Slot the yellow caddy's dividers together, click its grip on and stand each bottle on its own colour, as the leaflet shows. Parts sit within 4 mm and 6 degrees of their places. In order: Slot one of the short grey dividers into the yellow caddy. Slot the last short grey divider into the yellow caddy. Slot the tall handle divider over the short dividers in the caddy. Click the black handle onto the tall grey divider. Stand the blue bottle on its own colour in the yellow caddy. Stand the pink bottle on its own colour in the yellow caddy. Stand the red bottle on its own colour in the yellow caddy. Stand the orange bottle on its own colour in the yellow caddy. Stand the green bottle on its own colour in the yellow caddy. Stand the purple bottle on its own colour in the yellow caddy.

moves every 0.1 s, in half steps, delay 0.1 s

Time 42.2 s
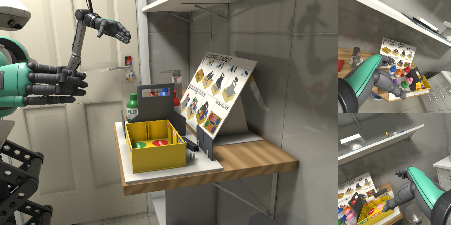C517 R448528390557536574582468452096t515488623i521606624m504606625r487607622l472604602e380593403 L447508550525549417405495468096t515512623i521394624m504394625r487393622l472396602e374559597

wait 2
R500502500e496496507 L500502500e493500499
Re491492514 Le487496496
Re489488520 Le482492496
Re486484522 Le477492494
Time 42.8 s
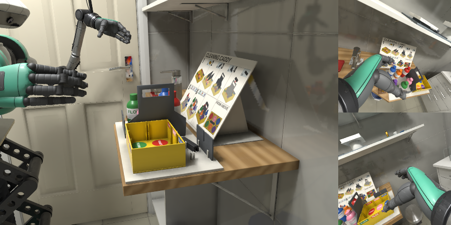C517 R448528390557536574582468452096t515488623i521606624m504606625r487607622l472604602e379592405 L448509550525550417405495468096t515512623i521394624m504394625r487393622l472396602e373559597

R500502500e484480527 L500502500e473488493
Re481476530 Le470486493
Re480474531 Le469484491
R499502501e481472532 Le469484491
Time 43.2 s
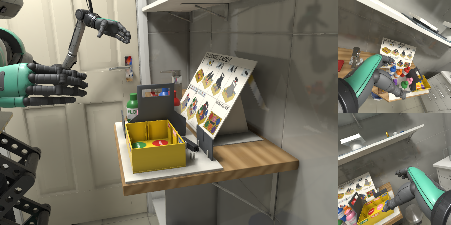C517 R448528390557536574582468452096t515488623i521606624m504606625r487607622l472604602e376588410 L448509550525549417405495468096t515512623i521394624m504394625r487393622l472396602e368556596

Re483470531 Le469482491
Re483468528 Le470482490
Re483468528 L500500500e470480490
Re484470524 Le475480491
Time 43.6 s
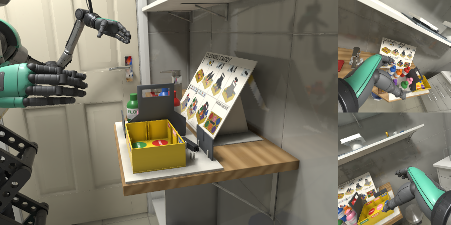C517 R448528390557536574582468452096t515488623i521606624m504606625r487607622l472604602e372582417 L448509550525550417405495469096t515512623i521394624m504394625r487393622l472396602e361552594

R497500500e487472521 L500500500e477482494
Re490478515 L500500500e482486493
Re493482510 L500498500e487488496
Le492492497
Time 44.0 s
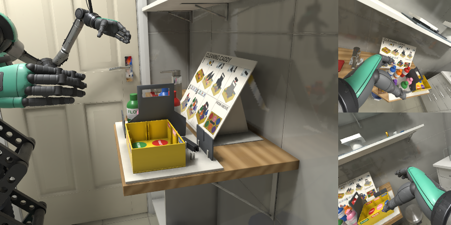C517 R448528390557536574582468452096t515488623i521606624m504606625r487607622l472604602e369576421 L448509550525550417405495468096t515512623i521394624m504394625r487393622l472396602e356548592

R500498500 L500498500
hold
hold
hold
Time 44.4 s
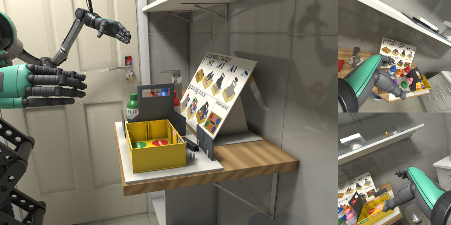C517 R448529390557536574582468452096t515488623i521606624m504606625r487607622l472604602e369574423 L448509550525550417405495468096t515512623i521394624m504394625r487393622l472396602e355547592

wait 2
R500498500
Ri501500500r500487501l500497502
Ri502500500m501500500r500460494l502476507
Ri502500500m502500500r502439468l506444494
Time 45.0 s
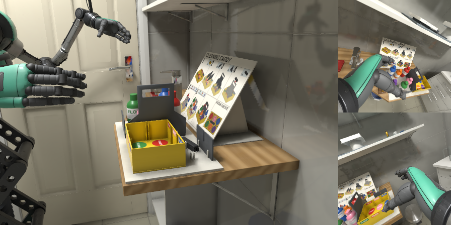C517 R448528390557536574582468452096t515488623i522605624m504606625r487598622l472602604e369574422 L448508550525550417405495468096t515512623i521394624m504394625r487393622l472396602e355547592

Rm502500500r503450451l507440465
Rr502477458l504464454
Rl501492468
Rr500500494l500501486
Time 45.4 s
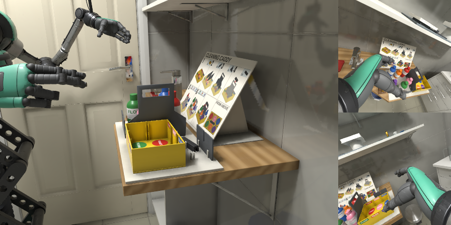C517 R448528390557536574582468452096t515488623i523606624m506606625r490540574l478538568e369574422 L448508550525550417405495468096t515512623i521394624m504394625r487393622l472396602e355547592

Rt500501500i500497501m500499500r500500494l501501494
R511498514496498501500t500506501i500490501m500493500
R525498534490496504500t500511501i500486501m500488500
R540498558483494508500t500515501i501488500m500488500
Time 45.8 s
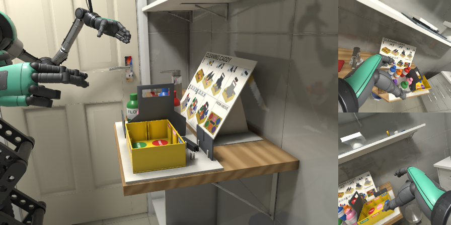C517 R450528392556538573582468453093t515492624i523598626m506602625r490540567l479539559e369574422 L448508549525550417405495468096t515512623i521394624m504394625r487393622l472396602e355547592

R552498578477492511500t500513500i501489500m500488500
R556496591473492512500t500512500i500489500m500488500
R553496597472490514500t500513500i500489500m500488500e499490459
R547496599470490512500t500513500i500489500m500488500e503484449
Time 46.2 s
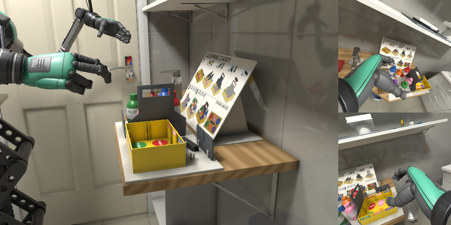C517 R461529410548555568588468464061t515508624i524583626m506586625r490540566l479539559e371574421 L448508550525550417405495468096t515512623i521394624m504394625r487393622l472396602e355547592

R543498601469490511500t500511500i500488500m500488500
R537498604467488510500t500509500i500487500m500488500
R533498605466488511500t500509500i500492500m500488500
R526498606466488511500t500510500i500494500m500495500
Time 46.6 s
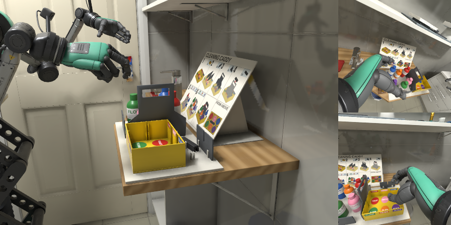C517 R469529431537574556593469480032t515522624i524568626m506570625r490540566l479539559e375570411 L448508549525550417405495468096t515512623i521394624m504394625r487393622l472396602e355547592

R520500606467488510500t500503500i500496500m500495500
R512504606466488508500t500504500m500497500
R503510606466488508500t500502499i500497499m500497499
R495516606466488508500t500501500i500500499m500499500
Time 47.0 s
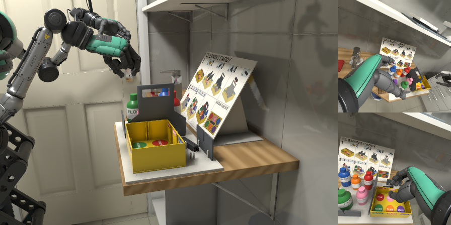C517 R472531454527589538596473495020t515529625i524563626m506564625r490540566l479539559e390562405 L448508550525550417405495468096t515512623i521394624m504394625r487393622l472396602e355547592

R485522605466488505500t500502500i500499500m500499500
R476536599466488505500t500506499i499498500m500497499r500501498l500500499
R469550592466488505500t500501500i500501500m501500500r500500499l500499500
R467564577467488504500l500500501
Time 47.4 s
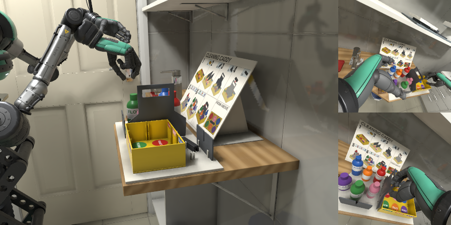C517 R469538475520597515597479510013t515533624i523561625m506562625r490540565l479539559e404556409 L448508550525550417405495468096t515512623i521394624m504394625r487393622l472396602e355547592

R465578562469488503500m500501501r500500501l500500501
R470590544472490503500
R479596527476492501500
R489586514484494501500
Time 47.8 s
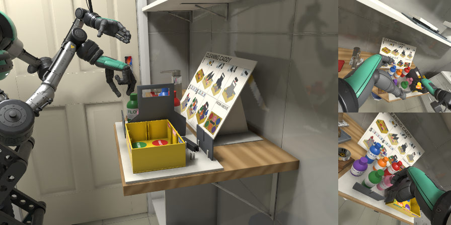C517 R462556486517598494597484521017t515531624i524563625m506563626r490540566l478539560e406556415 L448508550525550417405495468096t515512623i521394624m504394625r487393622l472396602e355547592

R496566504
R497538500
hold
R500502500
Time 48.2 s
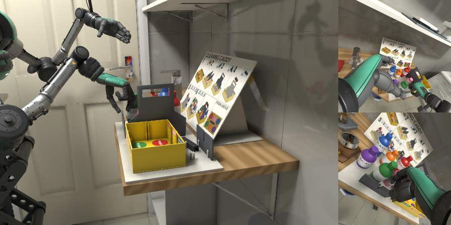C517 R461568487517598489596486524017t515531624i524563625m506563626r490540566l478539560e401559413 L448508550525550417405495468096t515512623i521394624m504394625r487393622l472396602e355547592

hold
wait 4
R500496500
hold
hold
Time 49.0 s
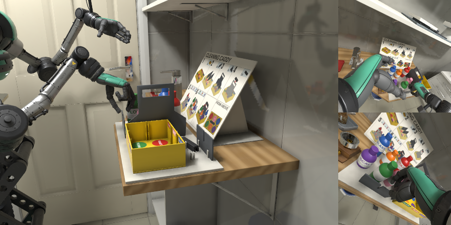C517 R461568487517598489596486524017t515531624i524563625m506563626r490540566l478539560e401559413 L448508550525550417405495468096t515512623i521394624m504394625r487393622l472396602e355547592

hold
R499520496
R499540493t500503500i500498500m500497499
R499544496t500505500i500496500m500494499
R499534499t500505500m500495500
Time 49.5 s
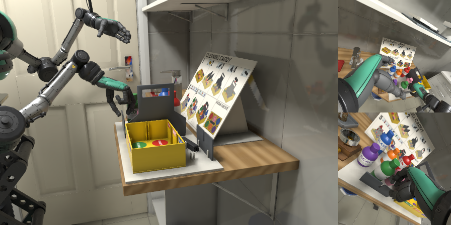C517 R461572486517598489596486523016t515531624i524563625m506562625r490540566l478539560e399560412 L448508550525550417405495468096t515512623i521394624m504394625r487393622l472396602e355547592

R499520499t500504500i500496500m500496500
Rt500504500i500496500m500496500
Rt500504500i500496500m500495500
Rt500504500i500496500m500495500
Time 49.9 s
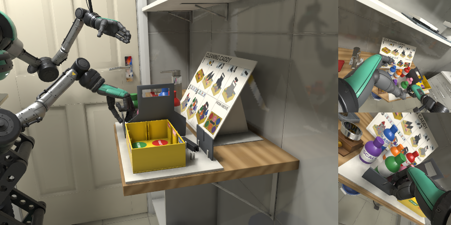C517 R461577486517598489596486524006t515537624i524558625m506557625r490540566l478539560e397561410 L448508550525550417405495468096t515512623i521394624m504394625r487393622l472396602e355547592

Rt500499500i500496500m500501500
Ri500495500
Rt500506498i499499499m500497498
Rt501512497i499498499m500494498r500500498l501500498
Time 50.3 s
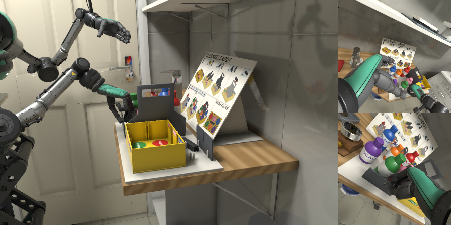C517 R461577486517598490596486524003t515537625i524554626m506555626r490540566l478539560e397561410 L448508550525550417405495468096t515512623i521394624m504394625r487393622l472396602e355547592

R500498500t501517495i498497498m499492497r500500497
R500480500i499495498r500500497l501500497
R501462501t501514495i499494497r500500497
R500452503t501513495i499493497r500500497l501500497
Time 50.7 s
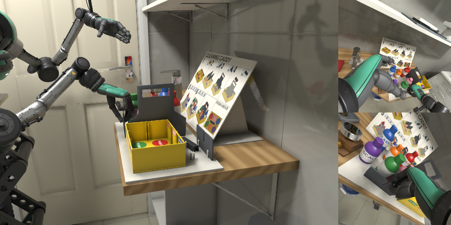C517 R461576486517598490596486524000t515540625i524555626m506554625r490540564l479539557e398560411 L448508550525550417405495468096t515512623i521394624m504394625r487393622l472396602e355547592

R499454501r500500497
R500470500r500500497l500500498
Rr500501497l500500498
hold
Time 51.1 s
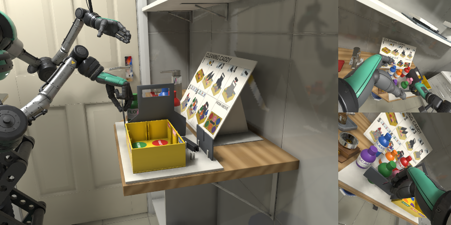C517 R461567486517598490596486524000t515540624i524555625m506553625r490540560l479539554e401559413 L448508550525550417405495468096t515512623i521394624m504394625r487393622l472396602e355547592

Rr500501498l500501498
hold
hold
R499484496500494500500r500501499l500501499
R499470490501486501500
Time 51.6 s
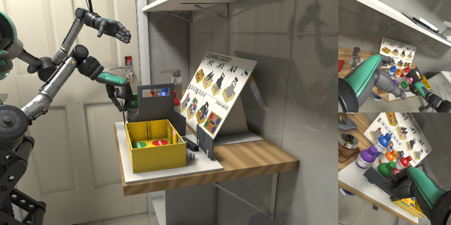C517 R461567486517598489596486524000t515540624i524555625m506553625r490541557l478540552e401559413 L448508550525550417405495468096t515512623i521394624m504394625r487393622l472396602e355547592

R499456482501476501500
R499448476501470501500m500492497r499501499l500501499
R500444469500466500500
R502448465499464501500
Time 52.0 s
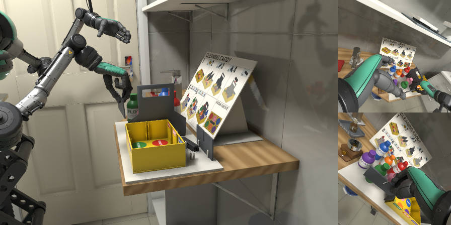C517 R461557482518598493590486542000t515540624i524555625m506553626r490542556l478542551e402556408 L448508550525550417405495468096t515512623i521394624m504394625r487393622l472396602e355547592

R505454462497464503500e502464451
R507458462500464503500e499466453
R512460461500464503500
R513464462499466501500
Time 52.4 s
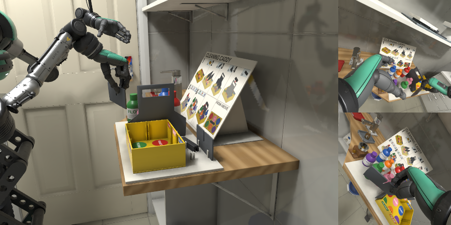C517 R462547474518598497575488565000t515539624i524554625m506553626r490542556l478542551e402549397 L448508550525550417405495468096t515512623i521394624m504394625r487393622l472396602e355547592

R519470462499466501500
R522476462499464501500
R527480462499464501500
R533486465499464501500
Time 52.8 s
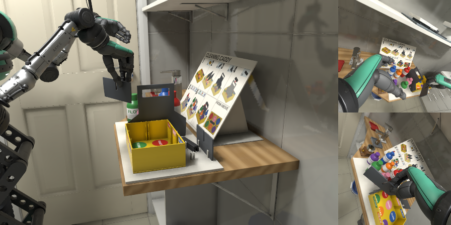C517 R466541466518598500555490583000t515539624i524554625m506553626r490542556l478542551e402543391 L448508550525550417405495468096t515512623i521394624m504394625r487393622l472396602e355547592

R537494469499464501500
R538500471499466501500
R541508474499466499500
R544516479499464499500
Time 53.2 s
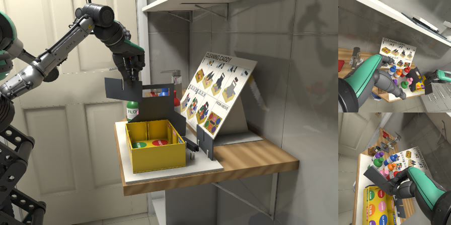C517 R474540459516599503532491594000t515539624i524554625m506553626r490542556l478542551e405540391 L448508550525550417405495468096t515512623i521394624m504394625r487393622l472396602e355547592

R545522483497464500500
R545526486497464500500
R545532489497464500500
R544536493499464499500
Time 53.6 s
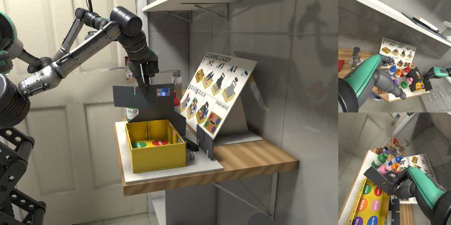C517 R484545455515599506505493600000t515539624i524554625m506553626r490542556l478542551e411538397 L448508550525550417405495468096t515512623i521394624m504394625r487393622l472396602e355547592

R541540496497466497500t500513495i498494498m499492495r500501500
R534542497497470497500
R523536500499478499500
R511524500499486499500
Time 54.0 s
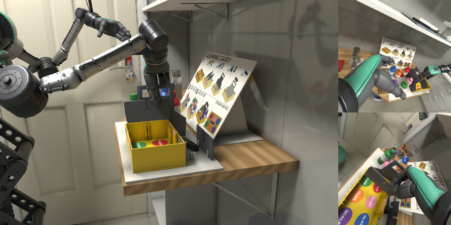C517 R493554454514599509481494598000t515542624i523553625m506550624r490543556l478542551e419535405 L448508550525550417405495468096t515512623i521394624m504394625r487393622l472396602e355547592

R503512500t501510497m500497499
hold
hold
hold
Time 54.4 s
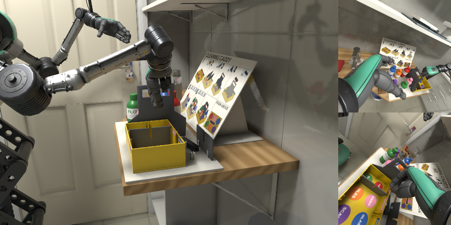C517 R494556455514599509477495597000t515544623i523552625m506550624r490543556l478542551e420535407 L448508550525550417405495468096t515512623i521394624m504394625r487393622l472396602e355547592

hold
R489510494500500497500m500496498
R475522488501504493500
R456538487503508486500t501504498i500499499m500500499r500499502l500499501
R448548490504508482500t500494500i501506500m500507501r500499504l501498505
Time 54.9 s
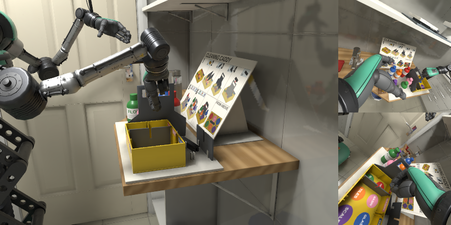C517 R491559454517598509478495597000t515544623i523553625m506550624r490543556l478542551e417537404 L448508550525550417405495468096t515512623i521394624m504394625r487393622l472396602e355547592

R453546495503506483500t499488501i501509501m500512501r500497507l501499506
R467536501502504490500t499488501i500509501r500498507l501498507
R484520504501502496500i500505501r500499505
hold
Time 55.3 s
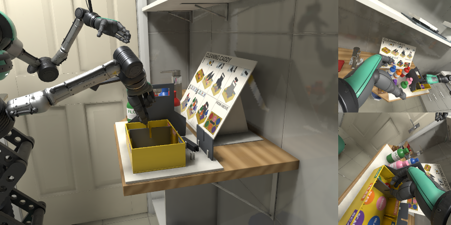C517 R482568453528595509482496598012t515534624i524561625m506561625r490540563l478540557e403545394 L447508549525550417405495468096t515512623i521394624m504394625r487393622l472396602e355547592

Rr500500502 L500500500
Rr500500501
hold
hold
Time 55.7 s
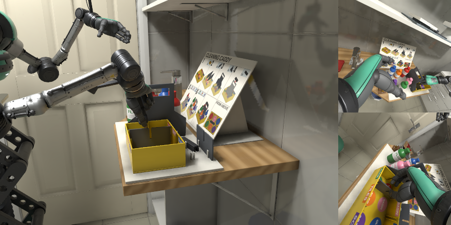C517 R482569453529595510482495598016t515531624i524563626m506562625r490540566l479539559e402545393 L448508550525550417405495468096t515512623i521394624m504394625r487393622l472396602e355547592

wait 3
R500516500499502499500
R501532501t500502500i500496499m500498500
R501536501t500504500i500494499m500496500
R501528499i500495500m500496500
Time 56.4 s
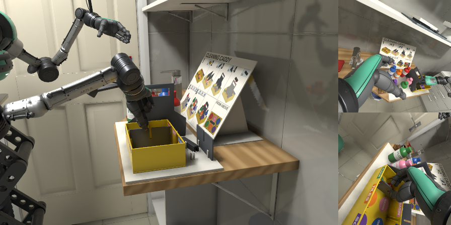C517 R482572453529595509483496598016t515532624i524562625m506562625r490540566l479539559e401546394 L447508550525550417405495468096t515512623i521394624m504394625r487393622l472396602e355547592

R500516500t500504500i500496500m500495500
Rt500504500i500496500m500495500
Ri500495500m500495500
Rt500504500i500496500m500495500
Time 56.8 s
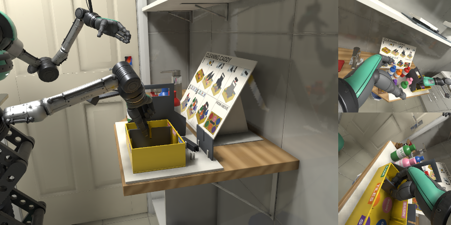C517 R482577453529595509483496598006t515536624i524556625m506557625r490540566l479539559e401547394 L448508550525550417405495468096t515512623i521394624m504394625r487393622l472396602e355547592

Rt500501500i500499500m500500499
Rt501505498i499498498m500498498r500500499
Rt501510496i498496498m500496497r500500497l501500498
Rt501512496i498495498m500495498
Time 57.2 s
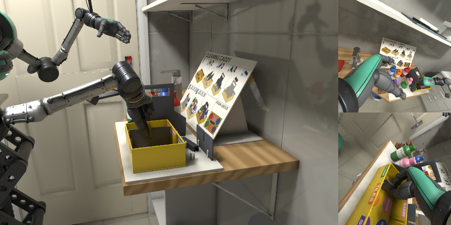C517 R482576453529595509483496598002t515538624i524554625m506554625r490540566l479539559e401547394 L447508550525550417405495468096t515512623i521394624m504394625r487393622l472396602e355547592

R499498499t501511496r500500497l501500497
R500488500i499494498m499495498r500500497
R500478500l501500497
R500466500r500500497
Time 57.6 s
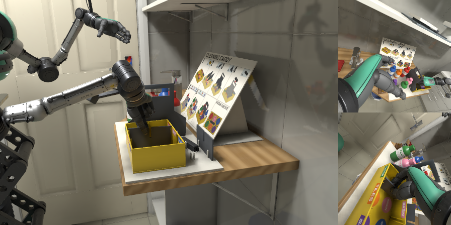C517 R482576453529595509483496598000t515539624i523554625m506554625r490540562l479539556e401547394 L448508550525550417405495468096t515512623i521394624m504394625r487393622l472396602e355547592

R500458500
R500450500r500501497l500500498
R500450500
R501448499500498500500
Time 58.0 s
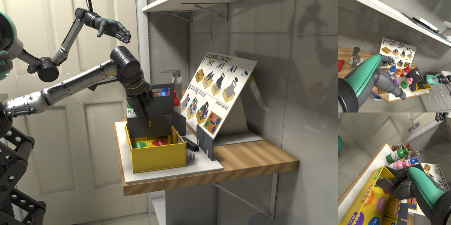C517 R482566453530595509483496599000t515539624i523554625m506554625r490540559l479539553e403545393 L448508550525550417405495468096t515512623i521394624m504394625r487393622l472396602e355547592

R500452497501496501500r500501498l500501499
R501466493501492501500
R503482492500490500500
R500492494500492500500r499501499l500501499
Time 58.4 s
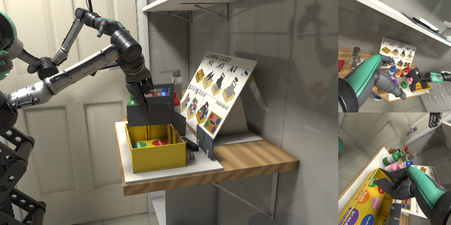C517 R482557452529595511479496598000t515539624i523554625m506554625r490541557l479540552e406541394 L447508550525550417405495468096t515512623i521394624m504394625r487393622l472396602e355547592

hold
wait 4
R500500500
R500502500
hold
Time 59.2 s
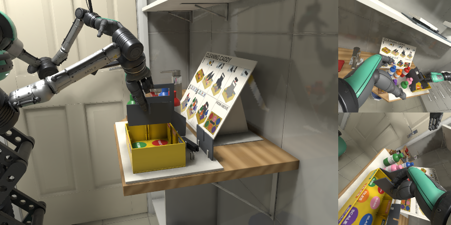C517 R482557452528595511477496597000t515539624i523554625m506554625r490542556l478541551e407541394 L448508550525550417405495468096t515512623i521394624m504394625r487393622l472396602e355547592

R500500500
hold
hold
R497510500501500499500
R497522500504498499500
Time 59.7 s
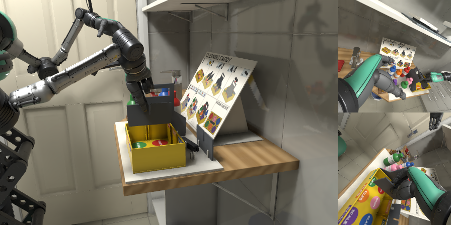C517 R482557452529595511477495597000t515539624i523554625m506554625r490542556l478541551e407541394 L448508550525550417405495468096t515512623i521394624m504394625r487393622l472396602e355547592

R497532500
R500538500
R500552500
R500562500
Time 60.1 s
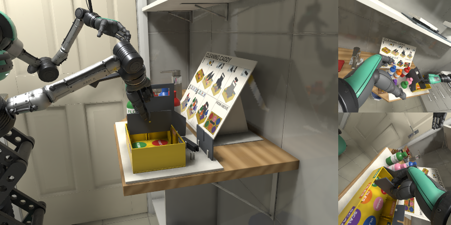C517 R482564452529595513476494597000t515539624i523554625m506554625r490542556l478541551e404543394 L447508549525550417405495468096t515512623i521394624m504394625r487393622l472396602e355547592

R497556500
R499544499
R500526500t500510497m500495498r500501500l500501500
R499512501
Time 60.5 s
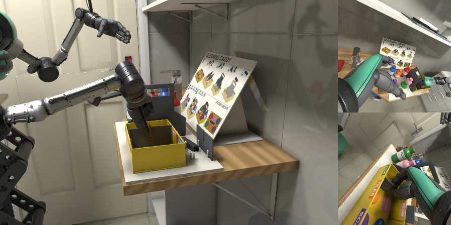C517 R482575452529595513476494597000t515539624i523554625m506554625r490542556l478541551e402547394 L448508550525550417405495468096t515512623i521394624m504394625r487393622l472396602e355547592

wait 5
R500504500t500505498i500497499m500498499
Rt500501500i500499500m500499500
Rt500499500i500501500m500501500
Rt500499500i500502500m500502500
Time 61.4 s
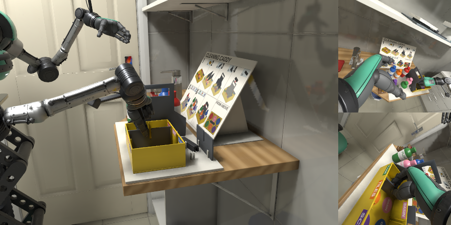C517 R482577452529595513476494597000t514538624i524553625m506554625r490543556l478542551e401547395 L447508550525550417405495468096t515512623i521394624m504394625r487393622l472396602e355547592

Rt500498500i500503500m500503500
Rt500497500i500503500m500503500
Rt501495500i500506500m500506500r500500503l501498502
Rr500499504l500499503
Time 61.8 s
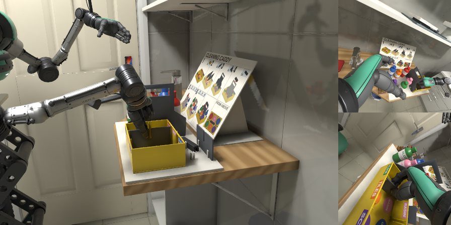C517 R482577452529595513476494597006t514536624i524557625m506557625r490543556l478542551e401547395 L448508550525550417405495468096t515512623i521394624m504394625r487393622l472396602e355547592

Rr500498507l501498506
Rl500500504
Rr500501503l500500502
Rr500500502l500500502
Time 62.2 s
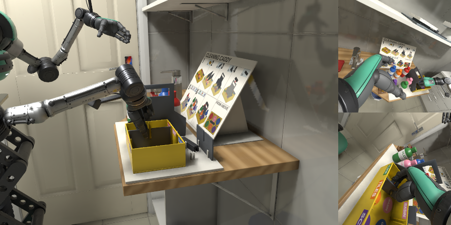C517 R482577452529595513476494597015t515532624i524561625m506562625r490541563l478540557e401547395 L448508550525550417405495468096t515512623i521394624m504394625r487393622l472396602e355547592

R500496500r500500502
R500478500500502500500r500499502
R501456499500506500500l501500501
R506444497500518500500
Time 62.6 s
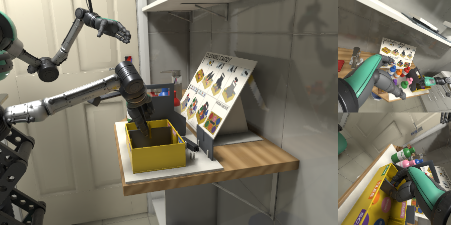C517 R482574452529595513477494597015t515532624i524561625m506562625r490541565l478540558e402547394 L448508550525550417405495468096t515512623i521394624m504394625r487393622l472396602e355547592

R511444494499530501500t500499500i500501500m500501500
R520448489500534503500
R526454486501536501500i500501500
R533464485500536500500
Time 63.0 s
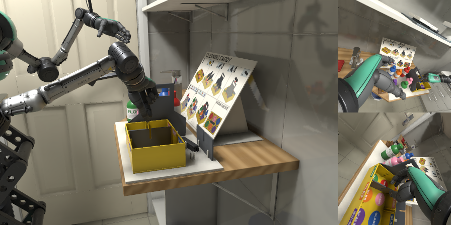C517 R485563450530595507498494600016t515531624i524562625m506562625r490540566l479540559e402544392 L447508550525550417405495468096t515512623i521394624m504394625r487393622l472396602e355547592

R535474485500536500500
R538482485501536501500
R540486483500536500500
R541492485500534500500
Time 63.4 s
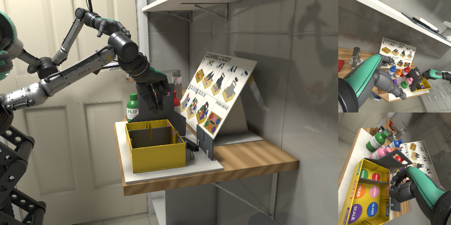C517 R494557446530595499526493596017t515531624i524563625m506563625r490540566l479540559e404542392 L447508550525550417405495468096t515512623i521394624m504394625r487393622l472396602e355547592

R541496488500534500500
R541500488500536500500
R541502488500536500500
R541506490500536500500
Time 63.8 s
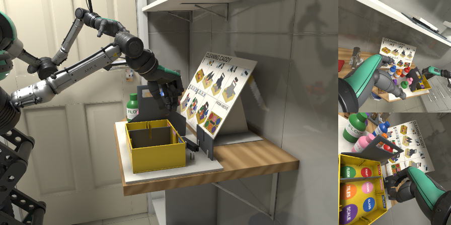C517 R503557443528596491550493586017t515531624i524563625m506563625r490540566l479540559e407541394 L448508550525550417405495468096t515512623i521394624m504394625r487393622l472396602e355547592

R543508492500536500500
R543512492500536500500
R541516496500534500500
R541518496500534500500
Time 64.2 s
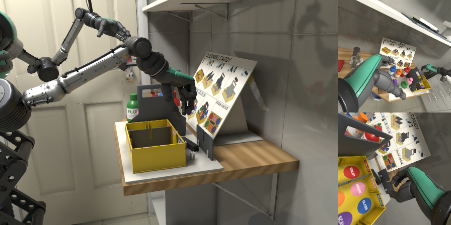C517 R512559441524596485572493569017t515531624i524563625m506563625r490540566l479540559e411541399 L448508550525550417405495468096t515512623i521394624m504394625r487393622l472396602e355547592

R541520499500536500500
R542522500500536500500
R542526503501536499500
R538530507501534499500
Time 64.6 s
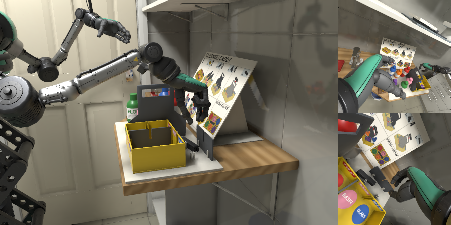C517 R521563440518596480588493547017t515531624i524563625m506563625r490540566l479540559e416541407 L448508550525550417405495468096t515512623i521394624m504394625r487393622l472396602e355547592

R535530510500532500500
R527524510500526500500
R517516509499520499500
R507508504499510499500
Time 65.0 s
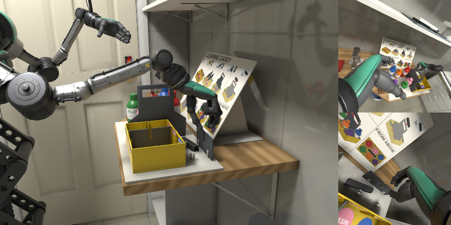C517 R528569441514597478596493529017t515531624i524563625m506563625r490540566l479540559e420541416 L448508550525550417405495468096t515512623i521394624m504394625r487393622l472396602e355547592

hold
hold
hold
hold
R500516500501500499500
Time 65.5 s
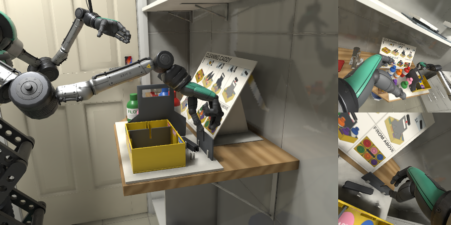C517 R529570442513596477597493524017t515531624i524563625m506563625r490540566l479540559e421540418 L448508549525550417405495468096t515512623i521394624m504394625r487393622l472396602e355547592

R499532501t500502500i500497500m500498500
R499534501t500504500i500495500m500496500
R500526500t500504500i500495500m500496500
R500516500t500504500i500495500m500496500
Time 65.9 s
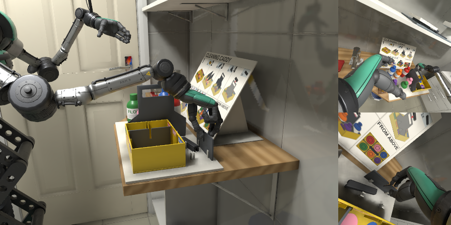C517 R529576442514597478597492524011t515533624i524559625m506560625r490540566l479540559e420542418 L448508550525550417405495468096t515512623i521394624m504394625r487393622l472396602e355547592

Rt500504500i500495500m500496500
Rt500504500i500495500m500496500
Rt500504500i500495500m500495500
Rt500499500i500499499m500495500
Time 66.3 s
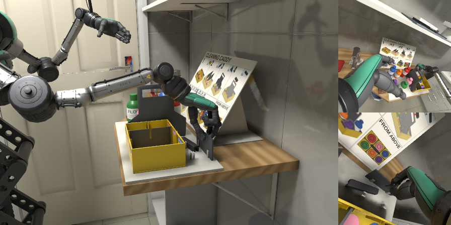C517 R529577442514597478597492524003t515537624i524554626m506555625r490540566l479540559e420543418 L448508550525550417405495468096t515512623i521394624m504394625r487393622l472396602e355547592

Rt500502499i499497499m500500499
Rt501508497i499496498m500499498r500500499l500500499
Rt501514496i498494498m500497498r500500497l500500497
R499496499t501514496i498493498m500496498
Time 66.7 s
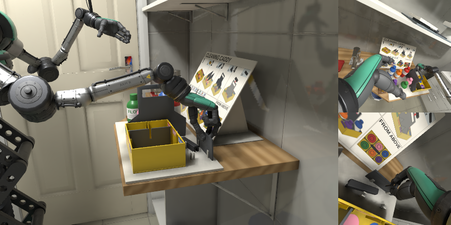C517 R529577442514597478597492524001t515537624i524553626m506554625r490540566l479540559e420543418 L448508550525550417405495468096t515512623i521394624m504394625r487393622l472396602e355547592

R499480499t501512496i498493497m500495498r500500497
R500462500i498492497r500500497l501501498
R500452500l501501498
R500456500r500500497l501501498
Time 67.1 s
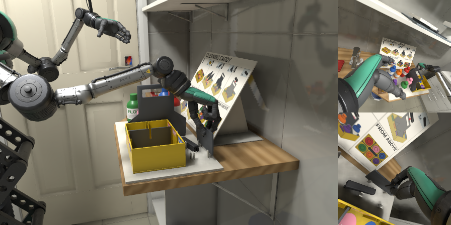C517 R529573442514596478597492524000t515539624i523553626m507554625r490540562l479540556e420542418 L448508550525550417405495468096t515512623i521394624m504394625r487393622l472396602e355547592

R500470500l500500498
Ri499493497r500501497l500500498
hold
Rr500501498l500501498
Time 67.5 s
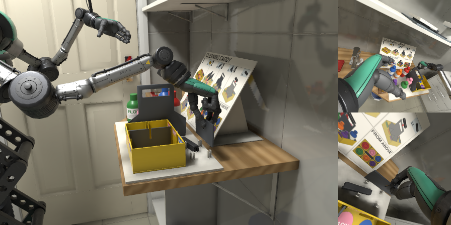C517 R528567442514597478597492524000t515539624i524553626m507554625r490541558l479541553e421540418 L448508550525550417405495468096t515512623i521394624m504394625r487393622l472396602e355547592

R500498500
R499488501500494500500
R497476500501484499500r500501499
R494468497501476499500
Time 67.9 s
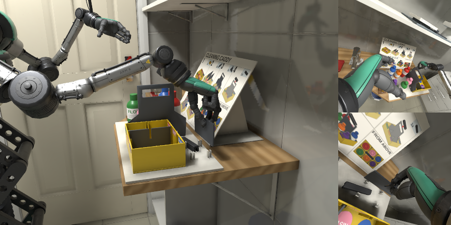C517 R528565442515596478596492527000t515539624i524553625m507554625r490541557l478542551e421540417 L448508550525550417405495468096t515512623i521394624m504394625r487393622l472396602e355547592

R490466493500468500500
R486468491500464500500
R483470491500464500500
R482474490500464503500
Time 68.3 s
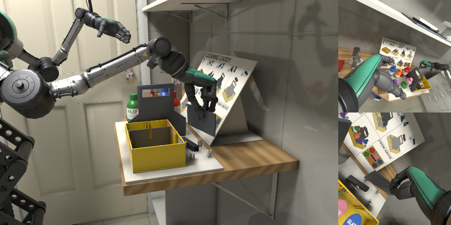C517 R527559441519596481588491547000t515539624i524553625m507554625r490542556l478542551e420538412 L448508550525550417405495468096t515512623i521394624m504394625r487393622l472396602e355547592

R480476489499464501500
R477480488500464500500
R475484488501464501500
R475486488500462500500
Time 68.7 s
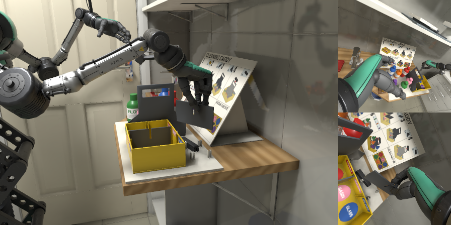C517 R522554439523596486572492569000t515539624i524553625m507554625r490542556l478542551e419537407 L448508550525550417405495468096t515512623i521394624m504394625r487393622l472396602e355547592

R476488490500462500500
R475492491499464501500
R473492490499464501500
R472494491500464500500
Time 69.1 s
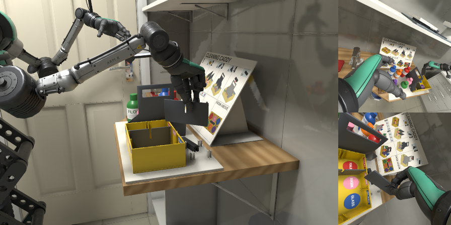C517 R516552437527596493547493588000t515539624i524553625m507554625r490542556l478542551e418535404 L448508550525550417405495468096t515512623i521394624m504394625r487393622l472396602e355547592

R472496491500464500500
R472500491499464501500
R470500493499464501500
R469502494499462501500
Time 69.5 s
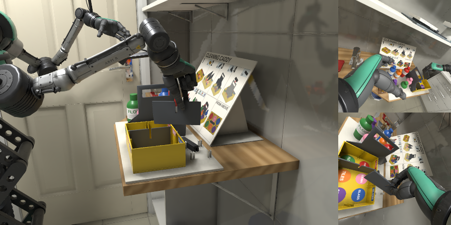C517 R511551436528596499525494597000t515539624i524553625m507554625r490542556l478542551e417534402 L447508549525550417405495468096t515512623i521394624m504394625r487393622l472396602e355547592

R469504497500462500500
R467506498500464500500
R467508498499464501500
R469510500499466501500
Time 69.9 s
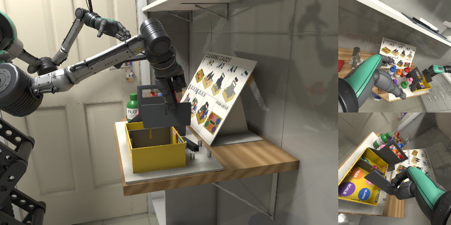C517 R503553435527596507493495600000t515539624i524553625m507554625r490542556l478542551e417533401 L448508550525550417405495468096t515512623i521394624m504394625r487393622l472396602e355547592

R470512504500472500500
R467516507500484500500
R467516510
R479510507t502512496i499494498m499494497r499501500
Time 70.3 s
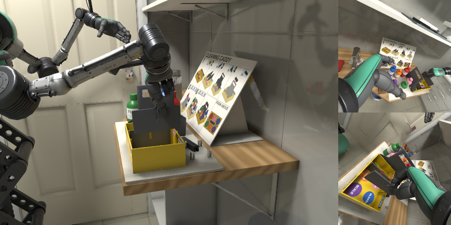C517 R496556436526596511476495597000t515539624i524553625m507554625r490542556l478542551e416535400 L448508550525550417405495468096t515512623i521394624m504394625r487393622l472396602e355547592

hold
R500500500
hold
hold
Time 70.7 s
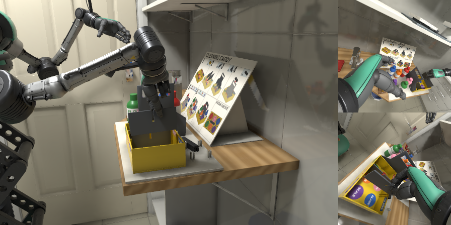C517 R495557437526596511477495597000t515539624i525553626m506554625r490543556l478542551e414537399 L448508550525550417405495468096t515512623i521394624m504394625r487393622l472396602e355547592

hold
R500504500500502503500
R501510501501504504500
R503516503501504504500
R503522500501504504500
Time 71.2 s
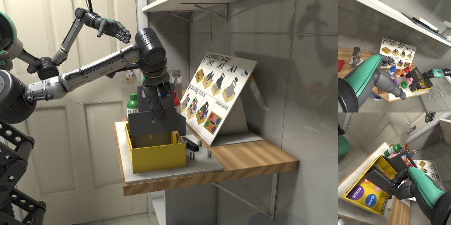C517 R495558437524596511478494597000t515539624i525553626m506554625r490543556l478542551e414537399 L447508550525550417405495468096t515512623i521394624m504394625r487393622l472396602e355547592

R501536499
R499548499
R497554500
R500554500
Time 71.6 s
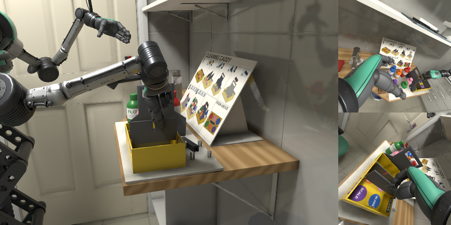C517 R495564437522597511480493598000t515539624i525553626m506554625r490543556l478542551e413539400 L448508550525550417405495468096t515512623i521394624m504394625r487393622l472396602e355547592

R500546500
R499532501
R497518500
R499510499
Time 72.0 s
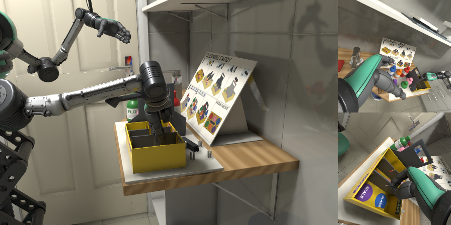C517 R495576437522597511480493598000t515539624i525553626m506554625r490543556l478542551e412542401 L448508550525550417405495468096t515512623i521394624m504394625r487393622l472396602e355547592

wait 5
R500504500t501506498i499497499m500497499
Rt501500500i500499500m500499500
Rt500499500i500501500m500501500
Rt500499500i500502500m500502500
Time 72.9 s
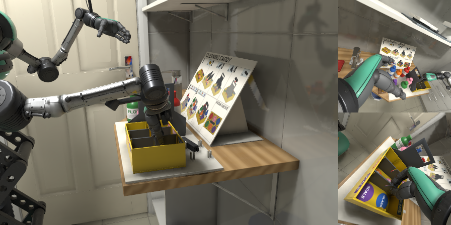C517 R495576437523597511480493598000t515538624i525553626m506554625r490543556l478542551e411542401 L447508550525550417405495468096t515512623i521394624m504394625r487393622l472396602e355547592

R500504500t500498500i500503500m500503500
Rt500498500i500503500m500503500
Rt500495500i500507500m500505500r500499502l500499503
Rt500496500i499506500m500505500r500498506
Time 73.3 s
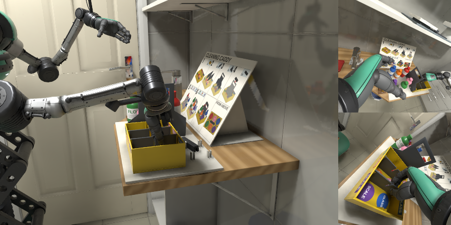C517 R495577437522597511480493598005t515536624i525556626m506556625r490543556l478542551e411542401 L448508550525550417405495468096t515512623i521394624m504394625r487393622l472396602e355547592

Rr500499505l501498506
hold
Rr500500502l500500503
Rr500500502l500500502
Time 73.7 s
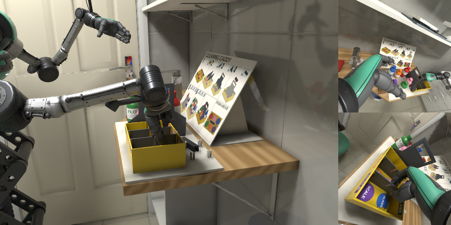C517 R495577437522597511480493598015t515532624i524562626m506562625r490541562l479539557e411542401 L448508550525550417405495468096t515512623i521394624m504394625r487393622l472396602e355547592

R500496500r500500502l500500502
R500476500r500500502
R499454501
R497430508
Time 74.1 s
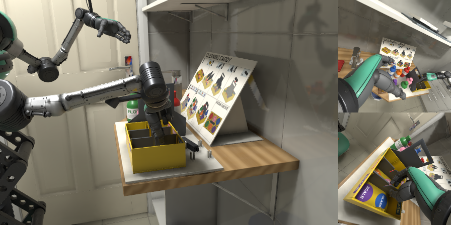C517 R495575437522597511480493598015t515532624i524562626m506562625r490541564l478539559e412542401 L448508550525550417405495468096t515512623i521394624m504394625r487393622l472396602e355547592

R496416518t500497500i500502499m500503500r500499501
R494410528499498501500
R493412538t500498500i500502500
R492418552500498503500
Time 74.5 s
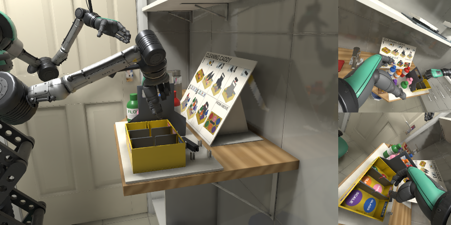C517 R494556442522597511479494598020t515529624i524563625m506564625r490540566l478539559e414538401 L447508549525550417405495468096t515512623i521394624m504394625r487393622l472396602e355547592

R492426561499496504500
R494436571499496504500
R492446581499496504500
R494464585
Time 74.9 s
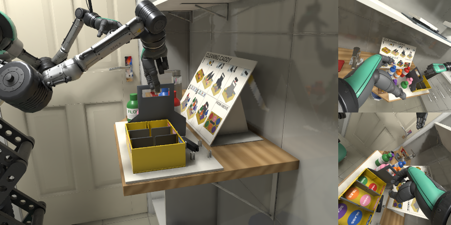C517 R492541456519598510477494597020t515529624i524564625m507565625r490540566l478539559e421533407 L448508549525550417405495468096t515512623i521394624m504394625r487393622l472396602e355547592

R495480583
R497494571
R498502549
R498502524
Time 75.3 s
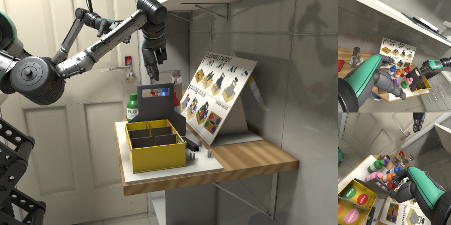C517 R491537472518598510476495597020t515529624i524564625m507565625r490540566l478539559e425531416 L448508550525550417405495468096t515512623i521394624m504394625r487393622l472396602e355547592

R499502507
hold
hold
hold
R499516499e494506489
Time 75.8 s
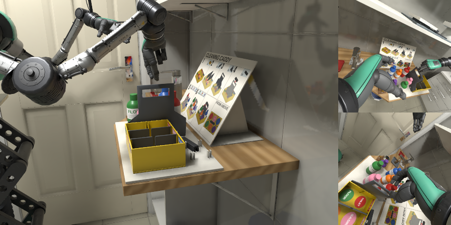C517 R491538474518598510476495597020t515529624i524564625m507565625r490540566l478539559e425532418 L448508549525550417405495468096t515512623i521394624m504394625r487393622l472396602e355547592

R497534497500500497500t500503500i500497500m500498500
R496538499t500505500i500495500m500496500
R499530499500500500500t500505500i500495500m500496500
R500516500t500505500i500494500m500496500
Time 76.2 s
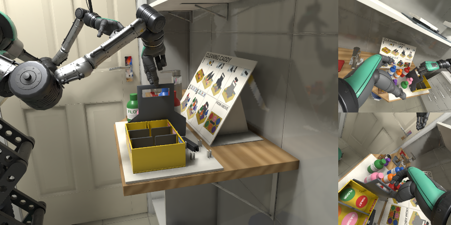C517 R491543474520598510476495597016t515532624i524562626m506563625r490540566l478539559e424534415 L448508550525550417405495468096t515512623i521394624m504394625r487393622l472396602e355547592

Rt500504500i500494500m500496500
Rt500504500i500494500m500496500
Rt500504500i500494500m500495500
R499500499t500505500m500495500
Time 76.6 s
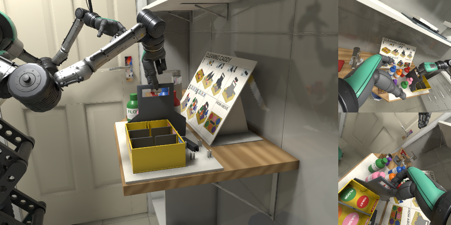C517 R491546474519598510476495597005t515537624i524555626m506558625r490540566l478539559e423535415 L448508550525550417405495468096t515512623i521394624m504394625r487393622l472396602e355547592

Rt500499500i499499499m500495500
Rt500504499i499495499m500499500
Rt501510497i498493498m499498499r500500499l501500499
R500498500t502516494i498491497m499497497r500500497l501500497
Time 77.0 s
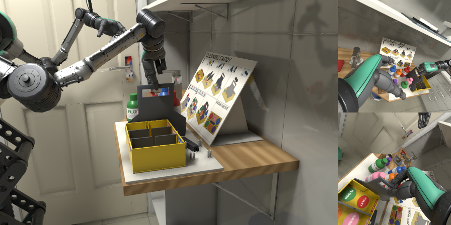C517 R491545474519598510476495597002t515536625i524553626m507553625r490540566l478539559e423535415 L447508550525550417405495468096t515512623i521394624m504394625r487393622l472396602e355547592

R499492504t502517494i497490496m499495497
R499484507m500495497r500500497
R499478507t501515494r500500497l501500498
R499478507l501501498
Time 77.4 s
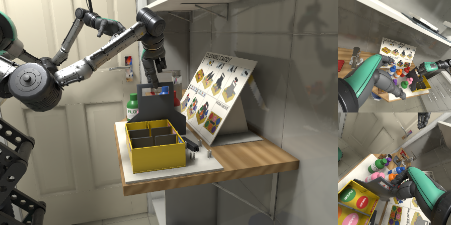C517 R490544475519598510477495597000t515539624i524552626m506553625r490540563l479539556e424535416 L448508549525550417405495468096t515512623i521394624m504394625r487393622l472396602e355547592

R497478506r500500497l500500498
R499476504t502515495l500500498
R499472501r500501497l500500498
R499470501
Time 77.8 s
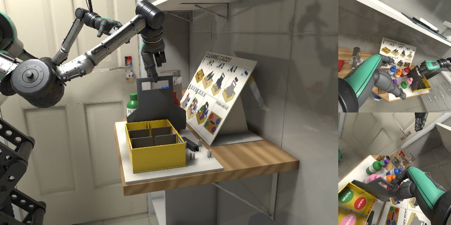C517 R490540476519598510477495597000t515539624i524552626m506553625r490540560l479540554e425533417 L448508550525550417405495468096t515512623i521394624m504394625r487393622l472396602e355547592

R500478500
Ri498491497r500501498l500501499
hold
hold
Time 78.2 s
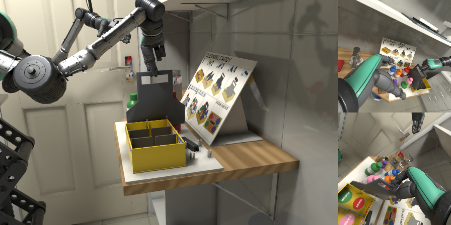C517 R490535476519598510476495597000t515539624i524552626m506554625r490541557l479540552e426531418 L448508550525550417405495468096t515512623i521394624m504394625r487393622l472396602e355547592

R499488501r500502499l500501499
R497474500
R499464499500504500500
R500460497500510500500
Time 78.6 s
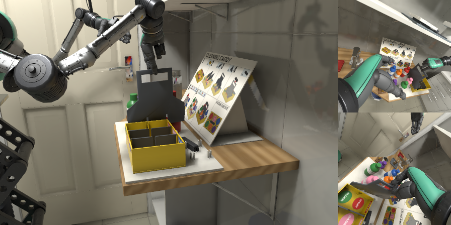C517 R490534476519598510476495597000t515538625i525551626m506554625r490543556l478542551e427530418 L448508549525550417405495468096t515512623i521394624m504394625r487393622l472396602e355547592

R500452494500516500500
R501450493500522500500
R500454492499528499500
R500462489499534499500
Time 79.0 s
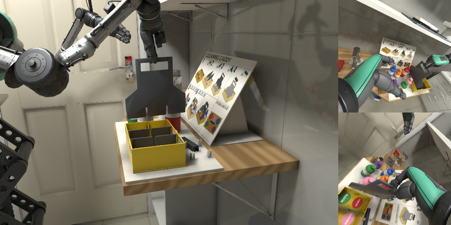C517 R490523475520598508488495599000t515538625i525551626m506554625r490543556l478542551e428526418 L448508550525550417405495468096t515512623i521394624m504394625r487393622l472396602e355547592

R500470483500536500500
R500476480500536500500
R502482479500536500500
R502486476500536500500
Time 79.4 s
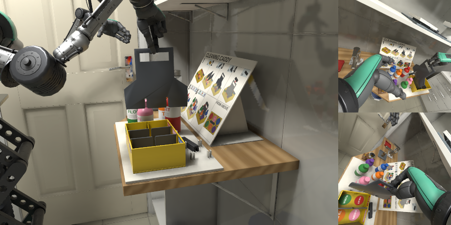C517 R490517472522598503511495599000t515538625i525551626m506554625r490543556l478542551e427525414 L448508550525550417405495468096t515512623i521394624m504394625r487393622l472396602e355547592

R502490476500536500500
R500494475499536499500
R499498473499536499500
R499500473500536500500
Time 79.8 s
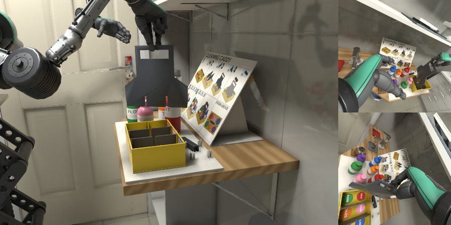C517 R491515466521598496540495591000t515538625i525551626m506554625r490543556l478542551e425526410 L448508550525550417405495468096t515512623i521394624m504394625r487393622l472396602e355547592

R500502475500536500500t504516494
R500506475500536500500
R499508473499536501500
R499510473497536500500
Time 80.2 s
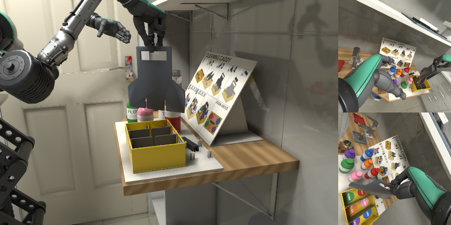C517 R491515460520598491564494577000t515538625i525551626m506554625r490543556l478542551e423527405 L448508550525550417405495468096t515512623i521394624m504394625r487393622l472396602e355547592

R497510475499536499500
R497512475500536500500
R497514475500536500500
R497516475499536501500
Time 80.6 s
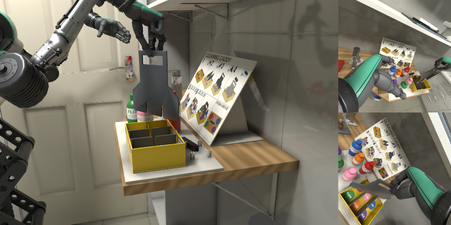C517 R490518454516598485582495556000t515538624i525551626m506554625r490543556l478542551e420529402 L448508550525550417405495468096t515512623i521394624m504394625r487393622l472396602e355547592

R497518475499534501500
R496518473500530500500
R495516477500526500500
R496512482500520500500
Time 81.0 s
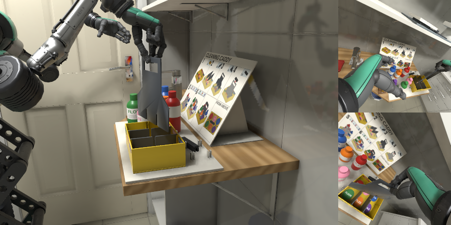C517 R490522448512598482594495534000t515538624i525551626m506554625r490543556l478542551e418530400 L448508550525550417405495468096t515512623i521394624m504394625r487393622l472396602e355547592

R497510486497514500500
R497508489497508500500
hold
hold
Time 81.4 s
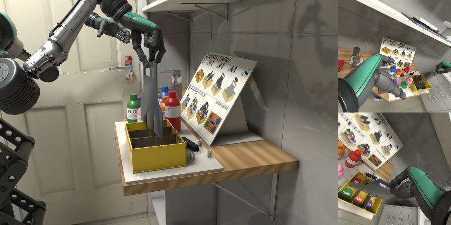C517 R489525445510597480597495523000t515538624i525551626m506554625r490543556l478542551e417531398 L448508550525550417405495468096t515512623i521394624m504394625r487393622l472396602e355547592

hold
hold
hold
R500500500500502500500
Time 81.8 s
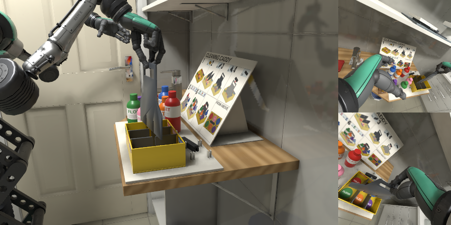C517 R489525445509597480597495523000t515538624i525551626m506554625r490543556l478542551e417531398 L448508550525550417405495468096t515512623i521394624m504394625r487393622l472396602e355547592

R500500500501504499500
R499502501501506499500
R499502501503508497500
R497504500503510497500
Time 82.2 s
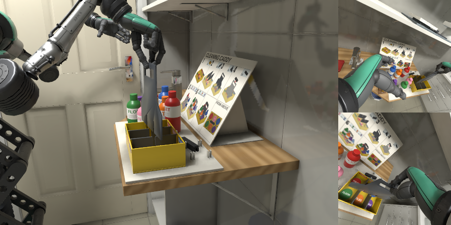C517 R489525445510598480598494520000t515538624i525551626m506554625r490543556l478542551e417531398 L448508550525550417405495468096t515512623i521394624m504394625r487393622l472396602e355547592

R497504500503510497500
R500504500503510497500
R500502500501508499500
R499502501501506499500
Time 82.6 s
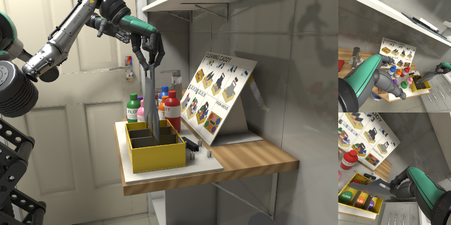C517 R489526445510598482599492512000t515538624i525551626m506554625r490543556l478542551e416532398 L448508550525550417405495468096t515512623i521394624m504394625r487393622l472396602e355547592

R499500501501504499500
hold
hold
hold
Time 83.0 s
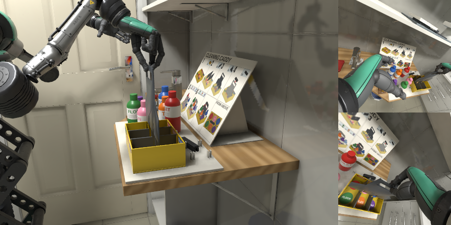C517 R489527445510598482599491509000t515538624i525551626m506554625r490543556l478542551e416533399 L448508550525550417405495468096t515512623i521394624m504394625r487393622l472396602e355547592

hold
hold
R500502500
R500504500
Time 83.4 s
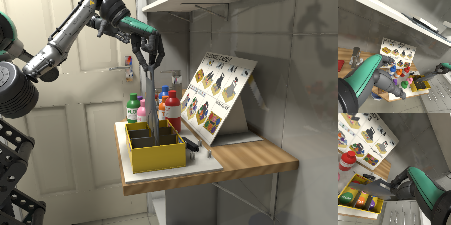C517 R489527445510598482599491509000t515538624i525551626m506554625r490543556l478542551e416533399 L448508550525550417405495468096t515512623i521394624m504394625r487393622l472396602e355547592

R499506499
R499508499
R499510501499502501500
R499510501
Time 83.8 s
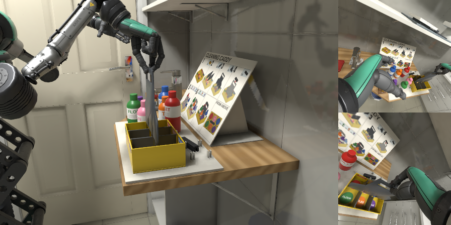C517 R489529445510598482599491509000t515538624i525551626m506554625r490543556l478542551e416533398 L448508550525550417405495468096t515512623i521394624m504394625r487393622l472396602e355547592

R500508500500500500500
R500504500
hold
hold
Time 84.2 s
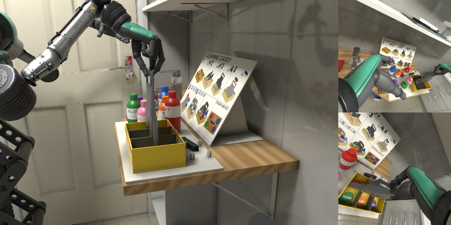C517 R489530445510598482599492509000t515538624i525551626m506554625r490543556l478542551e415534398 L448508550525550417405495468096t515512623i521394624m504394625r487393622l472396602e355547592

hold
R500500500
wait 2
Rt505516494m499494497
hold
R499500499
R499514499
R500528500
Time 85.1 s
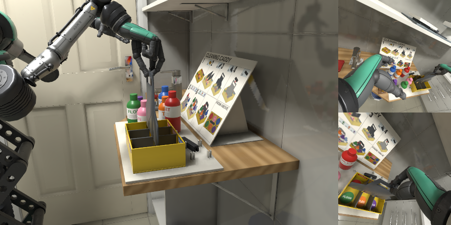C517 R489531445510598482599492509000t515538624i525551626m506554625r490543556l478542551e415534398 L448508550525550417405495468096t515512623i521394624m504394625r487393622l472396602e355547592

R500534500
R500536500
R500538500
R499536501
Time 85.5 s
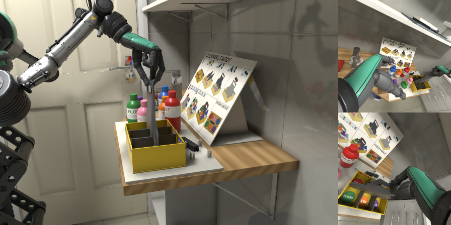C517 R489538445510598482599492509000t515538624i525551626m506554625r490543556l478542551e412537396 L448508550525550417405495468096t515512623i521394624m504394625r487393622l472396602e355547592

R497530500
R499522499
R500512500
hold
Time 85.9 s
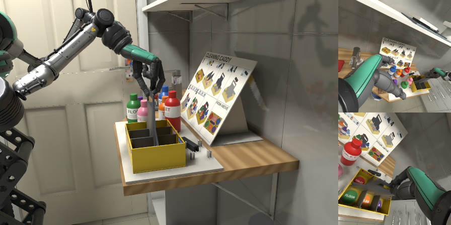C517 R489545445510598482599492509000t515538624i525551626m506554625r490543556l478542551e409539395 L448508550525550417405495468096t515512623i521394624m504394625r487393622l472396602e355547592

R500504500500500500500
R500504500
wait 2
R500506500t502508498i498496499m500497499
Rt500501500i500501500m500499500
Rt500499500m500501500
Rt501499500i500502501m500502500
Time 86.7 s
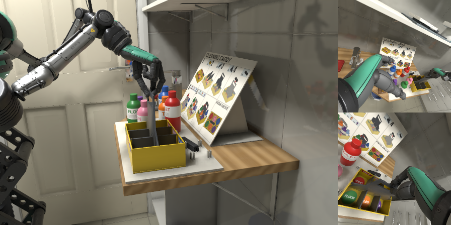C517 R489545445511598482599491509000t515537625i524551626m506554625r490543556l478542551e409539395 L447508550525550417405495468096t515512623i521394624m504394625r487393622l472396602e355547592

Rt501499499i501505501m500503500
Rt501498499i501507501m500503500
Rt500493499i500512499m500507500r500498504l500499503
Rt500495500i499510500m500505500
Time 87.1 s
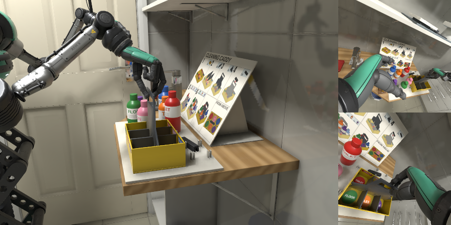C517 R489546445510598482599491509006t515535624i525555627m506557625r490543556l478542551e409539395 L448508549525550417405495468096t515512623i521394624m504394625r487393622l472396602e355547592

Rt500498500i499505499r500498507l501498506
Rr500500504l500499503
Rr500500504l500500503
Rl500500502
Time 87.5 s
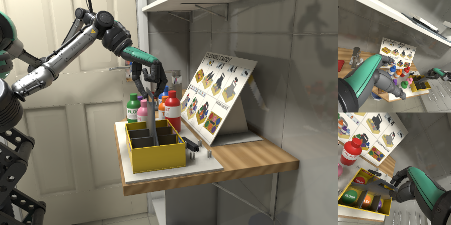C517 R489546445510598482599491509017t515531624i524563626m506562625r490541562l478540556e409539395 L447508550525550417405495468096t515512623i521394624m504394625r487393622l472396602e355547592

R500496500r500500502
R501474501i500499500r500500502l501499502
R506454506501496501500t500496500i500503500m500504500
R522454517504492504500t500495500i500504500m500505500r500499501
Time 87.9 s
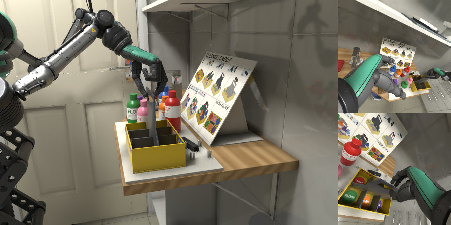C517 R489545445510598482599491509016t515531624i524563625m506562625r490541564l478540558e410539395 L448508550525550417405495468096t515512623i521394624m504394625r487393622l472396602e355547592

R541472530506488509500
R555508539508482511500
R563544539510480513500
R561572533510478513500
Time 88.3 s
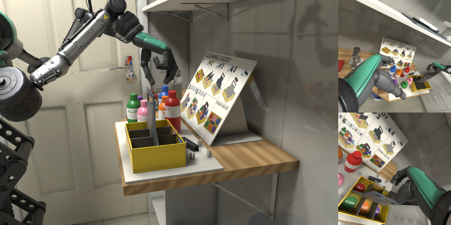C517 R497538451506599487598497518025t515527624i524567625m506567625r490540566l479539559e417536403 L447508550525550417405495468096t515512623i521394624m504394625r487393622l472396602e355547592

R552588527510478513500
R545598520508478514500
R541602516508478514500
R534604512508480511500
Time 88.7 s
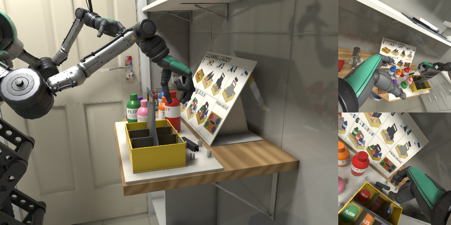C517 R508556457495600493594507534025t515527624i524567626m506567625r490540566l479539559e421538412 L448508549525550417405495468096t515512623i521394624m504394625r487393622l472396602e355547592

R527602507507484510500
R517586503504490507500
R508562500
R501534499
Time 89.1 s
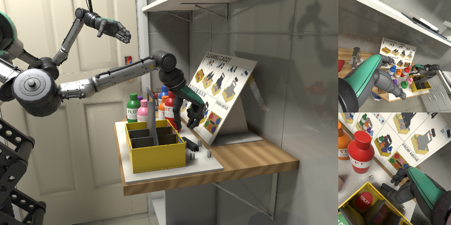C517 R515576459487599497588513545025t515527624i524567626m506567625r490540566l479539559e422539419 L448508550525550417405495468096t515512623i521394624m504394625r487393622l472396602e355547592

hold
R500500500500500500500
hold
hold
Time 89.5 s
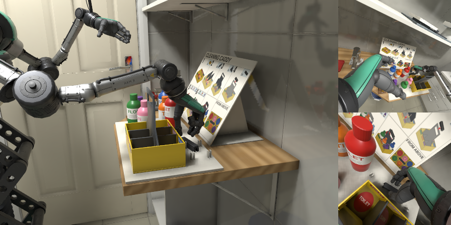C517 R515581459487599497588512545025t515527624i524567626m506567625r490540566l479539559e422540420 L447508550525550417405495468096t515512623i521394624m504394625r487393622l472396602e355547592

hold
R500514500
R501530499t500502500i500497500m500498500
R501534499500500503500t500504500i500494500m500496500
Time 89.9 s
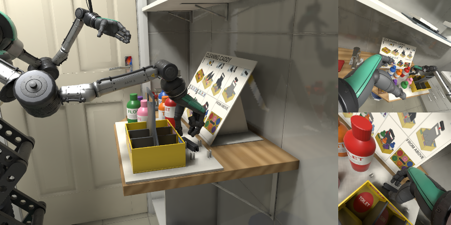C517 R515581459487599498588512545025t515527624i524567626m506567625r490540566l479539559e422540420 L448508550525550417405495468096t515512623i521394624m504394625r487393622l472396602e355547592

R501526499m500496500
R500512500t500504500i500494499m500496500
R499504499t500501500i500494499m500496500
Rt500498500i499499500m500496500
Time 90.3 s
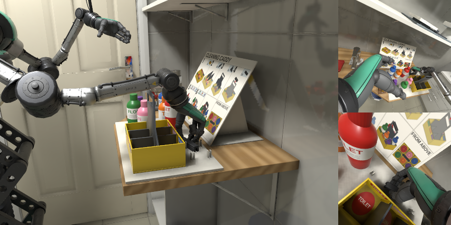C517 R515587459486599498588514545017t515530624i524561626m506563625r490540566l479539559e422541422 L448508550525550417405495468096t515512623i521394624m504394625r487393622l472396602e355547592

Rm500498500
Rt501507499i499497499m500498499
Rt501514497i499493498m500495498r500500497l500500498
Rt501518495i499491497m500493497l501500497
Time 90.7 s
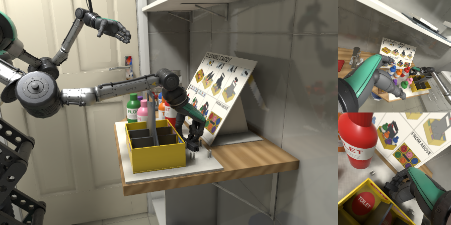C517 R515587459486599497588514545015t515530624i524560625m506560625r490540566l479539559e422541422 L448508550525550417405495468096t515512623i521394624m504394625r487393622l472396602e355547592

Rr500500497
R500496500t501516495i498490497m499491496r500500497l501501497
R500478500
R500452500t502516495r500500497l500500498
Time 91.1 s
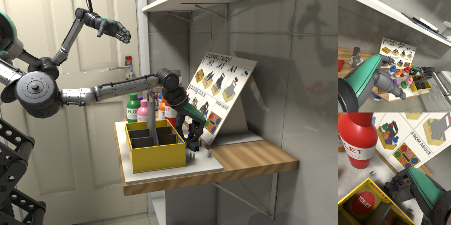C517 R515587459486599497588514545014t515531624i524559626m506560625r491540562l479540555e422541422 L448508550525550417405495468096t515512623i521394624m504394625r487393622l472396602e355547592

R497422500500504500500r500500497l500500498
R493402499500510500500
R486392494500516500500m500492497r499501498l500501498e507474476
R479392490500522500500
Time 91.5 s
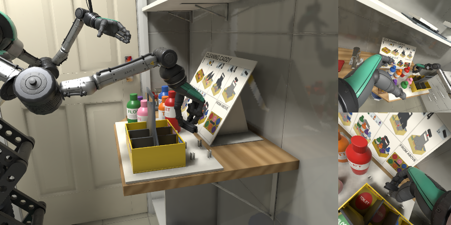C517 R514569459486599498590513541013t515531624i523559626m506560625r491540559l479540553e423538419 L448508550525550417405495468096t515512623i521394624m504394625r487393622l472396602e355547592

R468396487499526501500
R459398484500526503500r500501498l500501499
R448406478501520501500
R437414475501514501500
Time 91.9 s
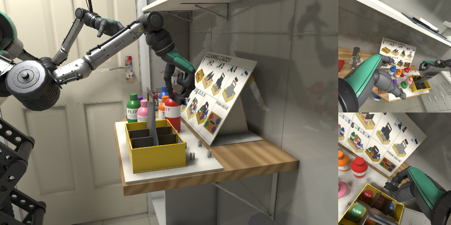C517 R506547456486599501596513524013t515531624i523559626m506560625r490541557l478541551e423534414 L448508550525550417405495468096t515512623i521394624m504394625r487393622l472396602e355547592

R430428471500508503500r500502499
R431440470
R444460477
R463478486
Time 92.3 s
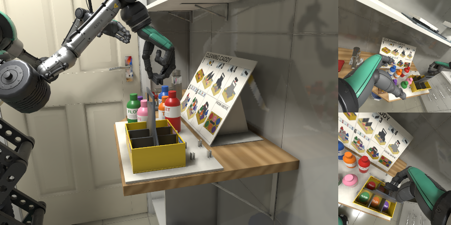C517 R492532450487599502597513518013t515531624i523559626m506560625r490543556l478541551e420532405 L447508549525550417405495468096t515512623i521394624m504394625r487393622l472396602e355547592

R483492491
hold
hold
hold
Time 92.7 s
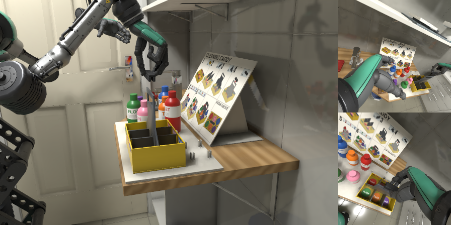C517 R488531448486599502597514519013t515531624i523559626m506560625r490543556l478541551e419533403 L448508550525550417405495468096t515512623i521394624m504394625r487393622l472396602e355547592

R499498501
hold
hold
R500500500
R500502500
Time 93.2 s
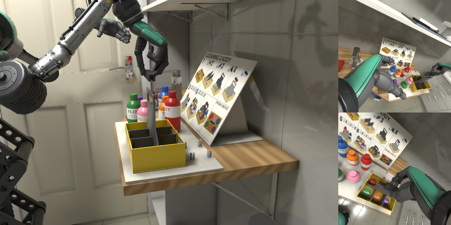C517 R488531449485599502597514519013t515531624i523559626m506560625r490543556l478541551e419532403 L447508550525550417405495468096t515512623i521394624m504394625r487393622l472396602e355547592

R499516501497500497500
R499530501494500497500
R499532501494500497500
R499528501496500496500
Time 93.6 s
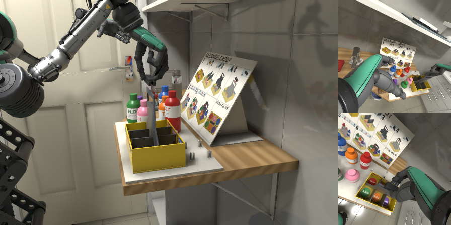C517 R488535449487599499597513518013t515531624i523559626m506560625r490543556l478541551e418534402 L447508550525550417405495468096t515512623i521394624m504394625r487393622l472396602e355547592

R497516500
hold
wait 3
R500502500
R501504501499500501500
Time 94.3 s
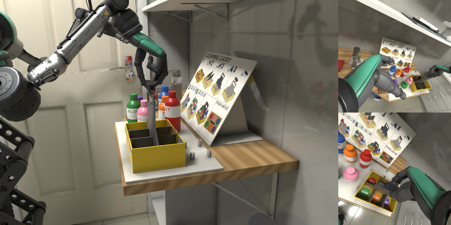C517 R488538449488599498598512518013t515531624i523559626m506560625r490543556l478541551e416536401 L448508550525550417405495468096t515512623i521394624m504394625r487393622l472396602e355547592

R500506500
R500508500500500500500
R500508497504500499500
R500510497506500500500
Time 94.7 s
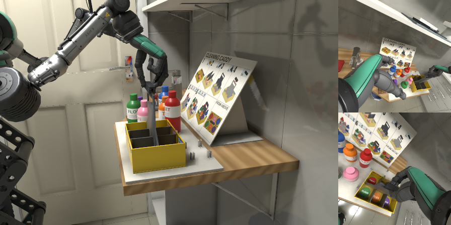C517 R488539449488599497598513518013t515531624i523559626m506560625r490543556l478541551e416536401 L448508550525550417405495468096t515512623i521394624m504394625r487393622l472396602e355547592

R500510497504500501500
hold
hold
hold
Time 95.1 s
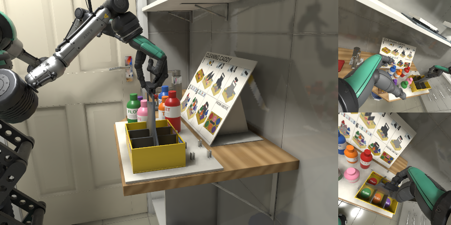C517 R488540449488599501598511519013t515531624i523559626m506560625r490543556l478541551e415537400 L447508550525550417405495468096t515512623i521394624m504394625r487393622l472396602e355547592

hold
R500498500496500501500
R500490500492500500500
R501490501
hold
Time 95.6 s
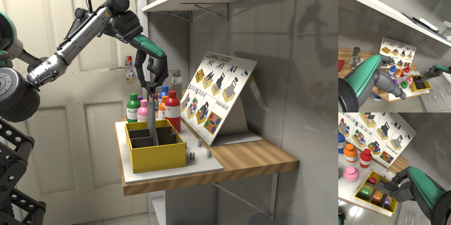C517 R488539449488599498598512518013t515531624i523559626m506560625r490543556l478541551e416536401 L447508549525550417405495468096t515512623i521394624m504394625r487393622l472396602e355547592

hold
hold
hold
hold
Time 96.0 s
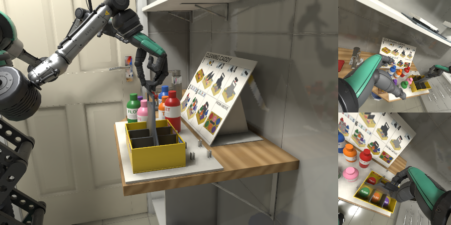C517 R488538449488599497598512518013t515531624i523559626m506560625r490543556l478541551e416535401 L447508550525550417405495468096t515512623i521394624m504394625r487393622l472396602e355547592

R500502500500502500500
R499504501
R499506501
R499506499501500499500
R500508497503500500500
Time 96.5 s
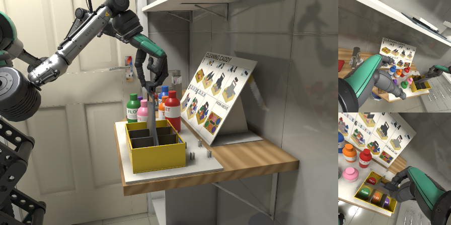C517 R488539449488599497598512517013t515531624i523559626m506560625r490543556l478541551e416536401 L448508550525550417405495468096t515512623i521394624m504394625r487393622l472396602e355547592

R500510497504500501500
R501510499504500501500
hold
hold
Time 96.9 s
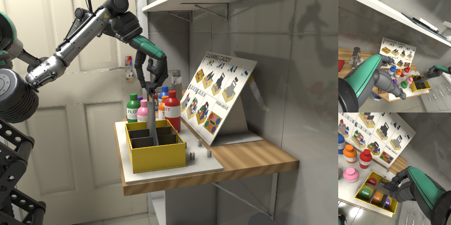C517 R488539449489599500598511518013t515531624i523559626m506559625r490543556l478541551e415537401 L447508550525550417405495468096t515512623i521394624m504394625r487393622l472396602e355547592

hold
hold
R500498500496500501500
R499490501492500500500
R499490501
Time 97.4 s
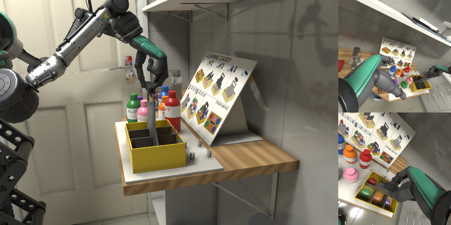C517 R488539449489599500598511518013t515531624i523559626m506560625r490543556l478541551e415536401 L447508550525550417405495468096t515512623i521394624m504394625r487393622l472396602e355547592

hold
hold
hold
hold
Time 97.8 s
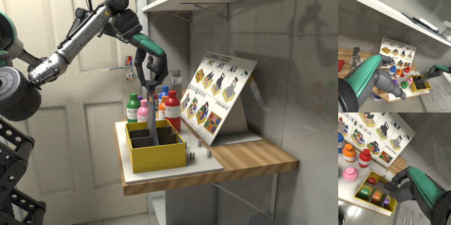C517 R488538449489599497598512517013t515531624i523559626m506560625r490543556l478541551e416536401 L448508550525550417405495468096t515512623i521394624m504394625r487393622l472396602e355547592

hold
R501502499
R500504500
R499506499503500500500
R499508499
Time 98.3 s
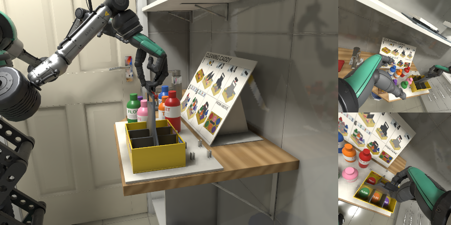C517 R488538449489599497598512517013t515531624i523559626m506560625r490543556l478541551e416536401 L448508550525550417405495468096t515512623i521394624m504394625r487393622l472396602e355547592

R500508497504500501500
R501510499504500501500
R500510500504500501500
hold
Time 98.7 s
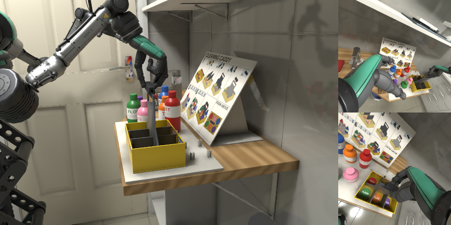C517 R488540449489599500598511518013t515531624i523559626m506559625r490543556l478541551e415537400 L447508550525550417405495468096t515512623i521394624m504394625r487393622l472396602e355547592

hold
hold
hold
R500498500494500500500
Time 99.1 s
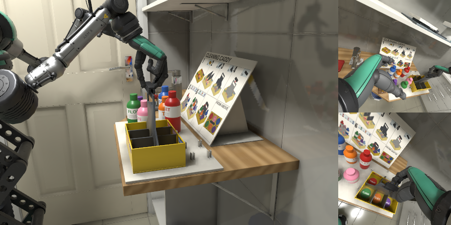C517 R488540449489599501598511518013t515531624i523559625m506559625r490543556l478541551e415537400 L447508550525550417405495468096t515512623i521394624m504394625r487393622l472396602e355547592

R501490501492500500500
R501490501
hold
hold
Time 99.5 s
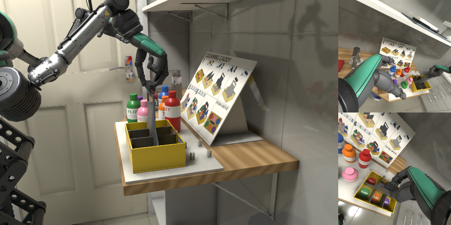C517 R488538449489599497598512517013t515531624i523559626m506560625r490543556l478541551e416536401 L448508550525550417405495468096t515512623i521394624m504394625r487393622l472396602e355547592

hold
hold
hold
R501502501
R501504501
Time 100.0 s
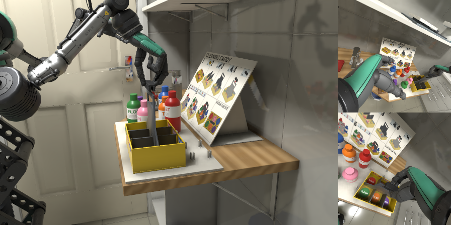C517 R488538449489599497598512517013t515531624i523559626m506560625r490543556l478541551e416536401 L448508550525550417405495468096t515512623i521394624m504394625r487393622l472396602e355547592

R499506501
R500506500
R501508499503500500500
R500508497506500500500
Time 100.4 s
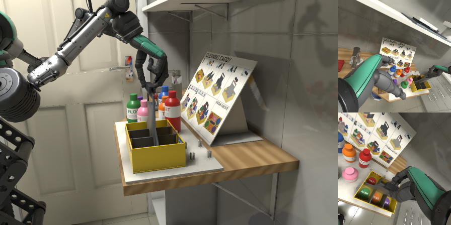C517 R488539449489599497598512517013t515531624i523559626m506560625r490543556l478541551e416536401 L448508550525550417405495468096t515512623i521394624m504394625r487393622l472396602e355547592

R499504499
hold
hold
R500500500
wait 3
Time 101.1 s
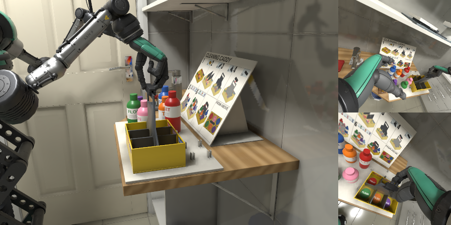C517 R489541449489599500598511518013t515531624i523559626m506560625r490543556l478541551e415537400 L448508550525550417405495468096t515512623i521394624m504394625r487393622l472396602e355547592

R497506500501500501500t504527489i498486494m499488494r500500501
R497516500t506539481i497480491m499482491
R499520499503500500500t506539480i496479490m499482490
R497524500t506540480r499500500
R497532500i494481491
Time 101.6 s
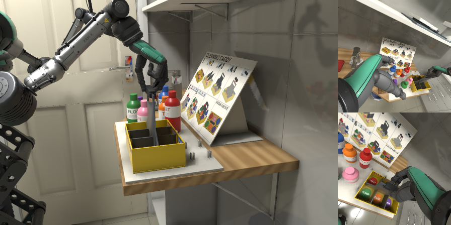C517 R488542449488599501598511518012t516531624i526558625m507559625r490543556l478541551e414538400 L447508550525550417405495468096t515512623i521394624m504394625r487393622l472396602e355547592

R497538500t505540480m499482491r500500499
R499538501
Rt505541479i492483493
hold
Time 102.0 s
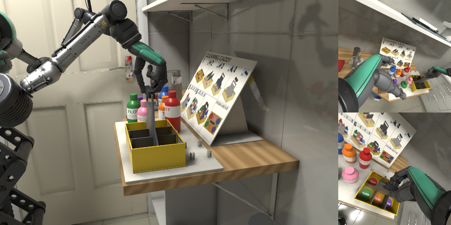C517 R488543448490599502598509517011t516530624i529555624m507557623r490543556l478541551e413539399 L447508550525550417405495468096t515512623i521394624m504394625r487393622l472396602e355547592

R497536503
hold
hold
R500524503t505539481i493485493m498486493
R500512503t504534486i493488495m499488495
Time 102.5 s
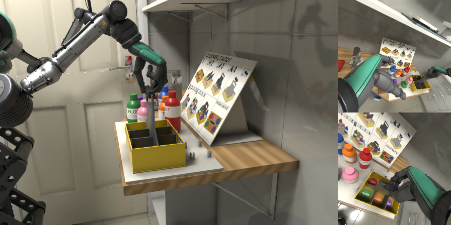C517 R488543448490599502598509517011t515530624i528555624m507557623r490543556l478541551e413539399 L447508550525550417405495468096t515512623i521394624m504394625r487393622l472396602e355547592

R501504501t503530489i494489496m500490496
R501494499t504527490i497490496m501491496
R500490500t503525491i498490496m499491496
R500486500t503523492i498490496m499491496
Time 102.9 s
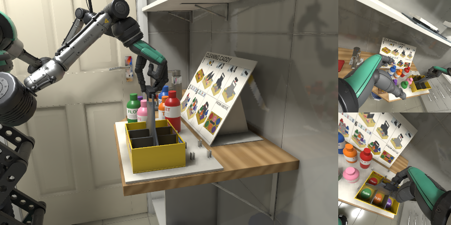C517 R488543449488599502598511518013t514530624i524557625m507558624r490543556l478541551e414538400 L448508550525550417405495468096t515512623i521394624m504394625r487393622l472396602e355547592

Rt503521493i498491497
Rm499492496
R499498501t503520494i498492497
Rm499492497
hold
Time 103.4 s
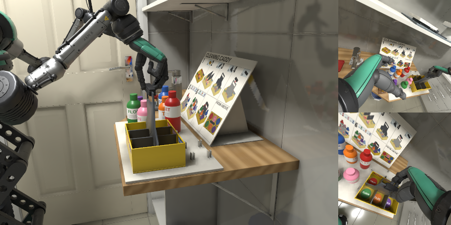C517 R488541449488599502598511518013t514530625i523557625m506558624r490543556l478541551e414537400 L448508550525550417405495468096t515512623i521394624m504394625r487393622l472396602e355547592

Rt503519494
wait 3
R499506499
R499512499t502519494i499493497
R500512500
R500508500
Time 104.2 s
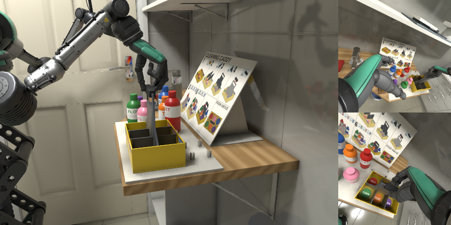C517 R488542449488599502598511518013t514530625i523557625m506558625r490543556l478541551e414538400 L448508550525550417405495468096t515512623i521394624m504394625r487393622l472396602e355547592

R500506500499500501500
hold
hold
hold
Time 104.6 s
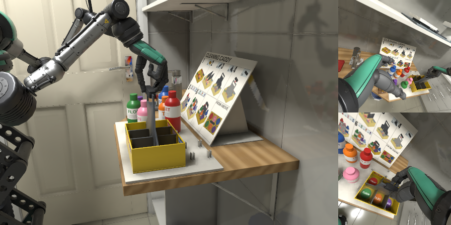C517 R488543449488599501598511518013t514530625i524557625m506558624r490543556l478541551e414538400 L447508550525550417405495468096t515512623i521394624m504394625r487393622l472396602e355547592

Ri499494498m500492496
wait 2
R499506499t501509498i500497500m500496499
Rt500499500i499500500m500500501
Ri500501500m500501500
Rt500499500i500502500m500502500
R499506499t500499500i500502500m500502500
Rt500498500i500503500m500503500
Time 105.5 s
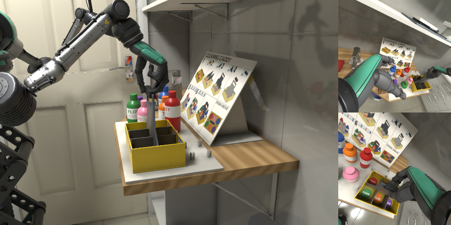C517 R488543449488599501598512518017t514528625i524559625m506560624r490543556l478541551e414538400 L448508550525550417405495468096t515512623i521394624m504394625r487393622l472396602e355547592

R500500500t500495499i500507500m500507500r500499504l500500502
Rt501497499i500507500l500499503
Rt501499500m500505501r500498507l501498506
hold
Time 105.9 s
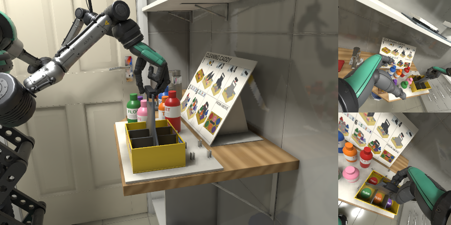C517 R488544449488599501598512518025t514525624i524564625m506565624r490542558l478541552e413538400 L447508549525550417405495468096t515512623i521394624m504394625r487393622l472396602e355547592

Ri500501500r500500503l500500503
Rr500500502l500500502
R500494500r500500502l500500502
R499474501
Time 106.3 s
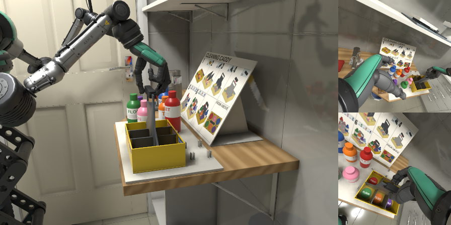C517 R488544449488599501598512518029t515525625i524568625m506568625r490541564l478540558e413538400 L448508550525550417405495468096t515512623i521394624m504394625r487393622l472396602e355547592

R494450506500496500500t500498500i500503500m500503500r500499501
R477440525499484496500t500494500i500507500m500507500
R461442549496472493500
R456456569496466493500e518486516
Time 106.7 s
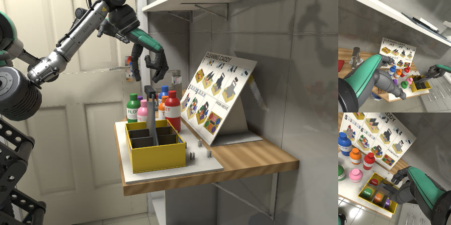C517 R485534452490599499596510525037t514521625i524573625m506573625r490540566l479539559e416535401 L448508549525550417405495468096t515512623i521394624m504394625r487393622l472396602e355547592

R458472580497464491500e517478509
R468488585497462491500e514486514
R477498585497462491500
R486508586500464492500
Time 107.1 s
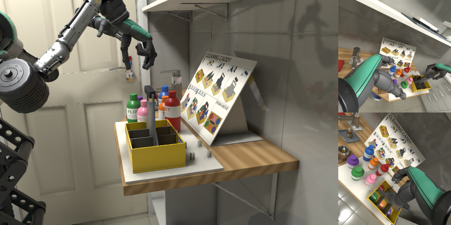C517 R478529469497600494586505551041t514519625i524575625m506575625r490540566l479539559e420532405 L447508550525550417405495468096t515512623i521394624m504394625r487393622l472396602e355547592

R495516583500464492500
R503518581502464490500
R509522578502464490500
R513526576502462490500
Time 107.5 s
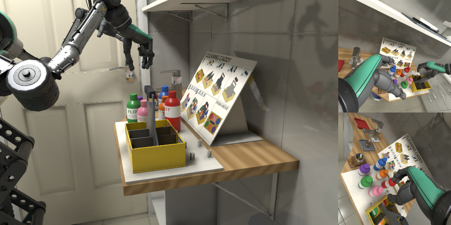C517 R477532488506600494569501572041t514519625i524575625m506575625r490540566l479539559e423533414 L448508550525550417405495468096t515512623i521394624m504394625r487393622l472396602e355547592

R519530577502462490500
R525532574504464490500
R530534571504464490500
R536536571504464490500
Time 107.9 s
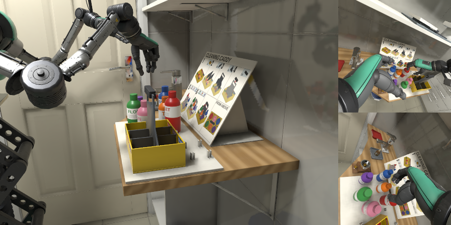C517 R482538504514599497546496589041t514519625i524575625m506575625r490540566l479539559e425535423 L448508550525550417405495468096t515512623i521394624m504394625r487393622l472396602e355547592

R540540573504464490500
R546542573506464492500
R547542568506466492500
R542536554507472493500
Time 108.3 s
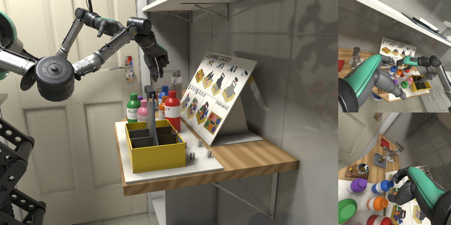C517 R492547520520598505520491598041t514519625i524575625m506575625r490540566l479539559e427533436 L448508550525550417405495468096t515512623i521394624m504394625r487393622l472396602e355547592

R531526534506480494500
R517514517503490497500
hold
R500500497501500499500
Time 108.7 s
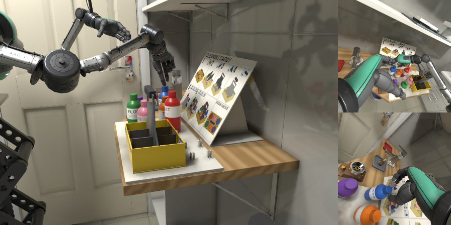C517 R498552527521597510507489599041t514519625i524575625m506575625r490540566l479539559e428530445 L448508550525550417405495468096t515512623i521394624m504394625r487393622l472396602e355547592

R500500497
hold
hold
hold
R500514497
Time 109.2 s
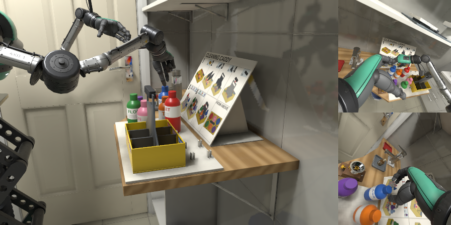C517 R498552527522597510507488599041t514519625i524575625m506575625r490540566l479539559e428530445 L448508550525550417405495468096t515512623i521394624m504394625r487393622l472396602e355547592

R500530494t501504500i500498500m500497500
R501536496t501507500i500496500m500495500
R501530499i500496500m500495500
R499516501t500505500i500496500m500495500
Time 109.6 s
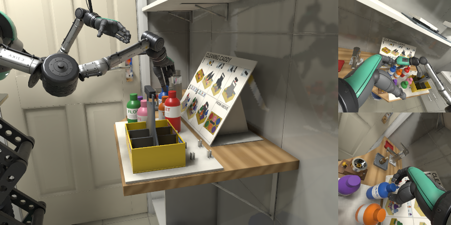C517 R498558526522597510507488599033t515524625i524572625m506572625r490540566l479539559e427532445 L448508550525550417405495468096t515512623i521394624m504394625r487393622l472396602e355547592

R497504500t500504500i500496500m500495500
Rt500504500i500496500m500495500
Rt500499500i500496500m500495500
R500500500i500496501m500499500
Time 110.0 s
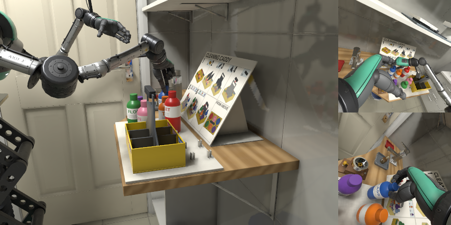C517 R498559526522597510507488599025t515527625i524567625m506566626r490540566l479539559e427533444 L447508550525550417405495468096t515512623i521394624m504394625r487393622l472396602e355547592

Ri500496500
Ri500495500
Rt500502500i500498500m500499500
Rt500508499i499497499m500496499r500500499
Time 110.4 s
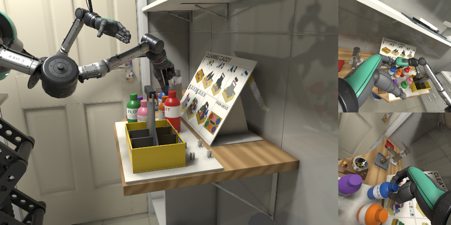C517 R498559527522597510507488599025t515525625i524563626m506565626r490540566l479539559e427533445 L448508550525550417405495468096t515512623i521394624m504394625r487393622l472396602e355547592

Rt501511497i499496498m500495498r500500497l500500497
R500498500i499495498l501500497
R500486500t501510497i499494498m500495498r500500497
R500470500t501511497r500500497l501501498
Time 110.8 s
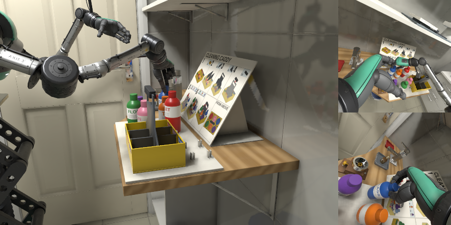C517 R498559526522597510507488599022t515527624i524563625m506564625r490540563l479540557e427533445 L448508550525550417405495468096t515512623i521394624m504394625r487393622l472396602e355547592

R500448500500500500500i499493498m500495498l500500498
R499430499t501513497m500494498r500500497l500500498
R499414496t501515497i499492498m500493498r500500497l500500498
R503402489t501515496m500493497l500501498
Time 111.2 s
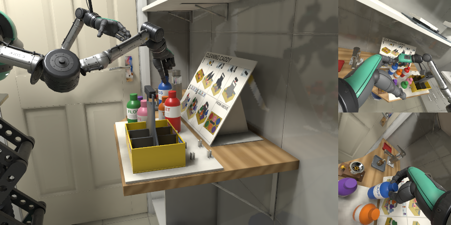C517 R498547526522597510507488599021t515527624i524563625m506564625r490540560l479540554e428529445 L448508550525550417405495468096t515512623i521394624m504394625r487393622l472396602e355547592

R507400476r500501498l500501498
R510408462500502500500l500501498
R512420444499506501500
R515432429499506501500r499501499l500501499
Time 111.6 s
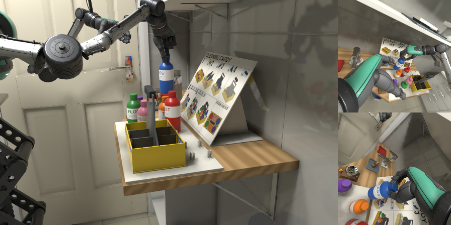C517 R500527520522597510508488599021t515528624i524563625m507564625r491541557l478541552e432520444 L448508550525550417405495468096t515512623i521394624m504394625r487393622l472396602e355547592

R518448412500508500500
R519460403500512500500
R521472396499514501500t501515496r500502499
R518480393499514501500e496496436
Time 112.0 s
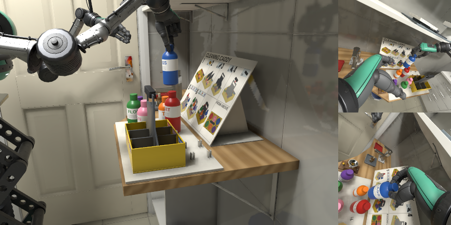C517 R503517500522597508516489598021t515527624i524563625m507564625r490541557l478542551e433516435 L448508550525550417405495468096t515512623i521394624m504394625r487393622l472396602e355547592

R514488391500514503500
R512496393500514503500
R511502391500514500500
R508508391500514500500
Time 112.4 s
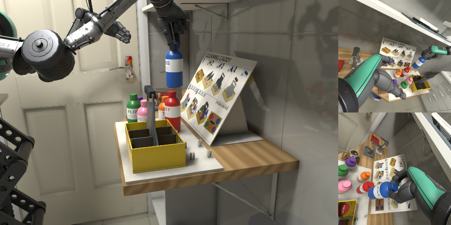C517 R507515477522597505527489596021t515527624i524563625m507564625r490543556l478542551e431517422 L448508550525550417405495468096t515512623i521394624m504394625r487393622l472396602e355547592

R502514391499512501500
R498520392499510501500
R494530397499508501500
R488540402500506500500
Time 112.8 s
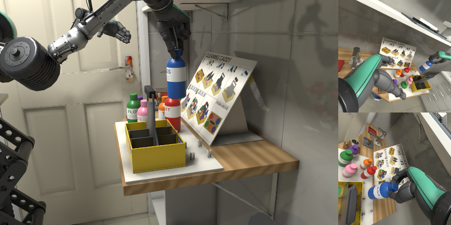C517 R507519453522597503535489593021t515527624i524563625m507564625r490543556l478542551e426520408 L448508550525550417405495468096t515512623i521394624m504394625r487393622l472396602e355547592

R482548414
R479554425
R479552439499500501500
R482546456
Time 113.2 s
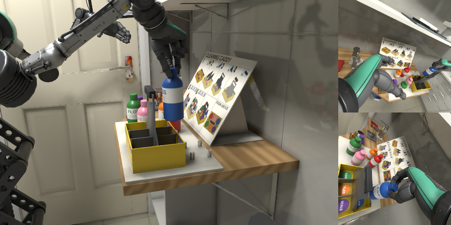C517 R503531435522597503537489592021t515527624i524563625m507564625r490543556l478542551e417526396 L448508549525550417405495468096t515512623i521394624m504394625r487393622l472396602e355547592

R485534473e473508473
R489524486
R494512494
hold
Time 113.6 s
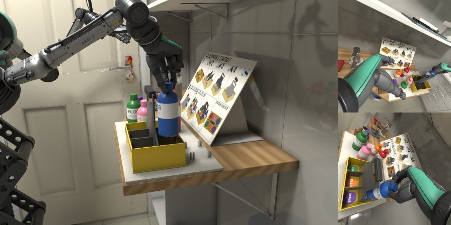C517 R501537430522598503537489592021t515527624i524563625m507564625r490543556l478542551e411529390 L448508549525550417405495468096t515512623i521394624m504394625r487393622l472396602e355547592

R500498500
hold
hold
hold
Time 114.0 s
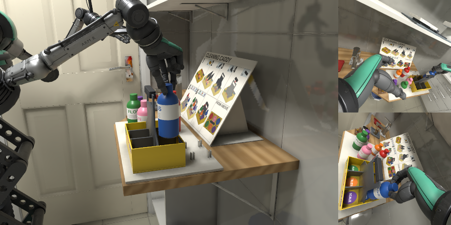C517 R501538430522598503537489592021t515527624i524563625m507564625r490543556l478542551e411529389 L448508550525550417405495468096t515512623i521394624m504394625r487393622l472396602e355547592

hold
R499496501
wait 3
R497508500
R496520501
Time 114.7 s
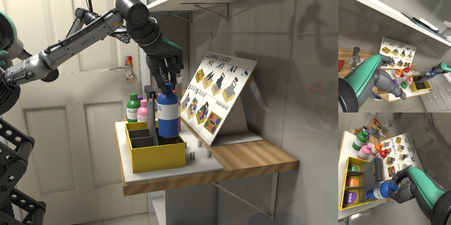C517 R501538430522598503537489592021t515527624i524563625m507564625r490543556l478542551e411529390 L448508550525550417405495468096t515512623i521394624m504394625r487393622l472396602e355547592

R499534501499500501500
R500544500
R500554500
R497556500
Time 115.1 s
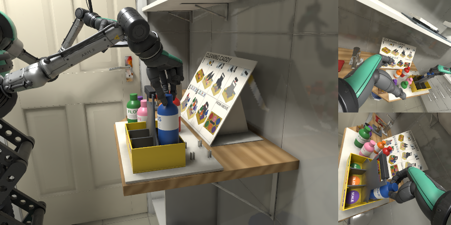C517 R500547430521598502537490593021t515527624i524563625m507564625r490543556l478542551e409531389 L448508550525550417405495468096t515512623i521394624m504394625r487393622l472396602e355547592

R497548500
R497536500
R497520500
R500508500
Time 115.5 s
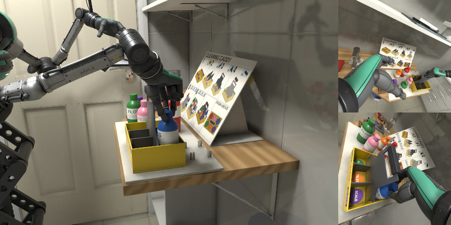C517 R500557430521598502537490593021t515527624i524563625m507564625r490543556l478542551e406535389 L448508549525550417405495468096t515512623i521394624m504394625r487393622l472396602e355547592

hold
hold
hold
R497500500t501508498i499496499m499497499
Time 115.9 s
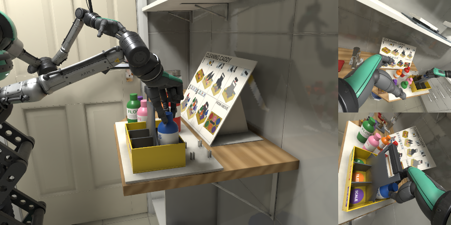C517 R500558430521598502537490593021t515527624i524563625m507564625r490543556l478542551e406536389 L448508550525550417405495468096t515512623i521394624m504394625r487393622l472396602e355547592

Rt499500500i500499500m500499500
Rt500499500i500501500m500501500
R500498500t500499500i500502500m501502500
Rt500499500i500503500m500503500
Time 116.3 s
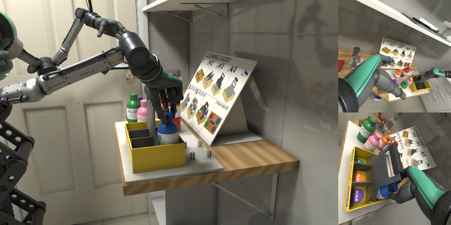C517 R500558430521598502537490593025t515525625i524565626m507565625r490543556l478542551e406536389 L448508550525550417405495468096t515512623i521394624m504394625r487393622l472396602e355547592

Rt500498500i500503500m500503500
Rt500494500i500507500m500506500r500499504l501498502
Rt500496500l500499503
Rm500504500r500498507l500498506
Rl500499504
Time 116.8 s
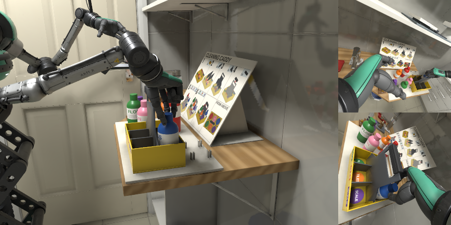C517 R500558430521598502537490593033t515522625i524570626m507570625r490542558l479541552e406536389 L448508550525550417405495468096t515512623i521394624m504394625r487393622l472396602e355547592

Rr500501503
Rr500500502l501500502
R500496500r500500502
R500474500500498500500l500500502
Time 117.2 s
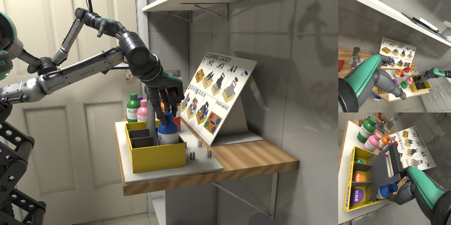C517 R500558430521598502537490593037t515521625i524572626m507573625r490541564l479539558e406536389 L448508550525550417405495468096t515512623i521394624m504394625r487393622l472396602e355547592

R501450504500496500500r500499501
R507436524500492503500r500499501
R511432548499486507500t500498500i499503500m500502500
R508446574498480510500
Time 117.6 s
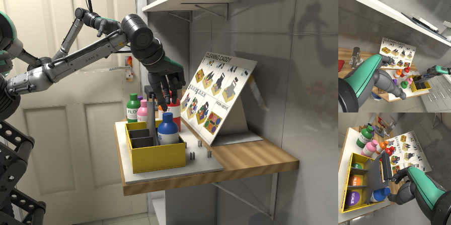C517 R501549432520598503534490594037t515521625i524572626m507573625r490540566l478539559e410533391 L447508549525550417405495468096t515512623i521394624m504394625r487393622l472396602e355547592

R502466593498478510500
R491482602497476508500i500501500
R481492603497476508500
R468504599497476508500
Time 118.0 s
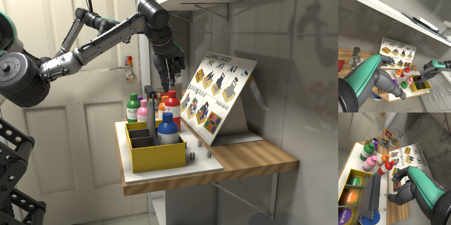C517 R500541453512599503516495599041t515519625i523575626m507575625r490540566l478539559e421528404 L448508550525550417405495468096t515512623i521394624m504394625r487393622l472396602e355547592

R460512596496476510500
R452518591496478510500
R447522586497478508500
R443534576497480508500
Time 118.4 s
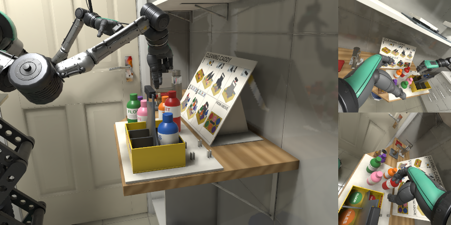C517 R491544474504600501499499600042t515519625i523575626m507575625r490540566l478539559e425530414 L448508550525550417405495468096t515512623i521394624m504394625r487393622l472396602e355547592

R446542565497482508500
R460544542497484506500
R477540522499490504500
R491524508500496503500
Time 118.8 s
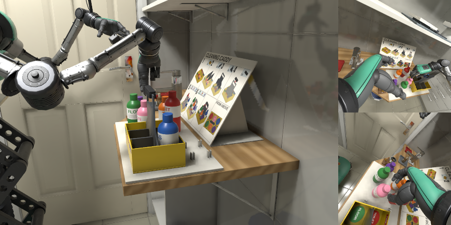C517 R481553485499600499486501599042t515519625i523575626m507575625r490540566l478539559e425535420 L447508550525550417405495468096t515512623i521394624m504394625r487393622l472396602e355547592

R499508501
hold
hold
hold
R500518497
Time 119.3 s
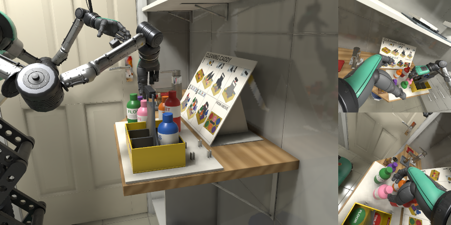C517 R481555486498600499485501599042t515519625i523575626m507575625r490540566l478539559e424536420 L448508550525550417405495468096t515512623i521394624m504394625r487393622l472396602e355547592

R499536496t500504500i500497500m500497500
R499538496t500506500i500494500m500495500
R500530497i500494500m500495500
R499518499t500505500i500494500m500495500
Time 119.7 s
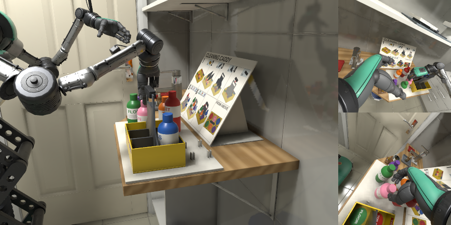C517 R480561486498600499486501599036t515522625i523573626m507572625r490540566l478539559e423538419 L448508550525550417405495468096t515512623i521394624m504394625r487393622l472396602e355547592

Rt500505500i500494500m500495500
Rt500505500i500494500m500495500
Rt500500499i500494500m500495500
Ri500494500m500499500
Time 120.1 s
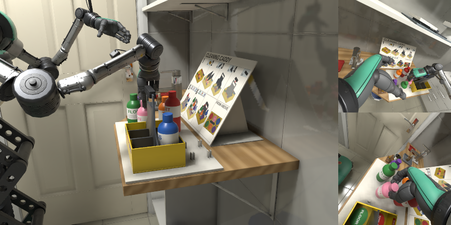C517 R480563485498600499486501599024t515527625i523565626m507566626r490540566l478539559e422539419 L448508550525550417405495468096t515512623i521394624m504394625r487393622l472396602e355547592

Rt500506499i500498499m499498499
Rt501514497i499497498m499496498r500501498l501500498
Rt501515497i499497498m500495498r500500497
Ri499495498r500500497l501501497
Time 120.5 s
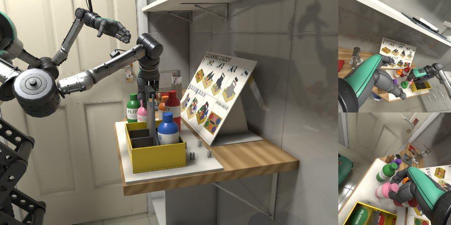C517 R480563485498600499486501599022t515527624i524563626m506565625r490540566l478539559e422539419 L448508550525550417405495468096t515512623i521394624m504394625r487393622l472396602e355547592

Rt501511498m500494498r500500497
R500498500r500500497l500500498
R500486500r500500497l500500498
R501472501
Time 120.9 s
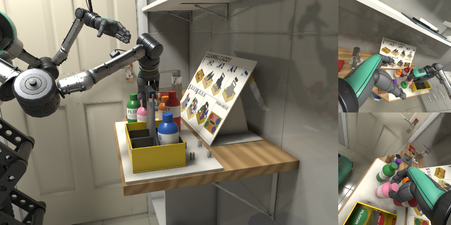C517 R480563485498600499486501599021t515528625i524563625m506565625r490540562l479540556e422539419 L448508550525550417405495468096t515512623i521394624m504394625r487393622l472396602e355547592

R506454497t501512497i499494499r500500497l500501498
R509440492l500501498
R516426482500498500500t501514496m500493497r500501498l500501498
R527422471t501515496i499493498m500492497r500501498l500501498
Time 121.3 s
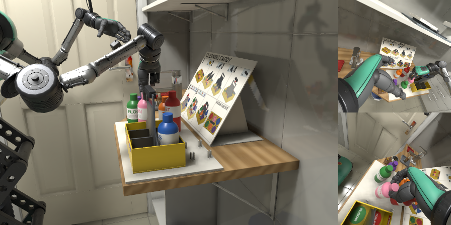C517 R482554485498600499486501599021t515528625i524563626m506565626r490540558l478541553e424536420 L448508550525550417405495468096t515512623i521394624m504394625r487393622l472396602e355547592

R539430457500498500500t501516495i499492497
R546444444500498500500r499501499
R549464430
R546482418501496499500
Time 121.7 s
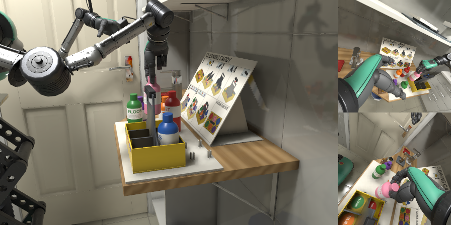C517 R489540476498600499484501599021t515529624i524563625m507565625r490541556l478542551e429525421 L448508550525550417405495468096t515512623i521394624m504394625r487393622l472396602e355547592

R535498413i499493498r500502499
R522508414
R511514425499498499500
R502514439
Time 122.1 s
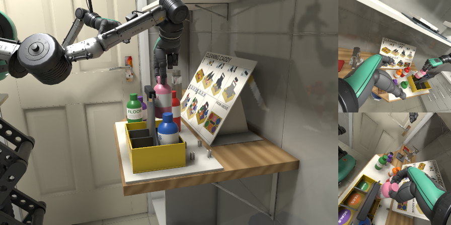C517 R497539457499600500482500598021t515529624i524563625m507565625r490543556l478542551e430519418 L448508550525550417405495468096t515512623i521394624m504394625r487393622l472396602e355547592

R495512458500498500500
R492508472
R493502487
R497500497499500499500
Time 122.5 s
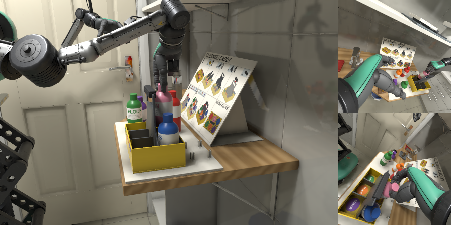C517 R497542447499600500481500598021t515529624i524563625m507565625r490543556l478542551e428520413 L448508549525550417405495468096t515512623i521394624m504394625r487393622l472396602e355547592

R500498500
hold
hold
hold
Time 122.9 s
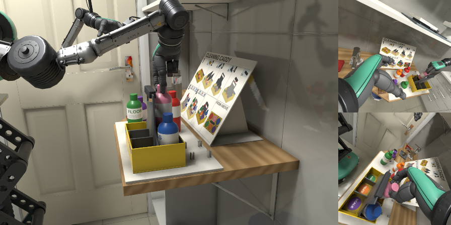C517 R497542446500600500481500598021t515529624i524563625m507565625r490543556l478542551e428520413 L448508550525550417405495468096t515512623i521394624m504394625r487393622l472396602e355547592

R499502499501496499500
R499510499500492497500e497498494
R499528499500492497500
R500544497500494497500
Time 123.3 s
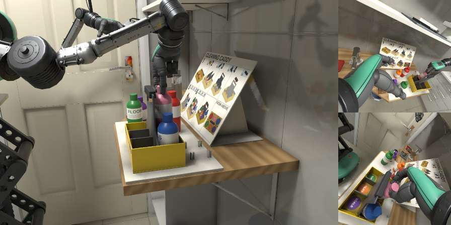C517 R497543446500600500479500598021t515529624i524563625m507565625r490543556l478542551e428520412 L448508550525550417405495468096t515512623i521394624m504394625r487393622l472396602e355547592

R500558497501498499500
R499564499t502515496
R497556500
R499542501
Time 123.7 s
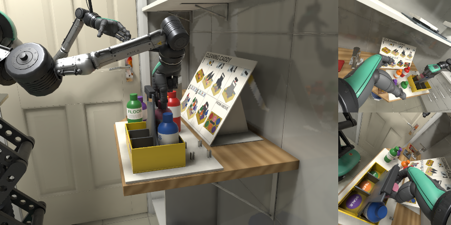C517 R497555446502600500476500597021t515529624i524563625m507565625r490543556l478542551e426525411 L448508550525550417405495468096t515512623i521394624m504394625r487393622l472396602e355547592

R500522500
R500510500
hold
R499498501
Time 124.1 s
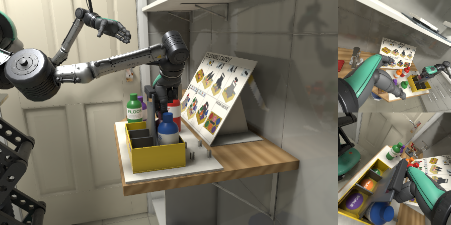C517 R497561446502600500476500597021t515529624i524563625m507565625r490543556l478542551e425527411 L448508550525550417405495468096t515512623i521394624m504394625r487393622l472396602e355547592

Rm499491497
hold
Rt501512497i499494498m499493497
R499500499t500504499i500498499m500498499
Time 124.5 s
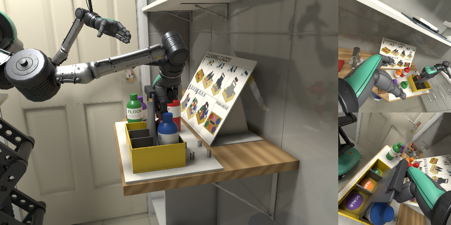C517 R497562446502600500476500597021t515529624i524563625m506565626r490543556l478542551e425527411 L448508550525550417405495468096t515512623i521394624m504394625r487393622l472396602e355547592

Rt500499500i500501500m501501500
Rt500499500i500501500m501502500
Rt500498500i500502500m500502500
Rt500498500i500502500m500502500
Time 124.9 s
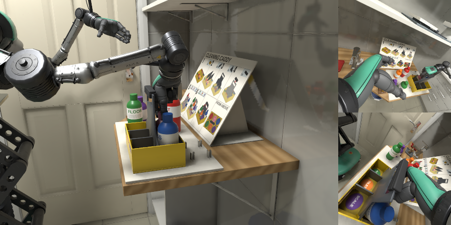C517 R497562446502600500476500597024t515527625i524564625m507567626r490543556l478542551e425527411 L447508550525550417405495468096t515512623i521394624m504394625r487393622l472396602e355547592

R500500500t500495500i500507500m500505500r500499501l500499501
Rt500495500i500507500m500506500r500499502l500500503
Rm500504500r500498506l500499504
Ri499502500r500499504l501497504
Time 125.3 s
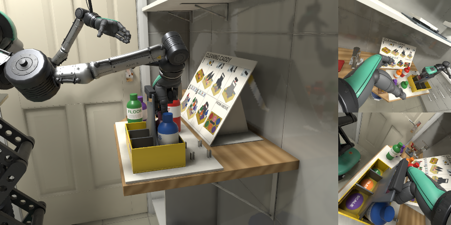C517 R497562446502600500476500597034t515523624i524571625m507572626r490542557l478541552e425527411 L448508550525550417405495468096t515512623i521394624m504394625r487393622l472396602e355547592

Rr500499507l501498505
Rr500499505
Rr500499503
R500496500r500500502l500500502
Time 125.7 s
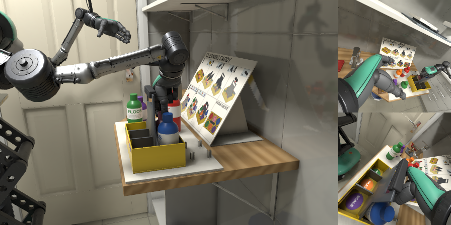C517 R497562446502600500476500597037t515521624i523573625m507573626r490541563l479539557e425527411 L448508550525550417405495468096t515512623i521394624m504394625r487393622l472396602e355547592

R500474503r500500501
R501450507
R505434528500500494500
R511432557502502490500t500497500i500503500m499502500
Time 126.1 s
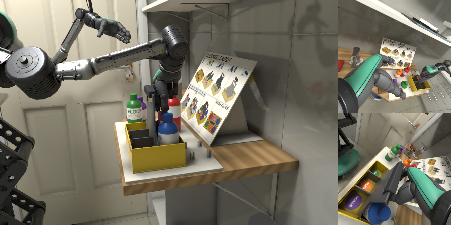C517 R497556447502600500476500597037t515521624i523573625m507573626r490540566l478539560e426525412 L448508549525550417405495468096t515512623i521394624m504394625r487393622l472396602e355547592

R513442579500504486500
R518456592500504483500
R516474599502504482500
R515490603502504482500
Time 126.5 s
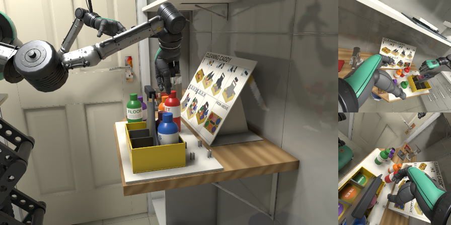C517 R500545460510599500477502597042t515519624i523575625m506575626r490540566l478539560e429523418 L447508549525550417405495468096t515512623i521394624m504394625r487393622l472396602e355547592

R512508601502504482500
R510520593502504482500
R505528574502504484500
R501528550502502490500
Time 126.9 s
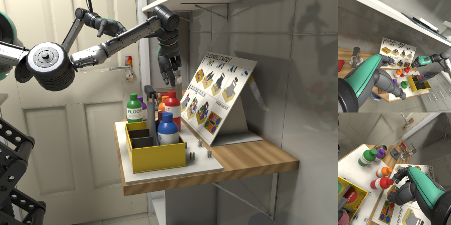C517 R504545484525597501481504598042t515518624i523575625m506575626r490540566l478539560e430525427 L448508550525550417405495468096t515512623i521394624m504394625r487393622l472396602e355547592

R500518523
R500506506500500497500
R499500499501500499500
Re500498492
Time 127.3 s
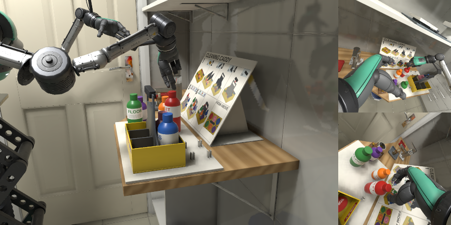C517 R504549491529596500482505598042t515518624i523575625m506575626r490540566l478539560e429527429 L448508550525550417405495468096t515512623i521394624m504394625r487393622l472396602e355547592

hold
R501500499
hold
hold
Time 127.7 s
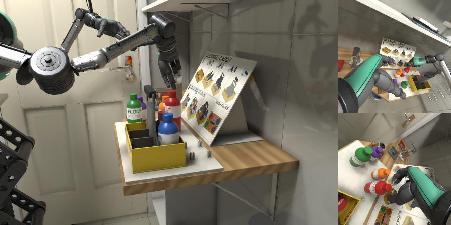C517 R504549491529596501482504598042t515518624i523575625m506575626r490540566l478539560e429527428 L448508550525550417405495468096t515512623i521394624m504394625r487393622l472396602e355547592

R500516500
R499532499t500504500i500497500m500496500
R499536499t500506500i500495500m500494500
R500528500m500494500
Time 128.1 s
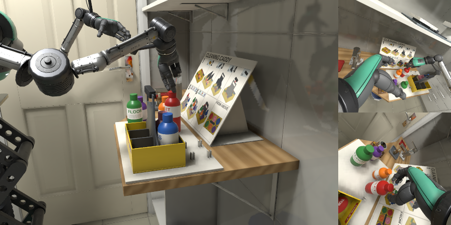C517 R504552491529596501482504598041t515519624i523575625m506574626r490540566l478539560e429529428 L447508550525550417405495468096t515512623i521394624m504394625r487393622l472396602e355547592

R500518500t500505500i500495500m500494500
Rt500504500i500495500m500494500
Rt500504500i500495500m500494500
Rt500504500i500495500m500494500
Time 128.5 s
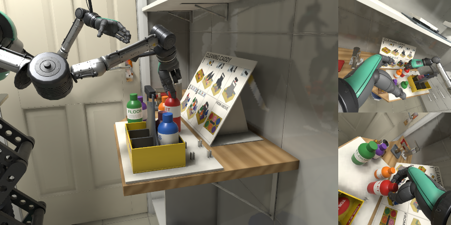C517 R504557491529596501482504598027t515526625i523568625m506566626r490540566l478539560e428530428 L448508550525550417405495468096t515512623i521394624m504394625r487393622l472396602e355547592

Rt500500499i500495500m500499499
Rt500503499i500499499m500497498
Rt501510498i500497499m500495498r500500498l501500498
Rt501514497i499497499m500494498r500500497
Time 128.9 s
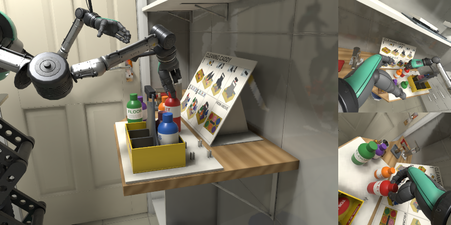C517 R504556491529596501482504598024t515525625i524564626m506564626r490540566l478539560e428530428 L448508550525550417405495468096t515512623i521394624m504394625r487393622l472396602e355547592

Ri499496499r500500497l501500497
Ri499495498m500493497r500500497
R499496501t500511497r500500497l501500497
R497486500500498500500m500493498r500500497
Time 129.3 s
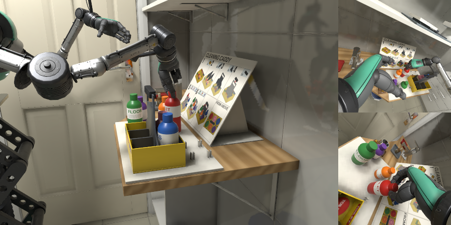C517 R505557491529596501482504598022t515528624i523565625m506564626r490540563l479539557e428530428 L448508550525550417405495468096t515512623i521394624m504394625r487393622l472396602e355547592

R499472499500496500500
R496454493500492500500t500513497i499494499r500500497l500500498
R490442490501486501500t501514496i499493498m500492496l500500498
R485434479501478501500t501516496i499492498m500491496
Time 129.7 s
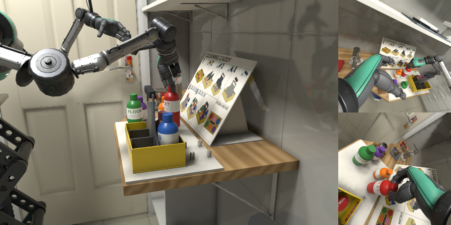C517 R504550490529596503478504597022t515528624i524565625m506564626r491540559l479539554e429528428 L448508550525550417405495468096t515512623i521394624m504394625r487393622l472396602e355547592

R480432469499472501500r499501498l500501498
R478440455499466501500l500501499
R475454443499464501500l500501499
R474472433497464503500r500502499l500501499
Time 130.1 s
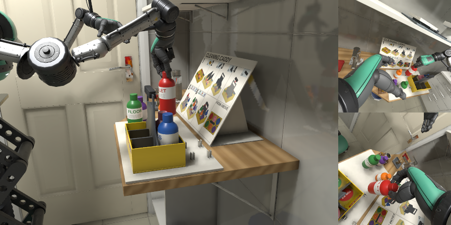C517 R499537482527596508457504590021t516528624i524565625m506563626r490541557l479540552e431522427 L448508550525550417405495468096t515512623i521394624m504394625r487393622l472396602e355547592

R474486430499464504500
R478496435500470503500e497486466
R482502445499476501500e496486465
R489504457499482501500e497486475
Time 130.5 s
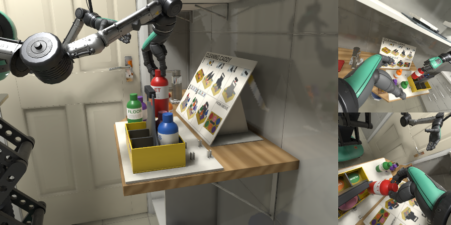C517 R494535468523596514436505577021t516528624i524565625m506563626r490542556l478541551e431519420 L448508550525550417405495468096t515512623i521394624m504394625r487393622l472396602e355547592

R492504472499488501500e499490484
R494502486499494501500e499496493
Re500498497
hold
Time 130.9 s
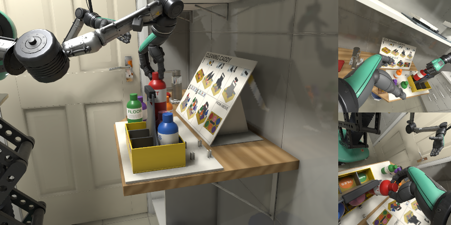C517 R493536463522597515430505572021t516528624i524565625m506563626r490542556l478541551e430517416 L448508549525550417405495468096t515512623i521394624m504394625r487393622l472396602e355547592

hold
hold
R500508500
R501520499497500500500e496500493
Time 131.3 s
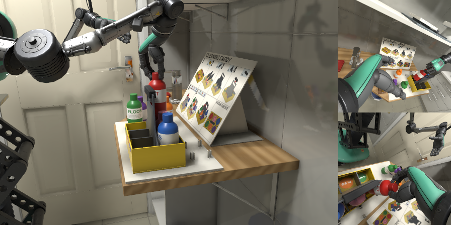C517 R493536463521597515430505572021t516528624i524565625m506563626r490542556l478541551e430517416 L448508550525550417405495468096t515512623i521394624m504394625r487393622l472396602e355547592

R500534497e494502486
R499542499
R499554499
R500558500501500499500
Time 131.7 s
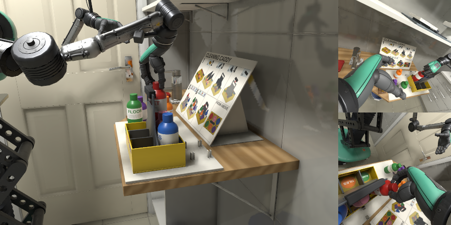C517 R493545463521597513430505572021t516528624i524565625m506563625r490542556l478541551e429518414 L448508550525550417405495468096t515512623i521394624m504394625r487393622l472396602e355547592

R499552499
R497538500
R497520500
R499508501
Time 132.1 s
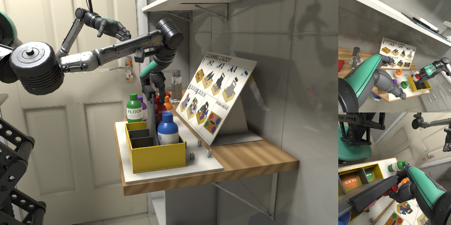C517 R493555463522597514430505572021t516528624i524565625m506563626r490542556l478541551e427523413 L448508550525550417405495468096t515512623i521394624m504394625r487393622l472396602e355547592

hold
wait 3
R499502499t500512497i499495499m500494498r500501500
Rt500504499i500498499m500498499r500501500
R500502500t500499500i500501500m500501500r500499500
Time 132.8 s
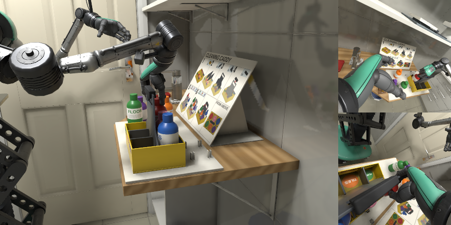C517 R493556463522597514430505572021t516528624i524565625m506563626r490542556l478541551e427524413 L448508550525550417405495468096t515512623i521394624m504394625r487393622l472396602e355547592

Rt500499500i500501500m500501500r500499500
Rt500498500i500502500m500502500
Rt500498500i500503500m500503500
Rt500495500i500506500m500507500r500500501l500499501
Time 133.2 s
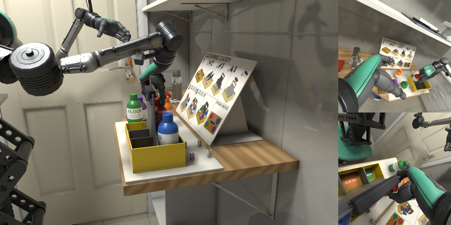C517 R493556463522597514430505572025t516526625i524566625m506565626r490542556l478541551e427524413 L447508550525550417405495468096t515512623i521394624m504394625r487393622l472396602e355547592

Rt500495500m500507500r500498503l501498503
Rr500499506l500499505
Rt500499500
Rr500500503l500500502
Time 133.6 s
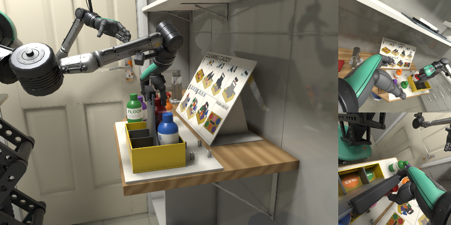C517 R493556463522597514430505572037t516521625i524572625m506572626r490540559l479539554e427524413 L448508550525550417405495468096t515512623i521394624m504394625r487393622l472396602e355547592

Rr500500502l500500502
R500496500r500500502
R499474501r500500502
R499452507t499498500i500503500m500502500r500500502l501500502
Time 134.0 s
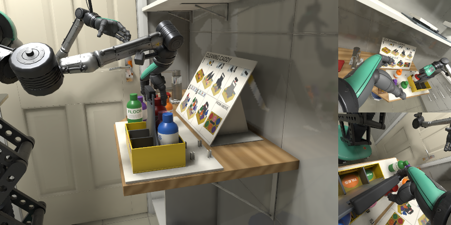C517 R493555463522597514430505572037t516521625i524572625m506573626r490541564l478540557e427524413 L448508550525550417405495468096t515512623i521394624m504394625r487393622l472396602e355547592

R495444532503504497500r500500502
R492452561506510494500m500502500
R494474585510514490500t500499500l500500501
R496496599513518487500e498518513
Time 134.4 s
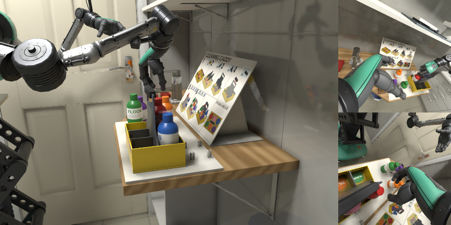C517 R492545472525595516434505575041t515519625i524575625m507575626r490541566l479539559e428522415 L447508549525550417405495468096t515512623i521394624m504394625r487393622l472396602e355547592

R503518603514520486500
R509532600514522486500
R513546596514520486500
R516550588511518486500
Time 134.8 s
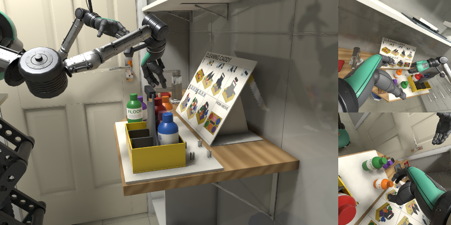C517 R494549494537591520447503585042t515519625i524575625m506575626r490541566l479539559e428527419 L447508550525550417405495468096t515512623i521394624m504394625r487393622l472396602e355547592

R516546568509514489500
R514536545507510490500
R507522521
hold
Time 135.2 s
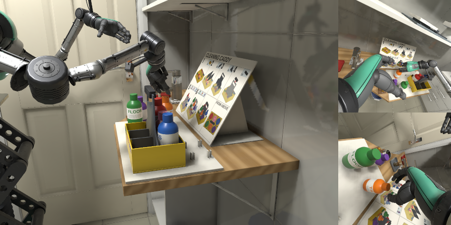C517 R497558508546586521455502589042t515519625i524575625m506575626r490541566l479539559e427532426 L448508550525550417405495468096t515512623i521394624m504394625r487393622l472396602e355547592

R500500500
hold
hold
R500518500501500499500
R499532499t500504500i500498500m500496500
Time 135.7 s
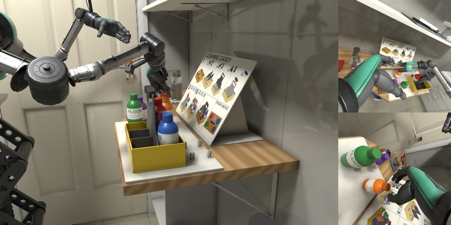C517 R498558508546586521455502589042t515519625i524575625m506575626r490541566l479539559e427533426 L448508550525550417405495468096t515512623i521394624m504394625r487393622l472396602e355547592

R499536499t500506500i500496500m500494500
R500528500m500494500
R500516500t500505500i500496501m500494500
Rt500505500i500496501m500494500
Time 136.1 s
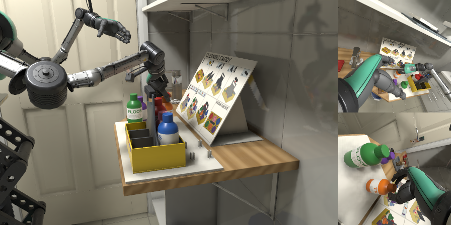C517 R498565508546586522455502589032t515524625i524572625m506570626r490541566l479539559e425536426 L448508549525550417405495468096t515512623i521394624m504394625r487393622l472396602e355547592

Rt500505500i500495500m500494500
Rt500500499i500493500m500494500
Ri500493499m500499499
Ri500493500
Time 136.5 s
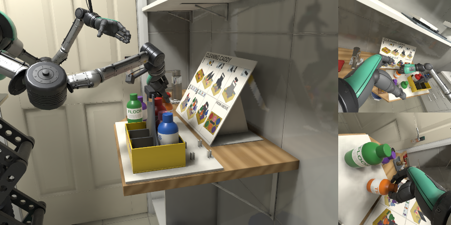C517 R498565508547586522455502589025t515527625i524567626m507565626r490541566l479539559e425536426 L448508550525550417405495468096t515512623i521394624m504394625r487393622l472396602e355547592

Rt500504499i499498499m500497498
Rt501511498i499496498m500493498r500500498l500500499
Rt501517497i499494498m499491498r500500497l501500497
Rm499493498
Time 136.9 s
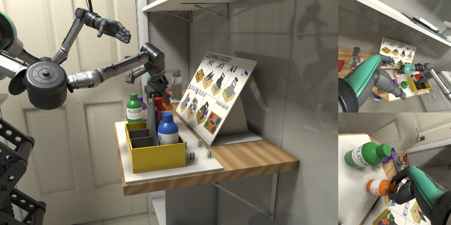C517 R498565508546586522455502589023t515525624i524563625m507563625r490541566l479539559e425536426 L448508550525550417405495468096t515512623i521394624m504394625r487393622l472396602e355547592

Rm499493497r500500497l501501497
Rt501515496m500492497r500500497
Rl500500498
R497490497i499494498r500500497l500500498
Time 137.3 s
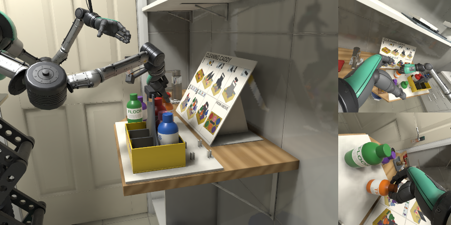C517 R498565508547586522455502589022t515526625i524563626m506563626r490541561l479540555e425536426 L448508550525550417405495468096t515512623i521394624m504394625r487393622l472396602e355547592

R493478493
R487464484t501515496i499493498r500501497l500501498
R480452474m499491496l500501498
R471442459t501516496r499501498
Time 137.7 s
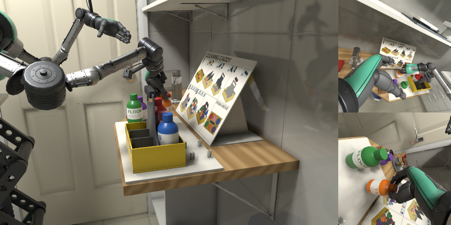C517 R496560506547586522455502589022t515527624i524563626m506563626r491541558l479541553e425535424 L448508550525550417405495468096t515512623i521394624m504394625r487393622l472396602e355547592

R462436447501502501500l500501498e489486438
R454440433500502503500e484484426
R450446423r500501499
R448452416499502504500
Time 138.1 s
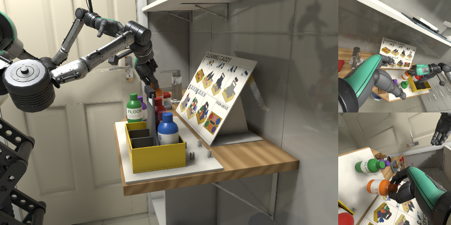C517 R487548493546586521456501590021t515527624i524563626m506563626r490542557l478542551e423533411 L448508550525550417405495468096t515512623i521394624m504394625r487393622l472396602e355547592

R450458412497502506500
R453466406
R460472402499502504500
R470482401499502504500
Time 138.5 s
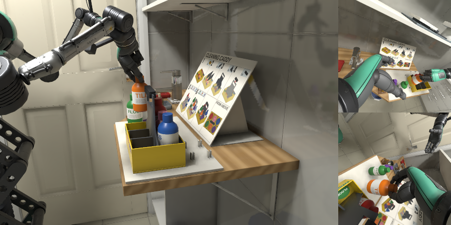C517 R476540474545587520457502590021t515527624i524563626m506563625r490542556l478542551e414529393 L448508550525550417405495468096t515512623i521394624m504394625r487393622l472396602e355547592

R481492401
R497506405e452460446
R511516414497500503500e462466461
R520520432e478482480
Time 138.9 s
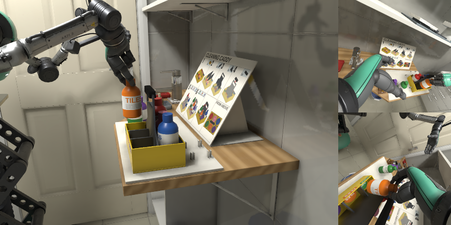C517 R473539453544588519457502590021t515527624i524563626m506563625r490542556l478542551e402521379 L447508549525550417405495468096t515512623i521394624m504394625r487393622l472396602e355547592

R523522449e490496493
R522522468e500504500
R519516482
R510508493500500500500
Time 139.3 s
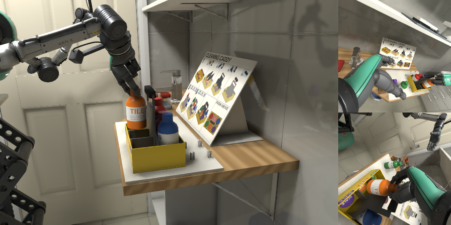C517 R477544444543588519457502590021t515527624i524563626m506563625r490542556l478542551e400519376 L448508549525550417405495468096t515512623i521394624m504394625r487393622l472396602e355547592

hold
hold
hold
hold
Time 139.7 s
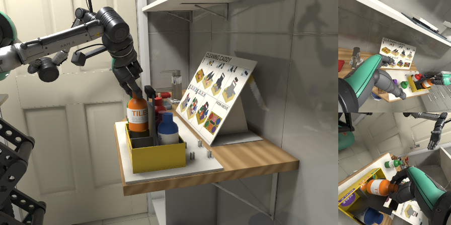C517 R479545443543588519457502590021t515527624i524563626m506563625r490542556l478542551e400520377 L447508549525550417405495468096t515512623i521394624m504394625r487393622l472396602e355547592

hold
R500502500500498500500
R500508500501494499500
R500514500500494497500
R499522499500494497500
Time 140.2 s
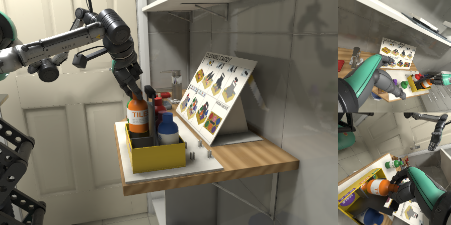C517 R479546443543588520455501589021t515527624i524563626m506563625r490542556l478542551e400521377 L448508550525550417405495468096t515512623i521394624m504394625r487393622l472396602e355547592

R499536499
R499550499
R500554500
R499552499
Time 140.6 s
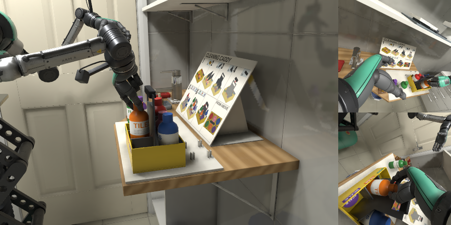C517 R479554443543588521453502588021t515527624i524563626m506563625r490542556l478542551e399523377 L448508550525550417405495468096t515512623i521394624m504394625r487393622l472396602e355547592

R497544500
R499532501i498493498m500490496r500501500
R500516500
R499508499
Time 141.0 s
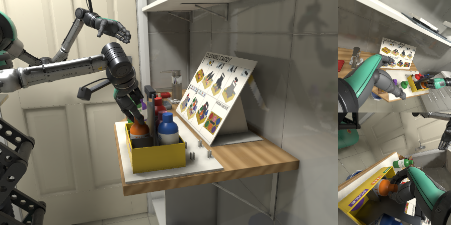C517 R479563443543588521453502588021t515527624i524563626m506562625r490542556l478542551e398525377 L448508549525550417405495468096t515512623i521394624m504394625r487393622l472396602e355547592

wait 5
R499502501t500508498i500497499m500495498
Rt500501500i500500501m500499500
R500502500t500499500i500501500m500501500
Rt500499500i500502500m500502500
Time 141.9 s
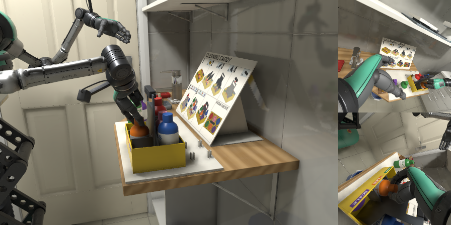C517 R479565443543588521453502588024t515525625i524563626m506563626r490543556l478542551e398526377 L447508550525550417405495468096t515512623i521394624m504394625r487393622l472396602e355547592

Rt500499500i500503500m500502500
Rt500498500i500503500m500503500
Rt500494500i500508500m500509500r500498503l500499503
Rt500495500r500497504
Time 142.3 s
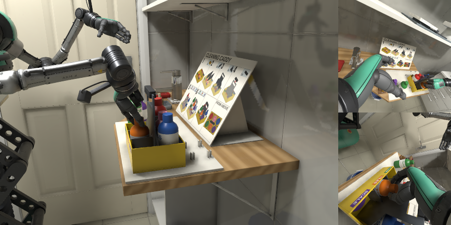C517 R479565443543588521453502588027t515523625i524566626m506565626r490543556l478542551e398526377 L448508550525550417405495468096t515512623i521394624m504394625r487393622l472396602e355547592

Rt500498500m500505500r500498506l501498506
Rt500501500l500499504
Rl500500503
Rr500500502l500500502
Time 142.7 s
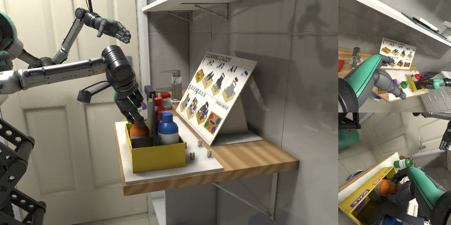C517 R479565443543588521453502588038t515520625i524573626m506573626r490540562l479540556e398526377 L447508550525550417405495468096t515512623i521394624m504394625r487393622l472396602e355547592

R500496500r500500502
R499476501r500500502
R497454506r500500502l500500501
R489438520
R477430537t500499500i500501500m500502500e506478497
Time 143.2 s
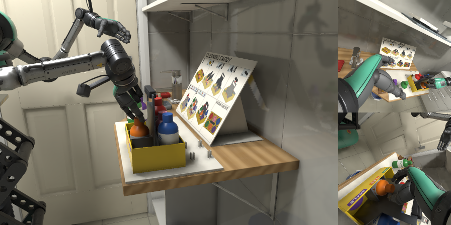C517 R479560443543588521453502588038t515520625i524573626m506573626r490540565l478540558e398525377 L448508549525550417405495468096t515512623i521394624m504394625r487393622l472396602e355547592

R468438556t500498500i500502500l501499501
R465454573500504503500
R465472585500506506500
R469482592500506506500
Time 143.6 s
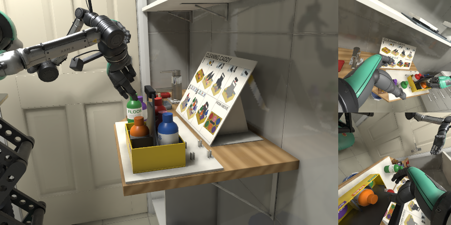C517 R472548455543588520454502589041t515519625i524575626m506575626r490540566l479539560e401522378 L447508549525550417405495468096t515512623i521394624m504394625r487393622l472396602e355547592

R476494596500506506500
R482502596500508506500
R488510596501508504500
R495516598501508504500
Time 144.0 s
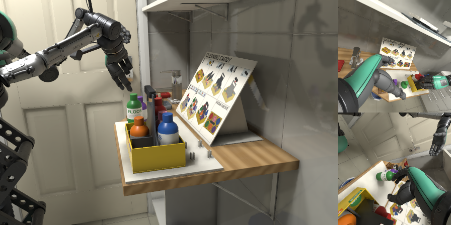C517 R467546472540590517458501591041t515519625i524575626m506575626r490540566l479539560e409529388 L448508549525550417405495468096t515512623i521394624m504394625r487393622l472396602e355547592

R503522592500506506500
R511524585501506504500
R512524567500506503500
R512518544
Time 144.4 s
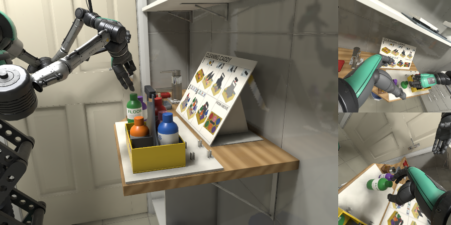C517 R468550495537592515464499593041t515519625i524575626m506575626r490540566l479539560e417535402 L448508550525550417405495468096t515512623i521394624m504394625r487393622l472396602e355547592

R507510521501502501500
hold
hold
hold
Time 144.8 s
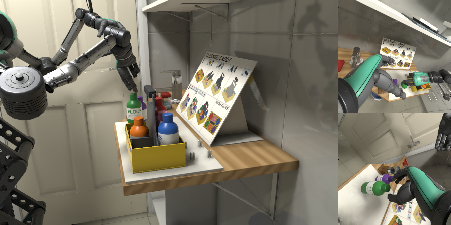C517 R469553501536592514466499594041t515519625i524575626m506575626r490540566l479539560e419536408 L448508550525550417405495468096t515512623i521394624m504394625r487393622l472396602e355547592

hold
hold
R499516496
R497534494501498499500t500504500i500495500m500496500
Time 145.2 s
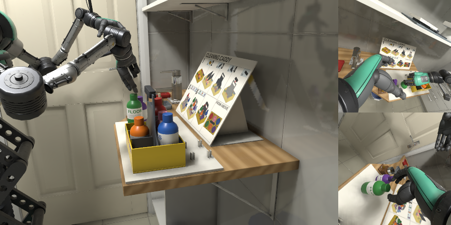C517 R469553501536592515466498594041t515519625i524575626m506575626r490540566l479539560e419536408 L448508550525550417405495468096t515512623i521394624m504394625r487393622l472396602e355547592

R499538496t500507500i500493500m500494500
R499530499i500493500m500494500
R499516501t500506500i500493500m500494500
R499504501t500505500i500493500m500494500
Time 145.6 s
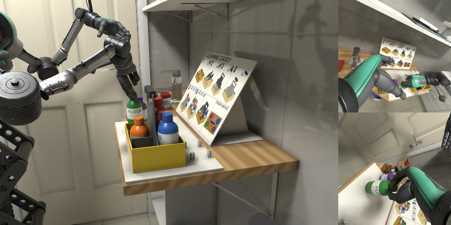C517 R469560500537592515465498594030t515524625i524568626m506569626r490540566l479539560e417539406 L448508549525550417405495468096t515512623i521394624m504394625r487393622l472396602e355547592

R500500500t500505500i500493500m500494500
Rt500501499i500498499m500494499
Rt501506498i499495498m500498498
Rt501513497i499493498m500496498r500500498l500500498
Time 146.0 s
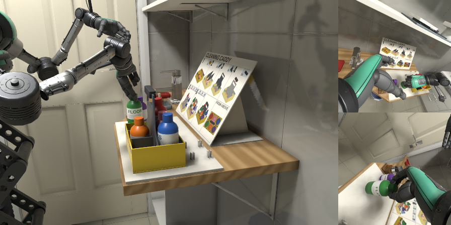C517 R469561500537592515465498594023t515526625i524564626m506563626r490540566l479539560e417539406 L447508550525550417405495468096t515512623i521394624m504394625r487393622l472396602e355547592

Rt502519495i499491497m500495497r500500497
Ri499490497m500493497l501500497
Rr500500497
Ri498490497r500500497l501501497
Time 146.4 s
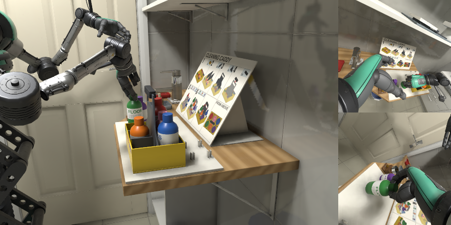C517 R469561500537592515465498594021t515528624i525563626m506564625r490540563l479539557e417539406 L448508550525550417405495468096t515512623i521394624m504394625r487393622l472396602e355547592

R499498499r500500497
R497490497
R497478494r500500497l500500498
R497462483
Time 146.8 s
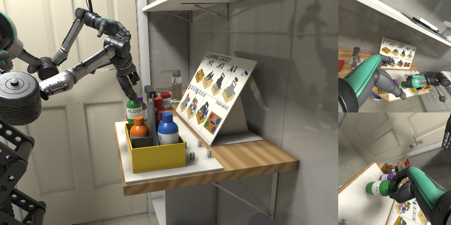C517 R469560500537592515465498594021t515528624i524563626m506564625r490540560l479540554e417539406 L448508550525550417405495468096t515512623i521394624m504394625r487393622l472396602e355547592

R495450469
R495440449499500501500r499501498l500501498
R495436435
R501442421499500504500e486462449
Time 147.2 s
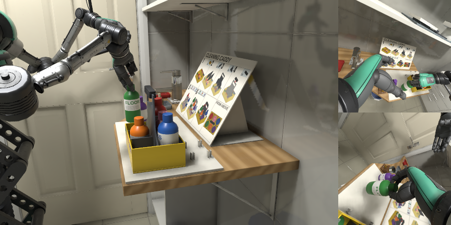C517 R468551493536592515465498594021t515528625i524563626m506564625r490540558l479540552e416535401 L448508550525550417405495468096t515512623i521394624m504394625r487393622l472396602e355547592

R507452410r500502499l500501499
R516464405
R523478410497500503500
R528490422
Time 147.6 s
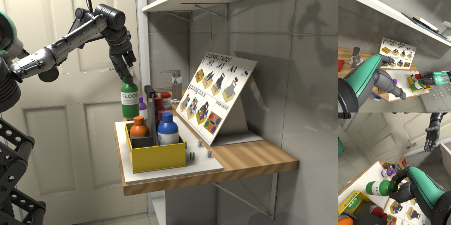C517 R470540472535593515465498594021t515528624i524563626m506564625r490542556l478542551e412528390 L448508549525550417405495468096t515512623i521394624m504394625r487393622l472396602e355547592

R526496438
R522500456
R516504473
R509502486
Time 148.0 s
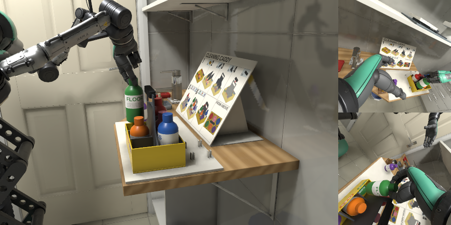C517 R474539461534593514465499594021t515528624i524563626m506564625r490542556l478542551e409525386 L448508549525550417405495468096t515512623i521394624m504394625r487393622l472396602e355547592

hold
hold
hold
hold
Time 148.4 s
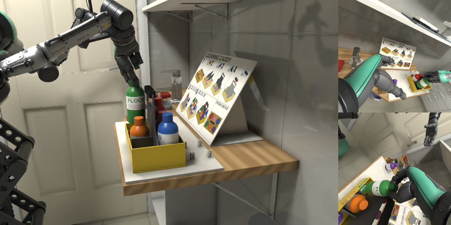C517 R476540459534593514465499594021t515528624i524563626m506564625r490542556l478542551e409525386 L448508550525550417405495468096t515512623i521394624m504394625r487393622l472396602e355547592

R499508501
R499520501501502501500
R499534501
R497544500
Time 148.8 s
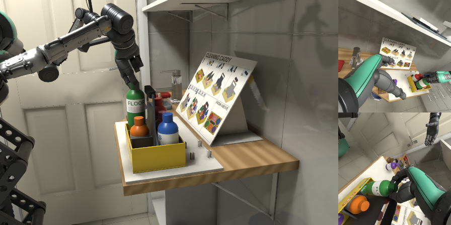C517 R476542459533593514466498594021t515528624i524563626m506564625r490542556l478542551e408525385 L448508550525550417405495468096t515512623i521394624m504394625r487393622l472396602e355547592

R497554500
R500558500
R500552500
R497538500
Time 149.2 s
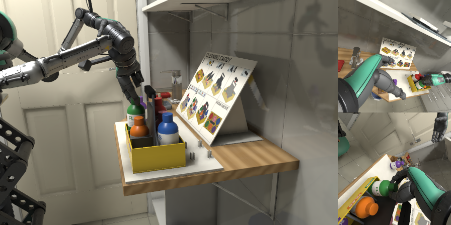C517 R476555459533593514466498594021t515528624i524563626m506564625r490542556l478542551e406528384 L448508550525550417405495468096t515512623i521394624m504394625r487393622l472396602e355547592

R497522500
R499508499
R500500500
hold
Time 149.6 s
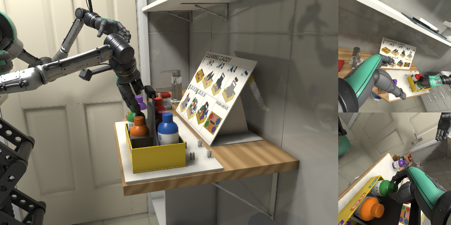C517 R476560459533593514466498594021t515528624i524563626m506564625r490542556l478542551e404530384 L448508550525550417405495468096t515512623i521394624m504394625r487393622l472396602e355547592

hold
R499502501t501509498i499495499m500497499
Rt500499500i500499500m500499500
Ri500501500m500501500
Rt500499500i500502500m500502500
R501502499t500499500i500503500m500503500
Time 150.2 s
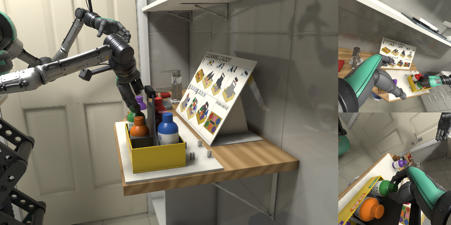C517 R475560460533593514466498594024t515526625i525564626m506564625r490542556l478542551e404530384 L447508550525550417405495468096t515512623i521394624m504394625r487393622l472396602e355547592

Rt500498500i500503500m500503500
Rt500493500i500508500m500507500r500500503l500499503
Rt500495500i499507499r500499504
Rr500497504l501498506
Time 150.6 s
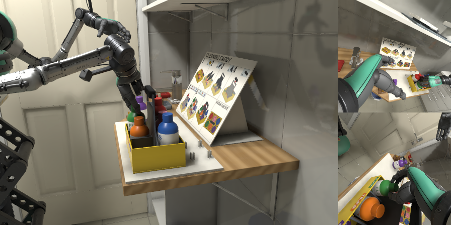C517 R476560459533593514466498594031t515523625i525569626m506569625r490542557l478541551e404530384 L448508550525550417405495468096t515512623i521394624m504394625r487393622l472396602e355547592

Ri499501500r500499505
Rl500500503
Rt501500500r500500504l500500502
R500496500r500500502l500500502
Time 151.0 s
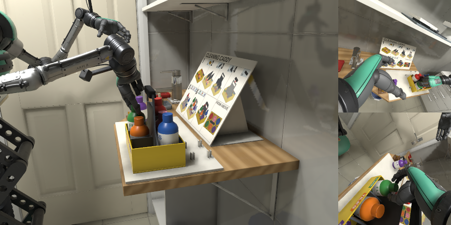C517 R476560459533593514466498594038t514520625i523573626m506573625r490541563l479540557e404530384 L448508550525550417405495468096t515512623i521394624m504394625r487393622l472396602e355547592

R499478501r500500502
R497458506
R494450525
R491452551t500498500i500502500m500502500
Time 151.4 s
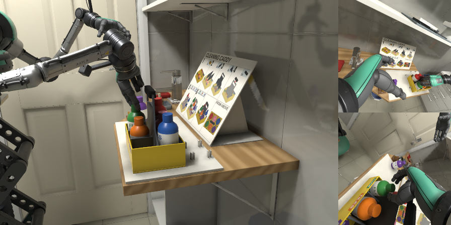C517 R475556460533593514466498594038t515520625i523573626m506573625r490541565l478540559e405529384 L448508549525550417405495468096t515512623i521394624m504394625r487393622l472396602e355547592

R485464573500498497500e531504531
R482478590503498494500m500502500e531508537
R482490596503498494500
R485498596503498494500
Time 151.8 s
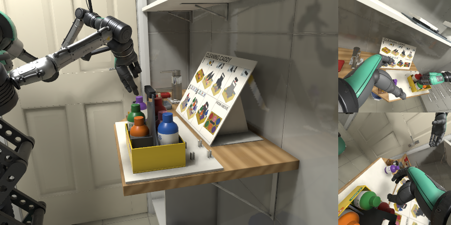C517 R473548475535593515465498594042t515519625i523575626m507575625r490541566l478540559e412530391 L448508550525550417405495468096t515512623i521394624m504394625r487393622l472396602e355547592

R488508596504498493500
R491514596504498493500
R493522596504498493500
R496530593503498492500
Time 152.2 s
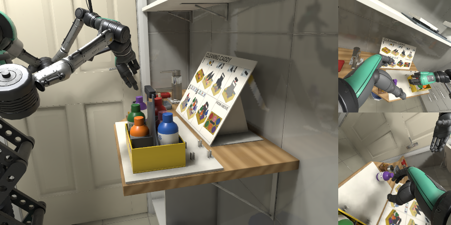C517 R470549496539591517464498593042t515518625i523575626m507575625r490541566l478540559e418535403 L448508549525550417405495468096t515512623i521394624m504394625r487393622l472396602e355547592

R501536586504498493500
R505540579503498494500
R507536561
R505528540501500499500
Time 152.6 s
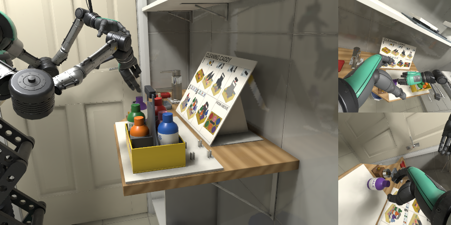C517 R471557515543588519462498593042t515518625i523575626m507575625r490541566l478540559e421539417 L448508550525550417405495468096t515512623i521394624m504394625r487393622l472396602e355547592

R504516518
hold
hold
hold
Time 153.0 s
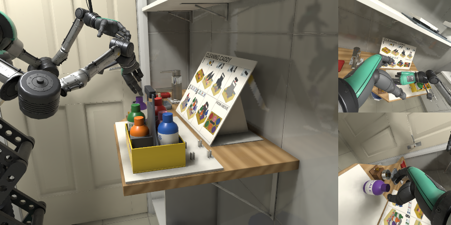C517 R472561521543588520462498593042t515518625i523575626m507575625r490541566l478540559e422541421 L448508550525550417405495468096t515512623i521394624m504394625r487393622l472396602e355547592

hold
hold
hold
R501500499
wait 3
R499516499
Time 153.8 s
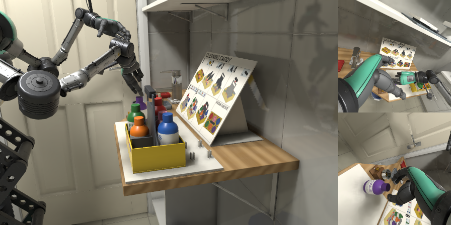C517 R472561520543588520462498593042t515518625i523575626m507575625r490541566l478540559e422541421 L448508550525550417405495468096t515512623i521394624m504394625r487393622l472396602e355547592

R499532496t500504500i500496500m500497500
R499536496t500506500i500494500m500495500
R499530499t500506500i500494500m500495500
R500516500t500505500i500493500m500495500
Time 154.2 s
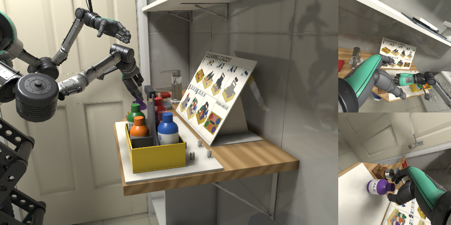C517 R472566520543588520462498593036t515521625i523572626m507573625r490541566l478540559e420542420 L448508550525550417405495468096t515512623i521394624m504394625r487393622l472396602e355547592

Rt500505500i500493500m500495500
Rt500505500i500493500m500495500
Rt500505500i500499499m500495500
R500500500t500500499m500495500
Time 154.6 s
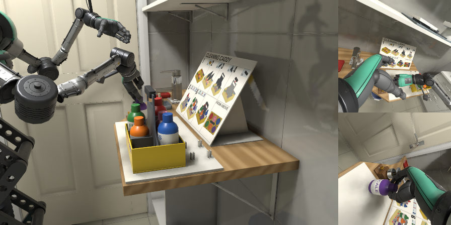C517 R472568520543588520462498593025t515527625i524565626m506567625r490541566l478540559e420543420 L447508550525550417405495468096t515512623i521394624m504394625r487393622l472396602e355547592

Rt500504499i500495499m500499499
Rt501510497i499491498m500497498r500500499l500500499
Rt501514497i499491499m500496498r500500497l501500497
hold
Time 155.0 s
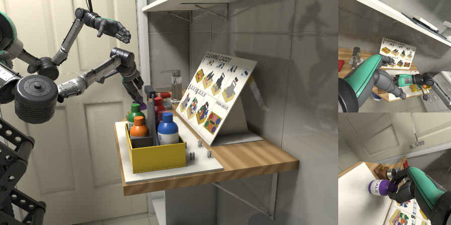C517 R472568520543588520462498593023t515527625i524564626m507565625r490541565l478540559e420543420 L448508550525550417405495468096t515512623i521394624m504394625r487393622l472396602e355547592

Rr500500497
R499498499i499492497m499495498r500500497l500500498
R497488497t502514496l500500498
R497474494r500500497l500501498
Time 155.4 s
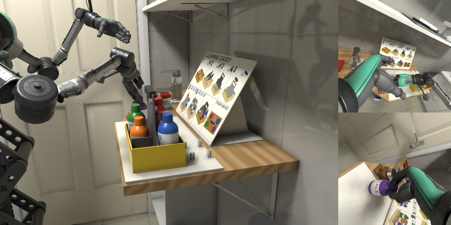C517 R472568520543588520462498593022t515528625i524563626m507565625r490541562l479540556e420543420 L448508550525550417405495468096t515512623i521394624m504394625r487393622l472396602e355547592

R496456484t502515496i498491498l500501498
R495442472m500494498r500501497l500501498
R492430457500498500500t502516495i498490497l500501498
R491422445501496501500t502517495l500501498
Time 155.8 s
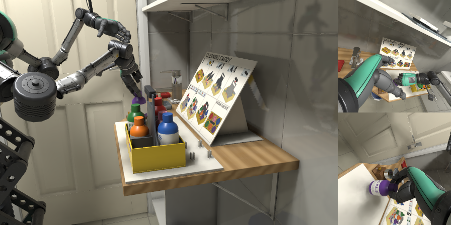C517 R471560516543588520462498593021t515528624i524564626m506565625r490541558l479541553e421541417 L448508550525550417405495468096t515512623i521394624m504394625r487393622l472396602e355547592

R489424429500496503500m500493497r499501499
R488430416499496501500r499501499
R487438409499496501500
R488444405499496501500
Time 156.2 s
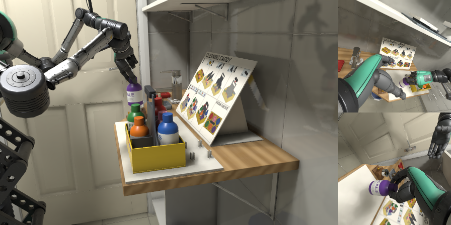C517 R469546504542588521460497592021t515528624i524564626m506564625r490542557l478542551e420535407 L448508550525550417405495468096t515512623i521394624m504394625r487393622l472396602e355547592

R491450400499494501500
R494454397499494504500
R498462395499496504500e465462436
R502468394497496503500
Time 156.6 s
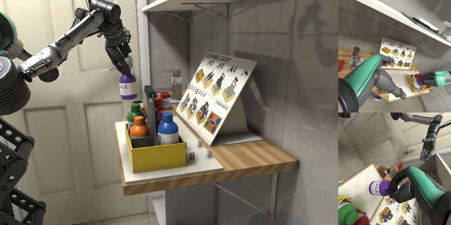C517 R466533481540589522456497590021t515528624i524564626m506564625r490542556l478542551e414529393 L448508550525550417405495468096t515512623i521394624m504394625r487393622l472396602e355547592

R507474390499496501500
R512482390499494501500
R519494391497494503500
R525504394
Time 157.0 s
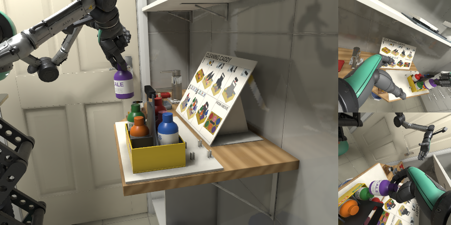C517 R467528460539589523454498589021t515528624i524564626m506564625r490542556l478542551e405521381 L448508550525550417405495468096t515512623i521394624m504394625r487393622l472396602e355547592

R533520403499498501500
R540534410499496501500
R542548425
R540558441499498501500
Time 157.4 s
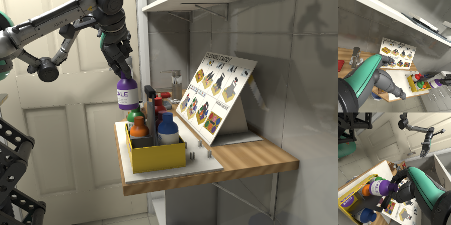C517 R473530439537590523451498587021t515528624i524564626m506564625r490542556l478542551e401518377 L447508549525550417405495468096t515512623i521394624m504394625r487393622l472396602e355547592

R536560459e510512510
R529552472
R519540485
R509528494
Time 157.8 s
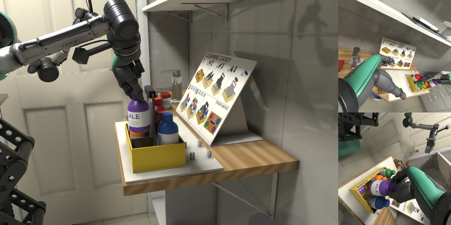C517 R482543426536590524450497586021t515528624i524564626m506564625r490542556l478542551e402521379 L448508549525550417405495468096t515512623i521394624m504394625r487393622l472396602e355547592

R504514499
hold
hold
hold
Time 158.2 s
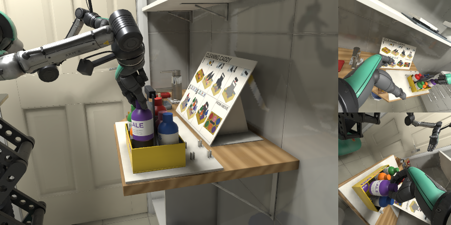C517 R483547426536590523450498586021t515528624i524564626m506564625r490542556l478542551e403522379 L448508549525550417405495468096t515512623i521394624m504394625r487393622l472396602e355547592

hold
R499500499499498501500
R499500499499494501500
R500500500500492500500
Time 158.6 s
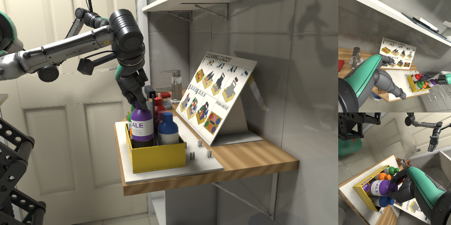C517 R483548425535591523449498586021t515528624i524564626m506564625r490542556l478542551e403522380 L448508549525550417405495468096t515512623i521394624m504394625r487393622l472396602e355547592

R500502500500492500500
R500502500500492500500
R500502500500492500500
R500500500500492500500
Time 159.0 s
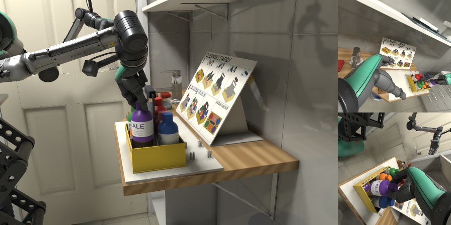C517 R483548426534591525444498583021t515528624i524564626m506564625r490542556l478542551e405523381 L448508550525550417405495468096t515512623i521394624m504394625r487393622l472396602e355547592

R500500500499492501500
R500502500499492501500
R500502500500492500500
R500502500500492500500
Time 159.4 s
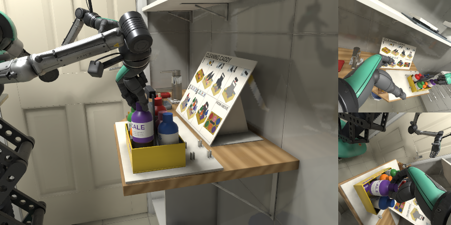C517 R483549426532591527439498579021t515528624i524564626m506564625r490542556l478542551e407524383 L448508550525550417405495468096t515512623i521394624m504394625r487393622l472396602e355547592

R500500500500494500500
R500498500500496500500
hold
hold
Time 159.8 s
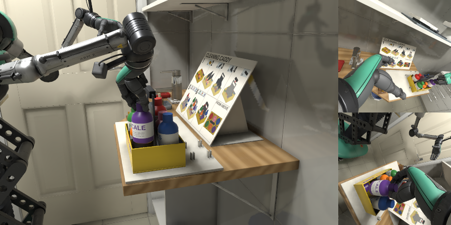C517 R483549426531591529436498576021t515528624i524564626m506564625r490542556l478542551e408524385 L448508549525550417405495468096t515512623i521394624m504394625r487393622l472396602e355547592

hold
hold
R499510499
R499524499499500501500
R499536499
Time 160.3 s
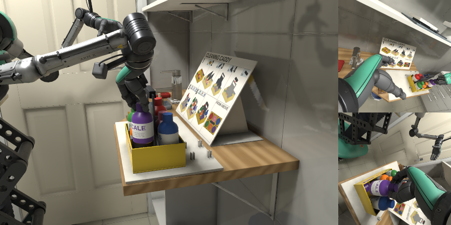C517 R483550426531591529435498576021t515528624i524564626m506564625r490542556l478542551e408524385 L448508550525550417405495468096t515512623i521394624m504394625r487393622l472396602e355547592

R499546499
R499550499
R497550500
R497540500
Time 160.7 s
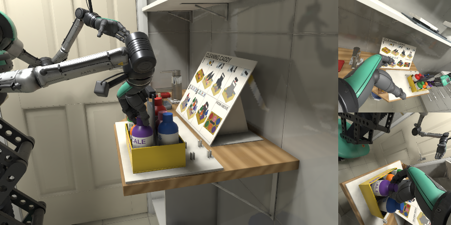C517 R483560425530591528435498576021t515528624i524564626m506564625r490542556l478542551e407527385 L448508550525550417405495468096t515512623i521394624m504394625r487393622l472396602e355547592

R500528500
R500516500
R500508500
hold
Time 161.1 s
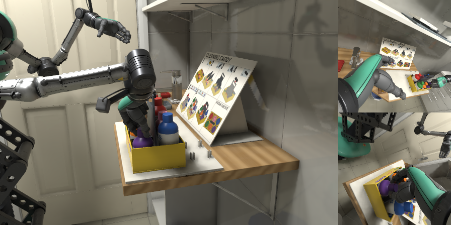C517 R483567425530591528436498576021t515528624i524563626m506564625r490542556l478542551e406529386 L448508549525550417405495468096t515512623i521394624m504394625r487393622l472396602e355547592

hold
hold
R499502501t501512497i499492498m500496499r500501499
R499504501t500504499i500497499m500499499r500501500
Rt500499500i500501500m500501500r500499500
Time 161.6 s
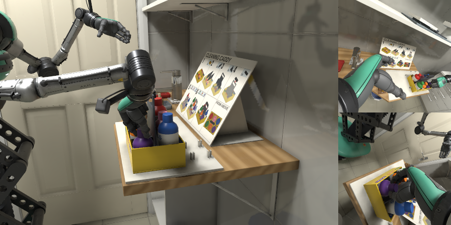C517 R483567425530591528436498576021t515528624i524563626m506564625r490543556l478542551e406530386 L447508550525550417405495468096t515512623i521394624m504394625r487393622l472396602e355547592

Ri500502500r500499500
Rt501499500i500502500m500502500
Rt501498500i500503500m500503500
R500500500t500495500i500507500m500506500r500500502l500499501
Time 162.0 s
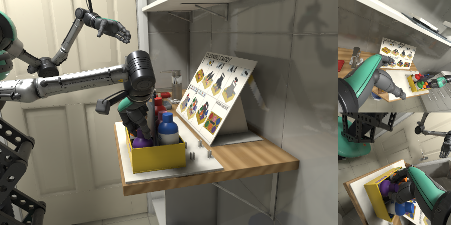C517 R483567425530591528436498576025t515526625i524565626m506566625r490542556l478542551e406530386 L447508550525550417405495468096t515512623i521394624m504394625r487393622l472396602e355547592

Rt500494500i499508500m500506501r500499504
Rt500497500i499505500l501498505
Rr500499506l501499504
Rm500501500
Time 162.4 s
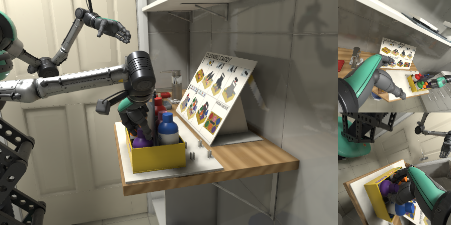C517 R483568425530591528435498576037t515520625i524573626m506572625r490541560l478540553e406530386 L447508550525550417405495468096t515512623i521394624m504394625r487393622l472396602e355547592

Rr500500504l500500502
R500496500r500500502
R499478501r500500502l500500502
R496458501
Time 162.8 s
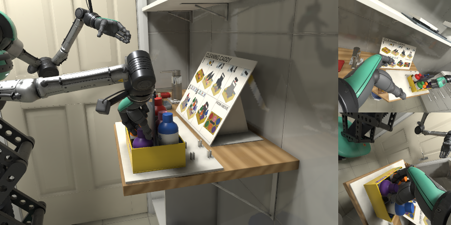C517 R483567425530591528436498576038t515521625i523573626m506573625r490540565l478540557e406530386 L448508550525550417405495468096t515512623i521394624m504394625r487393622l472396602e355547592

R480444505l500500502
R462438510e473470464
R445432507
R436430501
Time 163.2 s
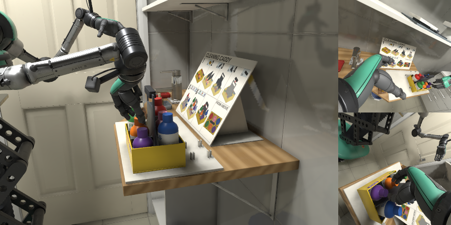C517 R477555427530591528436498576038t515521625i523573626m506573625r490540566l478540559e404525381 L448508550525550417405495468096t515512623i521394624m504394625r487393622l472396602e355547592

R443442497
R456458493503500500500e457426461
R462466493
R462464495500498500500
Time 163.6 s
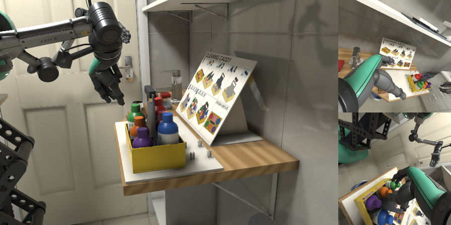C517 R466544426531591528436498577038t515521625i523573626m506573625r490540566l478540559e394512371 L447508549525550417405495468096t515512623i521394624m504394625r487393622l472396602e355547592

R451454492
R441444480e436398498
R445454478e442448495
R461468483e456482493
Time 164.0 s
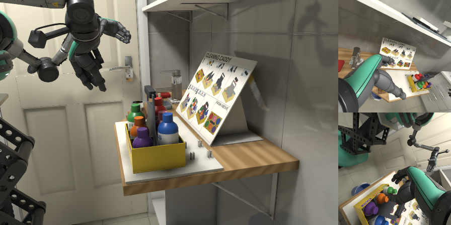C517 R455534424531591528435498576038t515521625i523573626m506573625r490540566l478540559e383482369 L448509550525550417405495468096t515512623i521394624m504394625r487393622l472396602e355547592

R479484490501500501500e479496496
Re493500499
hold
hold
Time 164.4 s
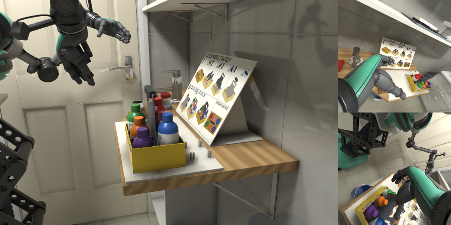C517 R451531422530591529436498576038t515521625i523573626m506573625r490540566l478540559e377480368 L447508549525550417405495468096t515512623i521394624m504394625r487393622l472396602e355547592

hold
hold
hold
hold
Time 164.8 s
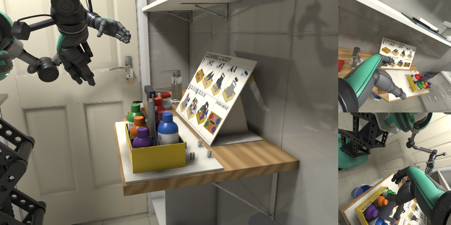C517 R451531422530591528436498576038t515521625i523573626m506573625r490540566l478540559e377480368 L447508549525550417405495468096t515512623i521394624m504394625r487393622l472396602e355547592

hold
hold
hold
hold
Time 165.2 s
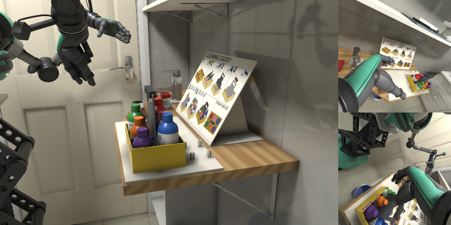C517 R451531422530591528436497576038t515521625i523573626m506573625r490540566l478540559e377480368 L448508550525550417405495468096t515512623i521394624m504394625r487393622l472396602e355547592

hold
hold
hold
hold
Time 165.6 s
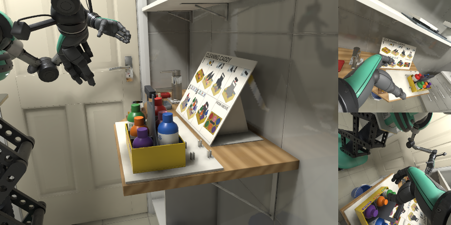C517 R451531422530591528436498576038t515521625i523573626m506573625r490540566l478540559e377480368 L447508550525550417405495468096t515512623i521394624m504394625r487393622l472396602e355547592

done
